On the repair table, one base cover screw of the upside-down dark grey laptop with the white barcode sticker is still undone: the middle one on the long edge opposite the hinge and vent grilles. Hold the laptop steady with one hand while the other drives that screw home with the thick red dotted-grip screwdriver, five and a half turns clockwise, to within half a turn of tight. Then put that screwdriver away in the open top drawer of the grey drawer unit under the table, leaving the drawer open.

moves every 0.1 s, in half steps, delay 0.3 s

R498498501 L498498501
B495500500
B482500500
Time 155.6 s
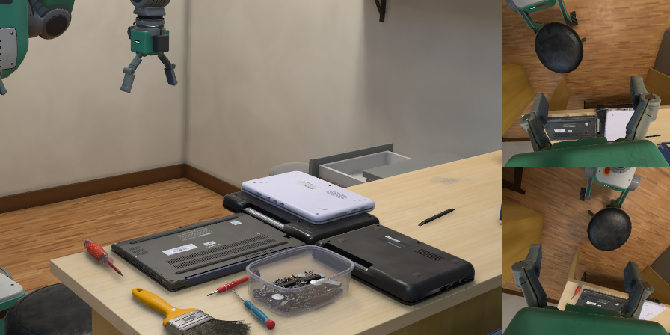C517 R365588626500600500568500573116e297485614 L448591679500600500568500573116e401484727

B468500500
B460500500
L494492506 B463500500
B476500500
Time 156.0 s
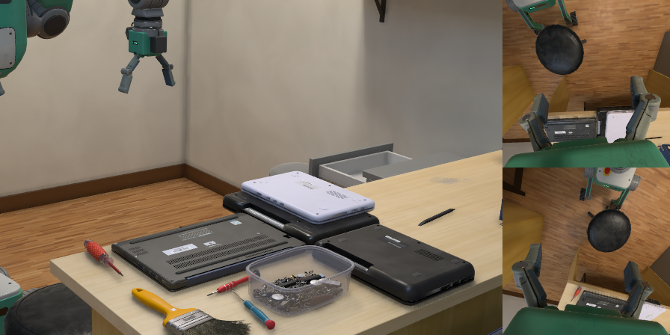C517 R362589628500600501568500573116e294485616 L445592682499600501568500573116e398484729

B491502499
R506502494 B498508498
B498518495
B497529491
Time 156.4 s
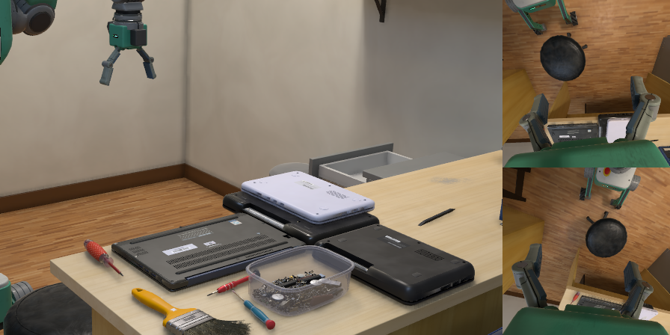C517 R352588638500600500568500573116e284485626 L435591692500600500568500573116e388484739

B495540488
B494548485
B493555483
B492560481
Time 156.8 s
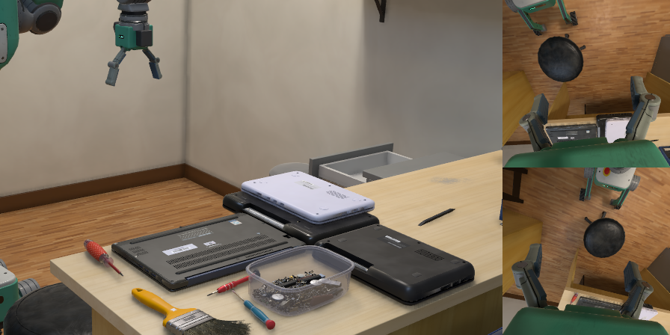C517 R356589645501600501570499572116e289485636 L440591697500600501570499571116e395484747

B492563480
B492566480
B491568479
B491567479
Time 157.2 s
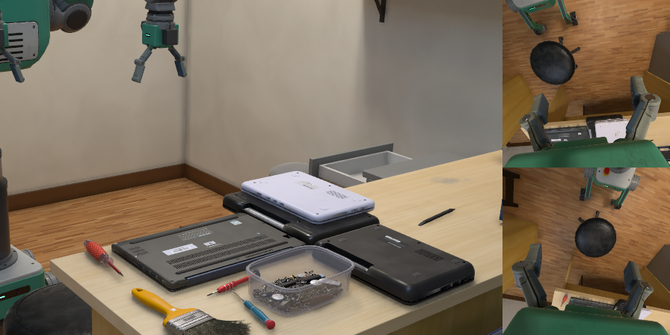C517 R368588664500600500574500568116e299485658 L455591711500600500574500568116e412484762

B492565480
B492562481
B493556483
B494548485
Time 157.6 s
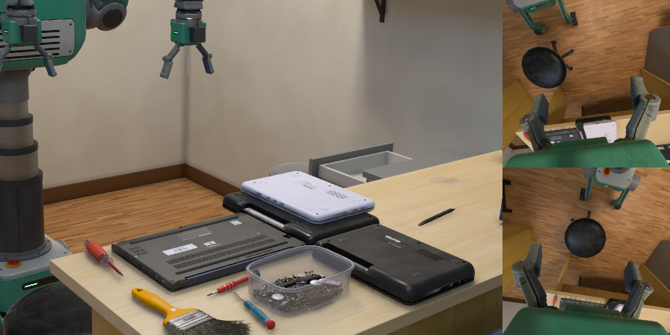C517 R381588684500600500578500563116e311485681 L470591725500600500578500563116e430484778

B495540487
B495531490
B497521494
B498511497
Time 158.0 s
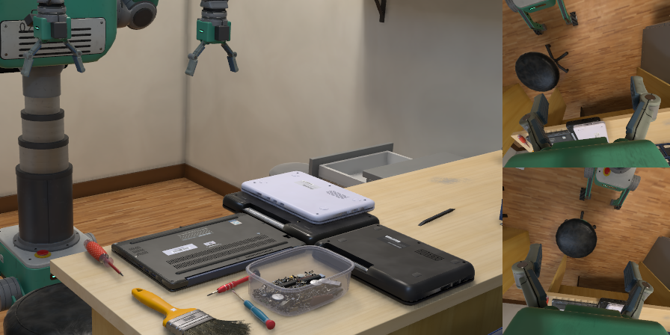C517 R392588698500600500581500559116e321485698 L484591735499600500581501559116e445484790

B501506498
B505508498
B509515497
B514524495
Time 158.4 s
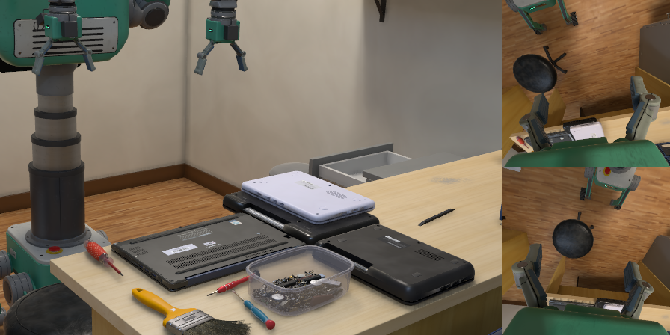C517 R395588702500600500581500558116e324485703 L487591738500600500581500558116e448484793

B519532492
B523539490
B526545490
B530549489
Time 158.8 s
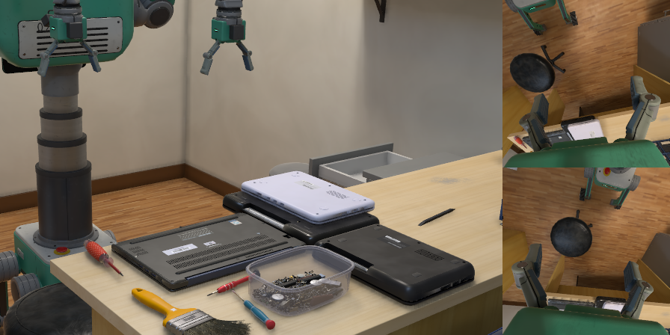C517 R403589701501600500582499557116e335485705 L495591735501600500582499557116e461484792

B533552487
B535555486
B536558486
B536560486
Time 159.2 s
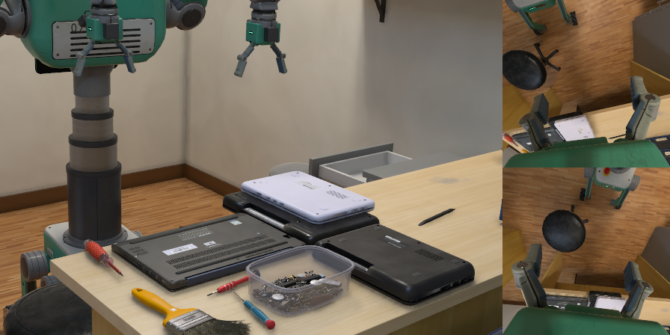C517 R425588702500600500584500554116e356485708 L519591734500600500584500554116e485484791

B536561485
B536560485
B535557486
B533554488
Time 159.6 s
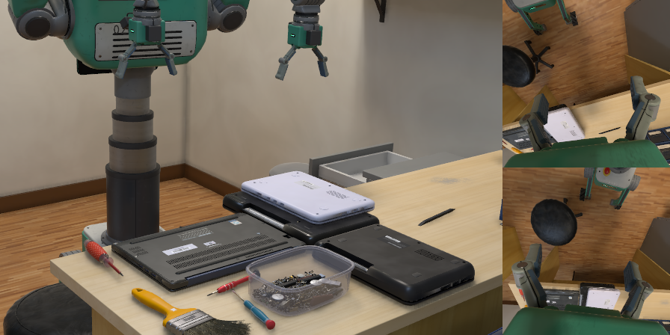C517 R450589701500600500586500550116e382485710 L545591729500600500586500550116e514484788

B531550488
B528545489
B524539491
B519533492
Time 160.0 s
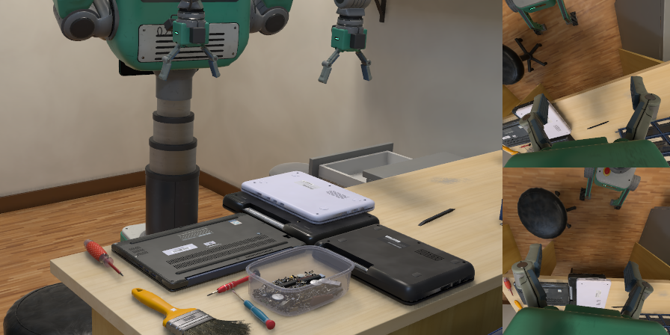C517 R472589700500600500588500547116e400485711 L568591724500600500588500547116e535484785

B515525494
B511518496
B506510498
B504504498
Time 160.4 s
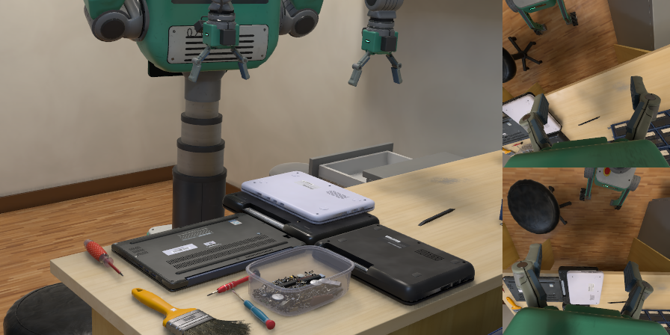C517 R488589699500600500589500545116e417485711 L585591720500600500589500545116e554484781

B510502494
B521504486
B534506478
B545508472
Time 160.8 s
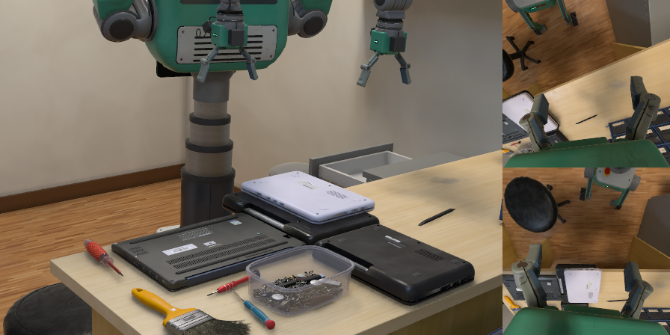C517 R492588698500600500590500544116e422485711 L588591719500600500590500544116e560484780

B553510467
B559511463
B563510460
B565510459
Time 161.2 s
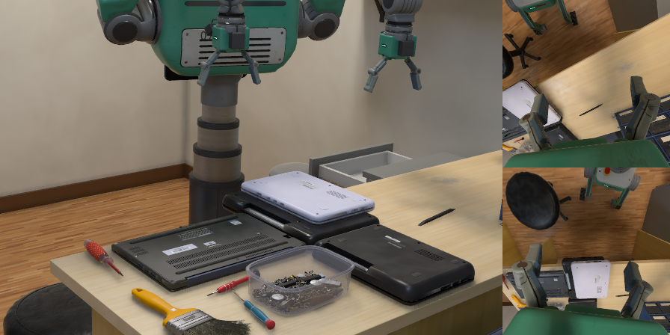C517 R494589681500600500593500537116e427485700 L592591693500600500593500536116e570484757

B563510460
B559510463
B553509467
B545507472
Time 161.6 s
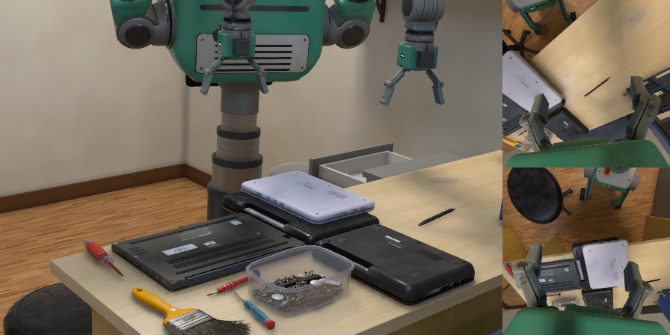C517 R496589657500600500597500525116e432485684 L595591658500600500597500525116e580484723

B534506478
B522504486
B509502494
hold
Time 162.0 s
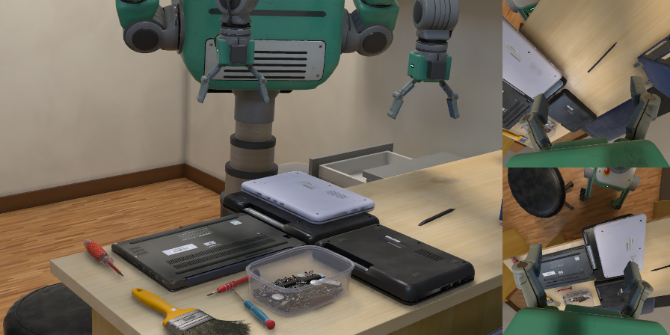C517 R496589639500600500599500517116e433485672 L594592631500600501599500517116e585484698

hold
hold
hold
hold
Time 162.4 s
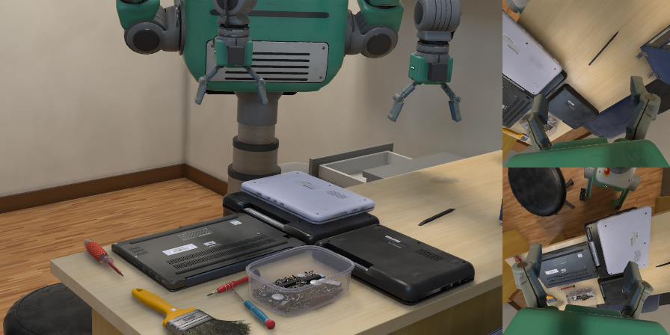C517 R495588638500600500599500516116e433485671 L594591629500600500599500516116e585484695

hold
R489506491500498500460 L479500501496498508460
R475514475500496500460 L456506495493496517460
R462524460500492500460 L431512489490492526460
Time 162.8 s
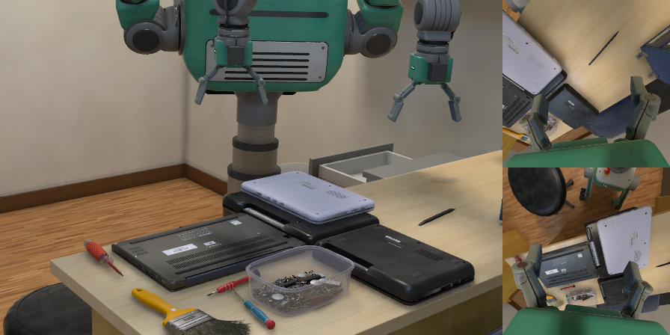C517 R495588638500600500599500516116e434485671 L594591629500600500599500516116e585484695

R452532448500490500500 L410514487486490534500
R442540437500488500460 L393516487482490542500
R435544429498486501460e460546454 L383518483479488547460
R433548423498486501500 L379518483478486549466
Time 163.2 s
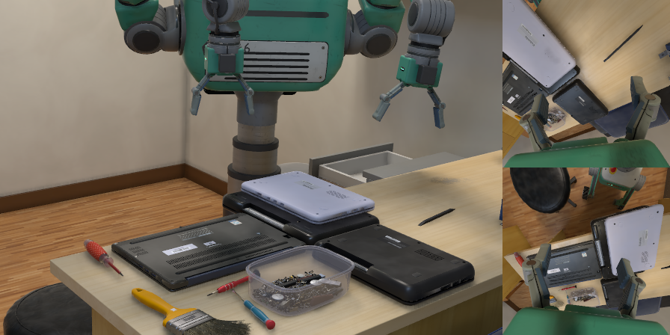C517 R489593631500600501598500520086e431488667 L583593627486599494597515520112e589484695

R431548424498486501500 L376518482478488549500
R432546426498486501500 L377518483478488549500
R432546426498486501500 L379518483479488551500
R433546425498486501500e465562463 L383516483480488549500
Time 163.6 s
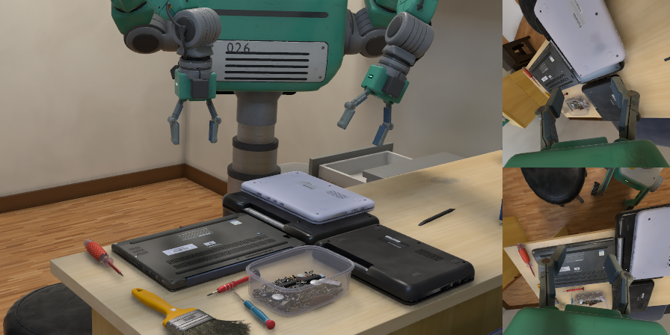C517 R474604613500600501595500531038e421500656 L554599622453585476582552523076e607492689

R436546426498486501500 L388516484480486549500
R434546427498486501500 L386516485480486549500e554700426
R434544427498486501500 L387516482478486549500e509698432
R437542430498488501500 L383512483478488549500e484694444
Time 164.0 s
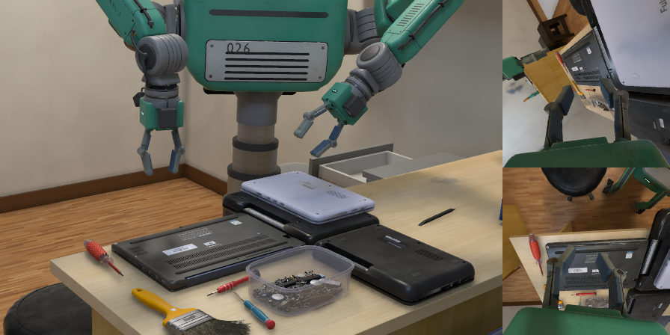C517 R460615596500600501591500541036e413512649 L529603618431560460558579520045e627522674

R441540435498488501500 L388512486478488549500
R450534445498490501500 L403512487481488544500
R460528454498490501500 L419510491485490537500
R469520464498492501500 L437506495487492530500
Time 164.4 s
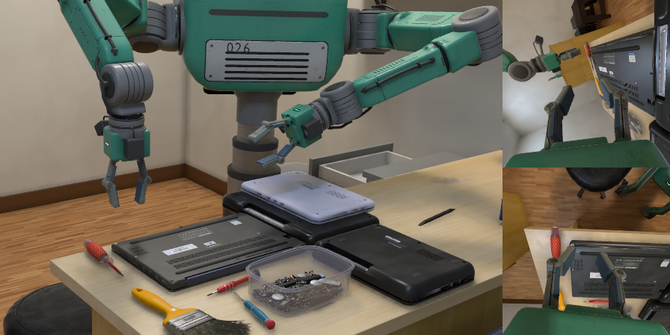C517 R448624582500600501587500548036e410522644 L507607614421532448530594512045e626550663

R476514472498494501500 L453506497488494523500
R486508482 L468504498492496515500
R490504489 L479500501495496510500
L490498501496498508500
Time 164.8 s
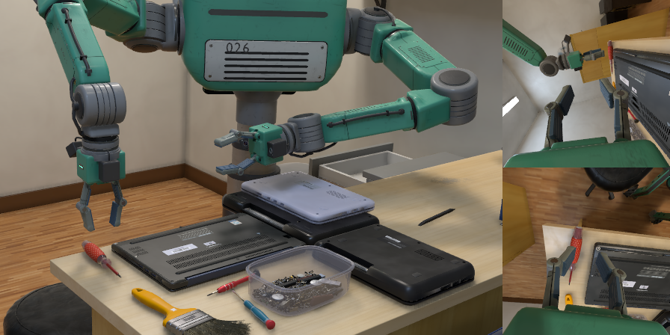C517 R438631572500600500584500555036e409533639 L490610611420506440505600503045e614589662

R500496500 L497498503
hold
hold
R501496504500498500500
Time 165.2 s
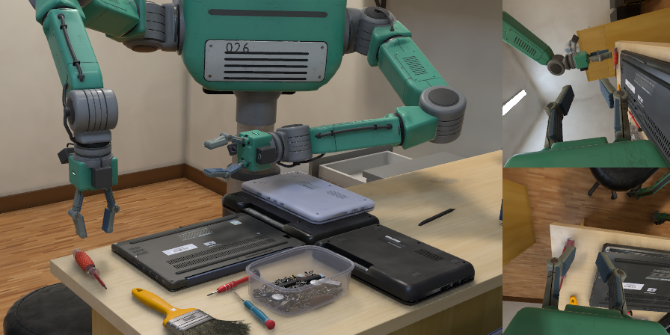C517 R437632570500600500584500555036e409535639 L487610610421500439500600500045e611595663

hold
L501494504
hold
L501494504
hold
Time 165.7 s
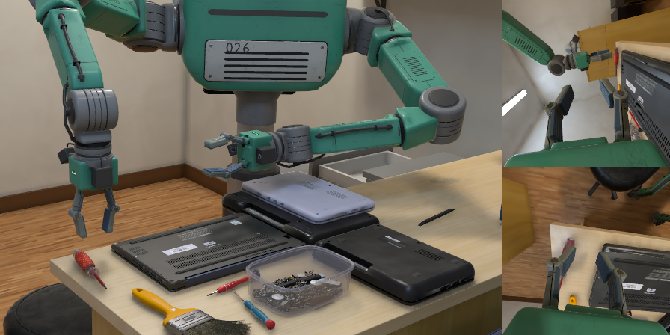C517 R437632570500600500583500556036e409535639 L487610610421500439500600500045e611595663

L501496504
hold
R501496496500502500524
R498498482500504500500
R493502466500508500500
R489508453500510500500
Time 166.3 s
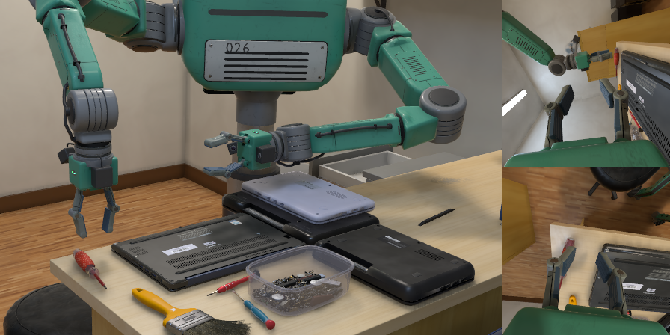C517 R437632570500600500583500556036e409535639 L487610611421500439500600500045e611595663

R491516453498508501500
R494530470498506501500
R498536488
R499532498
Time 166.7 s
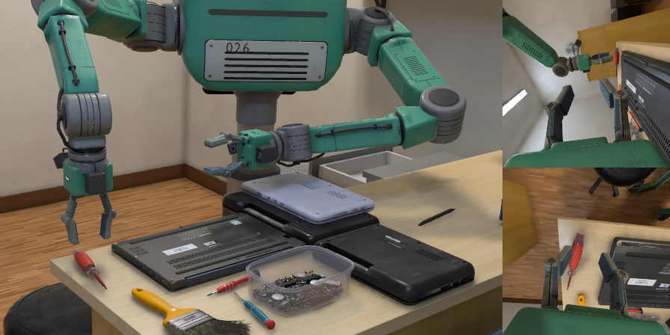C517 R435633563500600501586499551057e413541636 L487610611421500439500600500045e611595663

R503524501
R501514504e503526495
R501506504
R499500503
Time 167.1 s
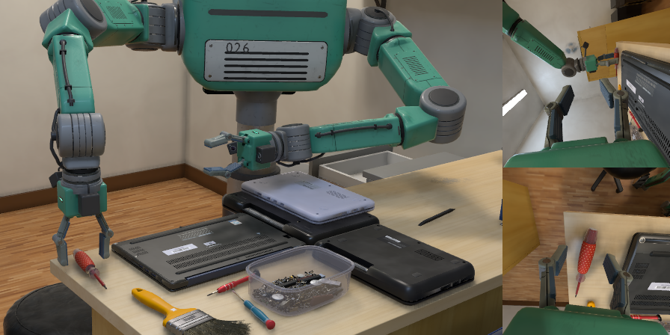C517 R434641558500600500587500549060e417549633 L487610611421500439500600500045e611595663

hold
hold
hold
hold
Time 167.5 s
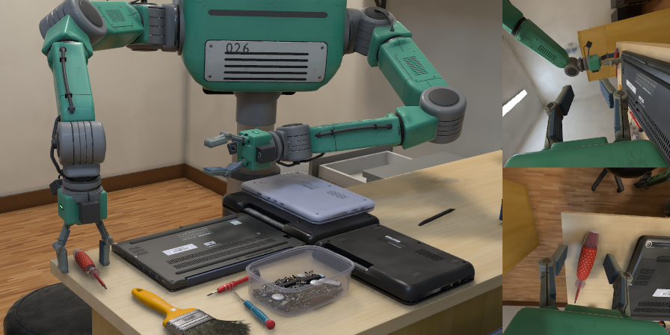C517 R434644558500600500587500549060e417551633 L487610611421500439500600500045e611595663

R503496503500500500460
R503494503500500500490
R501496504500500500460
R501496502500500500460
R501496502500500500460
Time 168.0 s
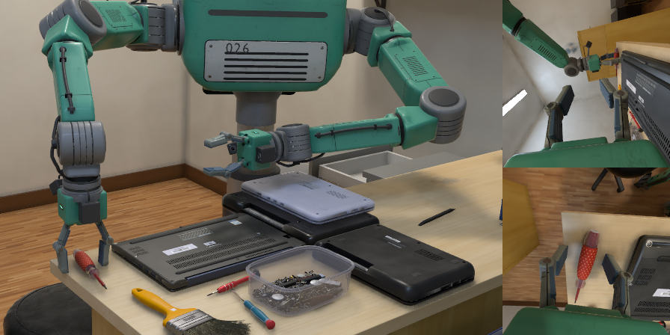C517 R434644558500600500587500549060e417551633 L487610611421500439500600500045e611595663

R503498503500500500460
R501498504500500500460
R502498506500500500460
hold
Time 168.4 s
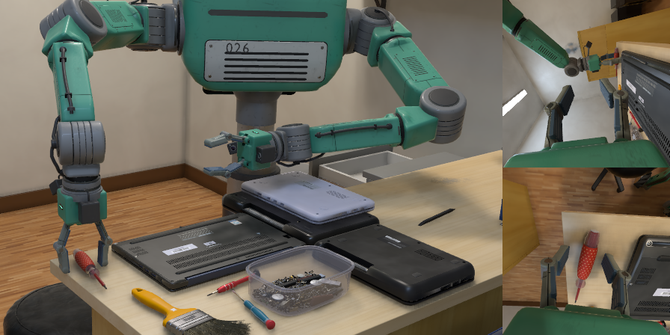C517 R434643558500600500587500549050e417551633 L487610611421500439500600500045e611595663

hold
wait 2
R501478502500510500500
R501456504500520500500
R504426505498536501500
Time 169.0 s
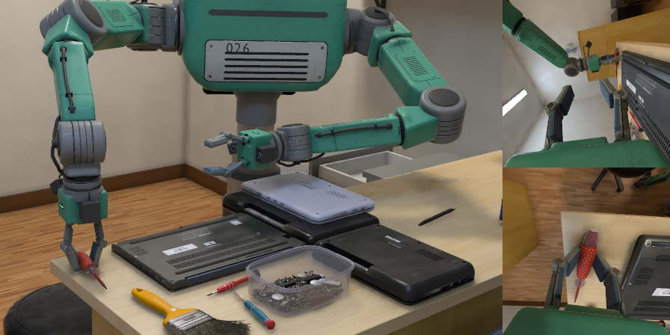C517 R434643558500600500587500549019e417551633 L487610611421500439500600500045e611595663

R509414510500552500500
R522418516500570500500
R533436523503584501500e516454510
R538456527503592501500
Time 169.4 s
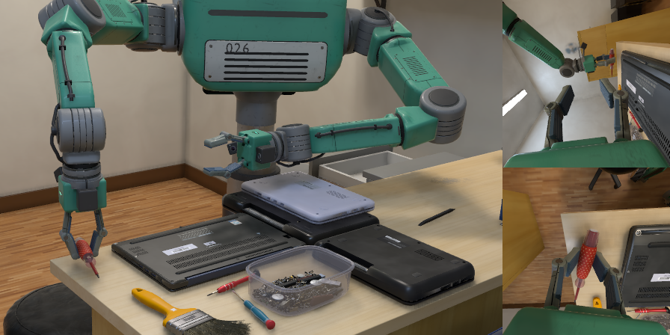C517 R434636558500600499594500535019e416545634 L487610611421500439500600500045e611595663

R542470531500594500500
R544476532500592500500
R545474534500592500500
R544476532500592500500e539464508
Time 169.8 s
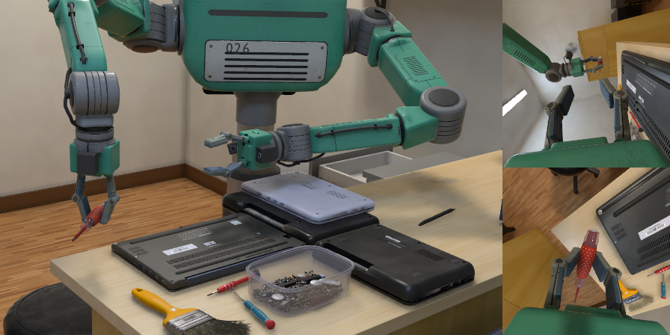C517 R441622563500600500595500469019e420529637 L487610611421500439500600500044e611595663

R544476532500594500500e540468508
R544476532500594500500e545468510
R544476532500592500500e552466512
R544476532500592500500e554468512
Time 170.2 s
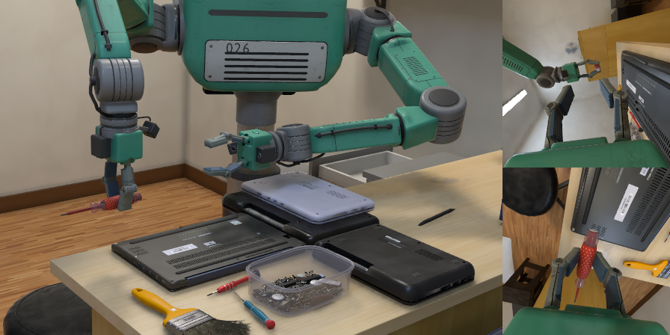C517 R450618569500600500554500416019e428519640 L487610611421500439500600500045e611595663

R544476532500592500500e557470515
R549478534500588500500e563472517
R555478539500582500500e566474521
R559480544500570500500e564476521
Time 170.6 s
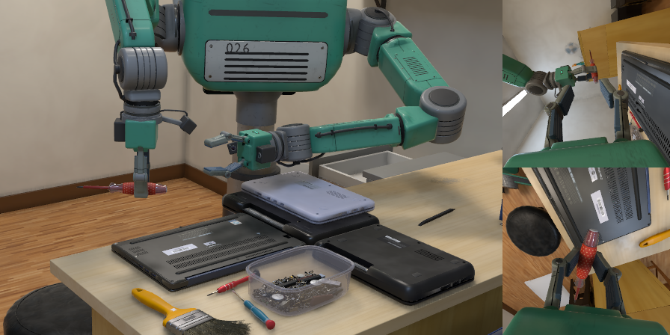C517 R460613576500600500487500401019e439510645 L487610611421500439500600500045e611595663

R560484543500558500500e559482521
R552488536500542500500e550488517
R541492529502528499500e547496514
R528492520502516499500e539498510
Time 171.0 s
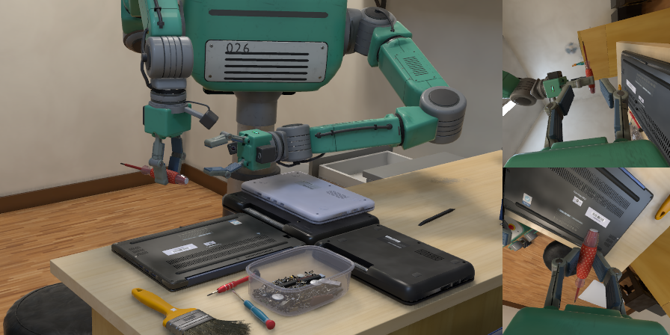C517 R471610584500600500436500424019e453504651 L487610611421500439500600500045e611595663

R518494515500510500500e530502507
R509496508500506500500
hold
R501496502
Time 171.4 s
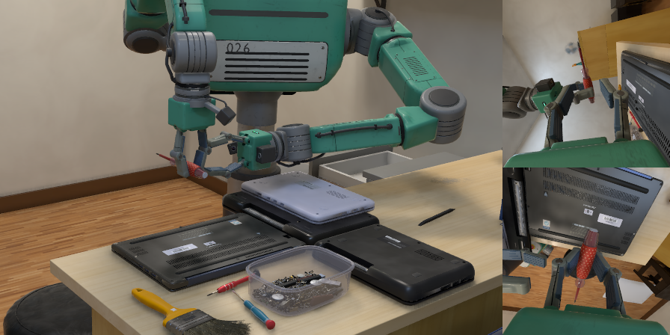C517 R479609589500600501423500437019e460502654 L487610611421500439500600500045e611595663

hold
hold
hold
R501494502
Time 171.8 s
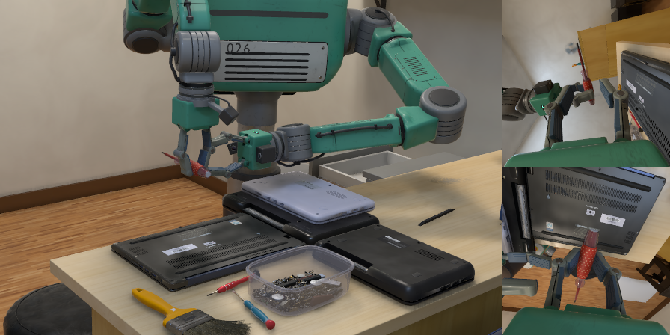C517 R480609590500600501421500439019e462502655 L487610611421500439500600500045e611595663

R499494504
R499494504
hold
R501496502
hold
L492496496
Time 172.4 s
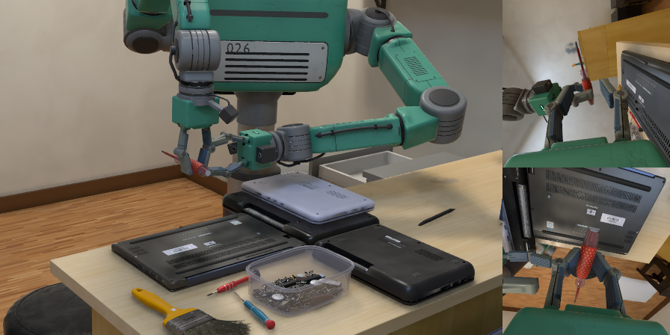C517 R480608590500600501421500439019e462501655 L487610611421500439500600500045e611595663

L478494484
L463492472
L452492463
L452492463
L460492469
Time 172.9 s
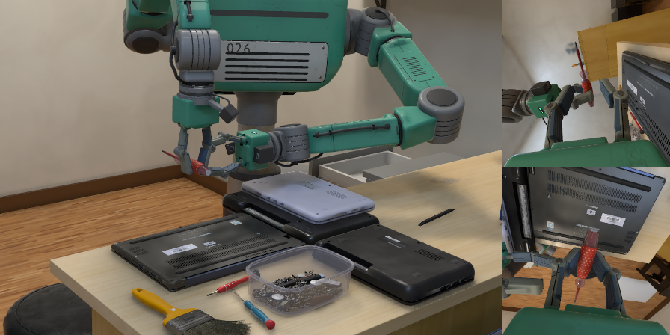C517 R480608590500600501421500439019e462501655 L485609609421500439500600500044e608595662

L474492479
L483494487
L492496494
L497496499
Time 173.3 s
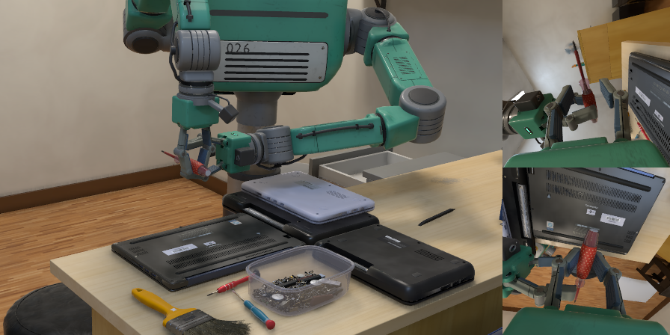C517 R480608590500600501421500439019e462501655 L475609601421500439500600500045e598594659

L501496502
hold
L501496504500500500460
L503496503500500500460
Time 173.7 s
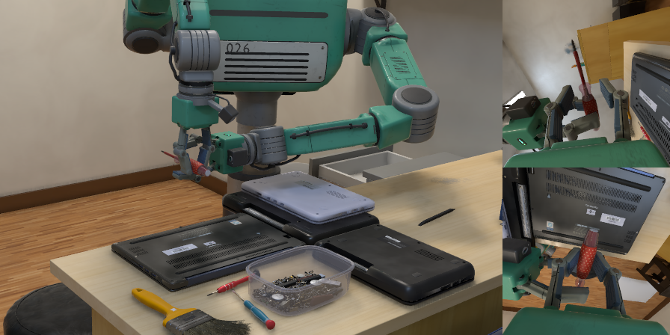C517 R479608590500600501421500439019e462501655 L472608599421500439500600500045e595594658

L503496501500500500460
hold
L501496502500500500462
L501496504
hold
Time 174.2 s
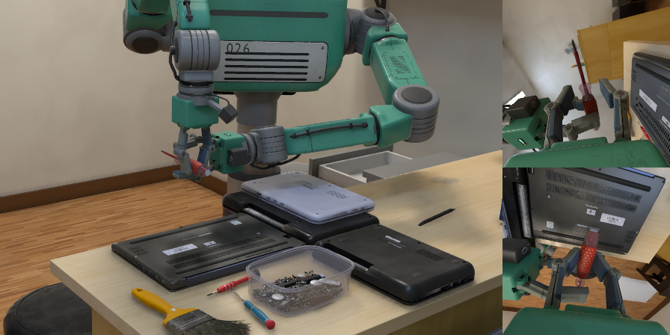C517 R479608590500600501421500439019e462501655 L473608599421500439500600500037e595594658

hold
hold
hold
R503496501498500501529
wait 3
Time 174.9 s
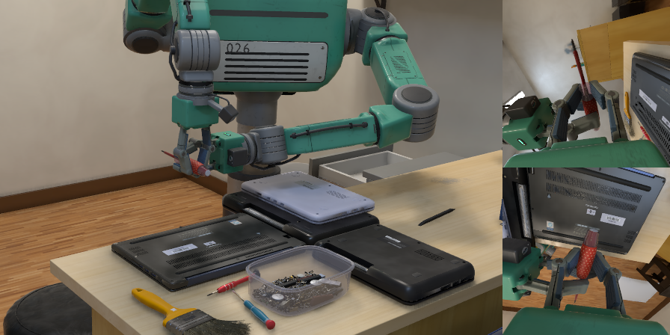C517 R480608590500600500421500439019e462501655 L473608599421500439500600500013e595593658

hold
hold
hold
hold
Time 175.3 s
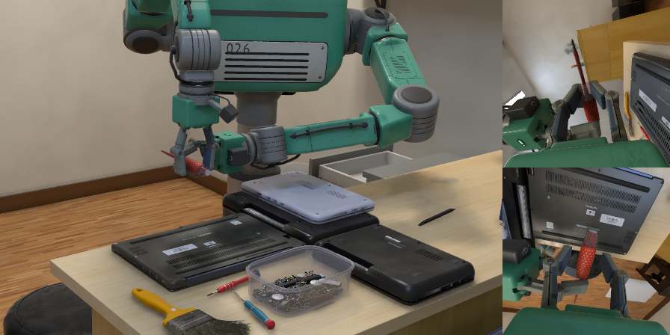C517 R480608590500600500421500439049e462501655 L472608599421500439500600500013e595593658

R501494504 L501496502492500494500
R499488504 L501496502478500484500
R499480504 L501496502462500473500
R496472508 L501496502445500459500
R494468513 L501496504435500450500
R490468516 L503496503430500447500
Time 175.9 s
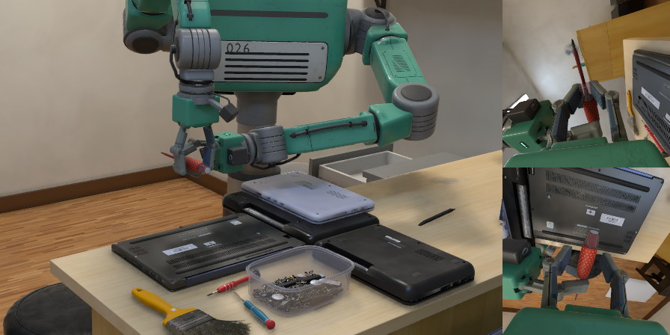C517 R479607590500600500421500439049e462500656 L472608599421500439508599489013e594590657

R488472521 L501496502428500446500e481436487
R485478524 L501496502425500445500
R483482525 L501496502430500445500
R483488526 L501496502435500450500
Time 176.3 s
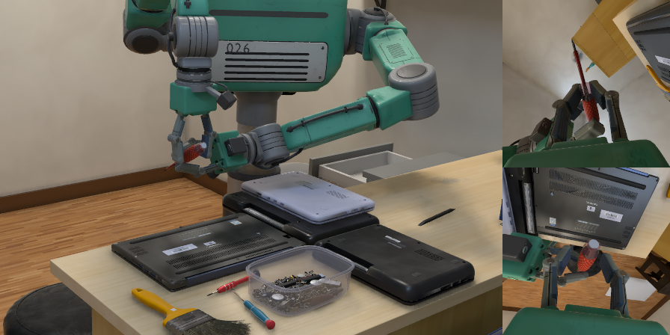C517 R478602592500600500421500439049e461497659 L472608599421499439537579451013e592579654

R487492523 L501496502447498460500
R491496518 L503496501461498471500
R495496510 L503498501475500483500
L503496501489500493500
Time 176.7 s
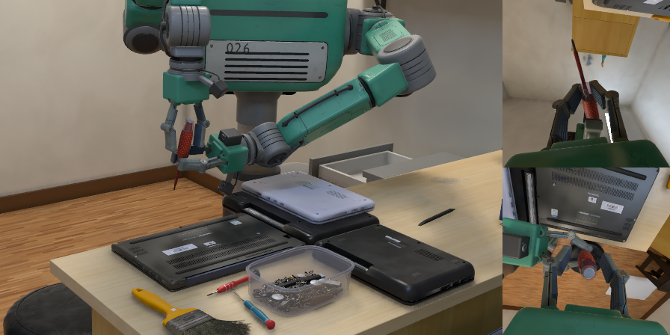C517 R474598597500600500421500439049e458492663 L472608599420500440558525423013e586564652

hold
L501496504
hold
R503496503500500500460
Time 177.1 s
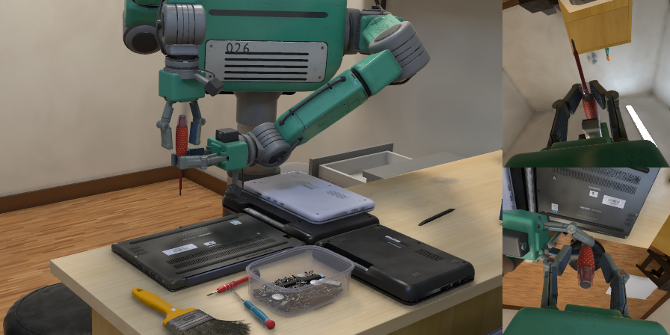C517 R473598599500600500421500439049e457491665 L472608599421499439561500421013e582559652

R503496501500500500460
R503496501500500500460
R501496502500500500460
hold
hold
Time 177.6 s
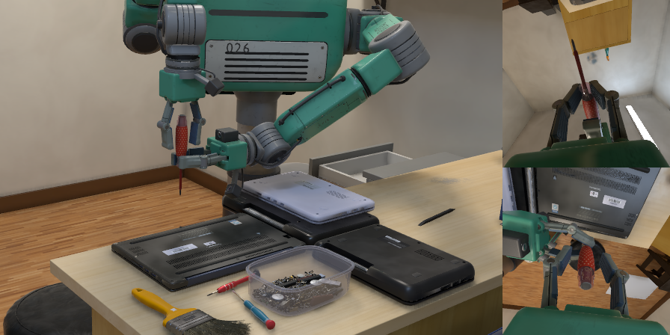C517 R473598599500600500421500439041e457491665 L472608599421500439561500421013e582559652

hold
hold
hold
hold
L503496503500500500526
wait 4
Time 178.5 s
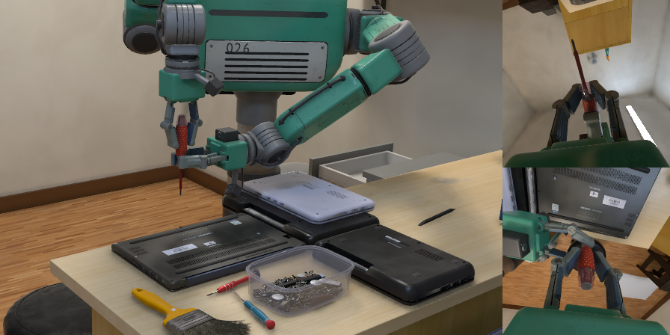C517 R473598599500600500421500439022e457491665 L472608599421500439561500421013e582559652

hold
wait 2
L511498509
L527498519
R503496503 L540500520508498504500e542502501
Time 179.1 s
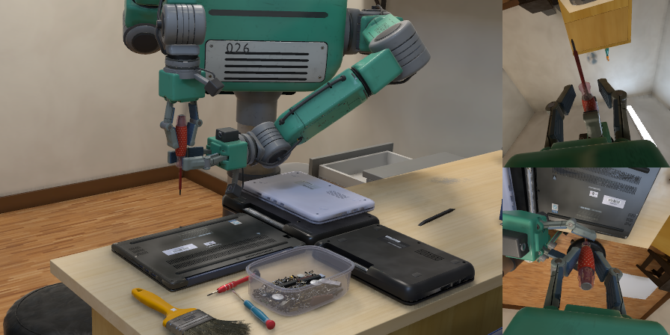C517 R473598599500600500421500439022e457491665 L473608599421500439561500421040e582559652

L546506512523492507500
L540514500535488512500
L525516486543486515500
R501498502500476500500 L514520479545486517460
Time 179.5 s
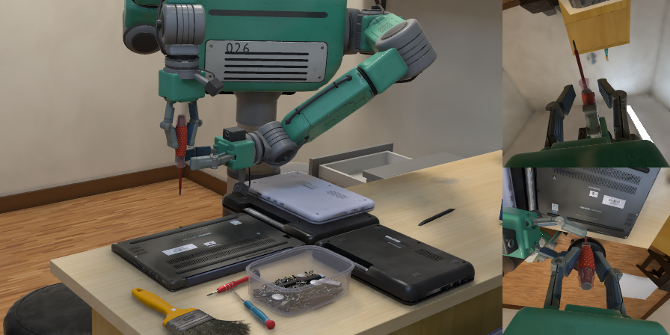C517 R473598599500600500421500439022e457491665 L477608601421500439561502421040e587558652

R501498502500436500500e458508482 L512520477545484517500
R501498502500406500500 L511520475547484516500
R499496503500396500500 L511520475547484516500
R501498502500394500500 L512518477547484516500
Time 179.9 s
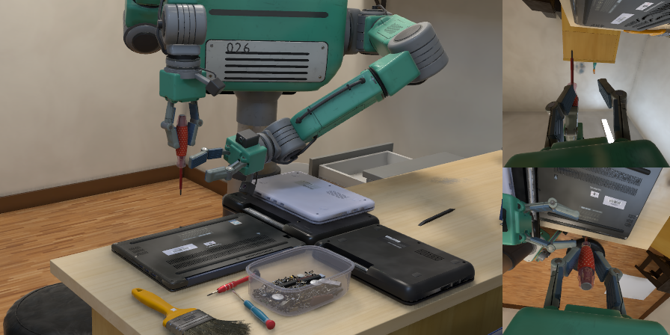C517 R473598599500600500425500434022e456491664 L483613599427512433567532432040e592560652

R503500503500394500500e441518475 L512518477547484514500
R503502503500396500500 L507518477547486514500
R501502502500396500500 L497522478545486517500
R501504502500396500500e450530474 L485526480545484517500
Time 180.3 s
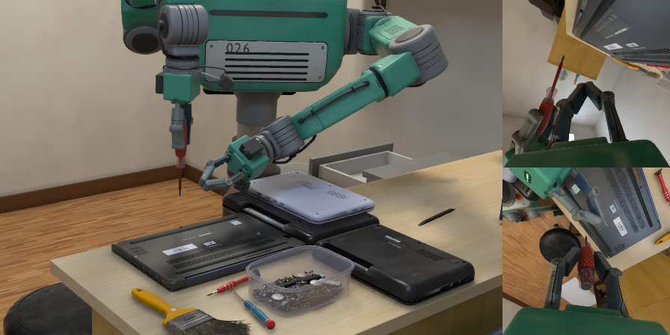C517 R473599599500600500499500400022e441493660 L486618593433529432567563461000e592560652

R501504502500396500500 L474528479547484514500
R501504502500396500500 L467528477547486514500
R503506503500394500500e456536474 L463530478545486515500
R503508503500394500500 L467530481542486514500
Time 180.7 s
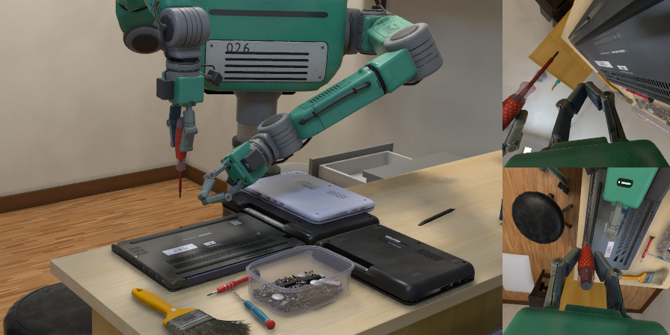C517 R473600599500600500570500428022e430498656 L484624587436544437561579493000e585559652

R501508504500396500500 L472530484537486511500
R503508503500396500500e465540478 L480530490526490510500
R503506503500394500500e465544478 L486530496515494506500
R503508501500394500500 L496528499507498502500
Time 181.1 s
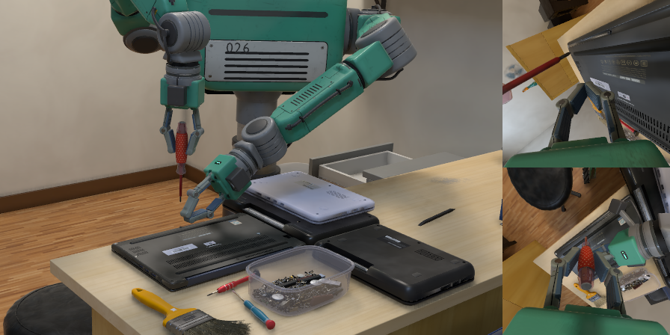C517 R473602599500600500600500499022e422504652 L476632582436556447551582526000e569557653

R503508501500396500500 L499518503
R503508503500396500500e477540482 L501508504
R503508503500396500500e475542483
R503508501500394500500e478540484 L501504504
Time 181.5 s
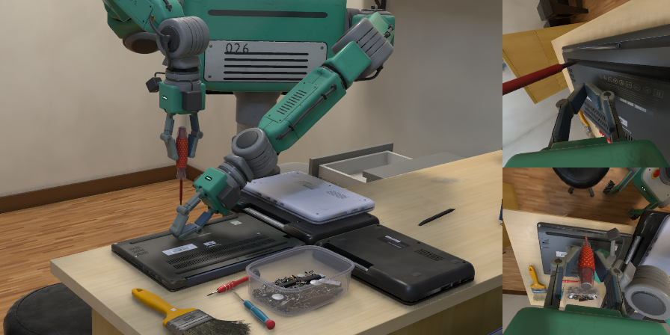C517 R473604599500600500578500563022e416510649 L473638581436559450547581536000e563560654

R503508501500394500500e482536485
R503506501500394500500e483534487
R501506502500394500500
R501506502500396500500
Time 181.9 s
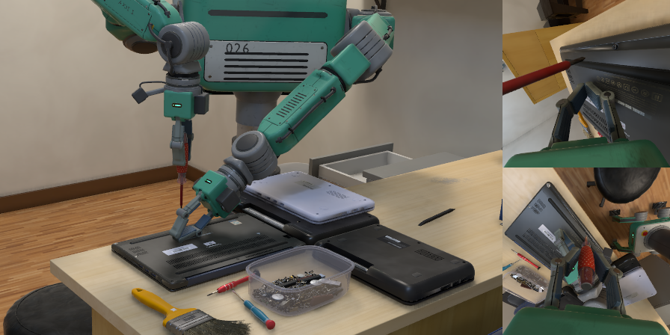C517 R473607599500600500511500599022e411518646 L473639580436559450546581536000e563561654

R501506502500396500500e489532491
R503504503500394500500
R503502501500394500500
R503500501500394500500e489526493
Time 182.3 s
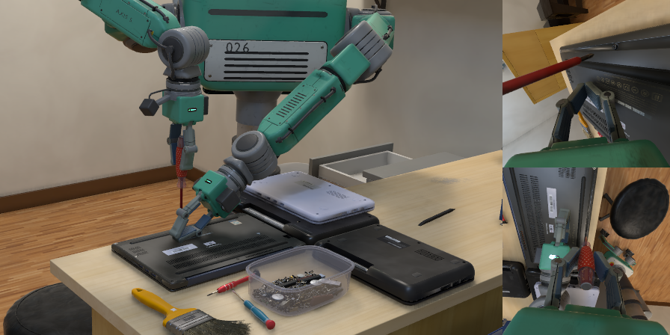C517 R473609599500600500438500578022e408523644 L473639580436559450546581536000e563561654

R501498502500394500500
R501498502500418500500
R501498502500460500500
R501498502
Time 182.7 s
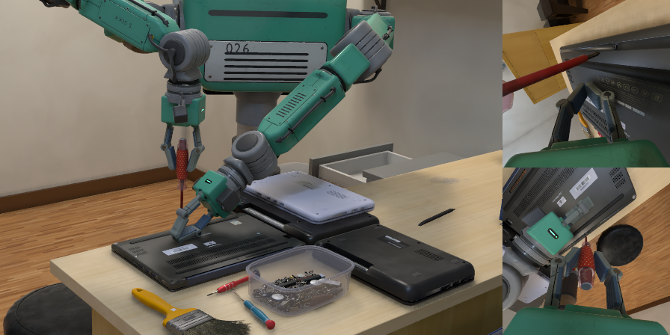C517 R473610599500600500401500511022e406528643 L473639580436559450546581536000e563561654

hold
hold
R503506501
R505514503
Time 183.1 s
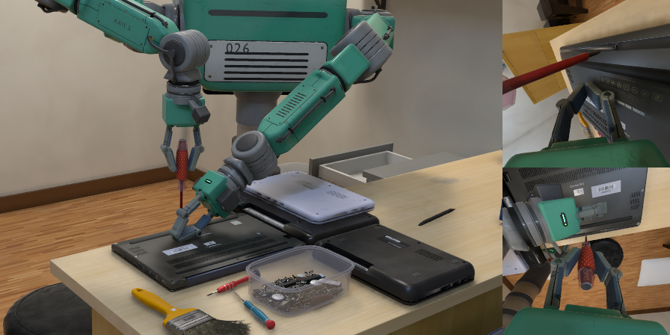C517 R473610599500600500403500474022e405530642 L473639580436559450546581536000e563561654

R505512503
R503506501
R501504502
R501502502
R503502501
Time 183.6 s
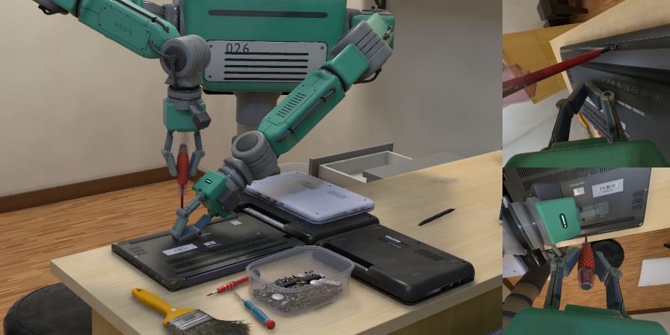C517 R474613599500600500403500474022e406531642 L473639580436559450546581536000e563561654

hold
R501500502
R501502502
R501504502
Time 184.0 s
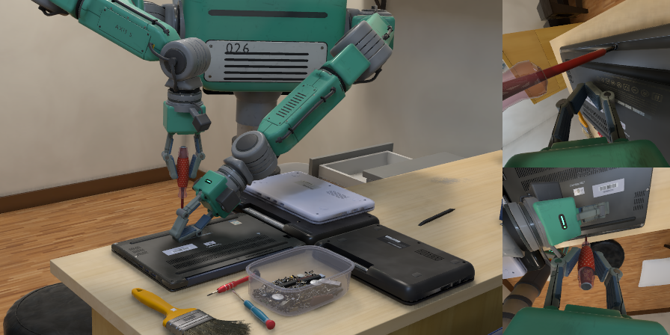C517 R474614599500600500403500474022e406531641 L473639580436559450546581536000e563561654

R501504502
hold
hold
R501496502e497512497
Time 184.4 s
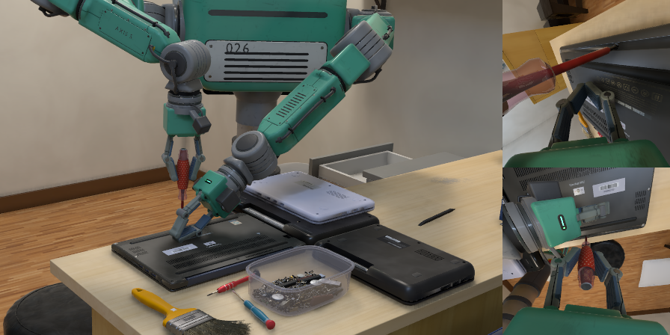C517 R474615599500600500403500474022e406532641 L473639580436559450546581536000e563561654

R501492502e495512497
R499492498e497506499
R497494497e500500500
R499498498
R500500500
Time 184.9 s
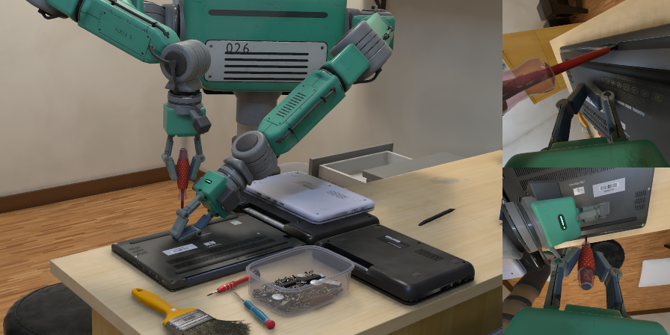C517 R474614599500600500403500474022e405533641 L473639580436559450546581536000e563561654

R501500502
R501500502
R501504502
R501506502
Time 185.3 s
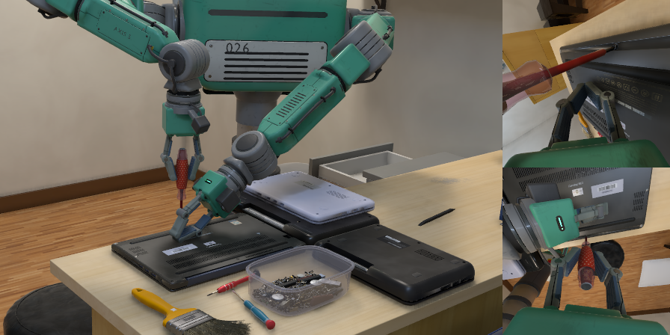C517 R473615598500600500403500474022e406533641 L473639580436559450546581536000e563561654

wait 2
R501506502500546500500
R499506504500592500500e506494500
R499506504500612500500
R499506504500614500500
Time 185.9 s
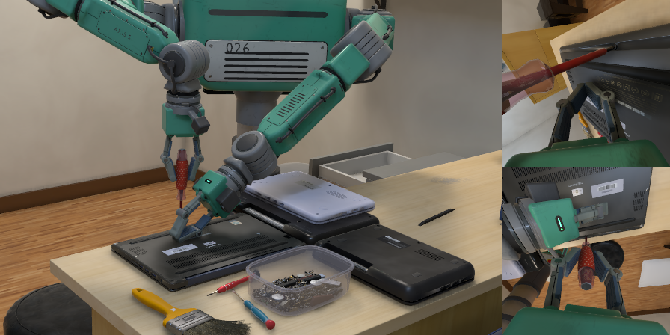C517 R473615598500600500403500478022e406532641 L473639580436559450546581536000e562561654

R500506506500614500500e511486501
R500506506500614500500
R499506504502614499500
R501506504502614499500e518486498
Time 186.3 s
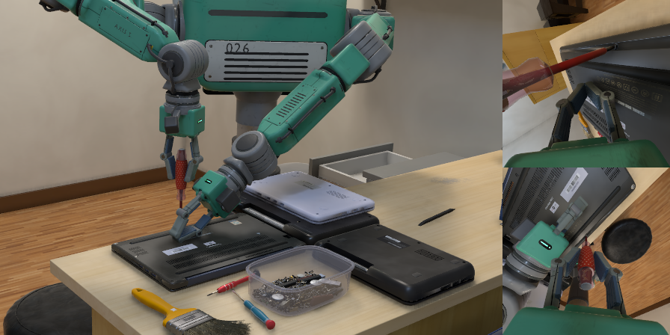C517 R473615599500600500411500546022e407529642 L473639580436559450546581536000e562561654

R501506504503614501500
R501506504503616501500
R501506504503616501500e525482500
R502506506503614501500
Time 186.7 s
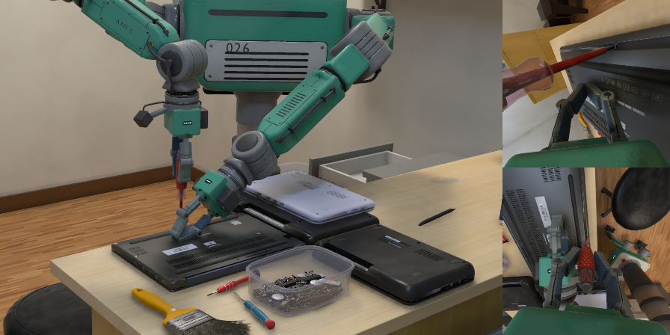C517 R473615599501600499475501597022e410524643 L473639580436559450546581536000e562561654

R502506506503612501500
R501506504502614499500e530482501
R501506502500614500500
R501506502500614500500
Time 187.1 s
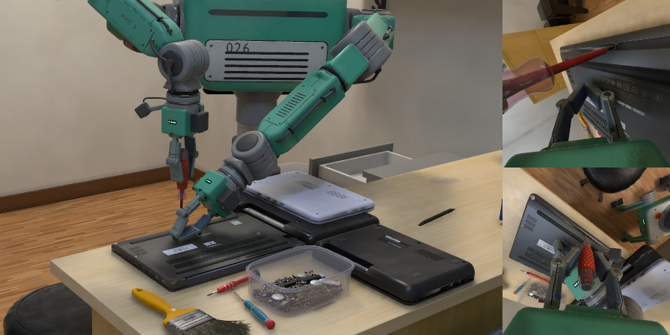C517 R473615599500600499556500583022e415518644 L473639580436559450546581536000e562561654

R501506502503614501500e541480503
R501506502503614501500
R499506503501614502500e544482505
R499506503501614502500
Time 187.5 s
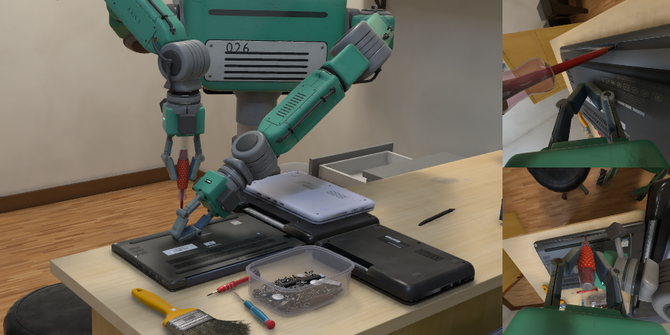C517 R474615599501600499600500504022e424510647 L473639580436559450546581536000e562561654

R499506503501614502500
R499506503501614502500
R499506503503614501500e554488505
R497506505503614501500
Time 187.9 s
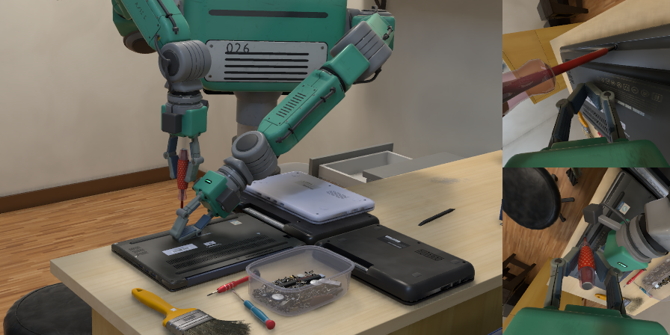C517 R474615599501600499577499436022e430506649 L473639580436559450546581536000e562561654

R497506505503614501500e554494505
R499506504503614501500
R501506504503614501500
R501504504501606502500e578500514
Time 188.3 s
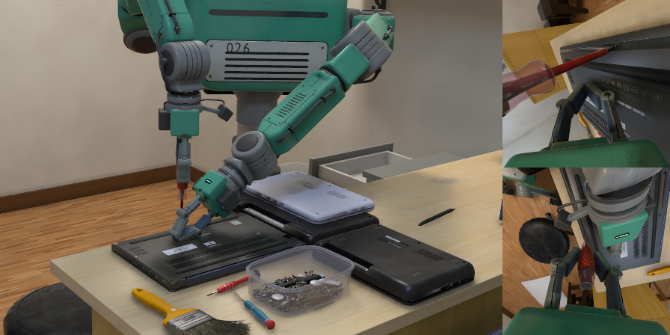C517 R474615599500600499494499400022e445501653 L473639580436559450546581536000e562561654

R499494504500568500500e564498515
R501484504500520500500
R500482500500462500500
R501490502500418500500
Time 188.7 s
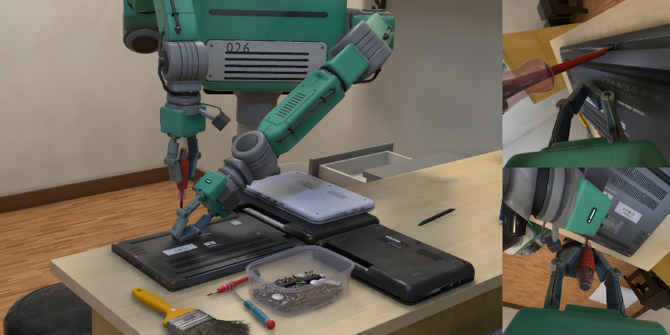C517 R473615599500600500426500433022e458499656 L473639580436559450546581536000e562561654

R501496502500400500500
R501498502500396500500
R501498502500396500500e445514480
R503498501500396500500
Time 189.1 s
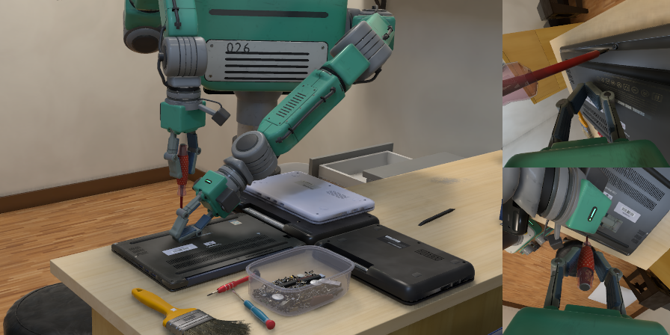C517 R473613599500600500454500411022e453498656 L473639580436559450546581536000e562561654

R503496501500396500500
R503496501500398500500e448522481
R501496502500396500500
R501498502500396500500
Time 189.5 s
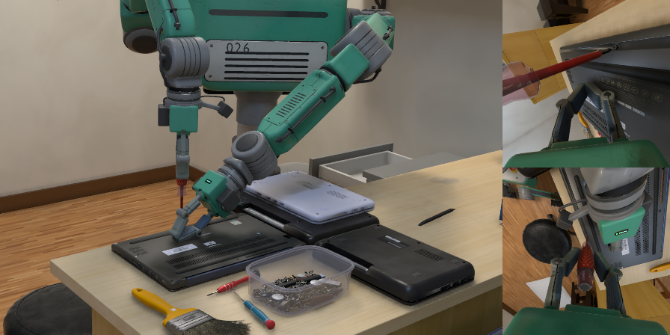C517 R473613599500600500520500402022e444500653 L473639580436559450547581536000e562561654

R501496502500396500500e452528482
R501498502500398500500
R501498502500398500500 L501504504500500500500
R503498501500404500500e461534483
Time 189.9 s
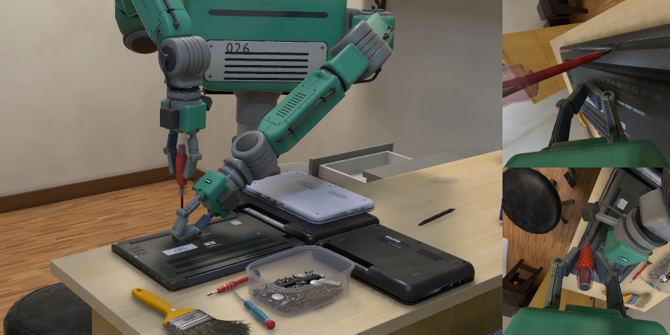C517 R473613599500600500588500453022e431505650 L473639580436559450547581536000e562561654

R503496501500438500500
hold
hold
hold
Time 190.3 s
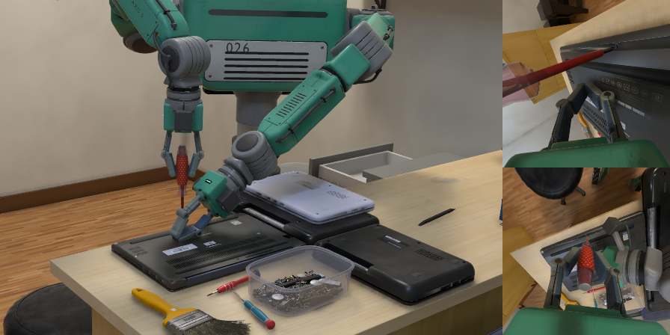C517 R473613599500600500598500522022e423510647 L473639580436559450546581536000e563561654

R501498502
hold
hold
R501498502
hold
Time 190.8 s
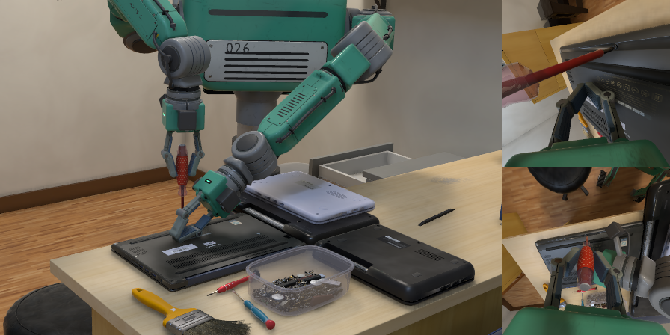C517 R473613599500600500597500525022e423510647 L473639580436558450546581536000e563561654

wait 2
R503498501500456500500
R503498501500412500500
R500498500500396500500e466536486
R500496500500394500500
R501496502500394500500
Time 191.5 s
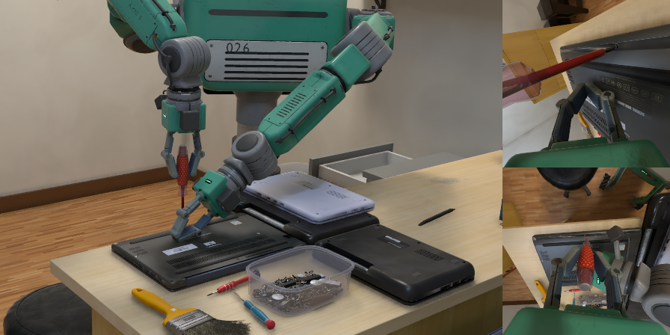C517 R474613599500600500589500546022e422510647 L473639580436558450546581536000e563561654

R503498503500396500500e475534489
R503498501500396500500
R501498502500394500500
R501496502500394500500e480530492
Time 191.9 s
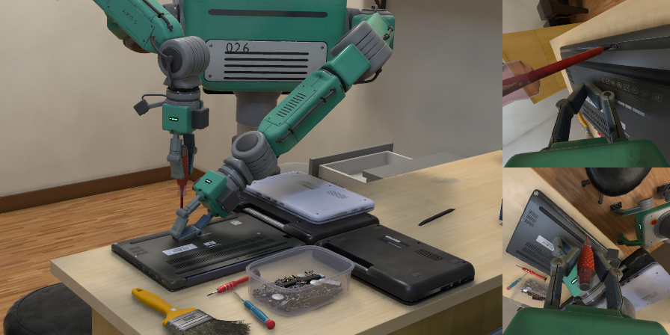C517 R473613599500600500521500598022e414518644 L473639580436558450546581536000e563561654

R501496502500396500500
R501498502500396500500
R503498501500394500500e485526494
R501498502500394500500
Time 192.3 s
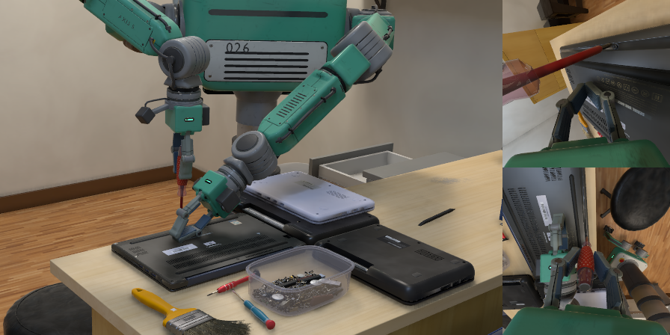C517 R473613599500600500446500584022e410524643 L473639580436559450546581536000e563561654

R501496502500394500500e487528494
R503496501500394500500
R501498502500402500500
R501498502500438500500
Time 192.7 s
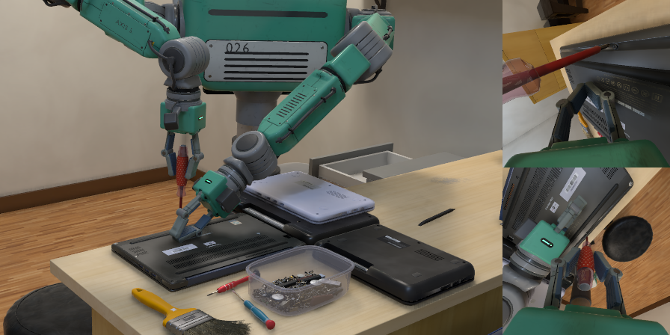C517 R473613599500600500402500521022e407528642 L473639580436559450546581536000e563561654

hold
R503496501
R503496501500500500500
hold
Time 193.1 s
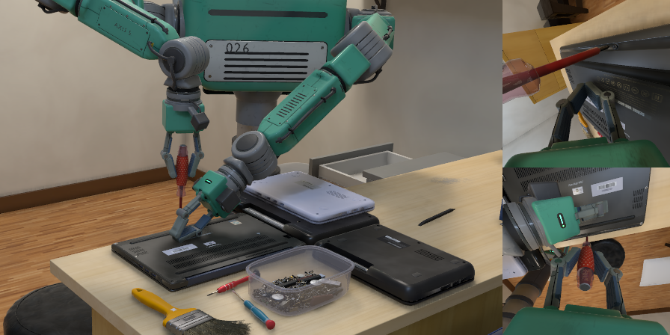C517 R473613599500600500403500474022e406530642 L473639580436559450546581536000e563561654

hold
R503500501
R503504501
R502504499
R502502499
R503500501
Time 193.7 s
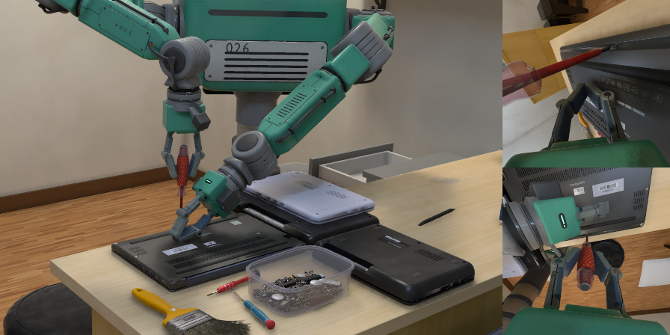C517 R474614599500600500403500474022e406531642 L473639580436558450546581536000e563561654

R501502504
R501502502
hold
R501504502
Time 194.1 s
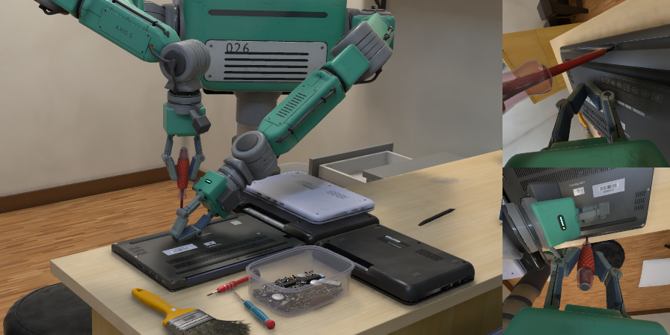C517 R474615599500600500403500474022e406531641 L473639580436558450546581536000e563561654

R501506502e499512496
R501508502e498516494
Re501512496
hold
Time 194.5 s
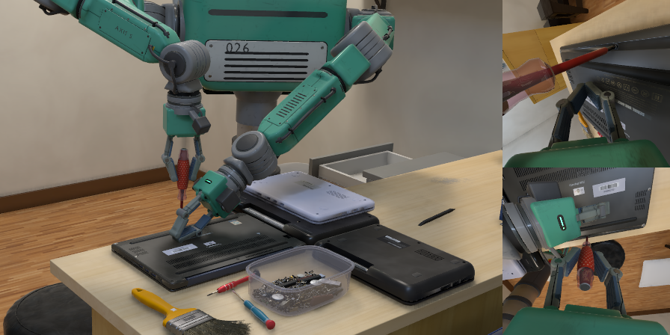C517 R474615599500600500403500474022e407531641 L473639580436558450546581536000e563561654

hold
R501508502500546500500
R498508501500594500500e508492499
R498508501500612500500e510492499
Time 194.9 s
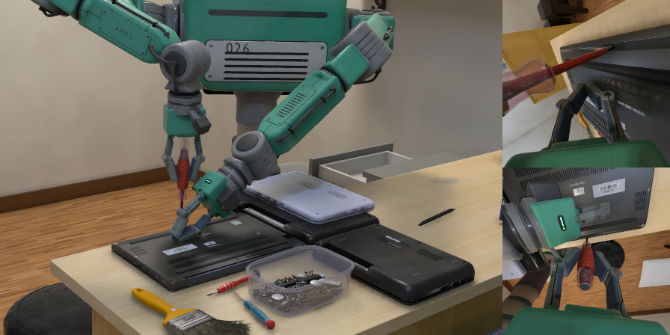C517 R474615599500600500403500474022e406532641 L473639580436558450546581536000e563561654

R498508501500614500500e510490499
R498508501500614500500
R497508503502614499500
R497508503502614499500e517484501
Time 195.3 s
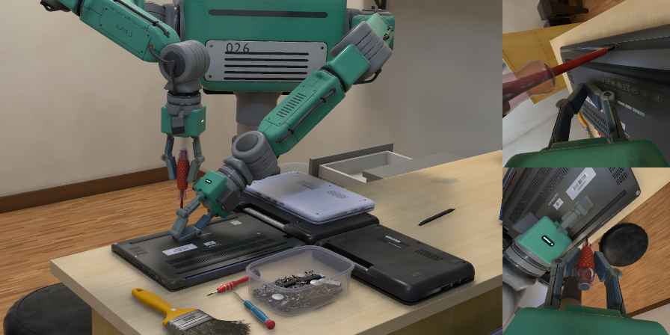C517 R474615598500600500412500547022e408528642 L473639580436558450546581536000e563561654

R497508503501614502500e519486500
R497508505503614501500e521482501
R499508504503614501500e523480501
R499508504503614501500e525482500
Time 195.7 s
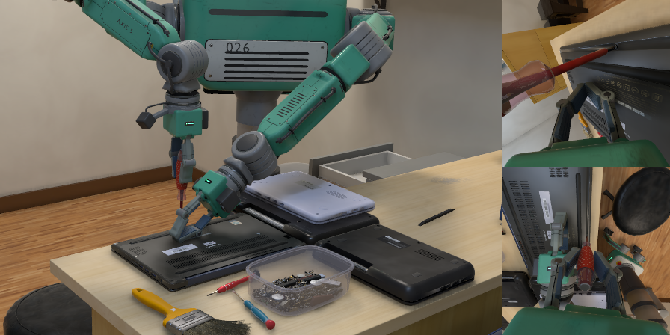C517 R473615598501600499475501597022e411523643 L473639580436558450546581536000e563561654

R499508504503614501500e528480501
R498508507503614501500e530478503
R500508506503614501500e535478503
R499508504502614499500e537478503
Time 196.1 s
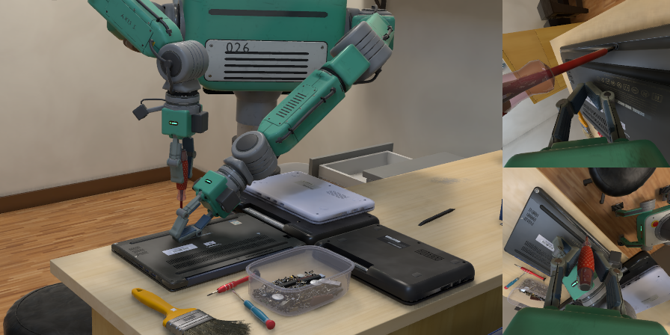C517 R473615598501600499546500589022e414519644 L473639580436558450546581536000e562561654

R499508504500614500500e539478504
R499508504500614500500e544478505
R501508504501614502500e548480505
R501508502503614501500
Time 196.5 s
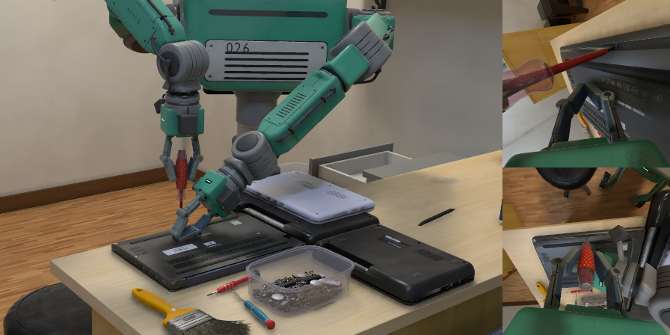C517 R473615599501600499599500515022e423511646 L473639580436558450546581536000e562561654

R501508502502614499500
R499508503500614500500
R499508503501614502500e557486507
R499508503501614502500e554492505
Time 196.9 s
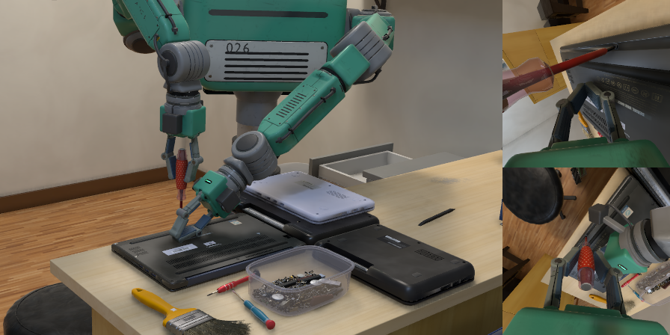C517 R473615599500600500583500445022e430506648 L473639580436558450546581536000e562561654

R499508503501616502500e557494507
R499508504501614502500
R501508504500614500500
R501508504502614499500
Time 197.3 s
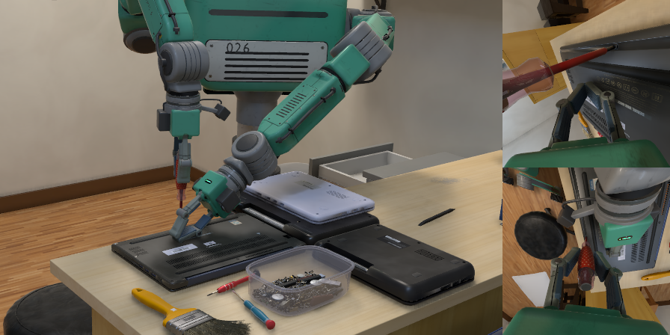C517 R473615599500600500515500401022e441502651 L473639580436558450546581536000e562561654

R499506504502606499500
R499494503501568502500
R501484502501518502500e523496507
R501484502500460500500
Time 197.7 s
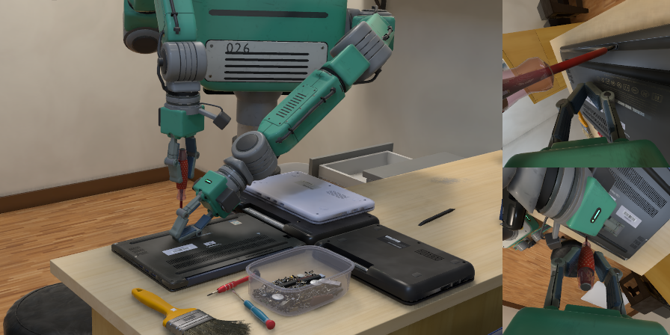C517 R473615599501600500430500428022e456499656 L473639580436558450546581536000e562561654

R501492504500414500500
R501498502500392500500
R500496500500388500500e441512479
R501496502500388500500
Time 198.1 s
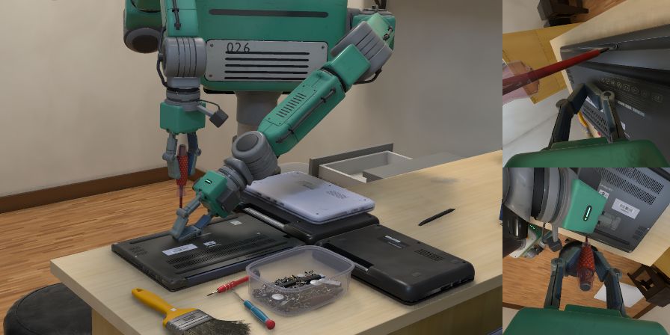C517 R473613599500600500448500415022e455498656 L473639580436558450546581536000e562561654

R501496502500388500500
R503496501500388500500e443522479
R503496501500390500500
R501498502500388500500
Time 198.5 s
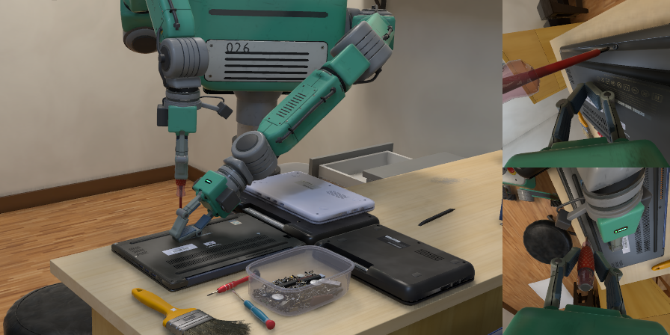C517 R473613599500600500529500404022e444500653 L473639580436559450546581536000e562561654

R501498502500388500500e445532480
R503498501500388500500
R501498502500388500500
R503496501500388500500e456536483
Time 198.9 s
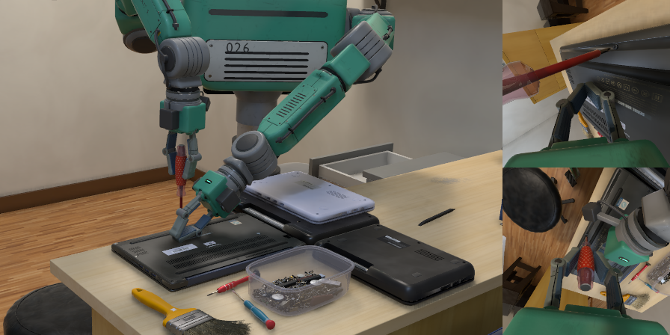C517 R473613599500600500585500448022e435503651 L473639580436559450546581536000e563561654

R501498502500388500500
R501498502500390500500
R501496502500390500500e466538486
R503496501500388500500
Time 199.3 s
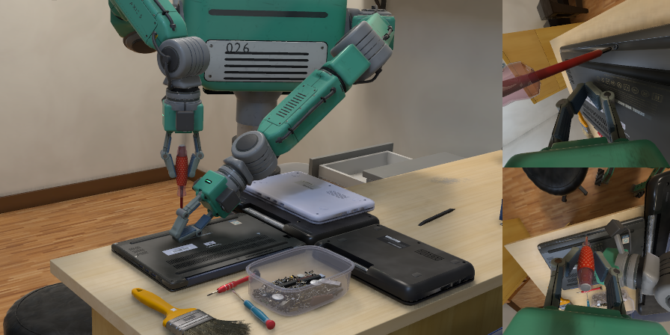C517 R473613599500600500592500538022e422511647 L473639580436559450546581536000e563561654

R503498501500388500500
R503498503500388500500e475536487
R501496502500388500500
R499498503500388500500
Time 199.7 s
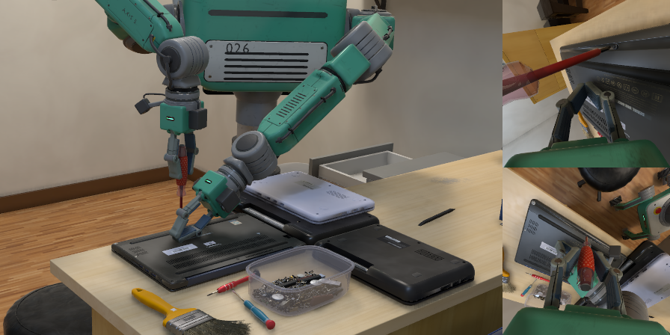C517 R473613599501600500544500590022e416515645 L473639580436559450546581536000e563561654

R501498502500386500500e482532491
R503498501500386500500
R503498501500388500500e484532490
R503496501500388500500
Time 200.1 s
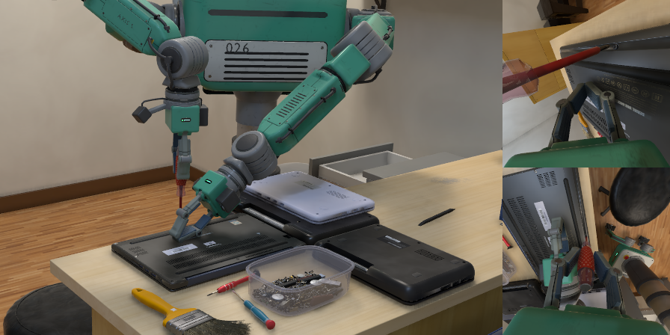C517 R473613599500600500462500593022e411521644 L473639580436559450546581536000e563561654

R501498502500388500500
R501498502500388500500e488526495
R501498504500394500500
R501496502500434500500
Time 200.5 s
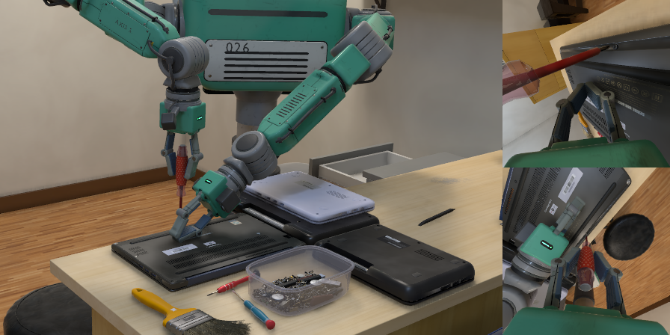C517 R473613599500600500406500534022e408527642 L473639580436559450546581536000e563561654

R503496501500476500500
hold
hold
hold
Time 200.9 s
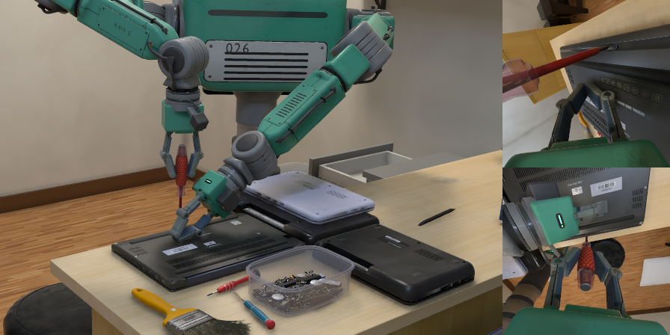C517 R473613599500600500403500475022e406530642 L473639580436559450546581536000e563561654

R503502501
R503506501
R502506499
R502502499
R503500501
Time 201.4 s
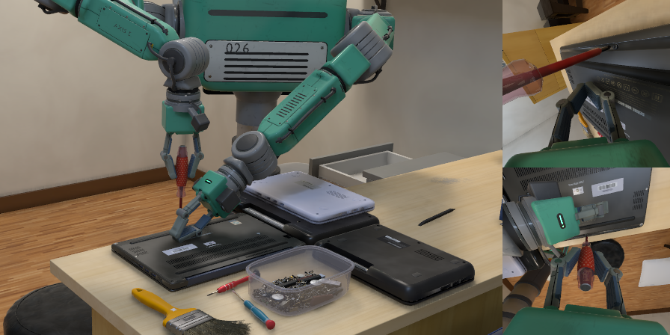C517 R473614599500600500403500474022e406531641 L473639580436558450546581536000e563561654

R503502501
R501504502
R501506502
R501508502
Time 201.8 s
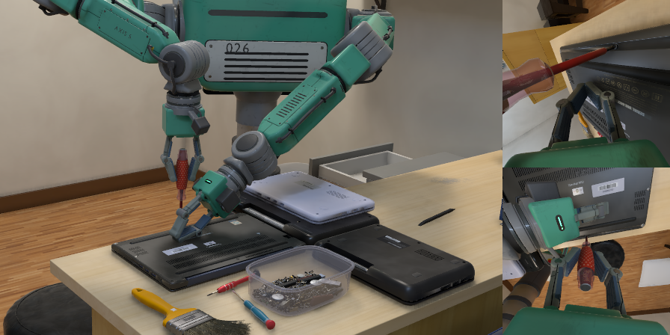C517 R473615599500600500403500474022e406531641 L473639580436558450546581536000e563561654

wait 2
R501500502
R501494502
R501492502
R503494503
hold
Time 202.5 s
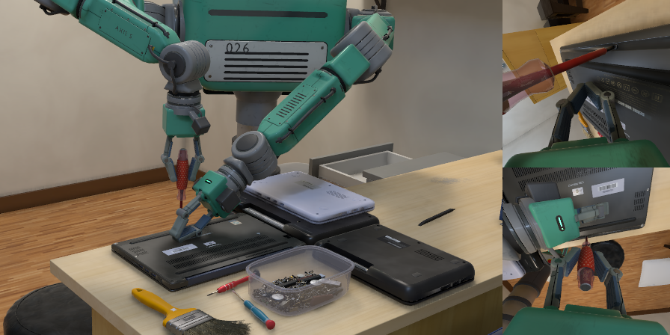C517 R473615598500600500403500474022e407531641 L473639580436558450546581536000e563561654

R503500501
hold
R501502502
R501504502e495512497
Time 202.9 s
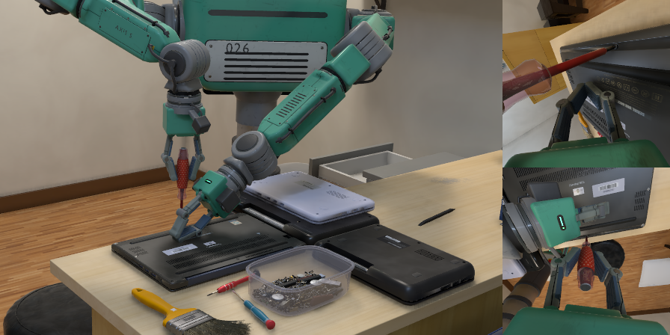C517 R474615599500600500403500474022e407531641 L473639580436558450546581536000e563561654

R501506502
hold
hold
R501500502
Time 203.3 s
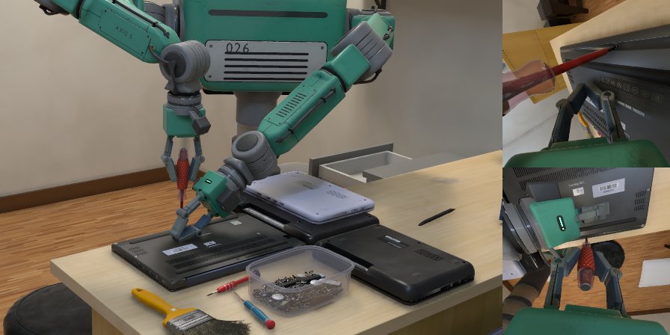C517 R474615599500600500403500474022e407531641 L473639580436558450546581536000e563561654

R501494502
R501492502
R500494500
R500498500
R501500502
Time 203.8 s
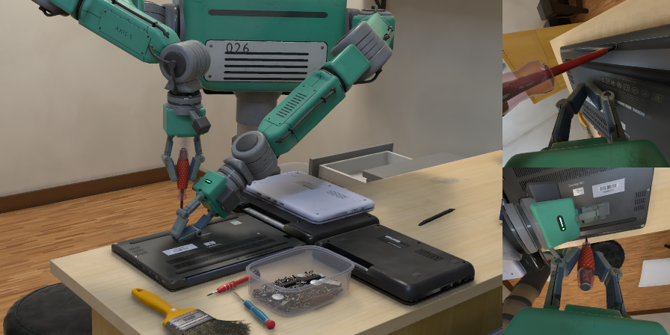C517 R474614599500600500403500474022e406531641 L473639580436558450546581536000e563561654

R501502502
R501502502
R501504502
R501506502
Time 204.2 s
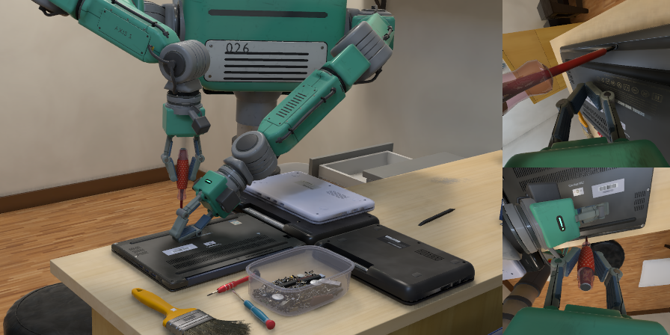C517 R474615598500600500403500474022e406532641 L473639580436558450546581536000e563561654

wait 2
R501506502500546500500
R498506501500594500500e506494500
R499506503500612500500
R499506503500614500500
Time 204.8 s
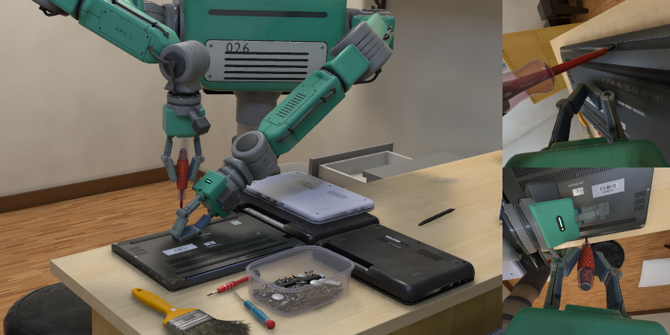C517 R473615598500600500403500478022e406532641 L473639580436558450546581536000e563561654

R499506503500614500500e513486500
R499506503500614500500
R499506504500614500500e515486499
R499506504501614502500
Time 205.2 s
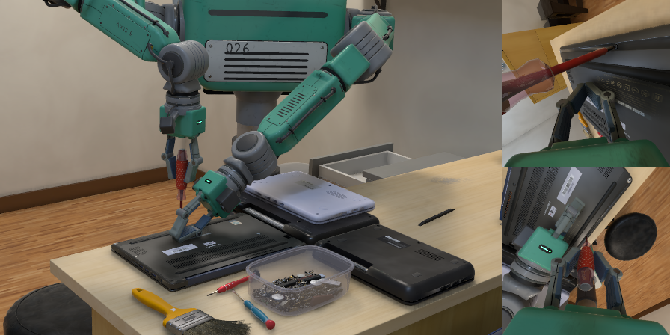C517 R473615598501600500423500564022e409527642 L473639580436558450546581536000e563561654

R499506504503614501500
R499506504502614499500e523482501
R499506504500614500500
R499506504503614501500e528482501
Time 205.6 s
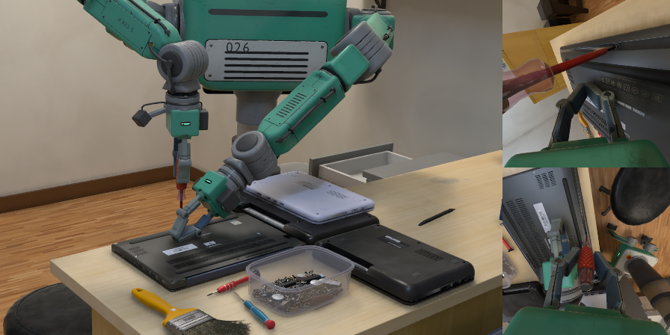C517 R473615598501600499496501600022e412521643 L473639580436558450546581536000e563561654

R499506504503614501500
R501506504503614501500
R501506504502616499500e537480503
R501506504500614500500
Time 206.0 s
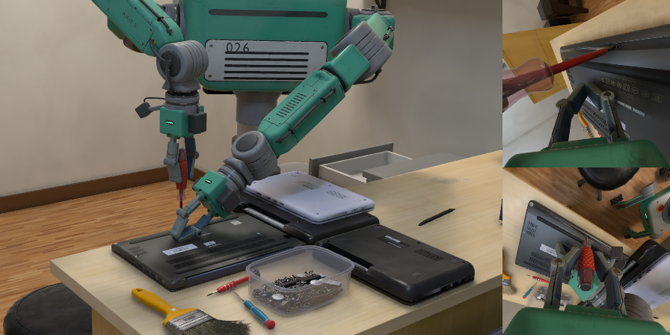C517 R473615599501600499563500577022e416517645 L473639580436558450546581536000e563561654

R501506504500614500500e541480503
R501506502501614502500
R501506502503614501500
R499506503500614500500e551484507
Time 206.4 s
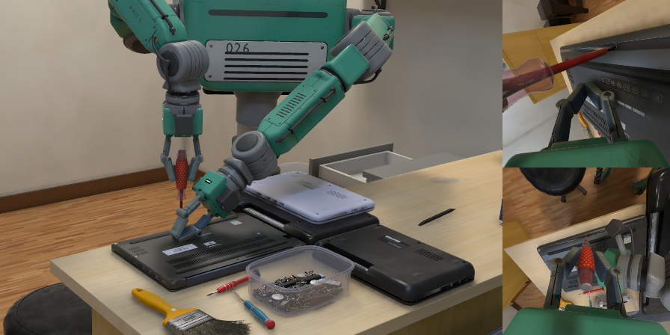C517 R473615599500600499600500494022e426509647 L473639580436558450546581536000e562561654

R499506503500616500500
R499506503501614502500
R501506502503614501500e558492504
R501506502503614501500
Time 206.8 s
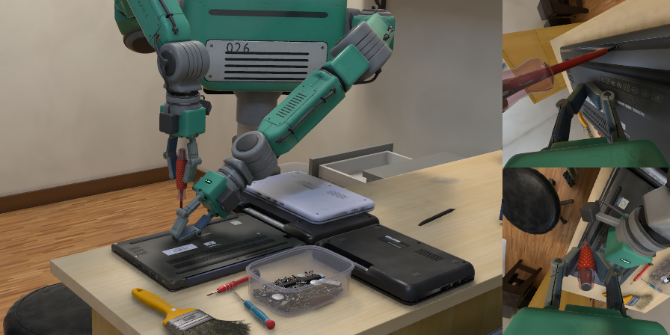C517 R473615599501600499570499429022e433505649 L473639580436558450546581536000e562561654

R499506503501614502500
R499506504501614502500e557500507
R501506504500614500500
R499504504500606500500
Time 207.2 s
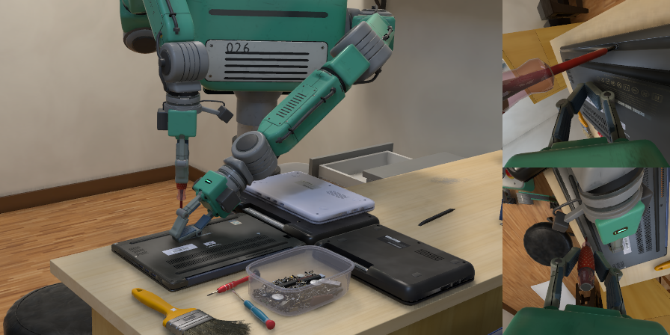C517 R473615599500600500494500400022e445501652 L473639580436558450546581536000e562561654

R501494504501568502500e552502510
R501484504501518502500
R501484502500458500500
R501490502500414500500
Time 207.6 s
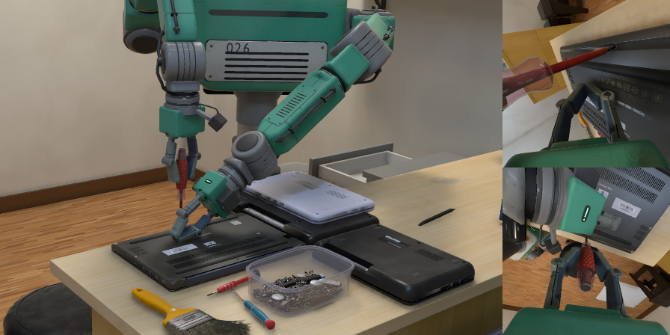C517 R473615599500600500424500435022e459499656 L473639580436558450546581536000e562561654

R500496500500394500500
R503498501502388499500
R501498502502388499500
R501496502500388500500
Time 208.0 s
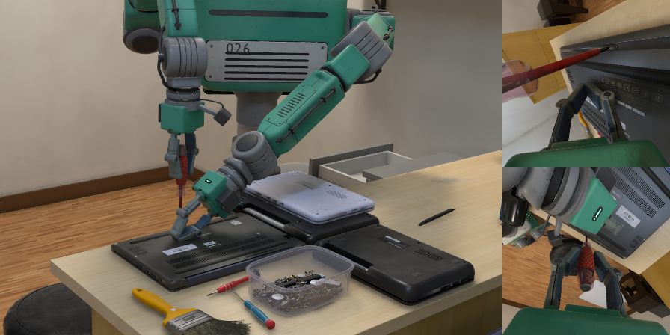C517 R473613599500600500456500410022e455498656 L473639580436558450546581536000e562561654

R503496501500388500500e439520480
R503496501500388500500
R500498500500388500500
R501498502500388500500
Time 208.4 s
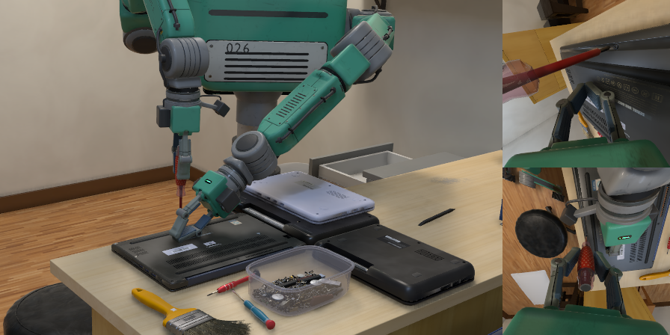C517 R473613599499600500547500412022e441501652 L473639580436558450546581536000e562561654

R501498504500388500500e446532482
R503496501500388500500
R503496501500388500500
R503498501500388500500
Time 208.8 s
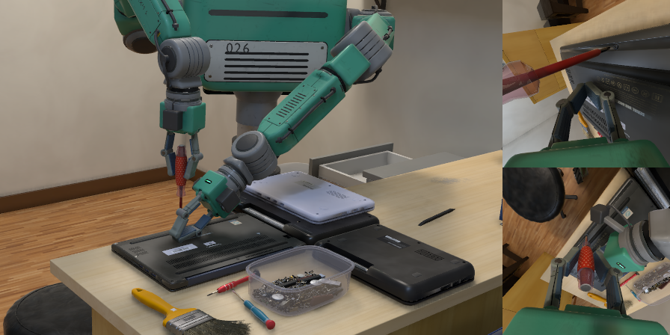C517 R473613599500600500594500466022e433504650 L473639580436559450546581536000e563561654

R501498502500388500500e456540483
R501498502500388500500
R501496502500388500500
R503496501500388500500e471536488
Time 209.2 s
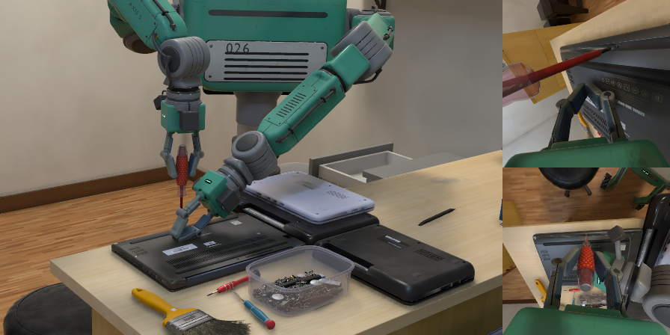C517 R473613599500600499588500547022e423510647 L473639580436559450546581536000e563561654

R503498501500388500500
R501498502500388500500
R501496502500388500500e478534490
R503496503500388500500
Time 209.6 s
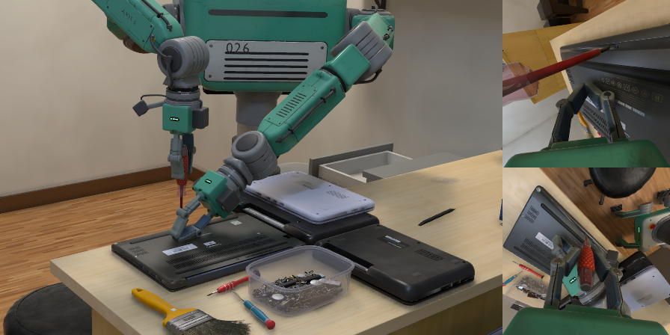C517 R473613599500600500514500599022e414519644 L473639580436559450546581536000e563561654

R501498502500388500500
R501498502500388500500e485528492
R501498502500388500500
R501498502500388500500e487530492
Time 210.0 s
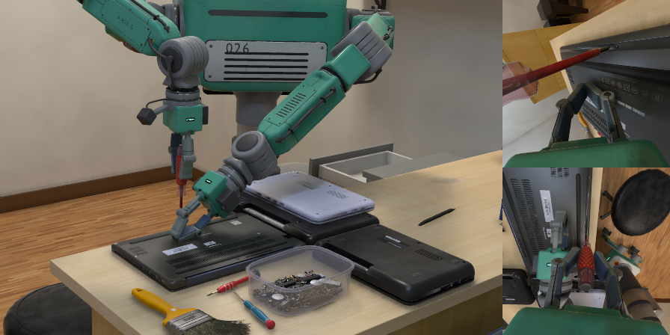C517 R473613599500600500444500583022e410523643 L473639580436559450546581536000e563561654

R503496501500388500500
R501498502500396500500
R501498502500434500500e494518496
R503498501500474500500
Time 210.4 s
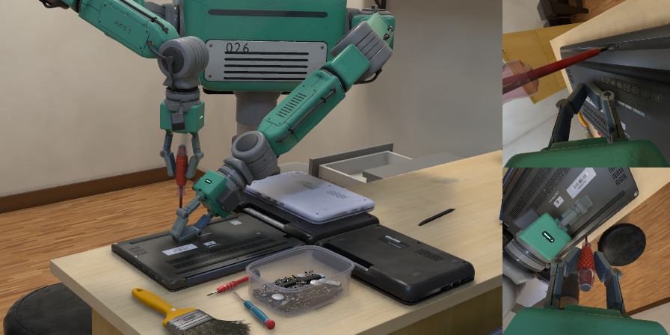C517 R473613599500600500400500504022e406529642 L473639580436559450546581536000e563561654

R503496501
hold
hold
hold
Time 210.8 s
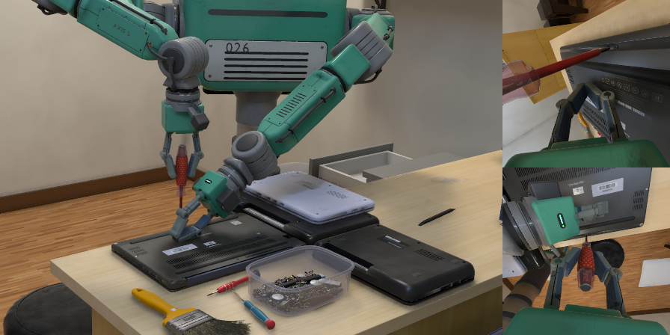C517 R473613599500600500404500474022e405531642 L473639580436559450546581536000e563561654

R503502501
R503508501
R503508501
hold
R501500502
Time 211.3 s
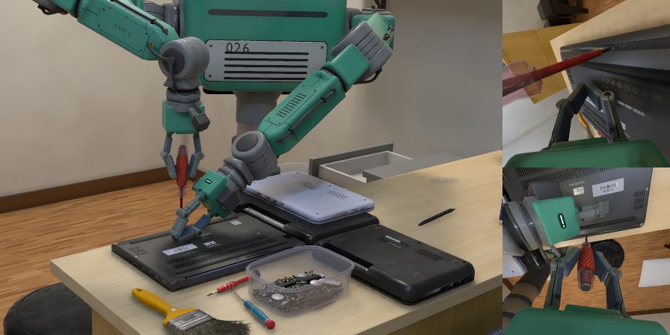C517 R473614599500600500403500474022e406531641 L473639580436558450546581536000e563561654

R501502502
R501504502
R503506501
R500508500
R501508502
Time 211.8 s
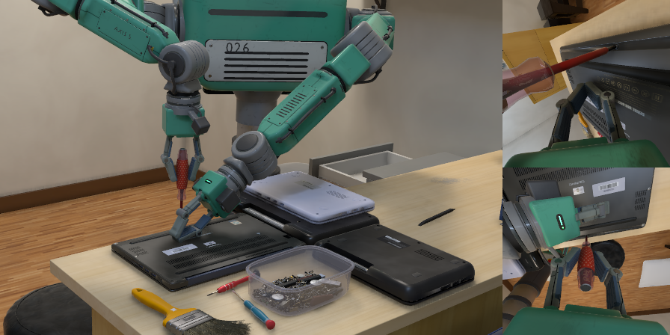C517 R473615599500600500403500474022e406531641 L473639580436558450546581536000e563561654

hold
hold
R501500502
R501494502
R501492502
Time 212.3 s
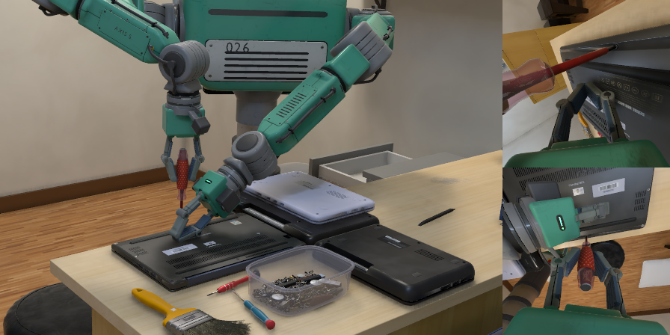C517 R473615599500600500403500474022e406531641 L473639580436558450546581536000e563561654

R500494500
hold
R500500500
R503500501
R503502501
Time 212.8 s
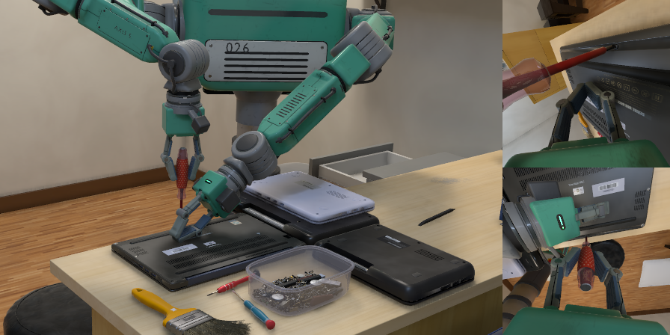C517 R473615599500600500403500474022e406531641 L473639580436558450546581536000e563561654

R501504502
R501506502
hold
hold
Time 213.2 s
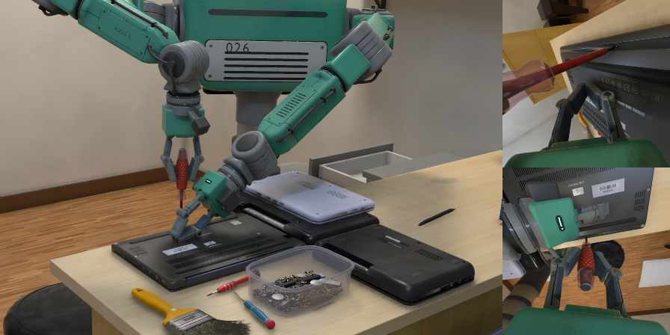C517 R473615598500600500403500474022e406531641 L473639580436558450546581536000e563561654

R501506502500548500500e503504497
R499508503500594500500
R499506503500610500500
R499506503500612500500e511488501
R499508503500614500500
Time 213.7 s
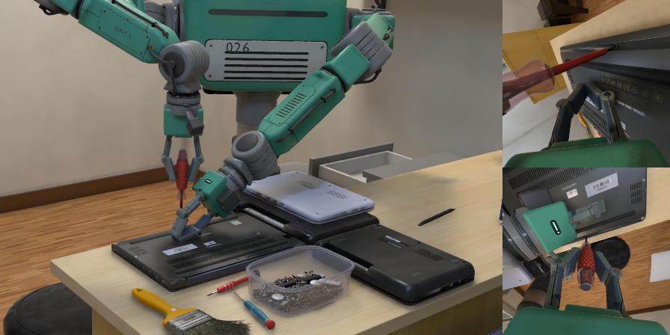C517 R473615598500600500400500497022e407531641 L473639580436558450546581536000e563561654

R499506504500614500500
R499506504501614502500e517484501
R499506504501614502500
R499506504502614499500
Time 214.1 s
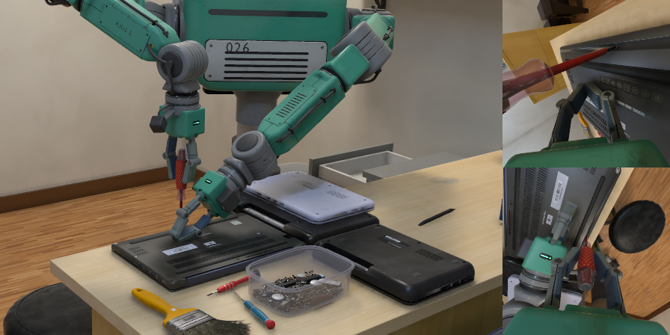C517 R473615598501600500438501579022e409525642 L473639580436558450546581536000e563561654

R499506504502614499500e523482501
R499506504503614501500
R499506504503614501500e530480501
R499506504503614501500
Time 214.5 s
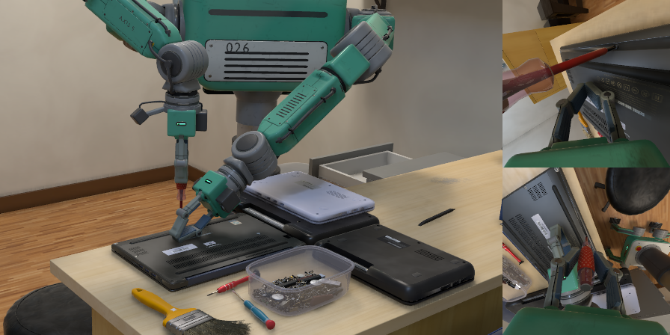C517 R473615599501600499506501600022e412521643 L473639580436558450546581536000e563561654

R501506504500614500500e534480501
R501506504500614500500
R501506504500614500500
R501506502502614499500e544480505
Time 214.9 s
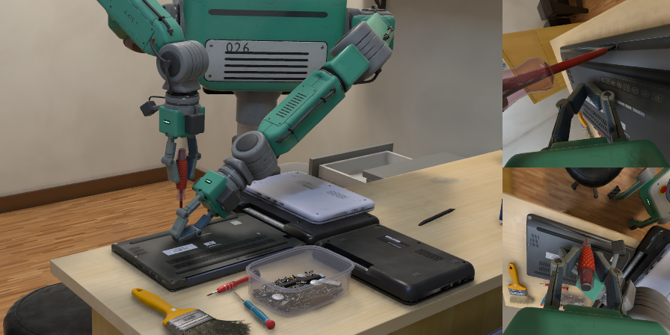C517 R473615599500600500578500562022e418515645 L473639580436558450546581536000e563561654

R501506502503614501500
R501506502501614502500e548484505
R499506503501614502500
R499506503500614500500
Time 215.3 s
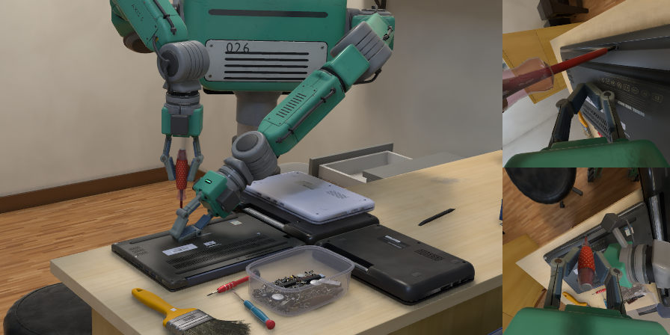C517 R473615599500600500596500473022e429507648 L473639580436558450546581536000e562561654

R499506503501616502500
R501506502501614502500e559490506
R499506503501614502500
R499506504500614500500
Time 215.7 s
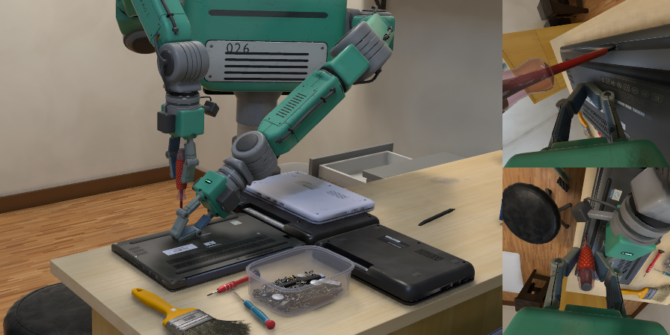C517 R473615599501600499554499416022e436504650 L473639580436558450546581536000e562561654

R499506504500614500500
R501506504502614499500e554504505
R501504502503606501500
R501494502503568501500
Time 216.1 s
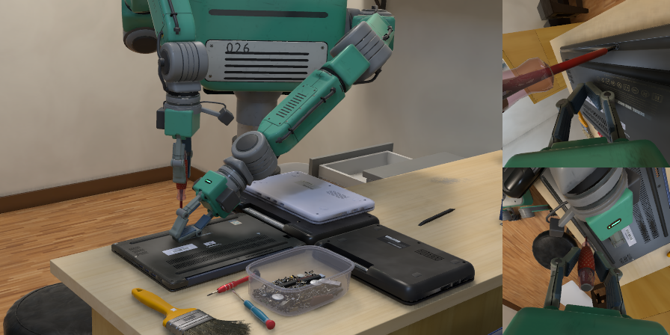C517 R473615599500600499463499407022e452500654 L473639580436558450546581536000e562561654

R501484504500518500500
R501482504498458501500e474496498
R499490503500412500500e451502486
R498496501500392500500e443510479
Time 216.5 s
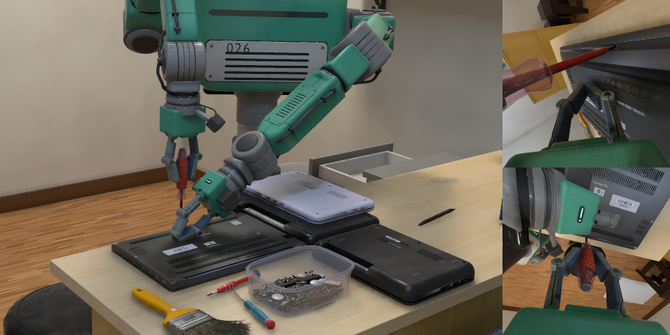C517 R473615599500600501423500436022e458499656 L473639580436558450546581536000e562561654

R500498500500390500500
R503498501500388500500
R503496501500388500500e443520481
R501496502500388500500
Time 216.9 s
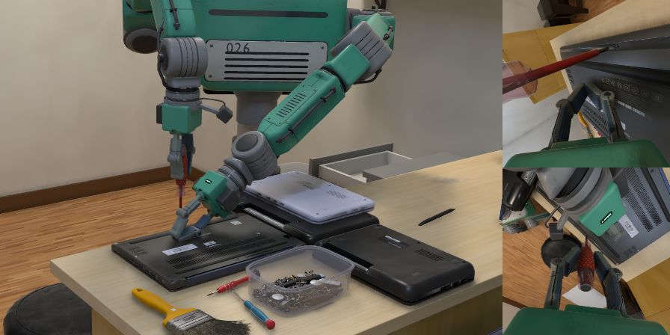C517 R473613599500600500487500401022e447499654 L473639580436559450546581536000e562561654

R501498502500388500500
R503498501500388500500e445530480
R503496501500390500500
R501496502500390500500
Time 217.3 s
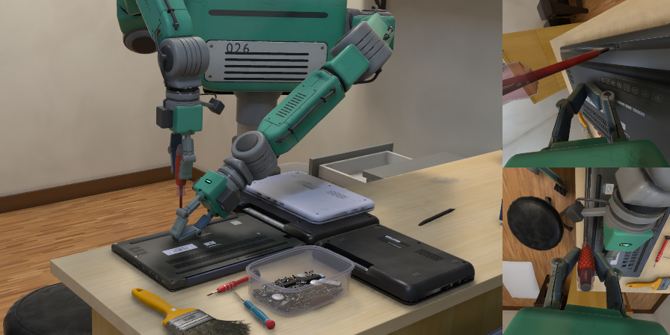C517 R473613599500600500557500418022e438501652 L473639580436559450546581536000e562561654

R501496502500388500500e452534482
R501498504500388500500
R501498502500388500500
R503498501500388500500e463540485
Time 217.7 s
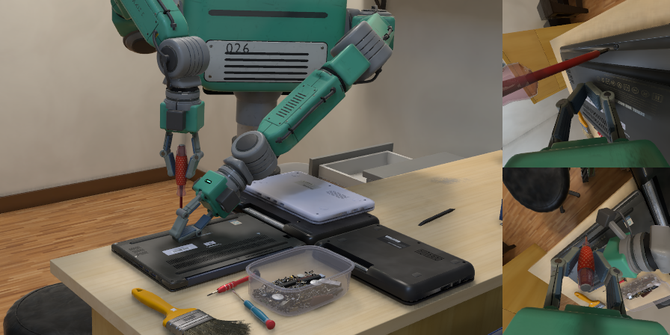C517 R473613599500600500599500486022e428506649 L473639580436559450546581536000e563561654

R503496501500388500500
R501498502500388500500
R503498503500388500500e473536488
R503498501500388500500
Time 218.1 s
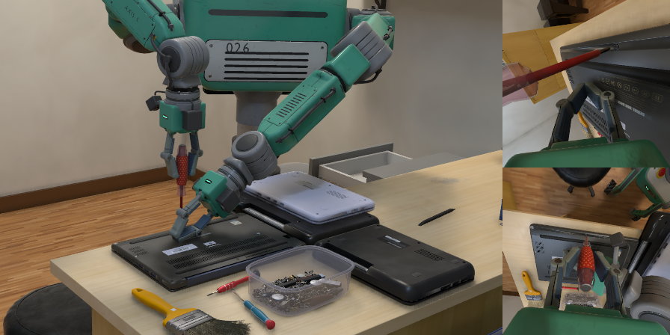C517 R473613599500600500576500565022e419513646 L473639580436558450546581536000e563561654

R501498502500388500500
R501496502500386500500e480532492
R501496502500386500500
R501498502500388500500
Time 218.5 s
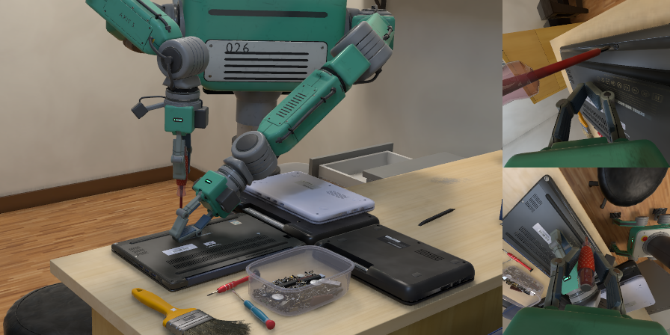C517 R473613599500600500504500600022e413520644 L473639580436559450546581536000e563561654

R503498501500388500500e485530492
R503498501500388500500
R501498502500388500500
R501496502500386500500e489528493
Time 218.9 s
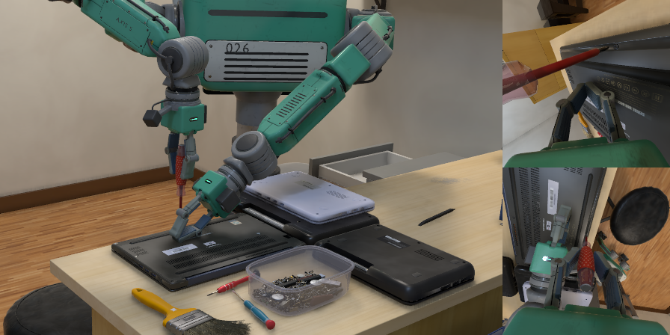C517 R473613599500600500428500570022e409525643 L473639580436558450546581536000e563561654

R501496504500394500500
R501498502500434500500
R503498501500476500500
R503496501
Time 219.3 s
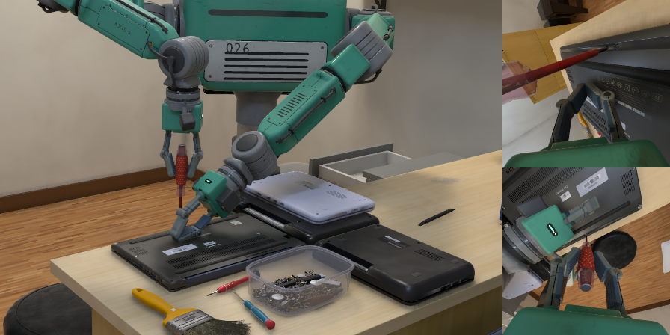C517 R473613599500600500401500485022e405531642 L473639580436558450546581536000e563561654

hold
hold
hold
R503502501
R503508501
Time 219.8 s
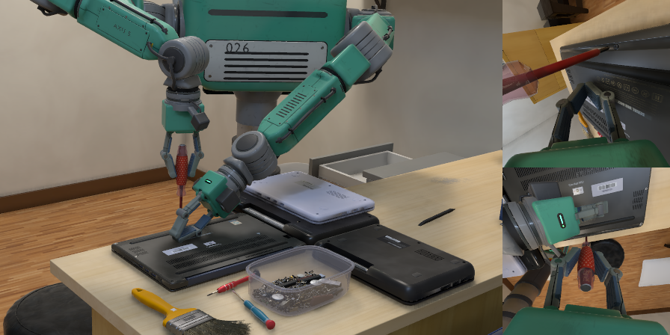C517 R473613599500600500403500474022e405531642 L473639580436558450546581536000e563561654

R503508501
R503504501
hold
R501500502
R501504502
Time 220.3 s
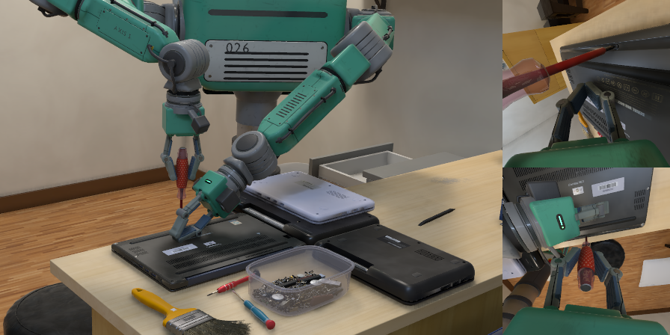C517 R473615599500600500403500475022e406532641 L473639580436558450546581536000e563561654

R501506502
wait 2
R501500502
R501494502
R500492500
R500494500
R500498500
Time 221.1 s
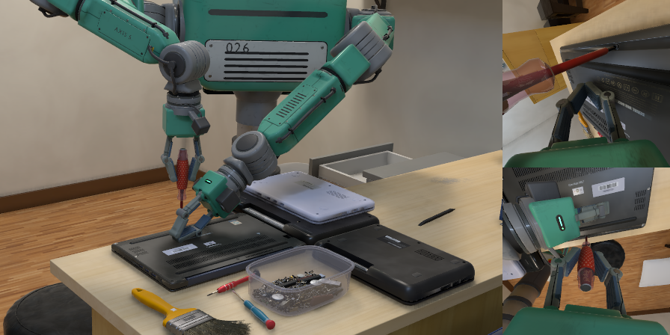C517 R473615599500600500403500475022e406532641 L473639580436558450546581536000e563561654

hold
R501500502
R501502502
R501504502
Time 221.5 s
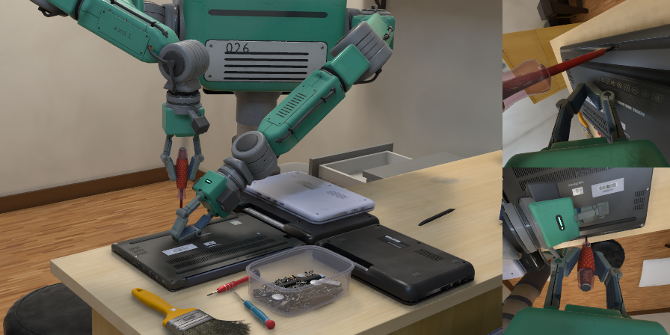C517 R473615598500600500403500475022e406532641 L473639580436558450546581536000e563561654

R503506501
hold
hold
hold
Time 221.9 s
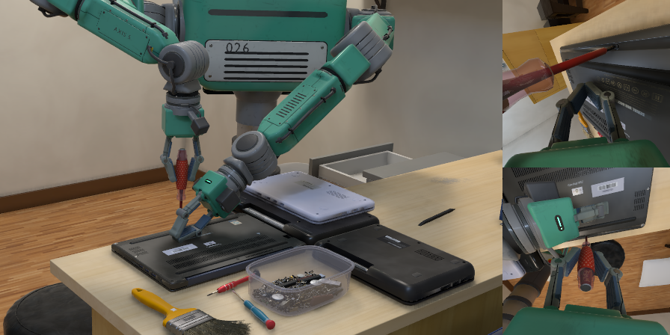C517 R473615598500600500403500475022e406532641 L473639580436558450546581536000e563561654

R501500502
R501494502
R501492502
hold
R503498501
R503500501
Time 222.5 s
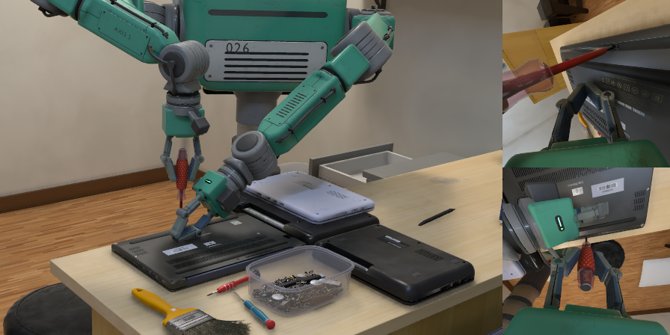C517 R473615598500600500403500475022e406532641 L473639580436558450546581536000e563561654

R501502502
R501502502
R501504502
R501506502
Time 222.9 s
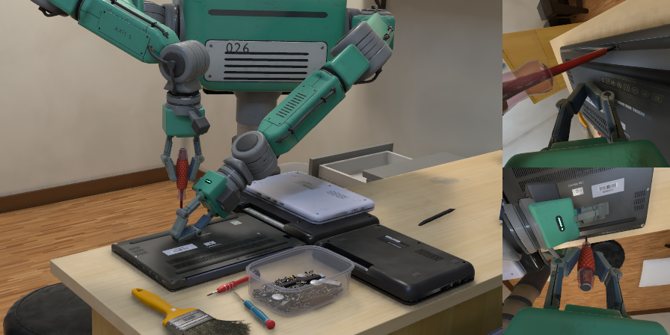C517 R473615598500600500403500475022e406532641 L473639580436558450546581536000e563561654

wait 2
R500506500500546500500e501506497
R498506501500592500500
R499506503500612500500
R499506503500614500500e511488501
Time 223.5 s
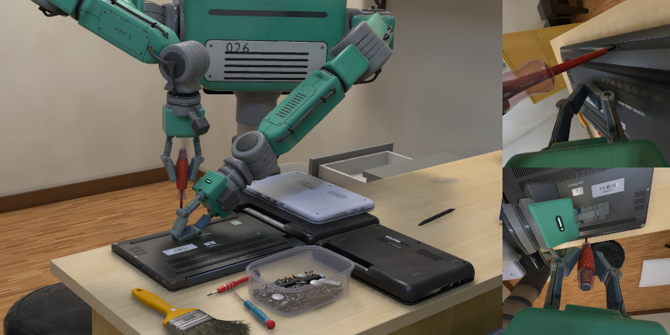C517 R473615598500600500402500478022e406532641 L473639580436558450546581536000e563561654

R499506504501614502500
R499506504500614500500e513488500
R499506504500614500500
R499506504500614500500
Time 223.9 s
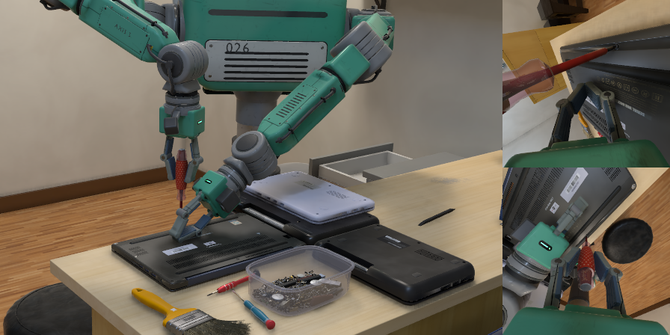C517 R473615598500600500412500547022e408529642 L473639580436558450546581536000e563561654

R501506504503614501500e521484499
R501506504503614501500
R499506504503614501500
R499506504500614500500e525480500
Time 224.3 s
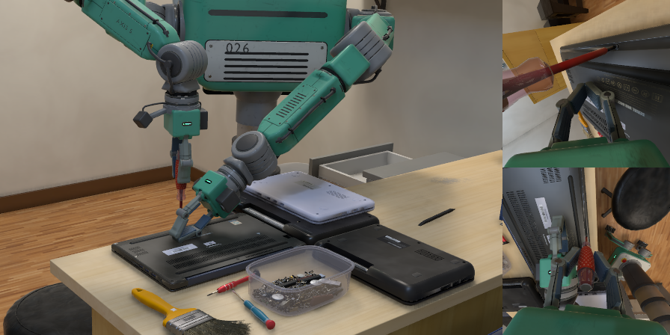C517 R473615599501600499475501597022e410523643 L473639580436558450546581536000e563561654

R501506504500614500500
R501506502502614499500
R501506502503614501500e537480503
R501506504503614501500
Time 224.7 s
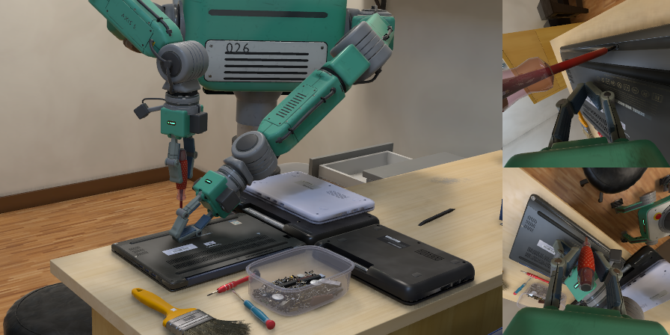C517 R473615599500600499555501583022e415518644 L473639580436558450546581536000e562561654

R501506504500614500500
R501506502500614500500e544480505
R501506502501614502500
R501506502501614502500
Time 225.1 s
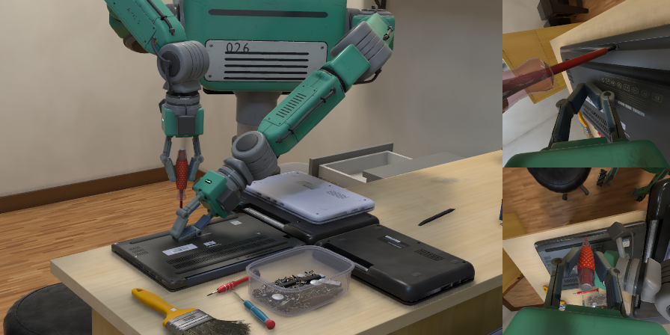C517 R473615599500600500600500504022e425510647 L473639580436558450546581536000e562561654

R499506503501614502500e552484506
R499506503501614502500
R499506503500616500500
R501506502502614499500e554492505
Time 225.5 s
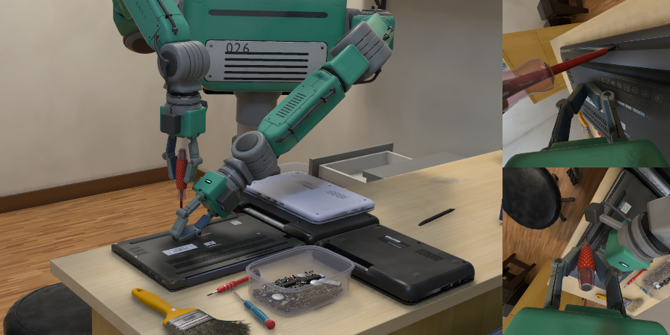C517 R473615599500600499577499436022e432505649 L473639580436558450546581536000e562561654

R501506502503614501500
R499506504501614502500e556498505
R501506504501614502500
R499504504500606500500e569502511
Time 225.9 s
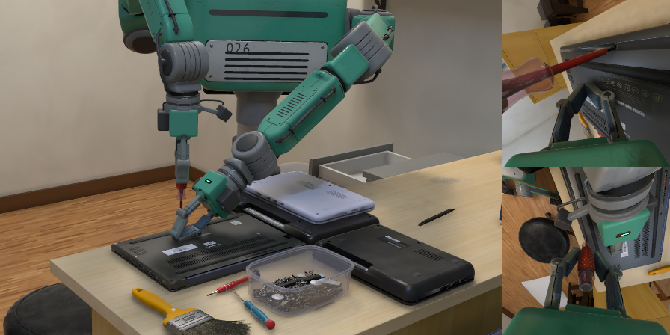C517 R473615599501600500494500400022e446501652 L473639580436558450546581536000e562561654

R501494504500568500500
R501484504501518502500
R500482500501458502500
R501490502500412500500
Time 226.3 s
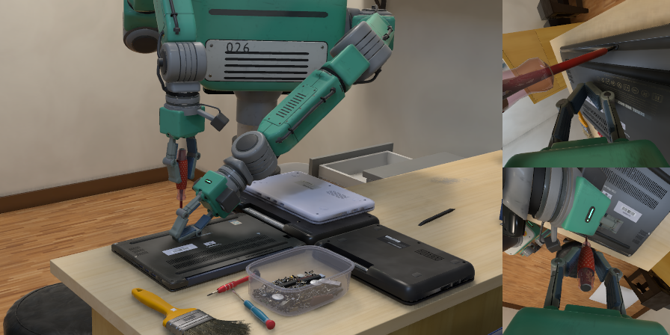C517 R473615599500600500426500433022e457499656 L473639580436558450546581536000e562561654

R501498502500392500500
R501498502500388500500
R503496501500388500500e438516478
R503496501500388500500
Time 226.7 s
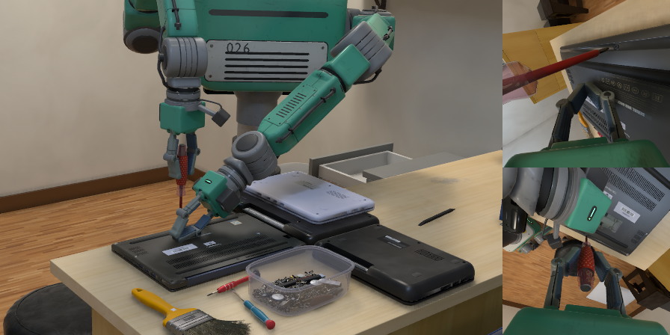C517 R473613599500600500457500410022e451499655 L473639580436558450546581536000e562561654

R500496500500388500500
R501498502500388500500
R501498502502390499500e443530481
R503496501500388500500
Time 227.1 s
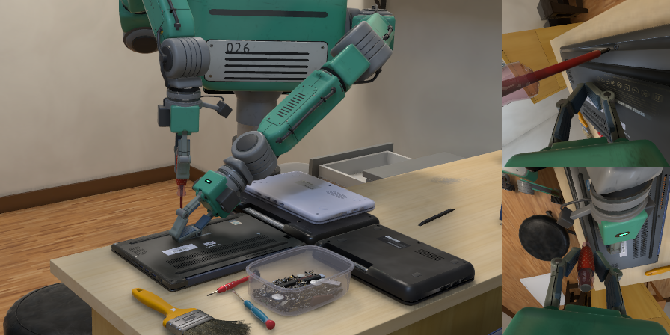C517 R473613599499600500528500404022e442500652 L473639580436559450546581536000e562561654

R501496502500388500500
R503498503500388500500e452536482
R503498501500388500500
R500498500500388500500
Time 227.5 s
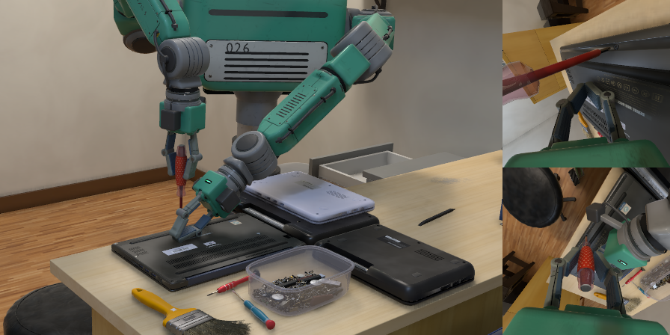C517 R473613599500600500590500457022e430505649 L473639580436559450546581536000e563561654

R501496502500390500500e462538485
R501496504500388500500
R501498502500388500500
R503498501500388500500e475536487
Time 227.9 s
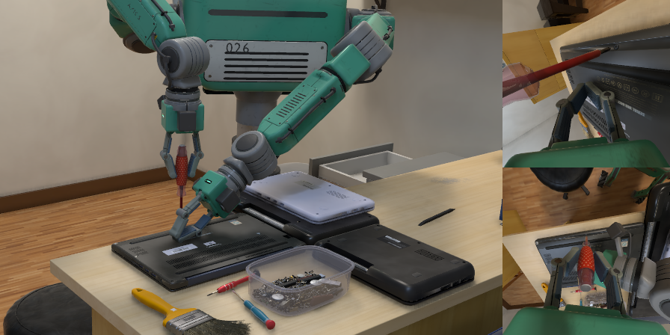C517 R473613599500600500592500538022e421511647 L473639580436559450546581536000e563561654

R503498501500388500500
R501498502500388500500
R503496501500388500500e480534490
R501498502500388500500
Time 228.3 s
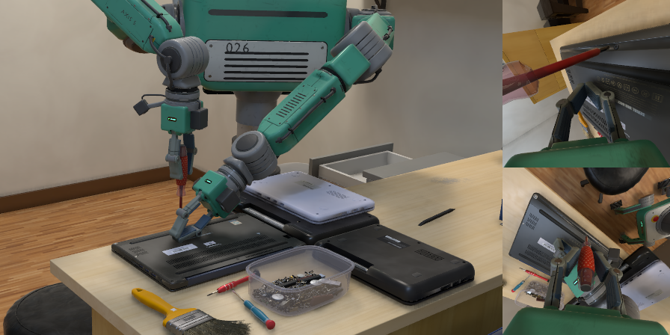C517 R473613599500600500524500597022e413519644 L473639580436558450546581536000e563561654

R501498502500388500500
R503496503500388500500e487528494
R503498503500388500500
R501498502500386500500
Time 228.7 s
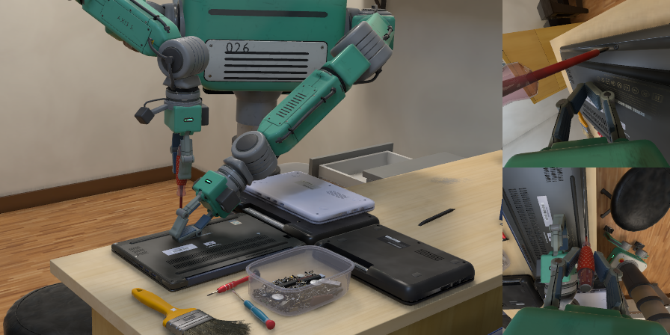C517 R473613599500600500444500583022e409525643 L473639580436559450546581536000e563561654

R501496502500386500500e487526494
R501496502500394500500
R501498502500434500500
R501498502500476500500
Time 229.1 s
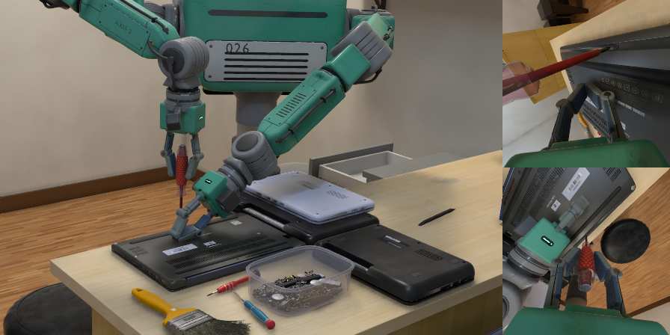C517 R473613599500600500401500514022e406530642 L473639580436558450546581536000e563561654

hold
hold
R502502499
R502506499
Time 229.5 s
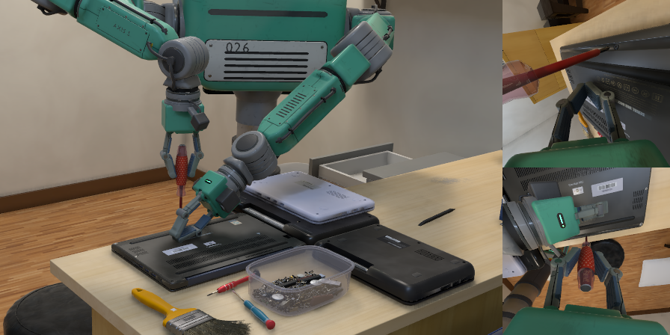C517 R473613599500600500403500474022e405531642 L473639580436558450546581536000e563561654

R503506501
R503504501
R503502501
R501502502
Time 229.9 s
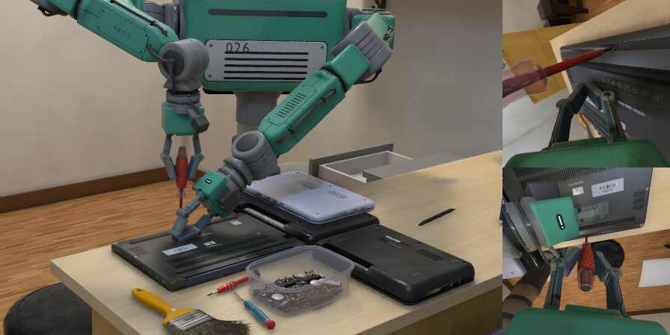C517 R473614599500600500403500474022e406532641 L473639580436558450546581536000e563561654

R501504502
R501506502
hold
R501508502
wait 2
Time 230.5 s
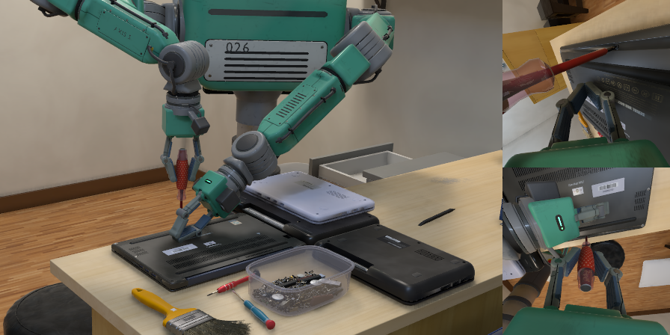C517 R473615599500600500403500474022e406532641 L473639580436558450546581536000e563561654

R501508502500544500500e501506497
R501508502500588500500e506500498
R499508503500604500500
R499508503500606500500
R499508503500608500500e513488500
R499508503500608500500e511488501
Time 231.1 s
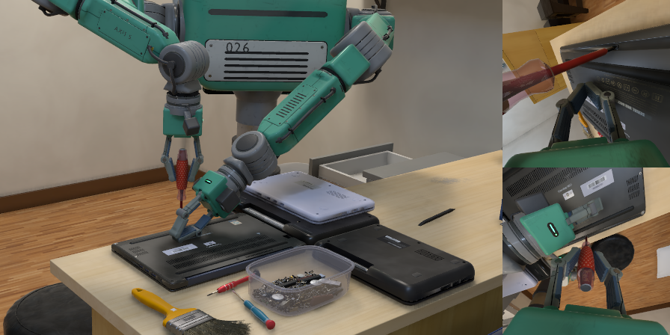C517 R473615598500600500401500515022e407530641 L473639580436558450546581536000e563561654

R499508503500608500500e515488499
R501508504501606502500e519482500
R501508504501606502500e521484499
R499508503502608499500e519484500
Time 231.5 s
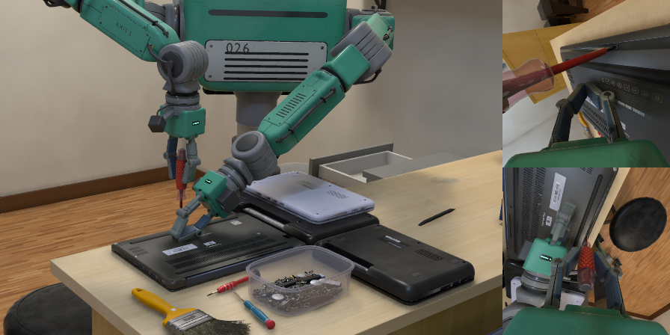C517 R473615599501600500440501580022e409526642 L473639580436558450546581536000e563561654

R499508503502608499500e521482501
R499508504503606501500e525482500
R499508504501606502500e528480501
R499508504501608502500e528480501
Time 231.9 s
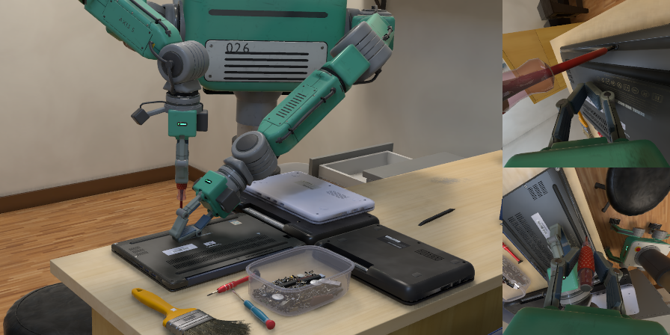C517 R473615599501600500514500599022e413521644 L473639580436558450546581536000e562561654

R499508504502608499500
R501508504502608499500
R501508504503608501500e539480502
R501506502503606501500e539482502
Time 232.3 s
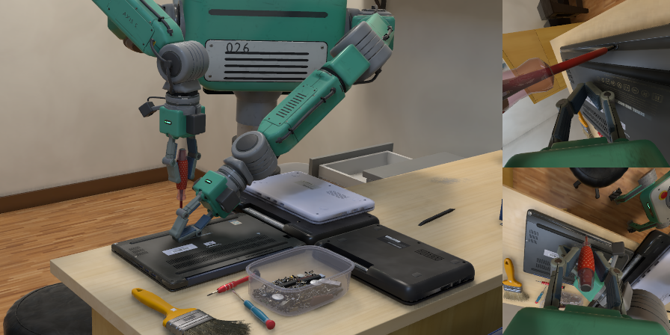C517 R473615599500600499580500560022e418515645 L473639580436558450546581536000e562561654

R499506503500606500500
R499504503500600500500
R501494502501564502500e525488505
R501484502501518502500
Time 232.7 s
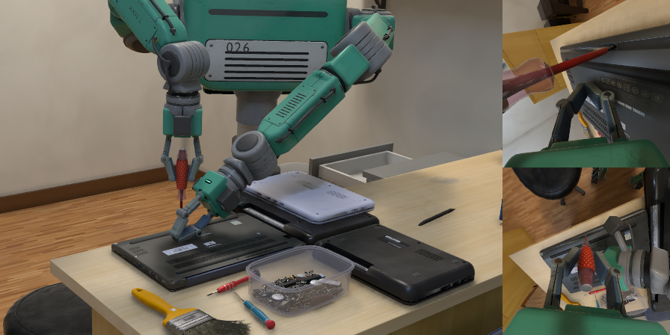C517 R473615599500600500600500496022e424510646 L473639580436558450546581536000e562561654

R501482502500462500500
R501490504500418500500
R501498502500398500500e460534486
R502498499500394500500
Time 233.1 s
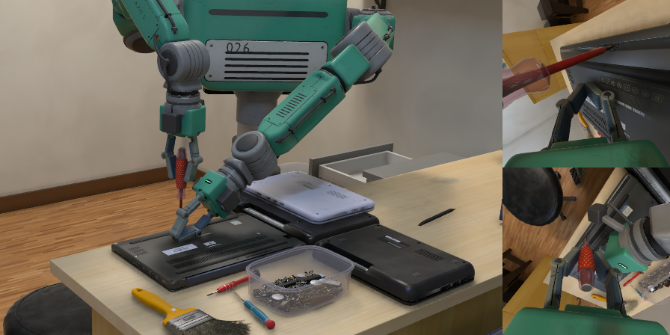C517 R473614599500600500588500452022e429506649 L473639580436558450546581536000e563561654

R501496502500396500500
R503496501500396500500e466534486
R503498503500396500500
R501498502500394500500
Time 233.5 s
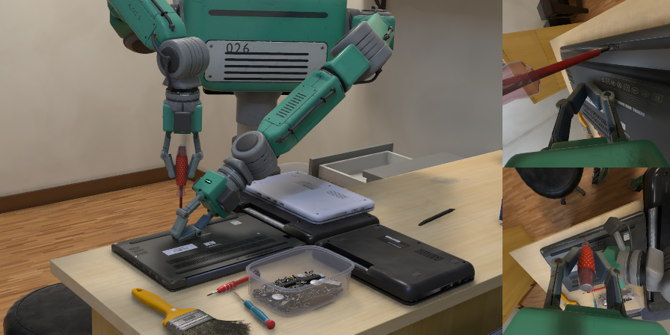C517 R473613599500600500598500518022e421511647 L473639580436558450546581536000e563561654

R501498502500394500500e474536490
R501496502500394500500
R501496502500394500500
R503496501500394500500e482530491
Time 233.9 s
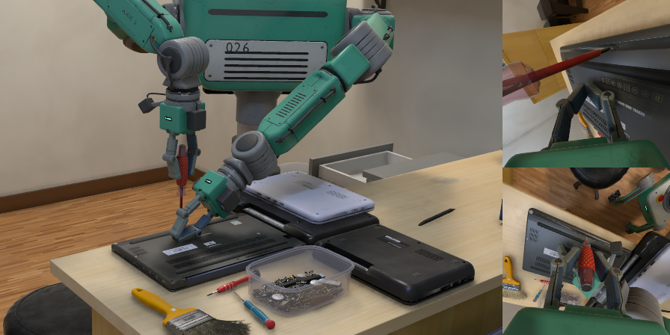C517 R473613599500600500549500587022e413519644 L473639580436558450546581536000e563561654

R503498501500396500500
R501498502500396500500
R501498502500394500500e485528494
R501498502500394500500
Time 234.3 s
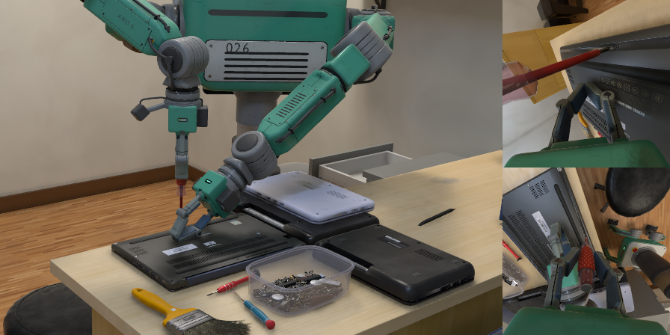C517 R473613599500600500472500596022e409524643 L473639580436558450546581536000e563561654

R501498502500394500500
R503496501500394500500e491526492
R503496503500396500500
R501498502500402500500
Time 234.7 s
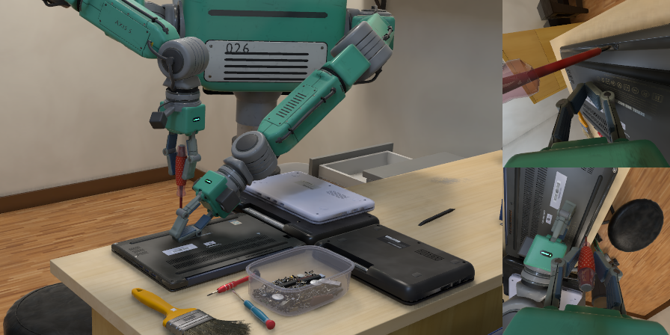C517 R473613599500600500418500557022e407528642 L473639580436558450546581536000e563561654

R501498502500438500500
R501496502500478500500
hold
hold
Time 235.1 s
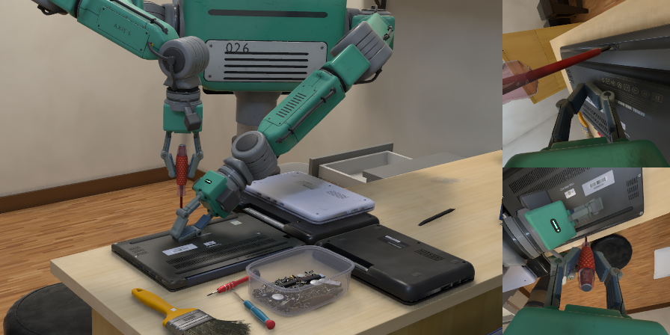C517 R473613599500600500401500484022e405531642 L473639580436558450546581536000e563561654

R503498501
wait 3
R500500500
R502504499
R502504499
R502502499
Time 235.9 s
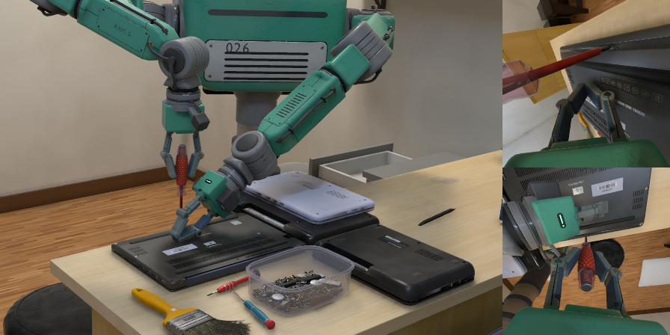C517 R473613599500600500403500474022e405531642 L473639580436558450546581536000e563561654

R501500502
R501502502
R501502502
R501502502
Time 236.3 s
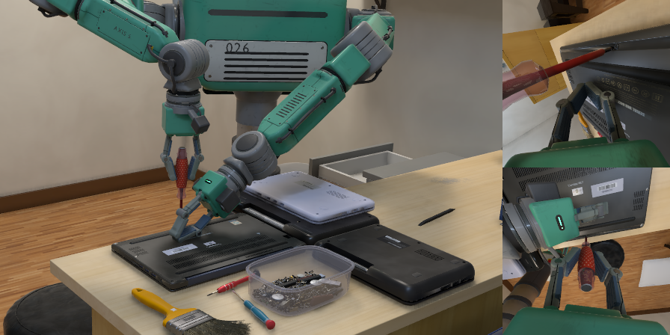C517 R473614598500600500403500474022e406532641 L473639580436558450546581536000e563561654

R501504502
R501506502
hold
hold
R501506502500544500500e501506497
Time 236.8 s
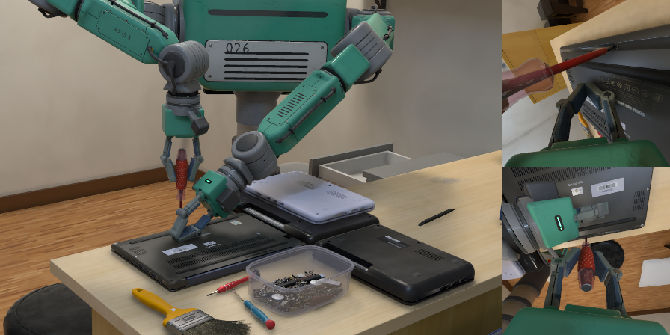C517 R473615598500600500403500474022e406532641 L473639580436558450546581536000e563561654

R501506502500586500500
R501506502500604500500e506494500
R499506503500606500500
R499506504500608500500
R501506504500608500500e511488501
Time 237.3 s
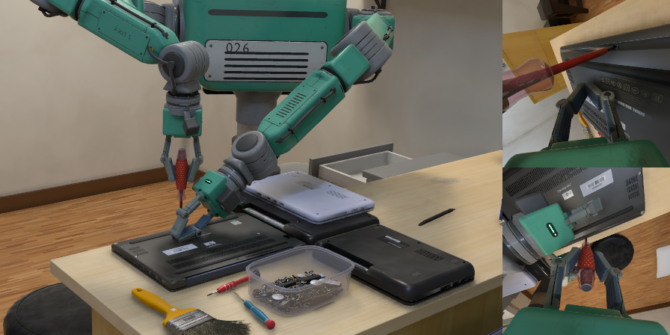C517 R473615598500600500400500505022e406531641 L473639580436558450546581536000e563561654

R501506504500606500500
R501506502500606500500
R501506502500606500500e516486499
R501506502501608502500
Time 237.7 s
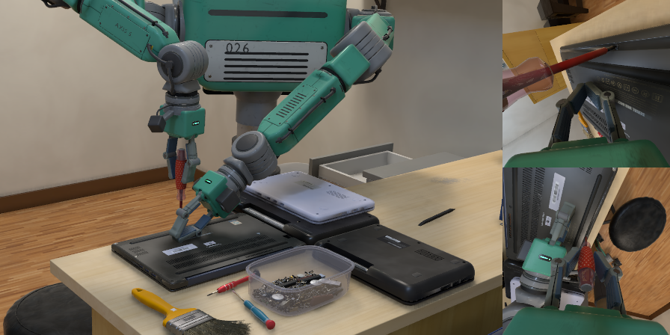C517 R473615599500600500440500580022e409527642 L473639580436558450546581536000e563561654

R499506503500608500500
R499506503500606500500e521482501
R499506503501608502500
R501506502501608502500e527482500
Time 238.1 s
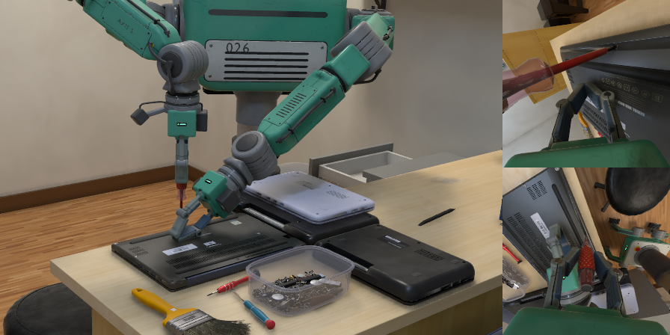C517 R473615599501600500514500599022e412521643 L473639580436558450546581536000e563561654

R501506502501608502500
R499506503500608500500
R499506503500608500500e535480503
R501506504501608502500
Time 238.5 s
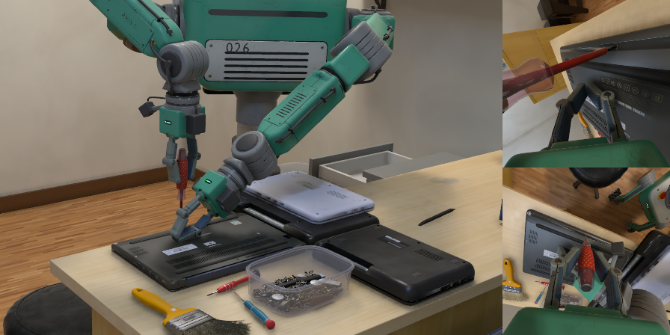C517 R473615599500600499580500560022e417516645 L473639580436558450546581536000e562561654

R501506502503608501500
R501504502500602500500e539484502
R499494503500564500500
R499484503501526502500
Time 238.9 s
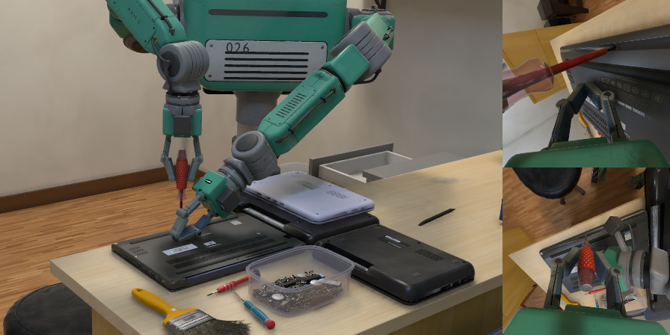C517 R473615599500600499600500496022e423511646 L473639580436558450546581536000e563561654

R501482502
hold
hold
hold
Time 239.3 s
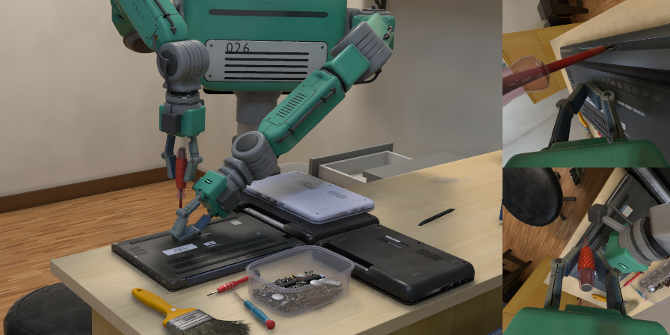C517 R473614599500600500586500450022e428507648 L473639580436558450546581536000e563561654

R500492500 L506482506497500499500
R501484502 L511462509495502497500
R503478503 L524450515480506492500
R503474503 L533450525464512486540
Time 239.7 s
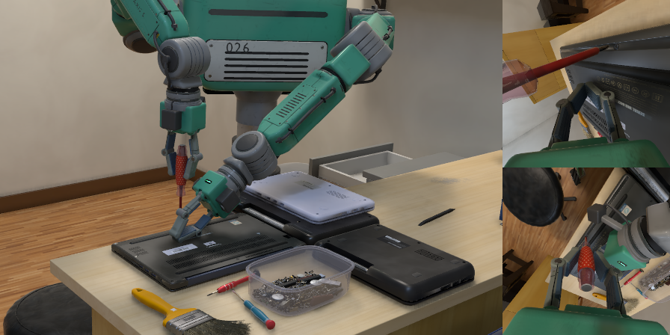C517 R473613599500600500586500450022e428507648 L473639581436559450546581536000e563561654

R503472501 L540454527455516485540
R503470501 L542458526453516484540
R501472504 L538462527451516485540e571522498
R501472504 L534462527451516485520e563526500
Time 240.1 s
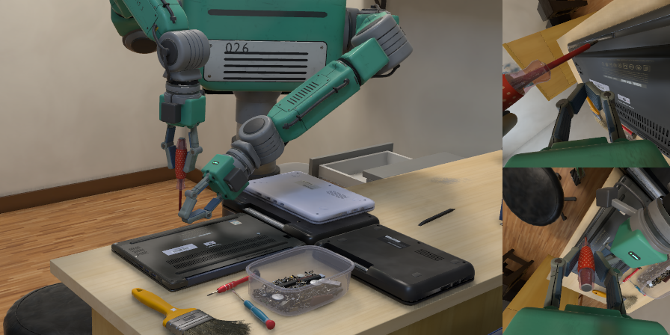C517 R473608599500600500586500449022e427504650 L479628585437552442556582514003e578557652

R501476502 L523466526451516485500e547522502
R501478502 L509470529451516485500e528518501
R501482502 L497472528451518485500e513514500
R501484504 L492476528451516485500
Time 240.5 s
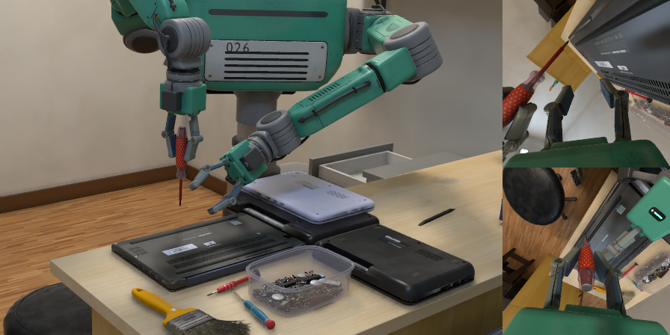C517 R473604599500600500586500450022e426502652 L486621589436540434564575483046e589559652

R501486502 L492474526451516485500
R501488502 L490476528453516484500
R501490502 L492474528453516484500
R503490501 L490476528453516484500
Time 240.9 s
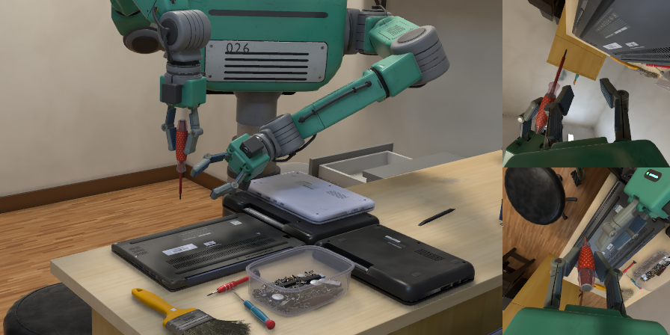C517 R473601599500600500586500450022e425501653 L485616595432524431568554451046e593561652

L493476523456514487500
L495480523462512487500
L495482518470510491500
L497486516477508493500
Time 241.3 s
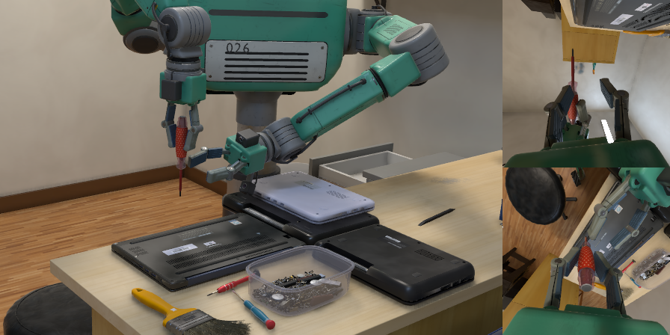C517 R473599599500600500586500450022e425501654 L483611600426509434566524429046e593560652

L497490511484506495500
L498490507491504497500
L499494504
L501496504498500501500
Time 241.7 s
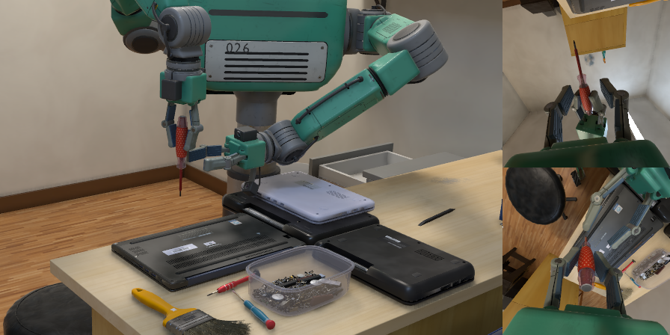C517 R473599599500600500586500450022e425501654 L482609604421501438562502421046e592558652

hold
hold
hold
hold
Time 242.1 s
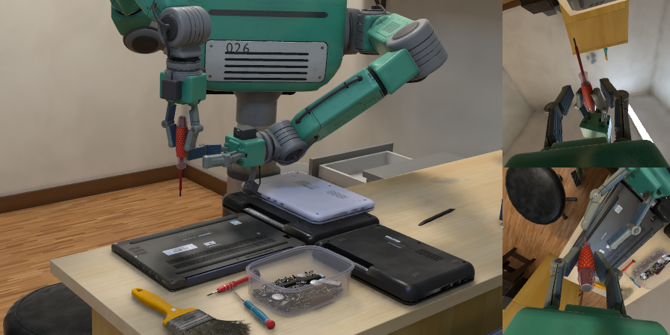C517 R473599599500600500586500450022e425501654 L481608604421500439561500421046e591558652

R501496504
R501494504
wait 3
L487498492e489510499
L472498484e474516498
L467498481e468514498
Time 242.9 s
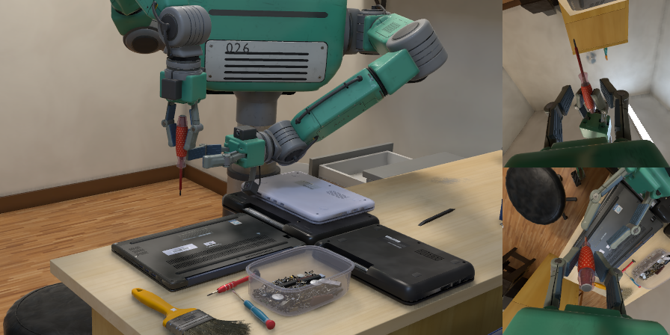C517 R473599599500600500586500450022e425501654 L481608604421500439561501421046e591558652

L469494483e472514499
R503498503 L478498490e477512499
L487498494e485506499
Le491504499
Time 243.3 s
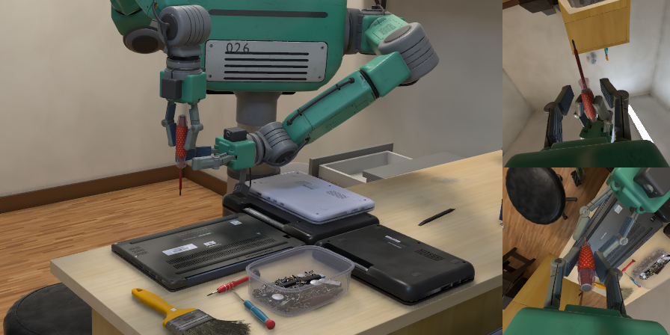C517 R473599599500600500586500450022e425500654 L475608600421499439561500421046e586561652

hold
L503496503500500500460
L503496501500500500460
L501496502500500500460
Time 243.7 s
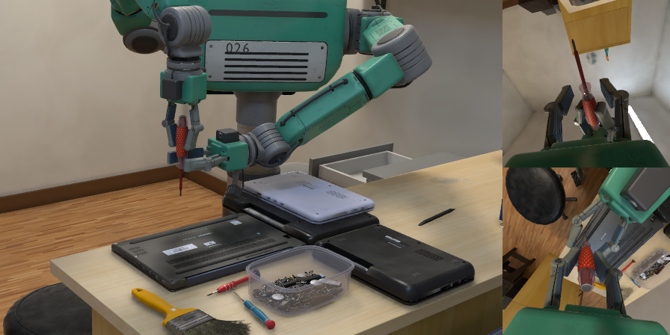C517 R473599599500600500586500450022e425501654 L473609599421500439561501421046e584561652

hold
L501496504500500500465
hold
hold
hold
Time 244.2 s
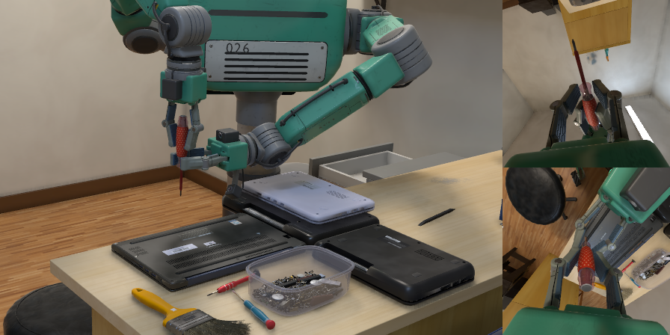C517 R473599599500600500586500450022e425501654 L473608599421500439561501421014e584561652

hold
hold
R501496502500500500537
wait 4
L503496501
hold
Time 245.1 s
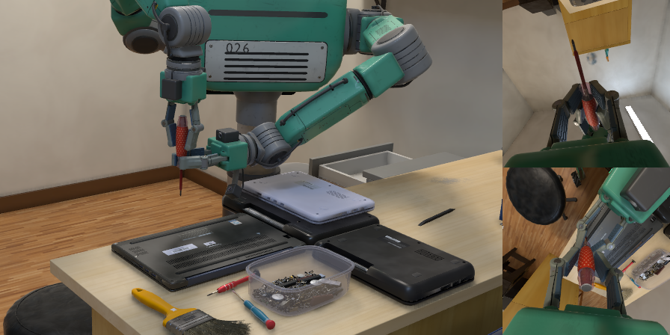C517 R473599599500600500586500450045e425501654 L473608599421500439561501421014e584561652

hold
R503486503
R503468503
R501444504e489490512
R501422502e485484520
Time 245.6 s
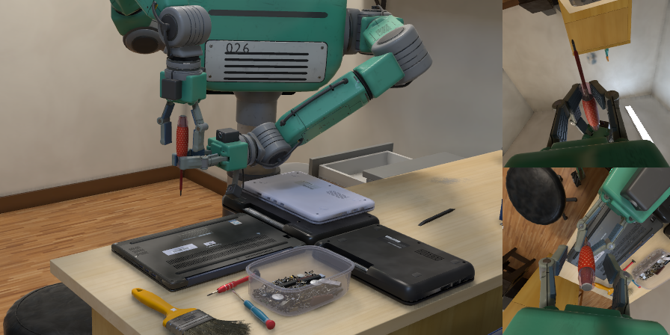C517 R473599599500600500586500450060e425501654 L473608599421500439561501421014e584561652

R497416518500486500500e478480528 L509494510503496497500
R492426547500464500500e462478538 L526490521513492494500
R486448572500446500500e446484541 L549486534524486490500
R482472586500432500500e437494538 L570484547534482487500
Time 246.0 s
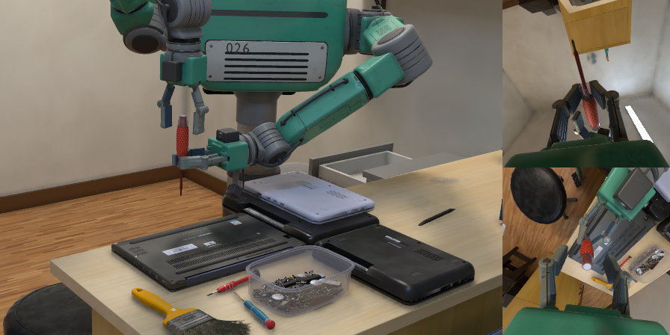C517 R473588599500600500586500450060e423497658 L473608599421500439561501421014e584561652

R482490592500426500500e433504532 L589490555539478483500
R482496594500424500500e432508531 L604496561542478482500
R482496592501428502500e438514529 L613500562542476482500
R482496588503430501500e441518526 L615502563542476482500
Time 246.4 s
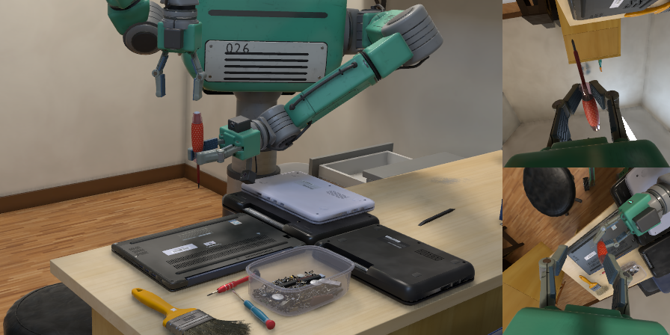C517 R470577612500600500599500484060e412493667 L482607605427515433568509428013e589548653

R484498579503438501500e448520521 L617502563544476481500
R486498568500446500500 L617502561544476481500
R491498556502456499500 L617504561542476482500
R493496544503466501500 L615502563542476482500
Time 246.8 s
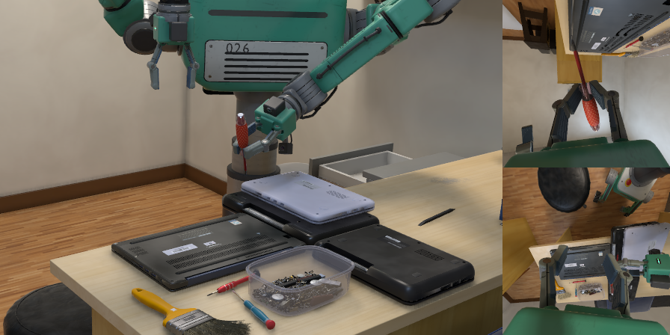C517 R465577633500600499590500543060e395496676 L508607620445548432583520447013e602521664

R496498533501476502500 L617502563544476481500
R497498522500484500500 L618502565544476481500
R498496513502492499500 L616502565544478481500
L614502566544478481500
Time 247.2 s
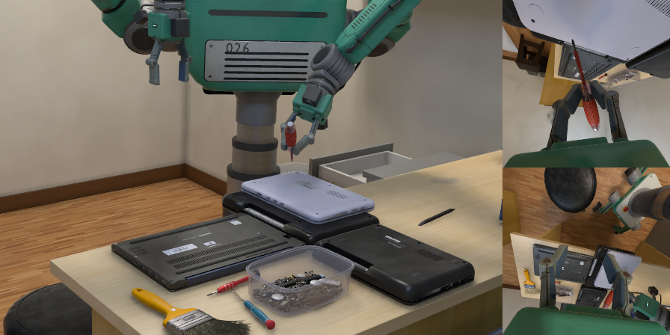C517 R462577643500600500575500566060e390498679 L530608632461571441592523467013e606506675

L613502562542476482500
L612500560540476481500
L601496553536478482500e336494539
R501498502 L589496547533482485500e396510511
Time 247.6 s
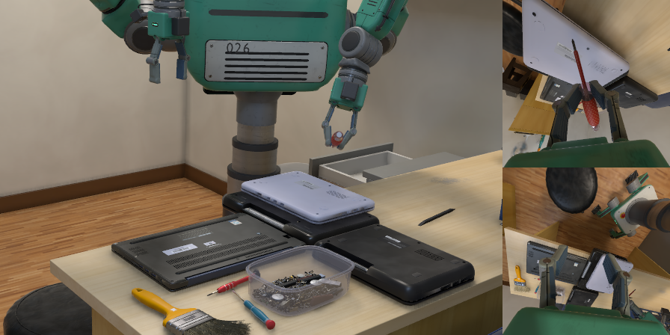C517 R462577646500600500569500572060e388499680 L557609647481592466598517492014e587482698

L576500540529484486500e446514495
L563500532522488491500e473512488
L546500525516492493500e486510488
L531498517511494494500e494506489
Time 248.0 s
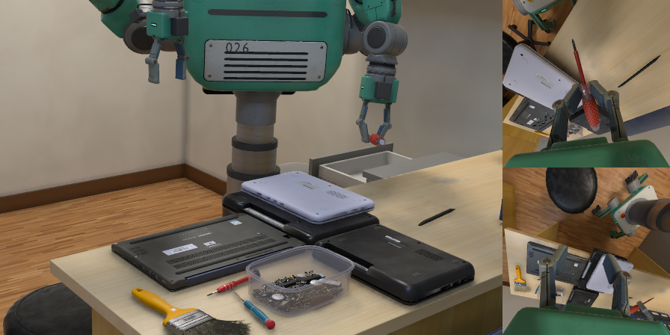C517 R461577646501600500569499572060e388499680 L575609657493599486599508508014e566481703

L516498511507498496500e496504493
L508498506e496504495
hold
hold
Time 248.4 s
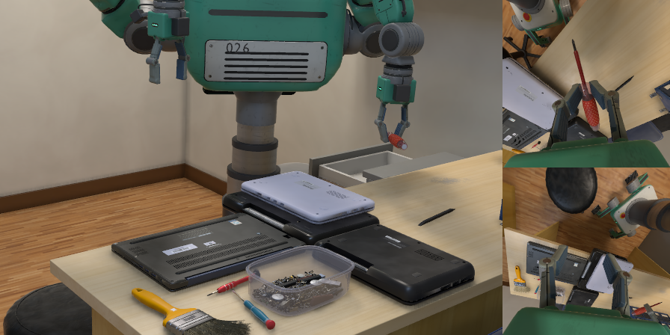C517 R462577646500600500569500572060e388499680 L585609663499600499599501516014e564482702

hold
hold
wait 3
L503500501 B499500502
B497500509
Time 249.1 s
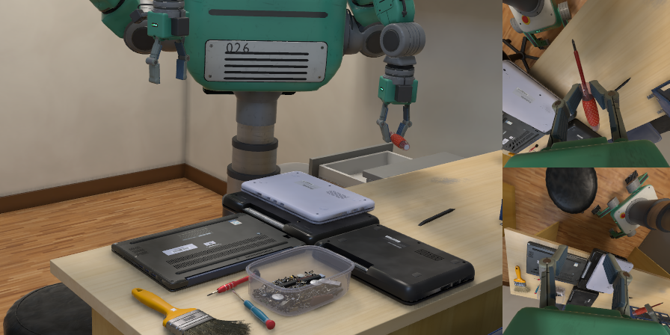C517 R462577646500600500569500572060e388499680 L586609663500600500599500516014e564483701

B493500518
L501496504 B489499528
B485499538
R501496504498498501500 B481499547
B478499554
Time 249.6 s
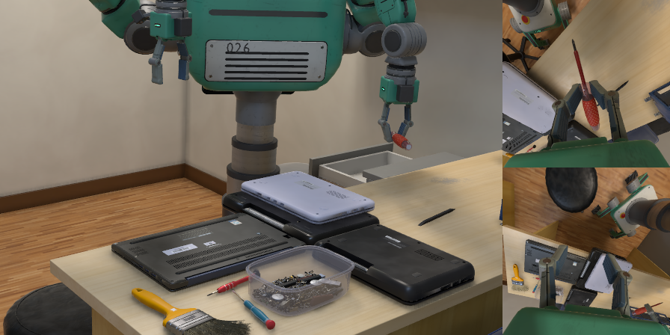C517 R464577646501600500568499574060e389499678 L587610666500600500598500518014e565483704

B475498561
B473498568
B471498573
B469497577
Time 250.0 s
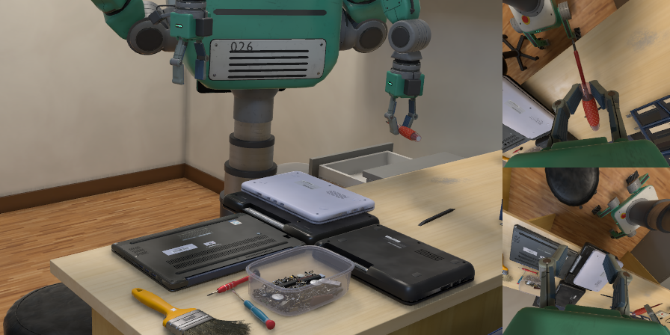C517 R476577648500600500554500584060e399499667 L595610688500600500594500533014e567483724

B468497580
B468497582
B467497583
B468497581
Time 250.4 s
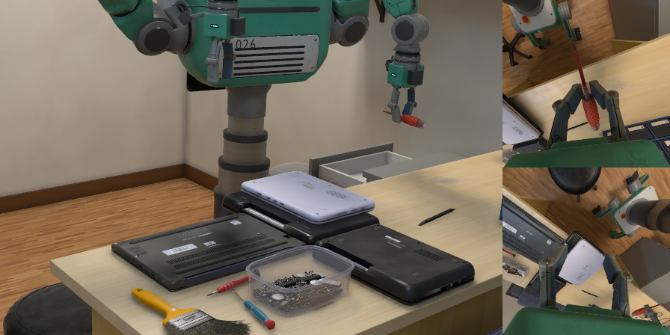C517 R491577654500600500537500593060e410499659 L600610716500600500586500551014e566483743

B468497579
B470497576
B472497571
B474498566
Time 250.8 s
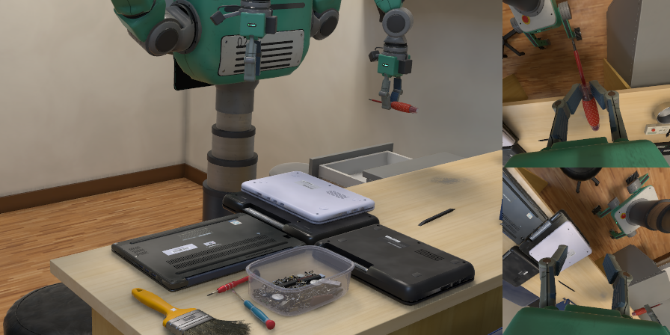C517 R509577667500600500511500599060e432499648 L598610756500600500569500572014e556483776

B476499560
B479499551
B483499543
B486499535
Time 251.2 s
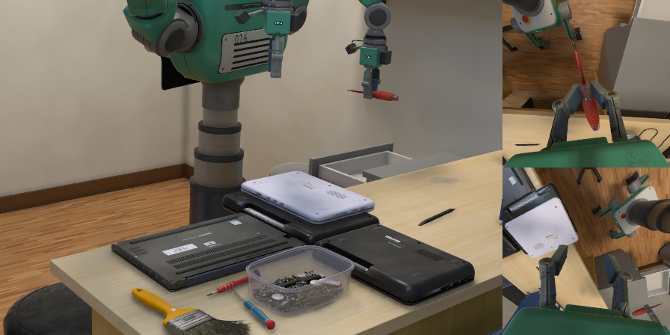C517 R519577678500600500492500600060e445499646 L590610782500600500555500584014e547483791

B490499526
B494500515
B498500506
hold
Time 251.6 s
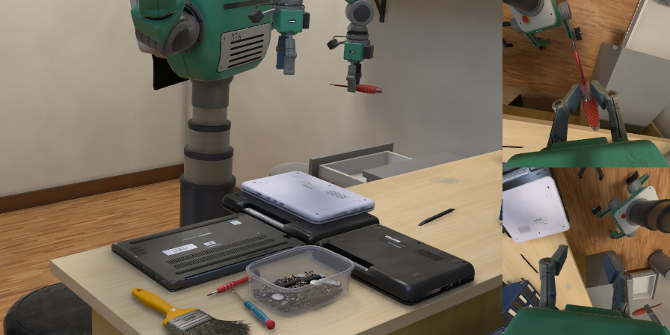C517 R526577688500600500478500598060e457499645 L580610801500600500542500591014e536483804

hold
hold
hold
hold
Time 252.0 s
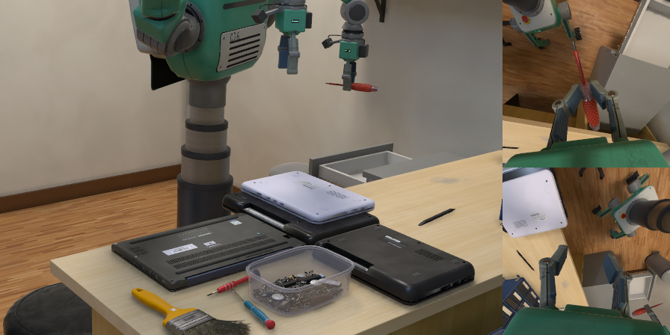C517 R527577689500600500476500597060e458499645 L579610803500600500540500592014e535483805

L500498506
L507504521500492500500e523502513
L515514539500484500500e545502527
L526524561500474500500
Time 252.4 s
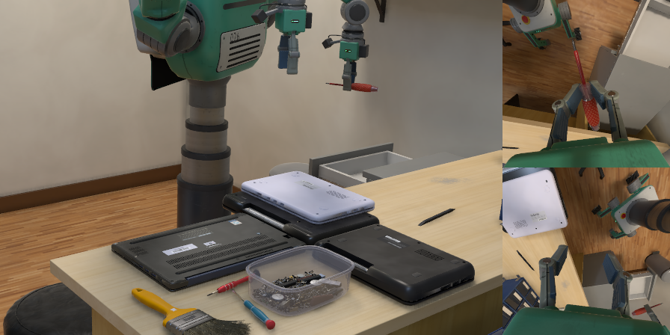C517 R526577689500600500476500597060e458499645 L579610803500600500540500592014e535483805

L537528581500468500500
L542534596500462500500
L545538605501456497500
L548540608501454497500
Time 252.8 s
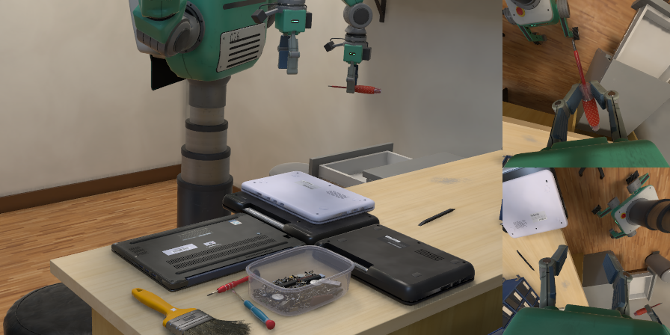C517 R526577689500600500476500597060e458499645 L584614815499600500524500597014e547484813

L549540610502454499500
L549544610502456499500
L547546607501456497500
L546556601501458497500
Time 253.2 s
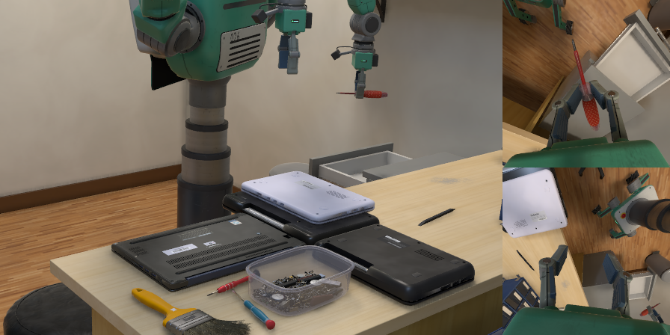C517 R526577689500600500476500597060e458499645 L594624837499600499491501600014e565490828

L541570594501464497500
L537584581502470499500
L532592572502474499500
L529598564501478497500
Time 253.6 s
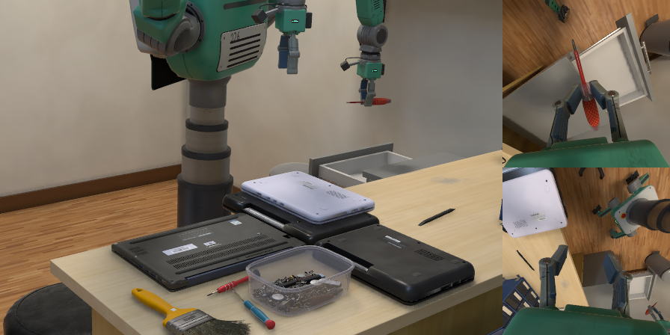C517 R526577689501600500476500597060e458499645 L602634857500600500464500593014e576498840

L526604559499480498500
L524606555499482498500e542608551
L524608549501484497500e535612541
L521610537501486496500e526614540
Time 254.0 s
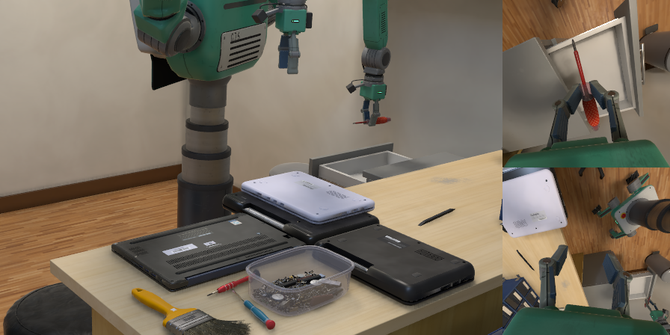C517 R527577689500600500476500597060e458499645 L609655872499600500448499585014e589517854

L513610527499490496500
L507602516499494498500
L504592507
L503574497
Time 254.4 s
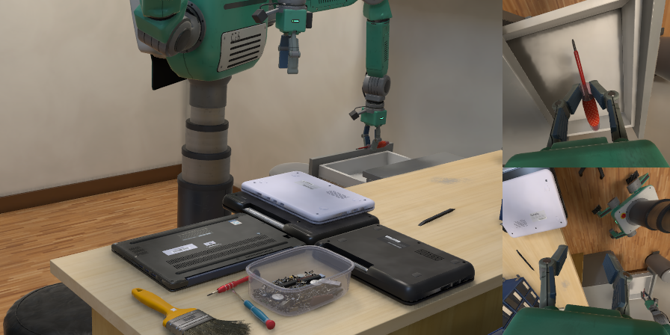C517 R527577689500600500476500597060e458499645 L614683883499600500438499578014e597547866

L501560496
L501544496
L499532498
L499522498
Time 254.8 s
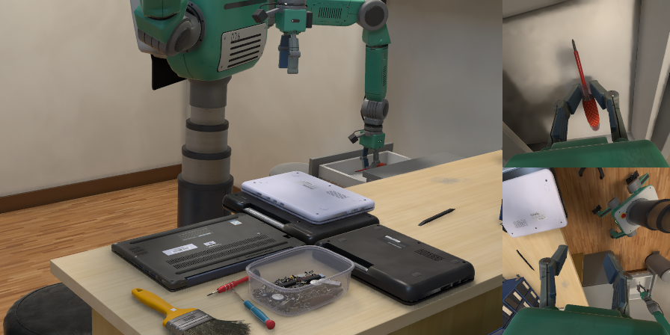C517 R527577689500600500476500597060e458499645 L614701884499600500437499578014e598565867

L499518498499500498500
L497514497
L497510499
hold
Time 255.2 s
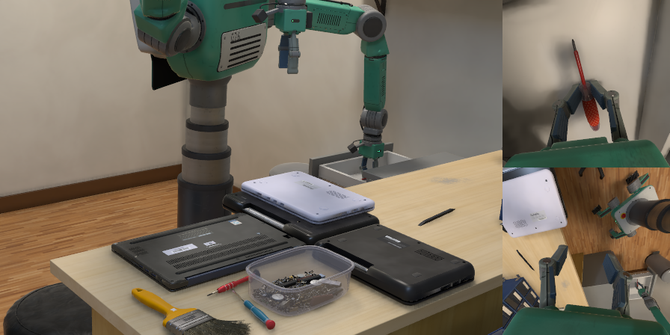C517 R527577689500600500476500597060e458499645 L614707884500600500437500578014e598570867

hold
hold
L499500498500500500531
L499498498
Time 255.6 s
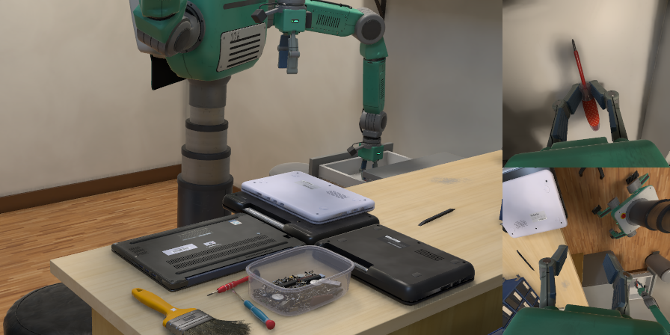C517 R526577689500600500476500597060e458499645 L614708884500600500437500578014e597573868

hold
hold
hold
L498494501
L498478501
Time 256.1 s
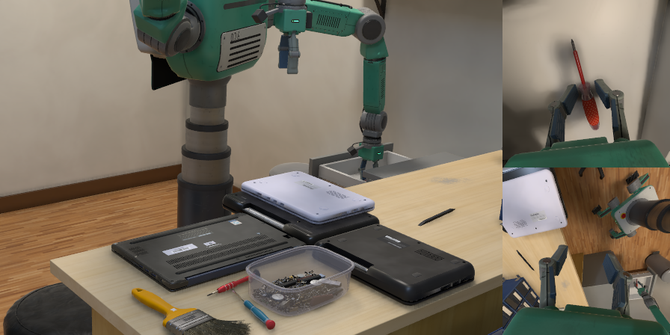C517 R527577689500600500476500597060e458499645 L614708884500600500437500578042e597572868

L498456501
L499430498
L497410499
L498392501
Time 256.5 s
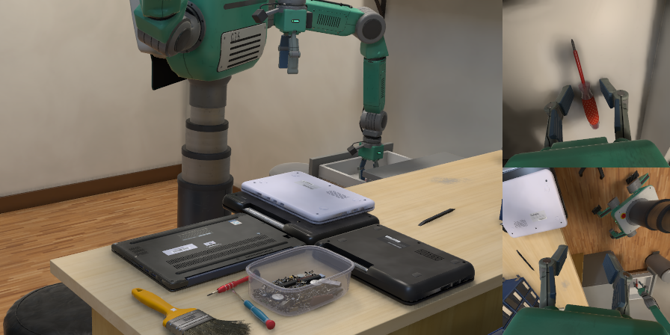C517 R527577689500600500476500597060e458499645 L614706884500600500437500578045e598568868

L498380501
L499380498
L499386498
L498400501e486420458
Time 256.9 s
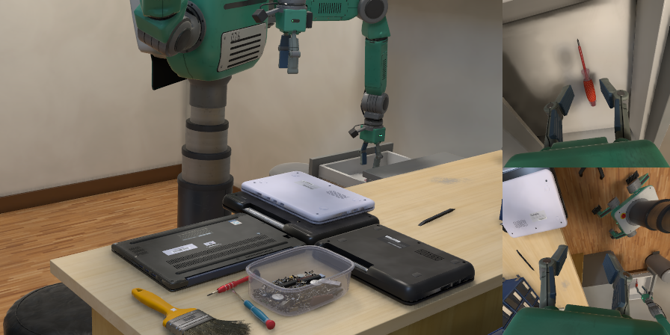C517 R527577689500600500476500597060e458499645 L614686884500600500437500578045e597547868

L498414501
L498432501
L498448501
L498464501
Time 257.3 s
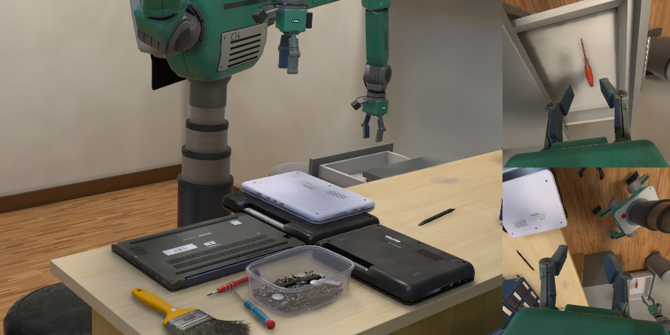C517 R527577689500600500476500597060e458499645 L614666883501600500437500578045e594532864

L500474500
hold
L497494499
hold
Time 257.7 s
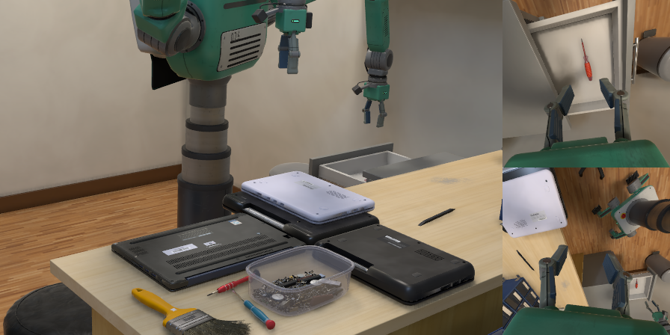C517 R527577689500600500476500597060e458499645 L614655884500600500437500578045e591522859

hold
hold
hold
L497494497
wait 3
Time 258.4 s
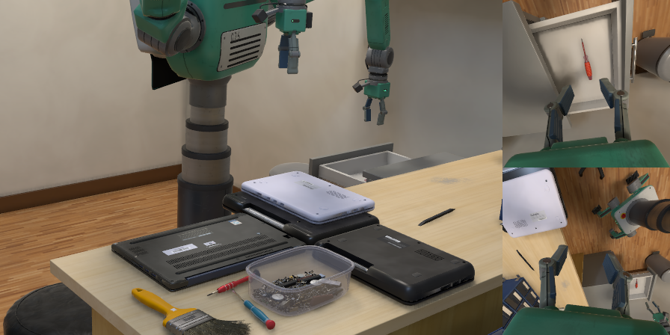C517 R527577689500600500476500597060e458499645 L614654883500600500437500578045e591522859

hold
hold
hold
hold
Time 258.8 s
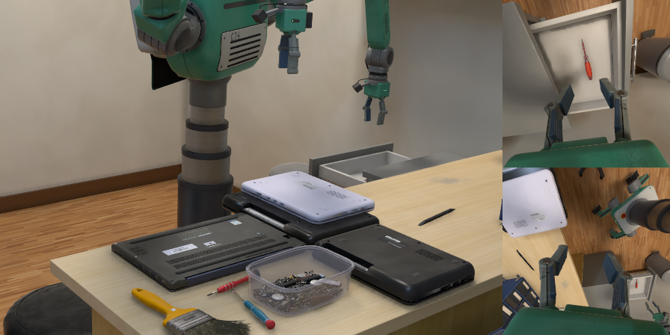C517 R527577689500600500476500597060e458499645 L614654883500600500437500578045e591521858

hold
hold
hold
hold
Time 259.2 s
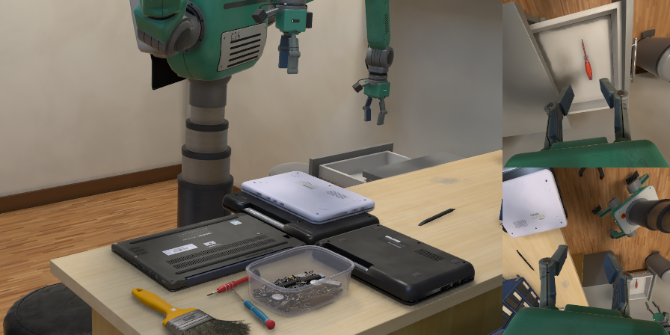C517 R527577689500600500476500597060e458499645 L614654883500600500437500578045e591521858

done
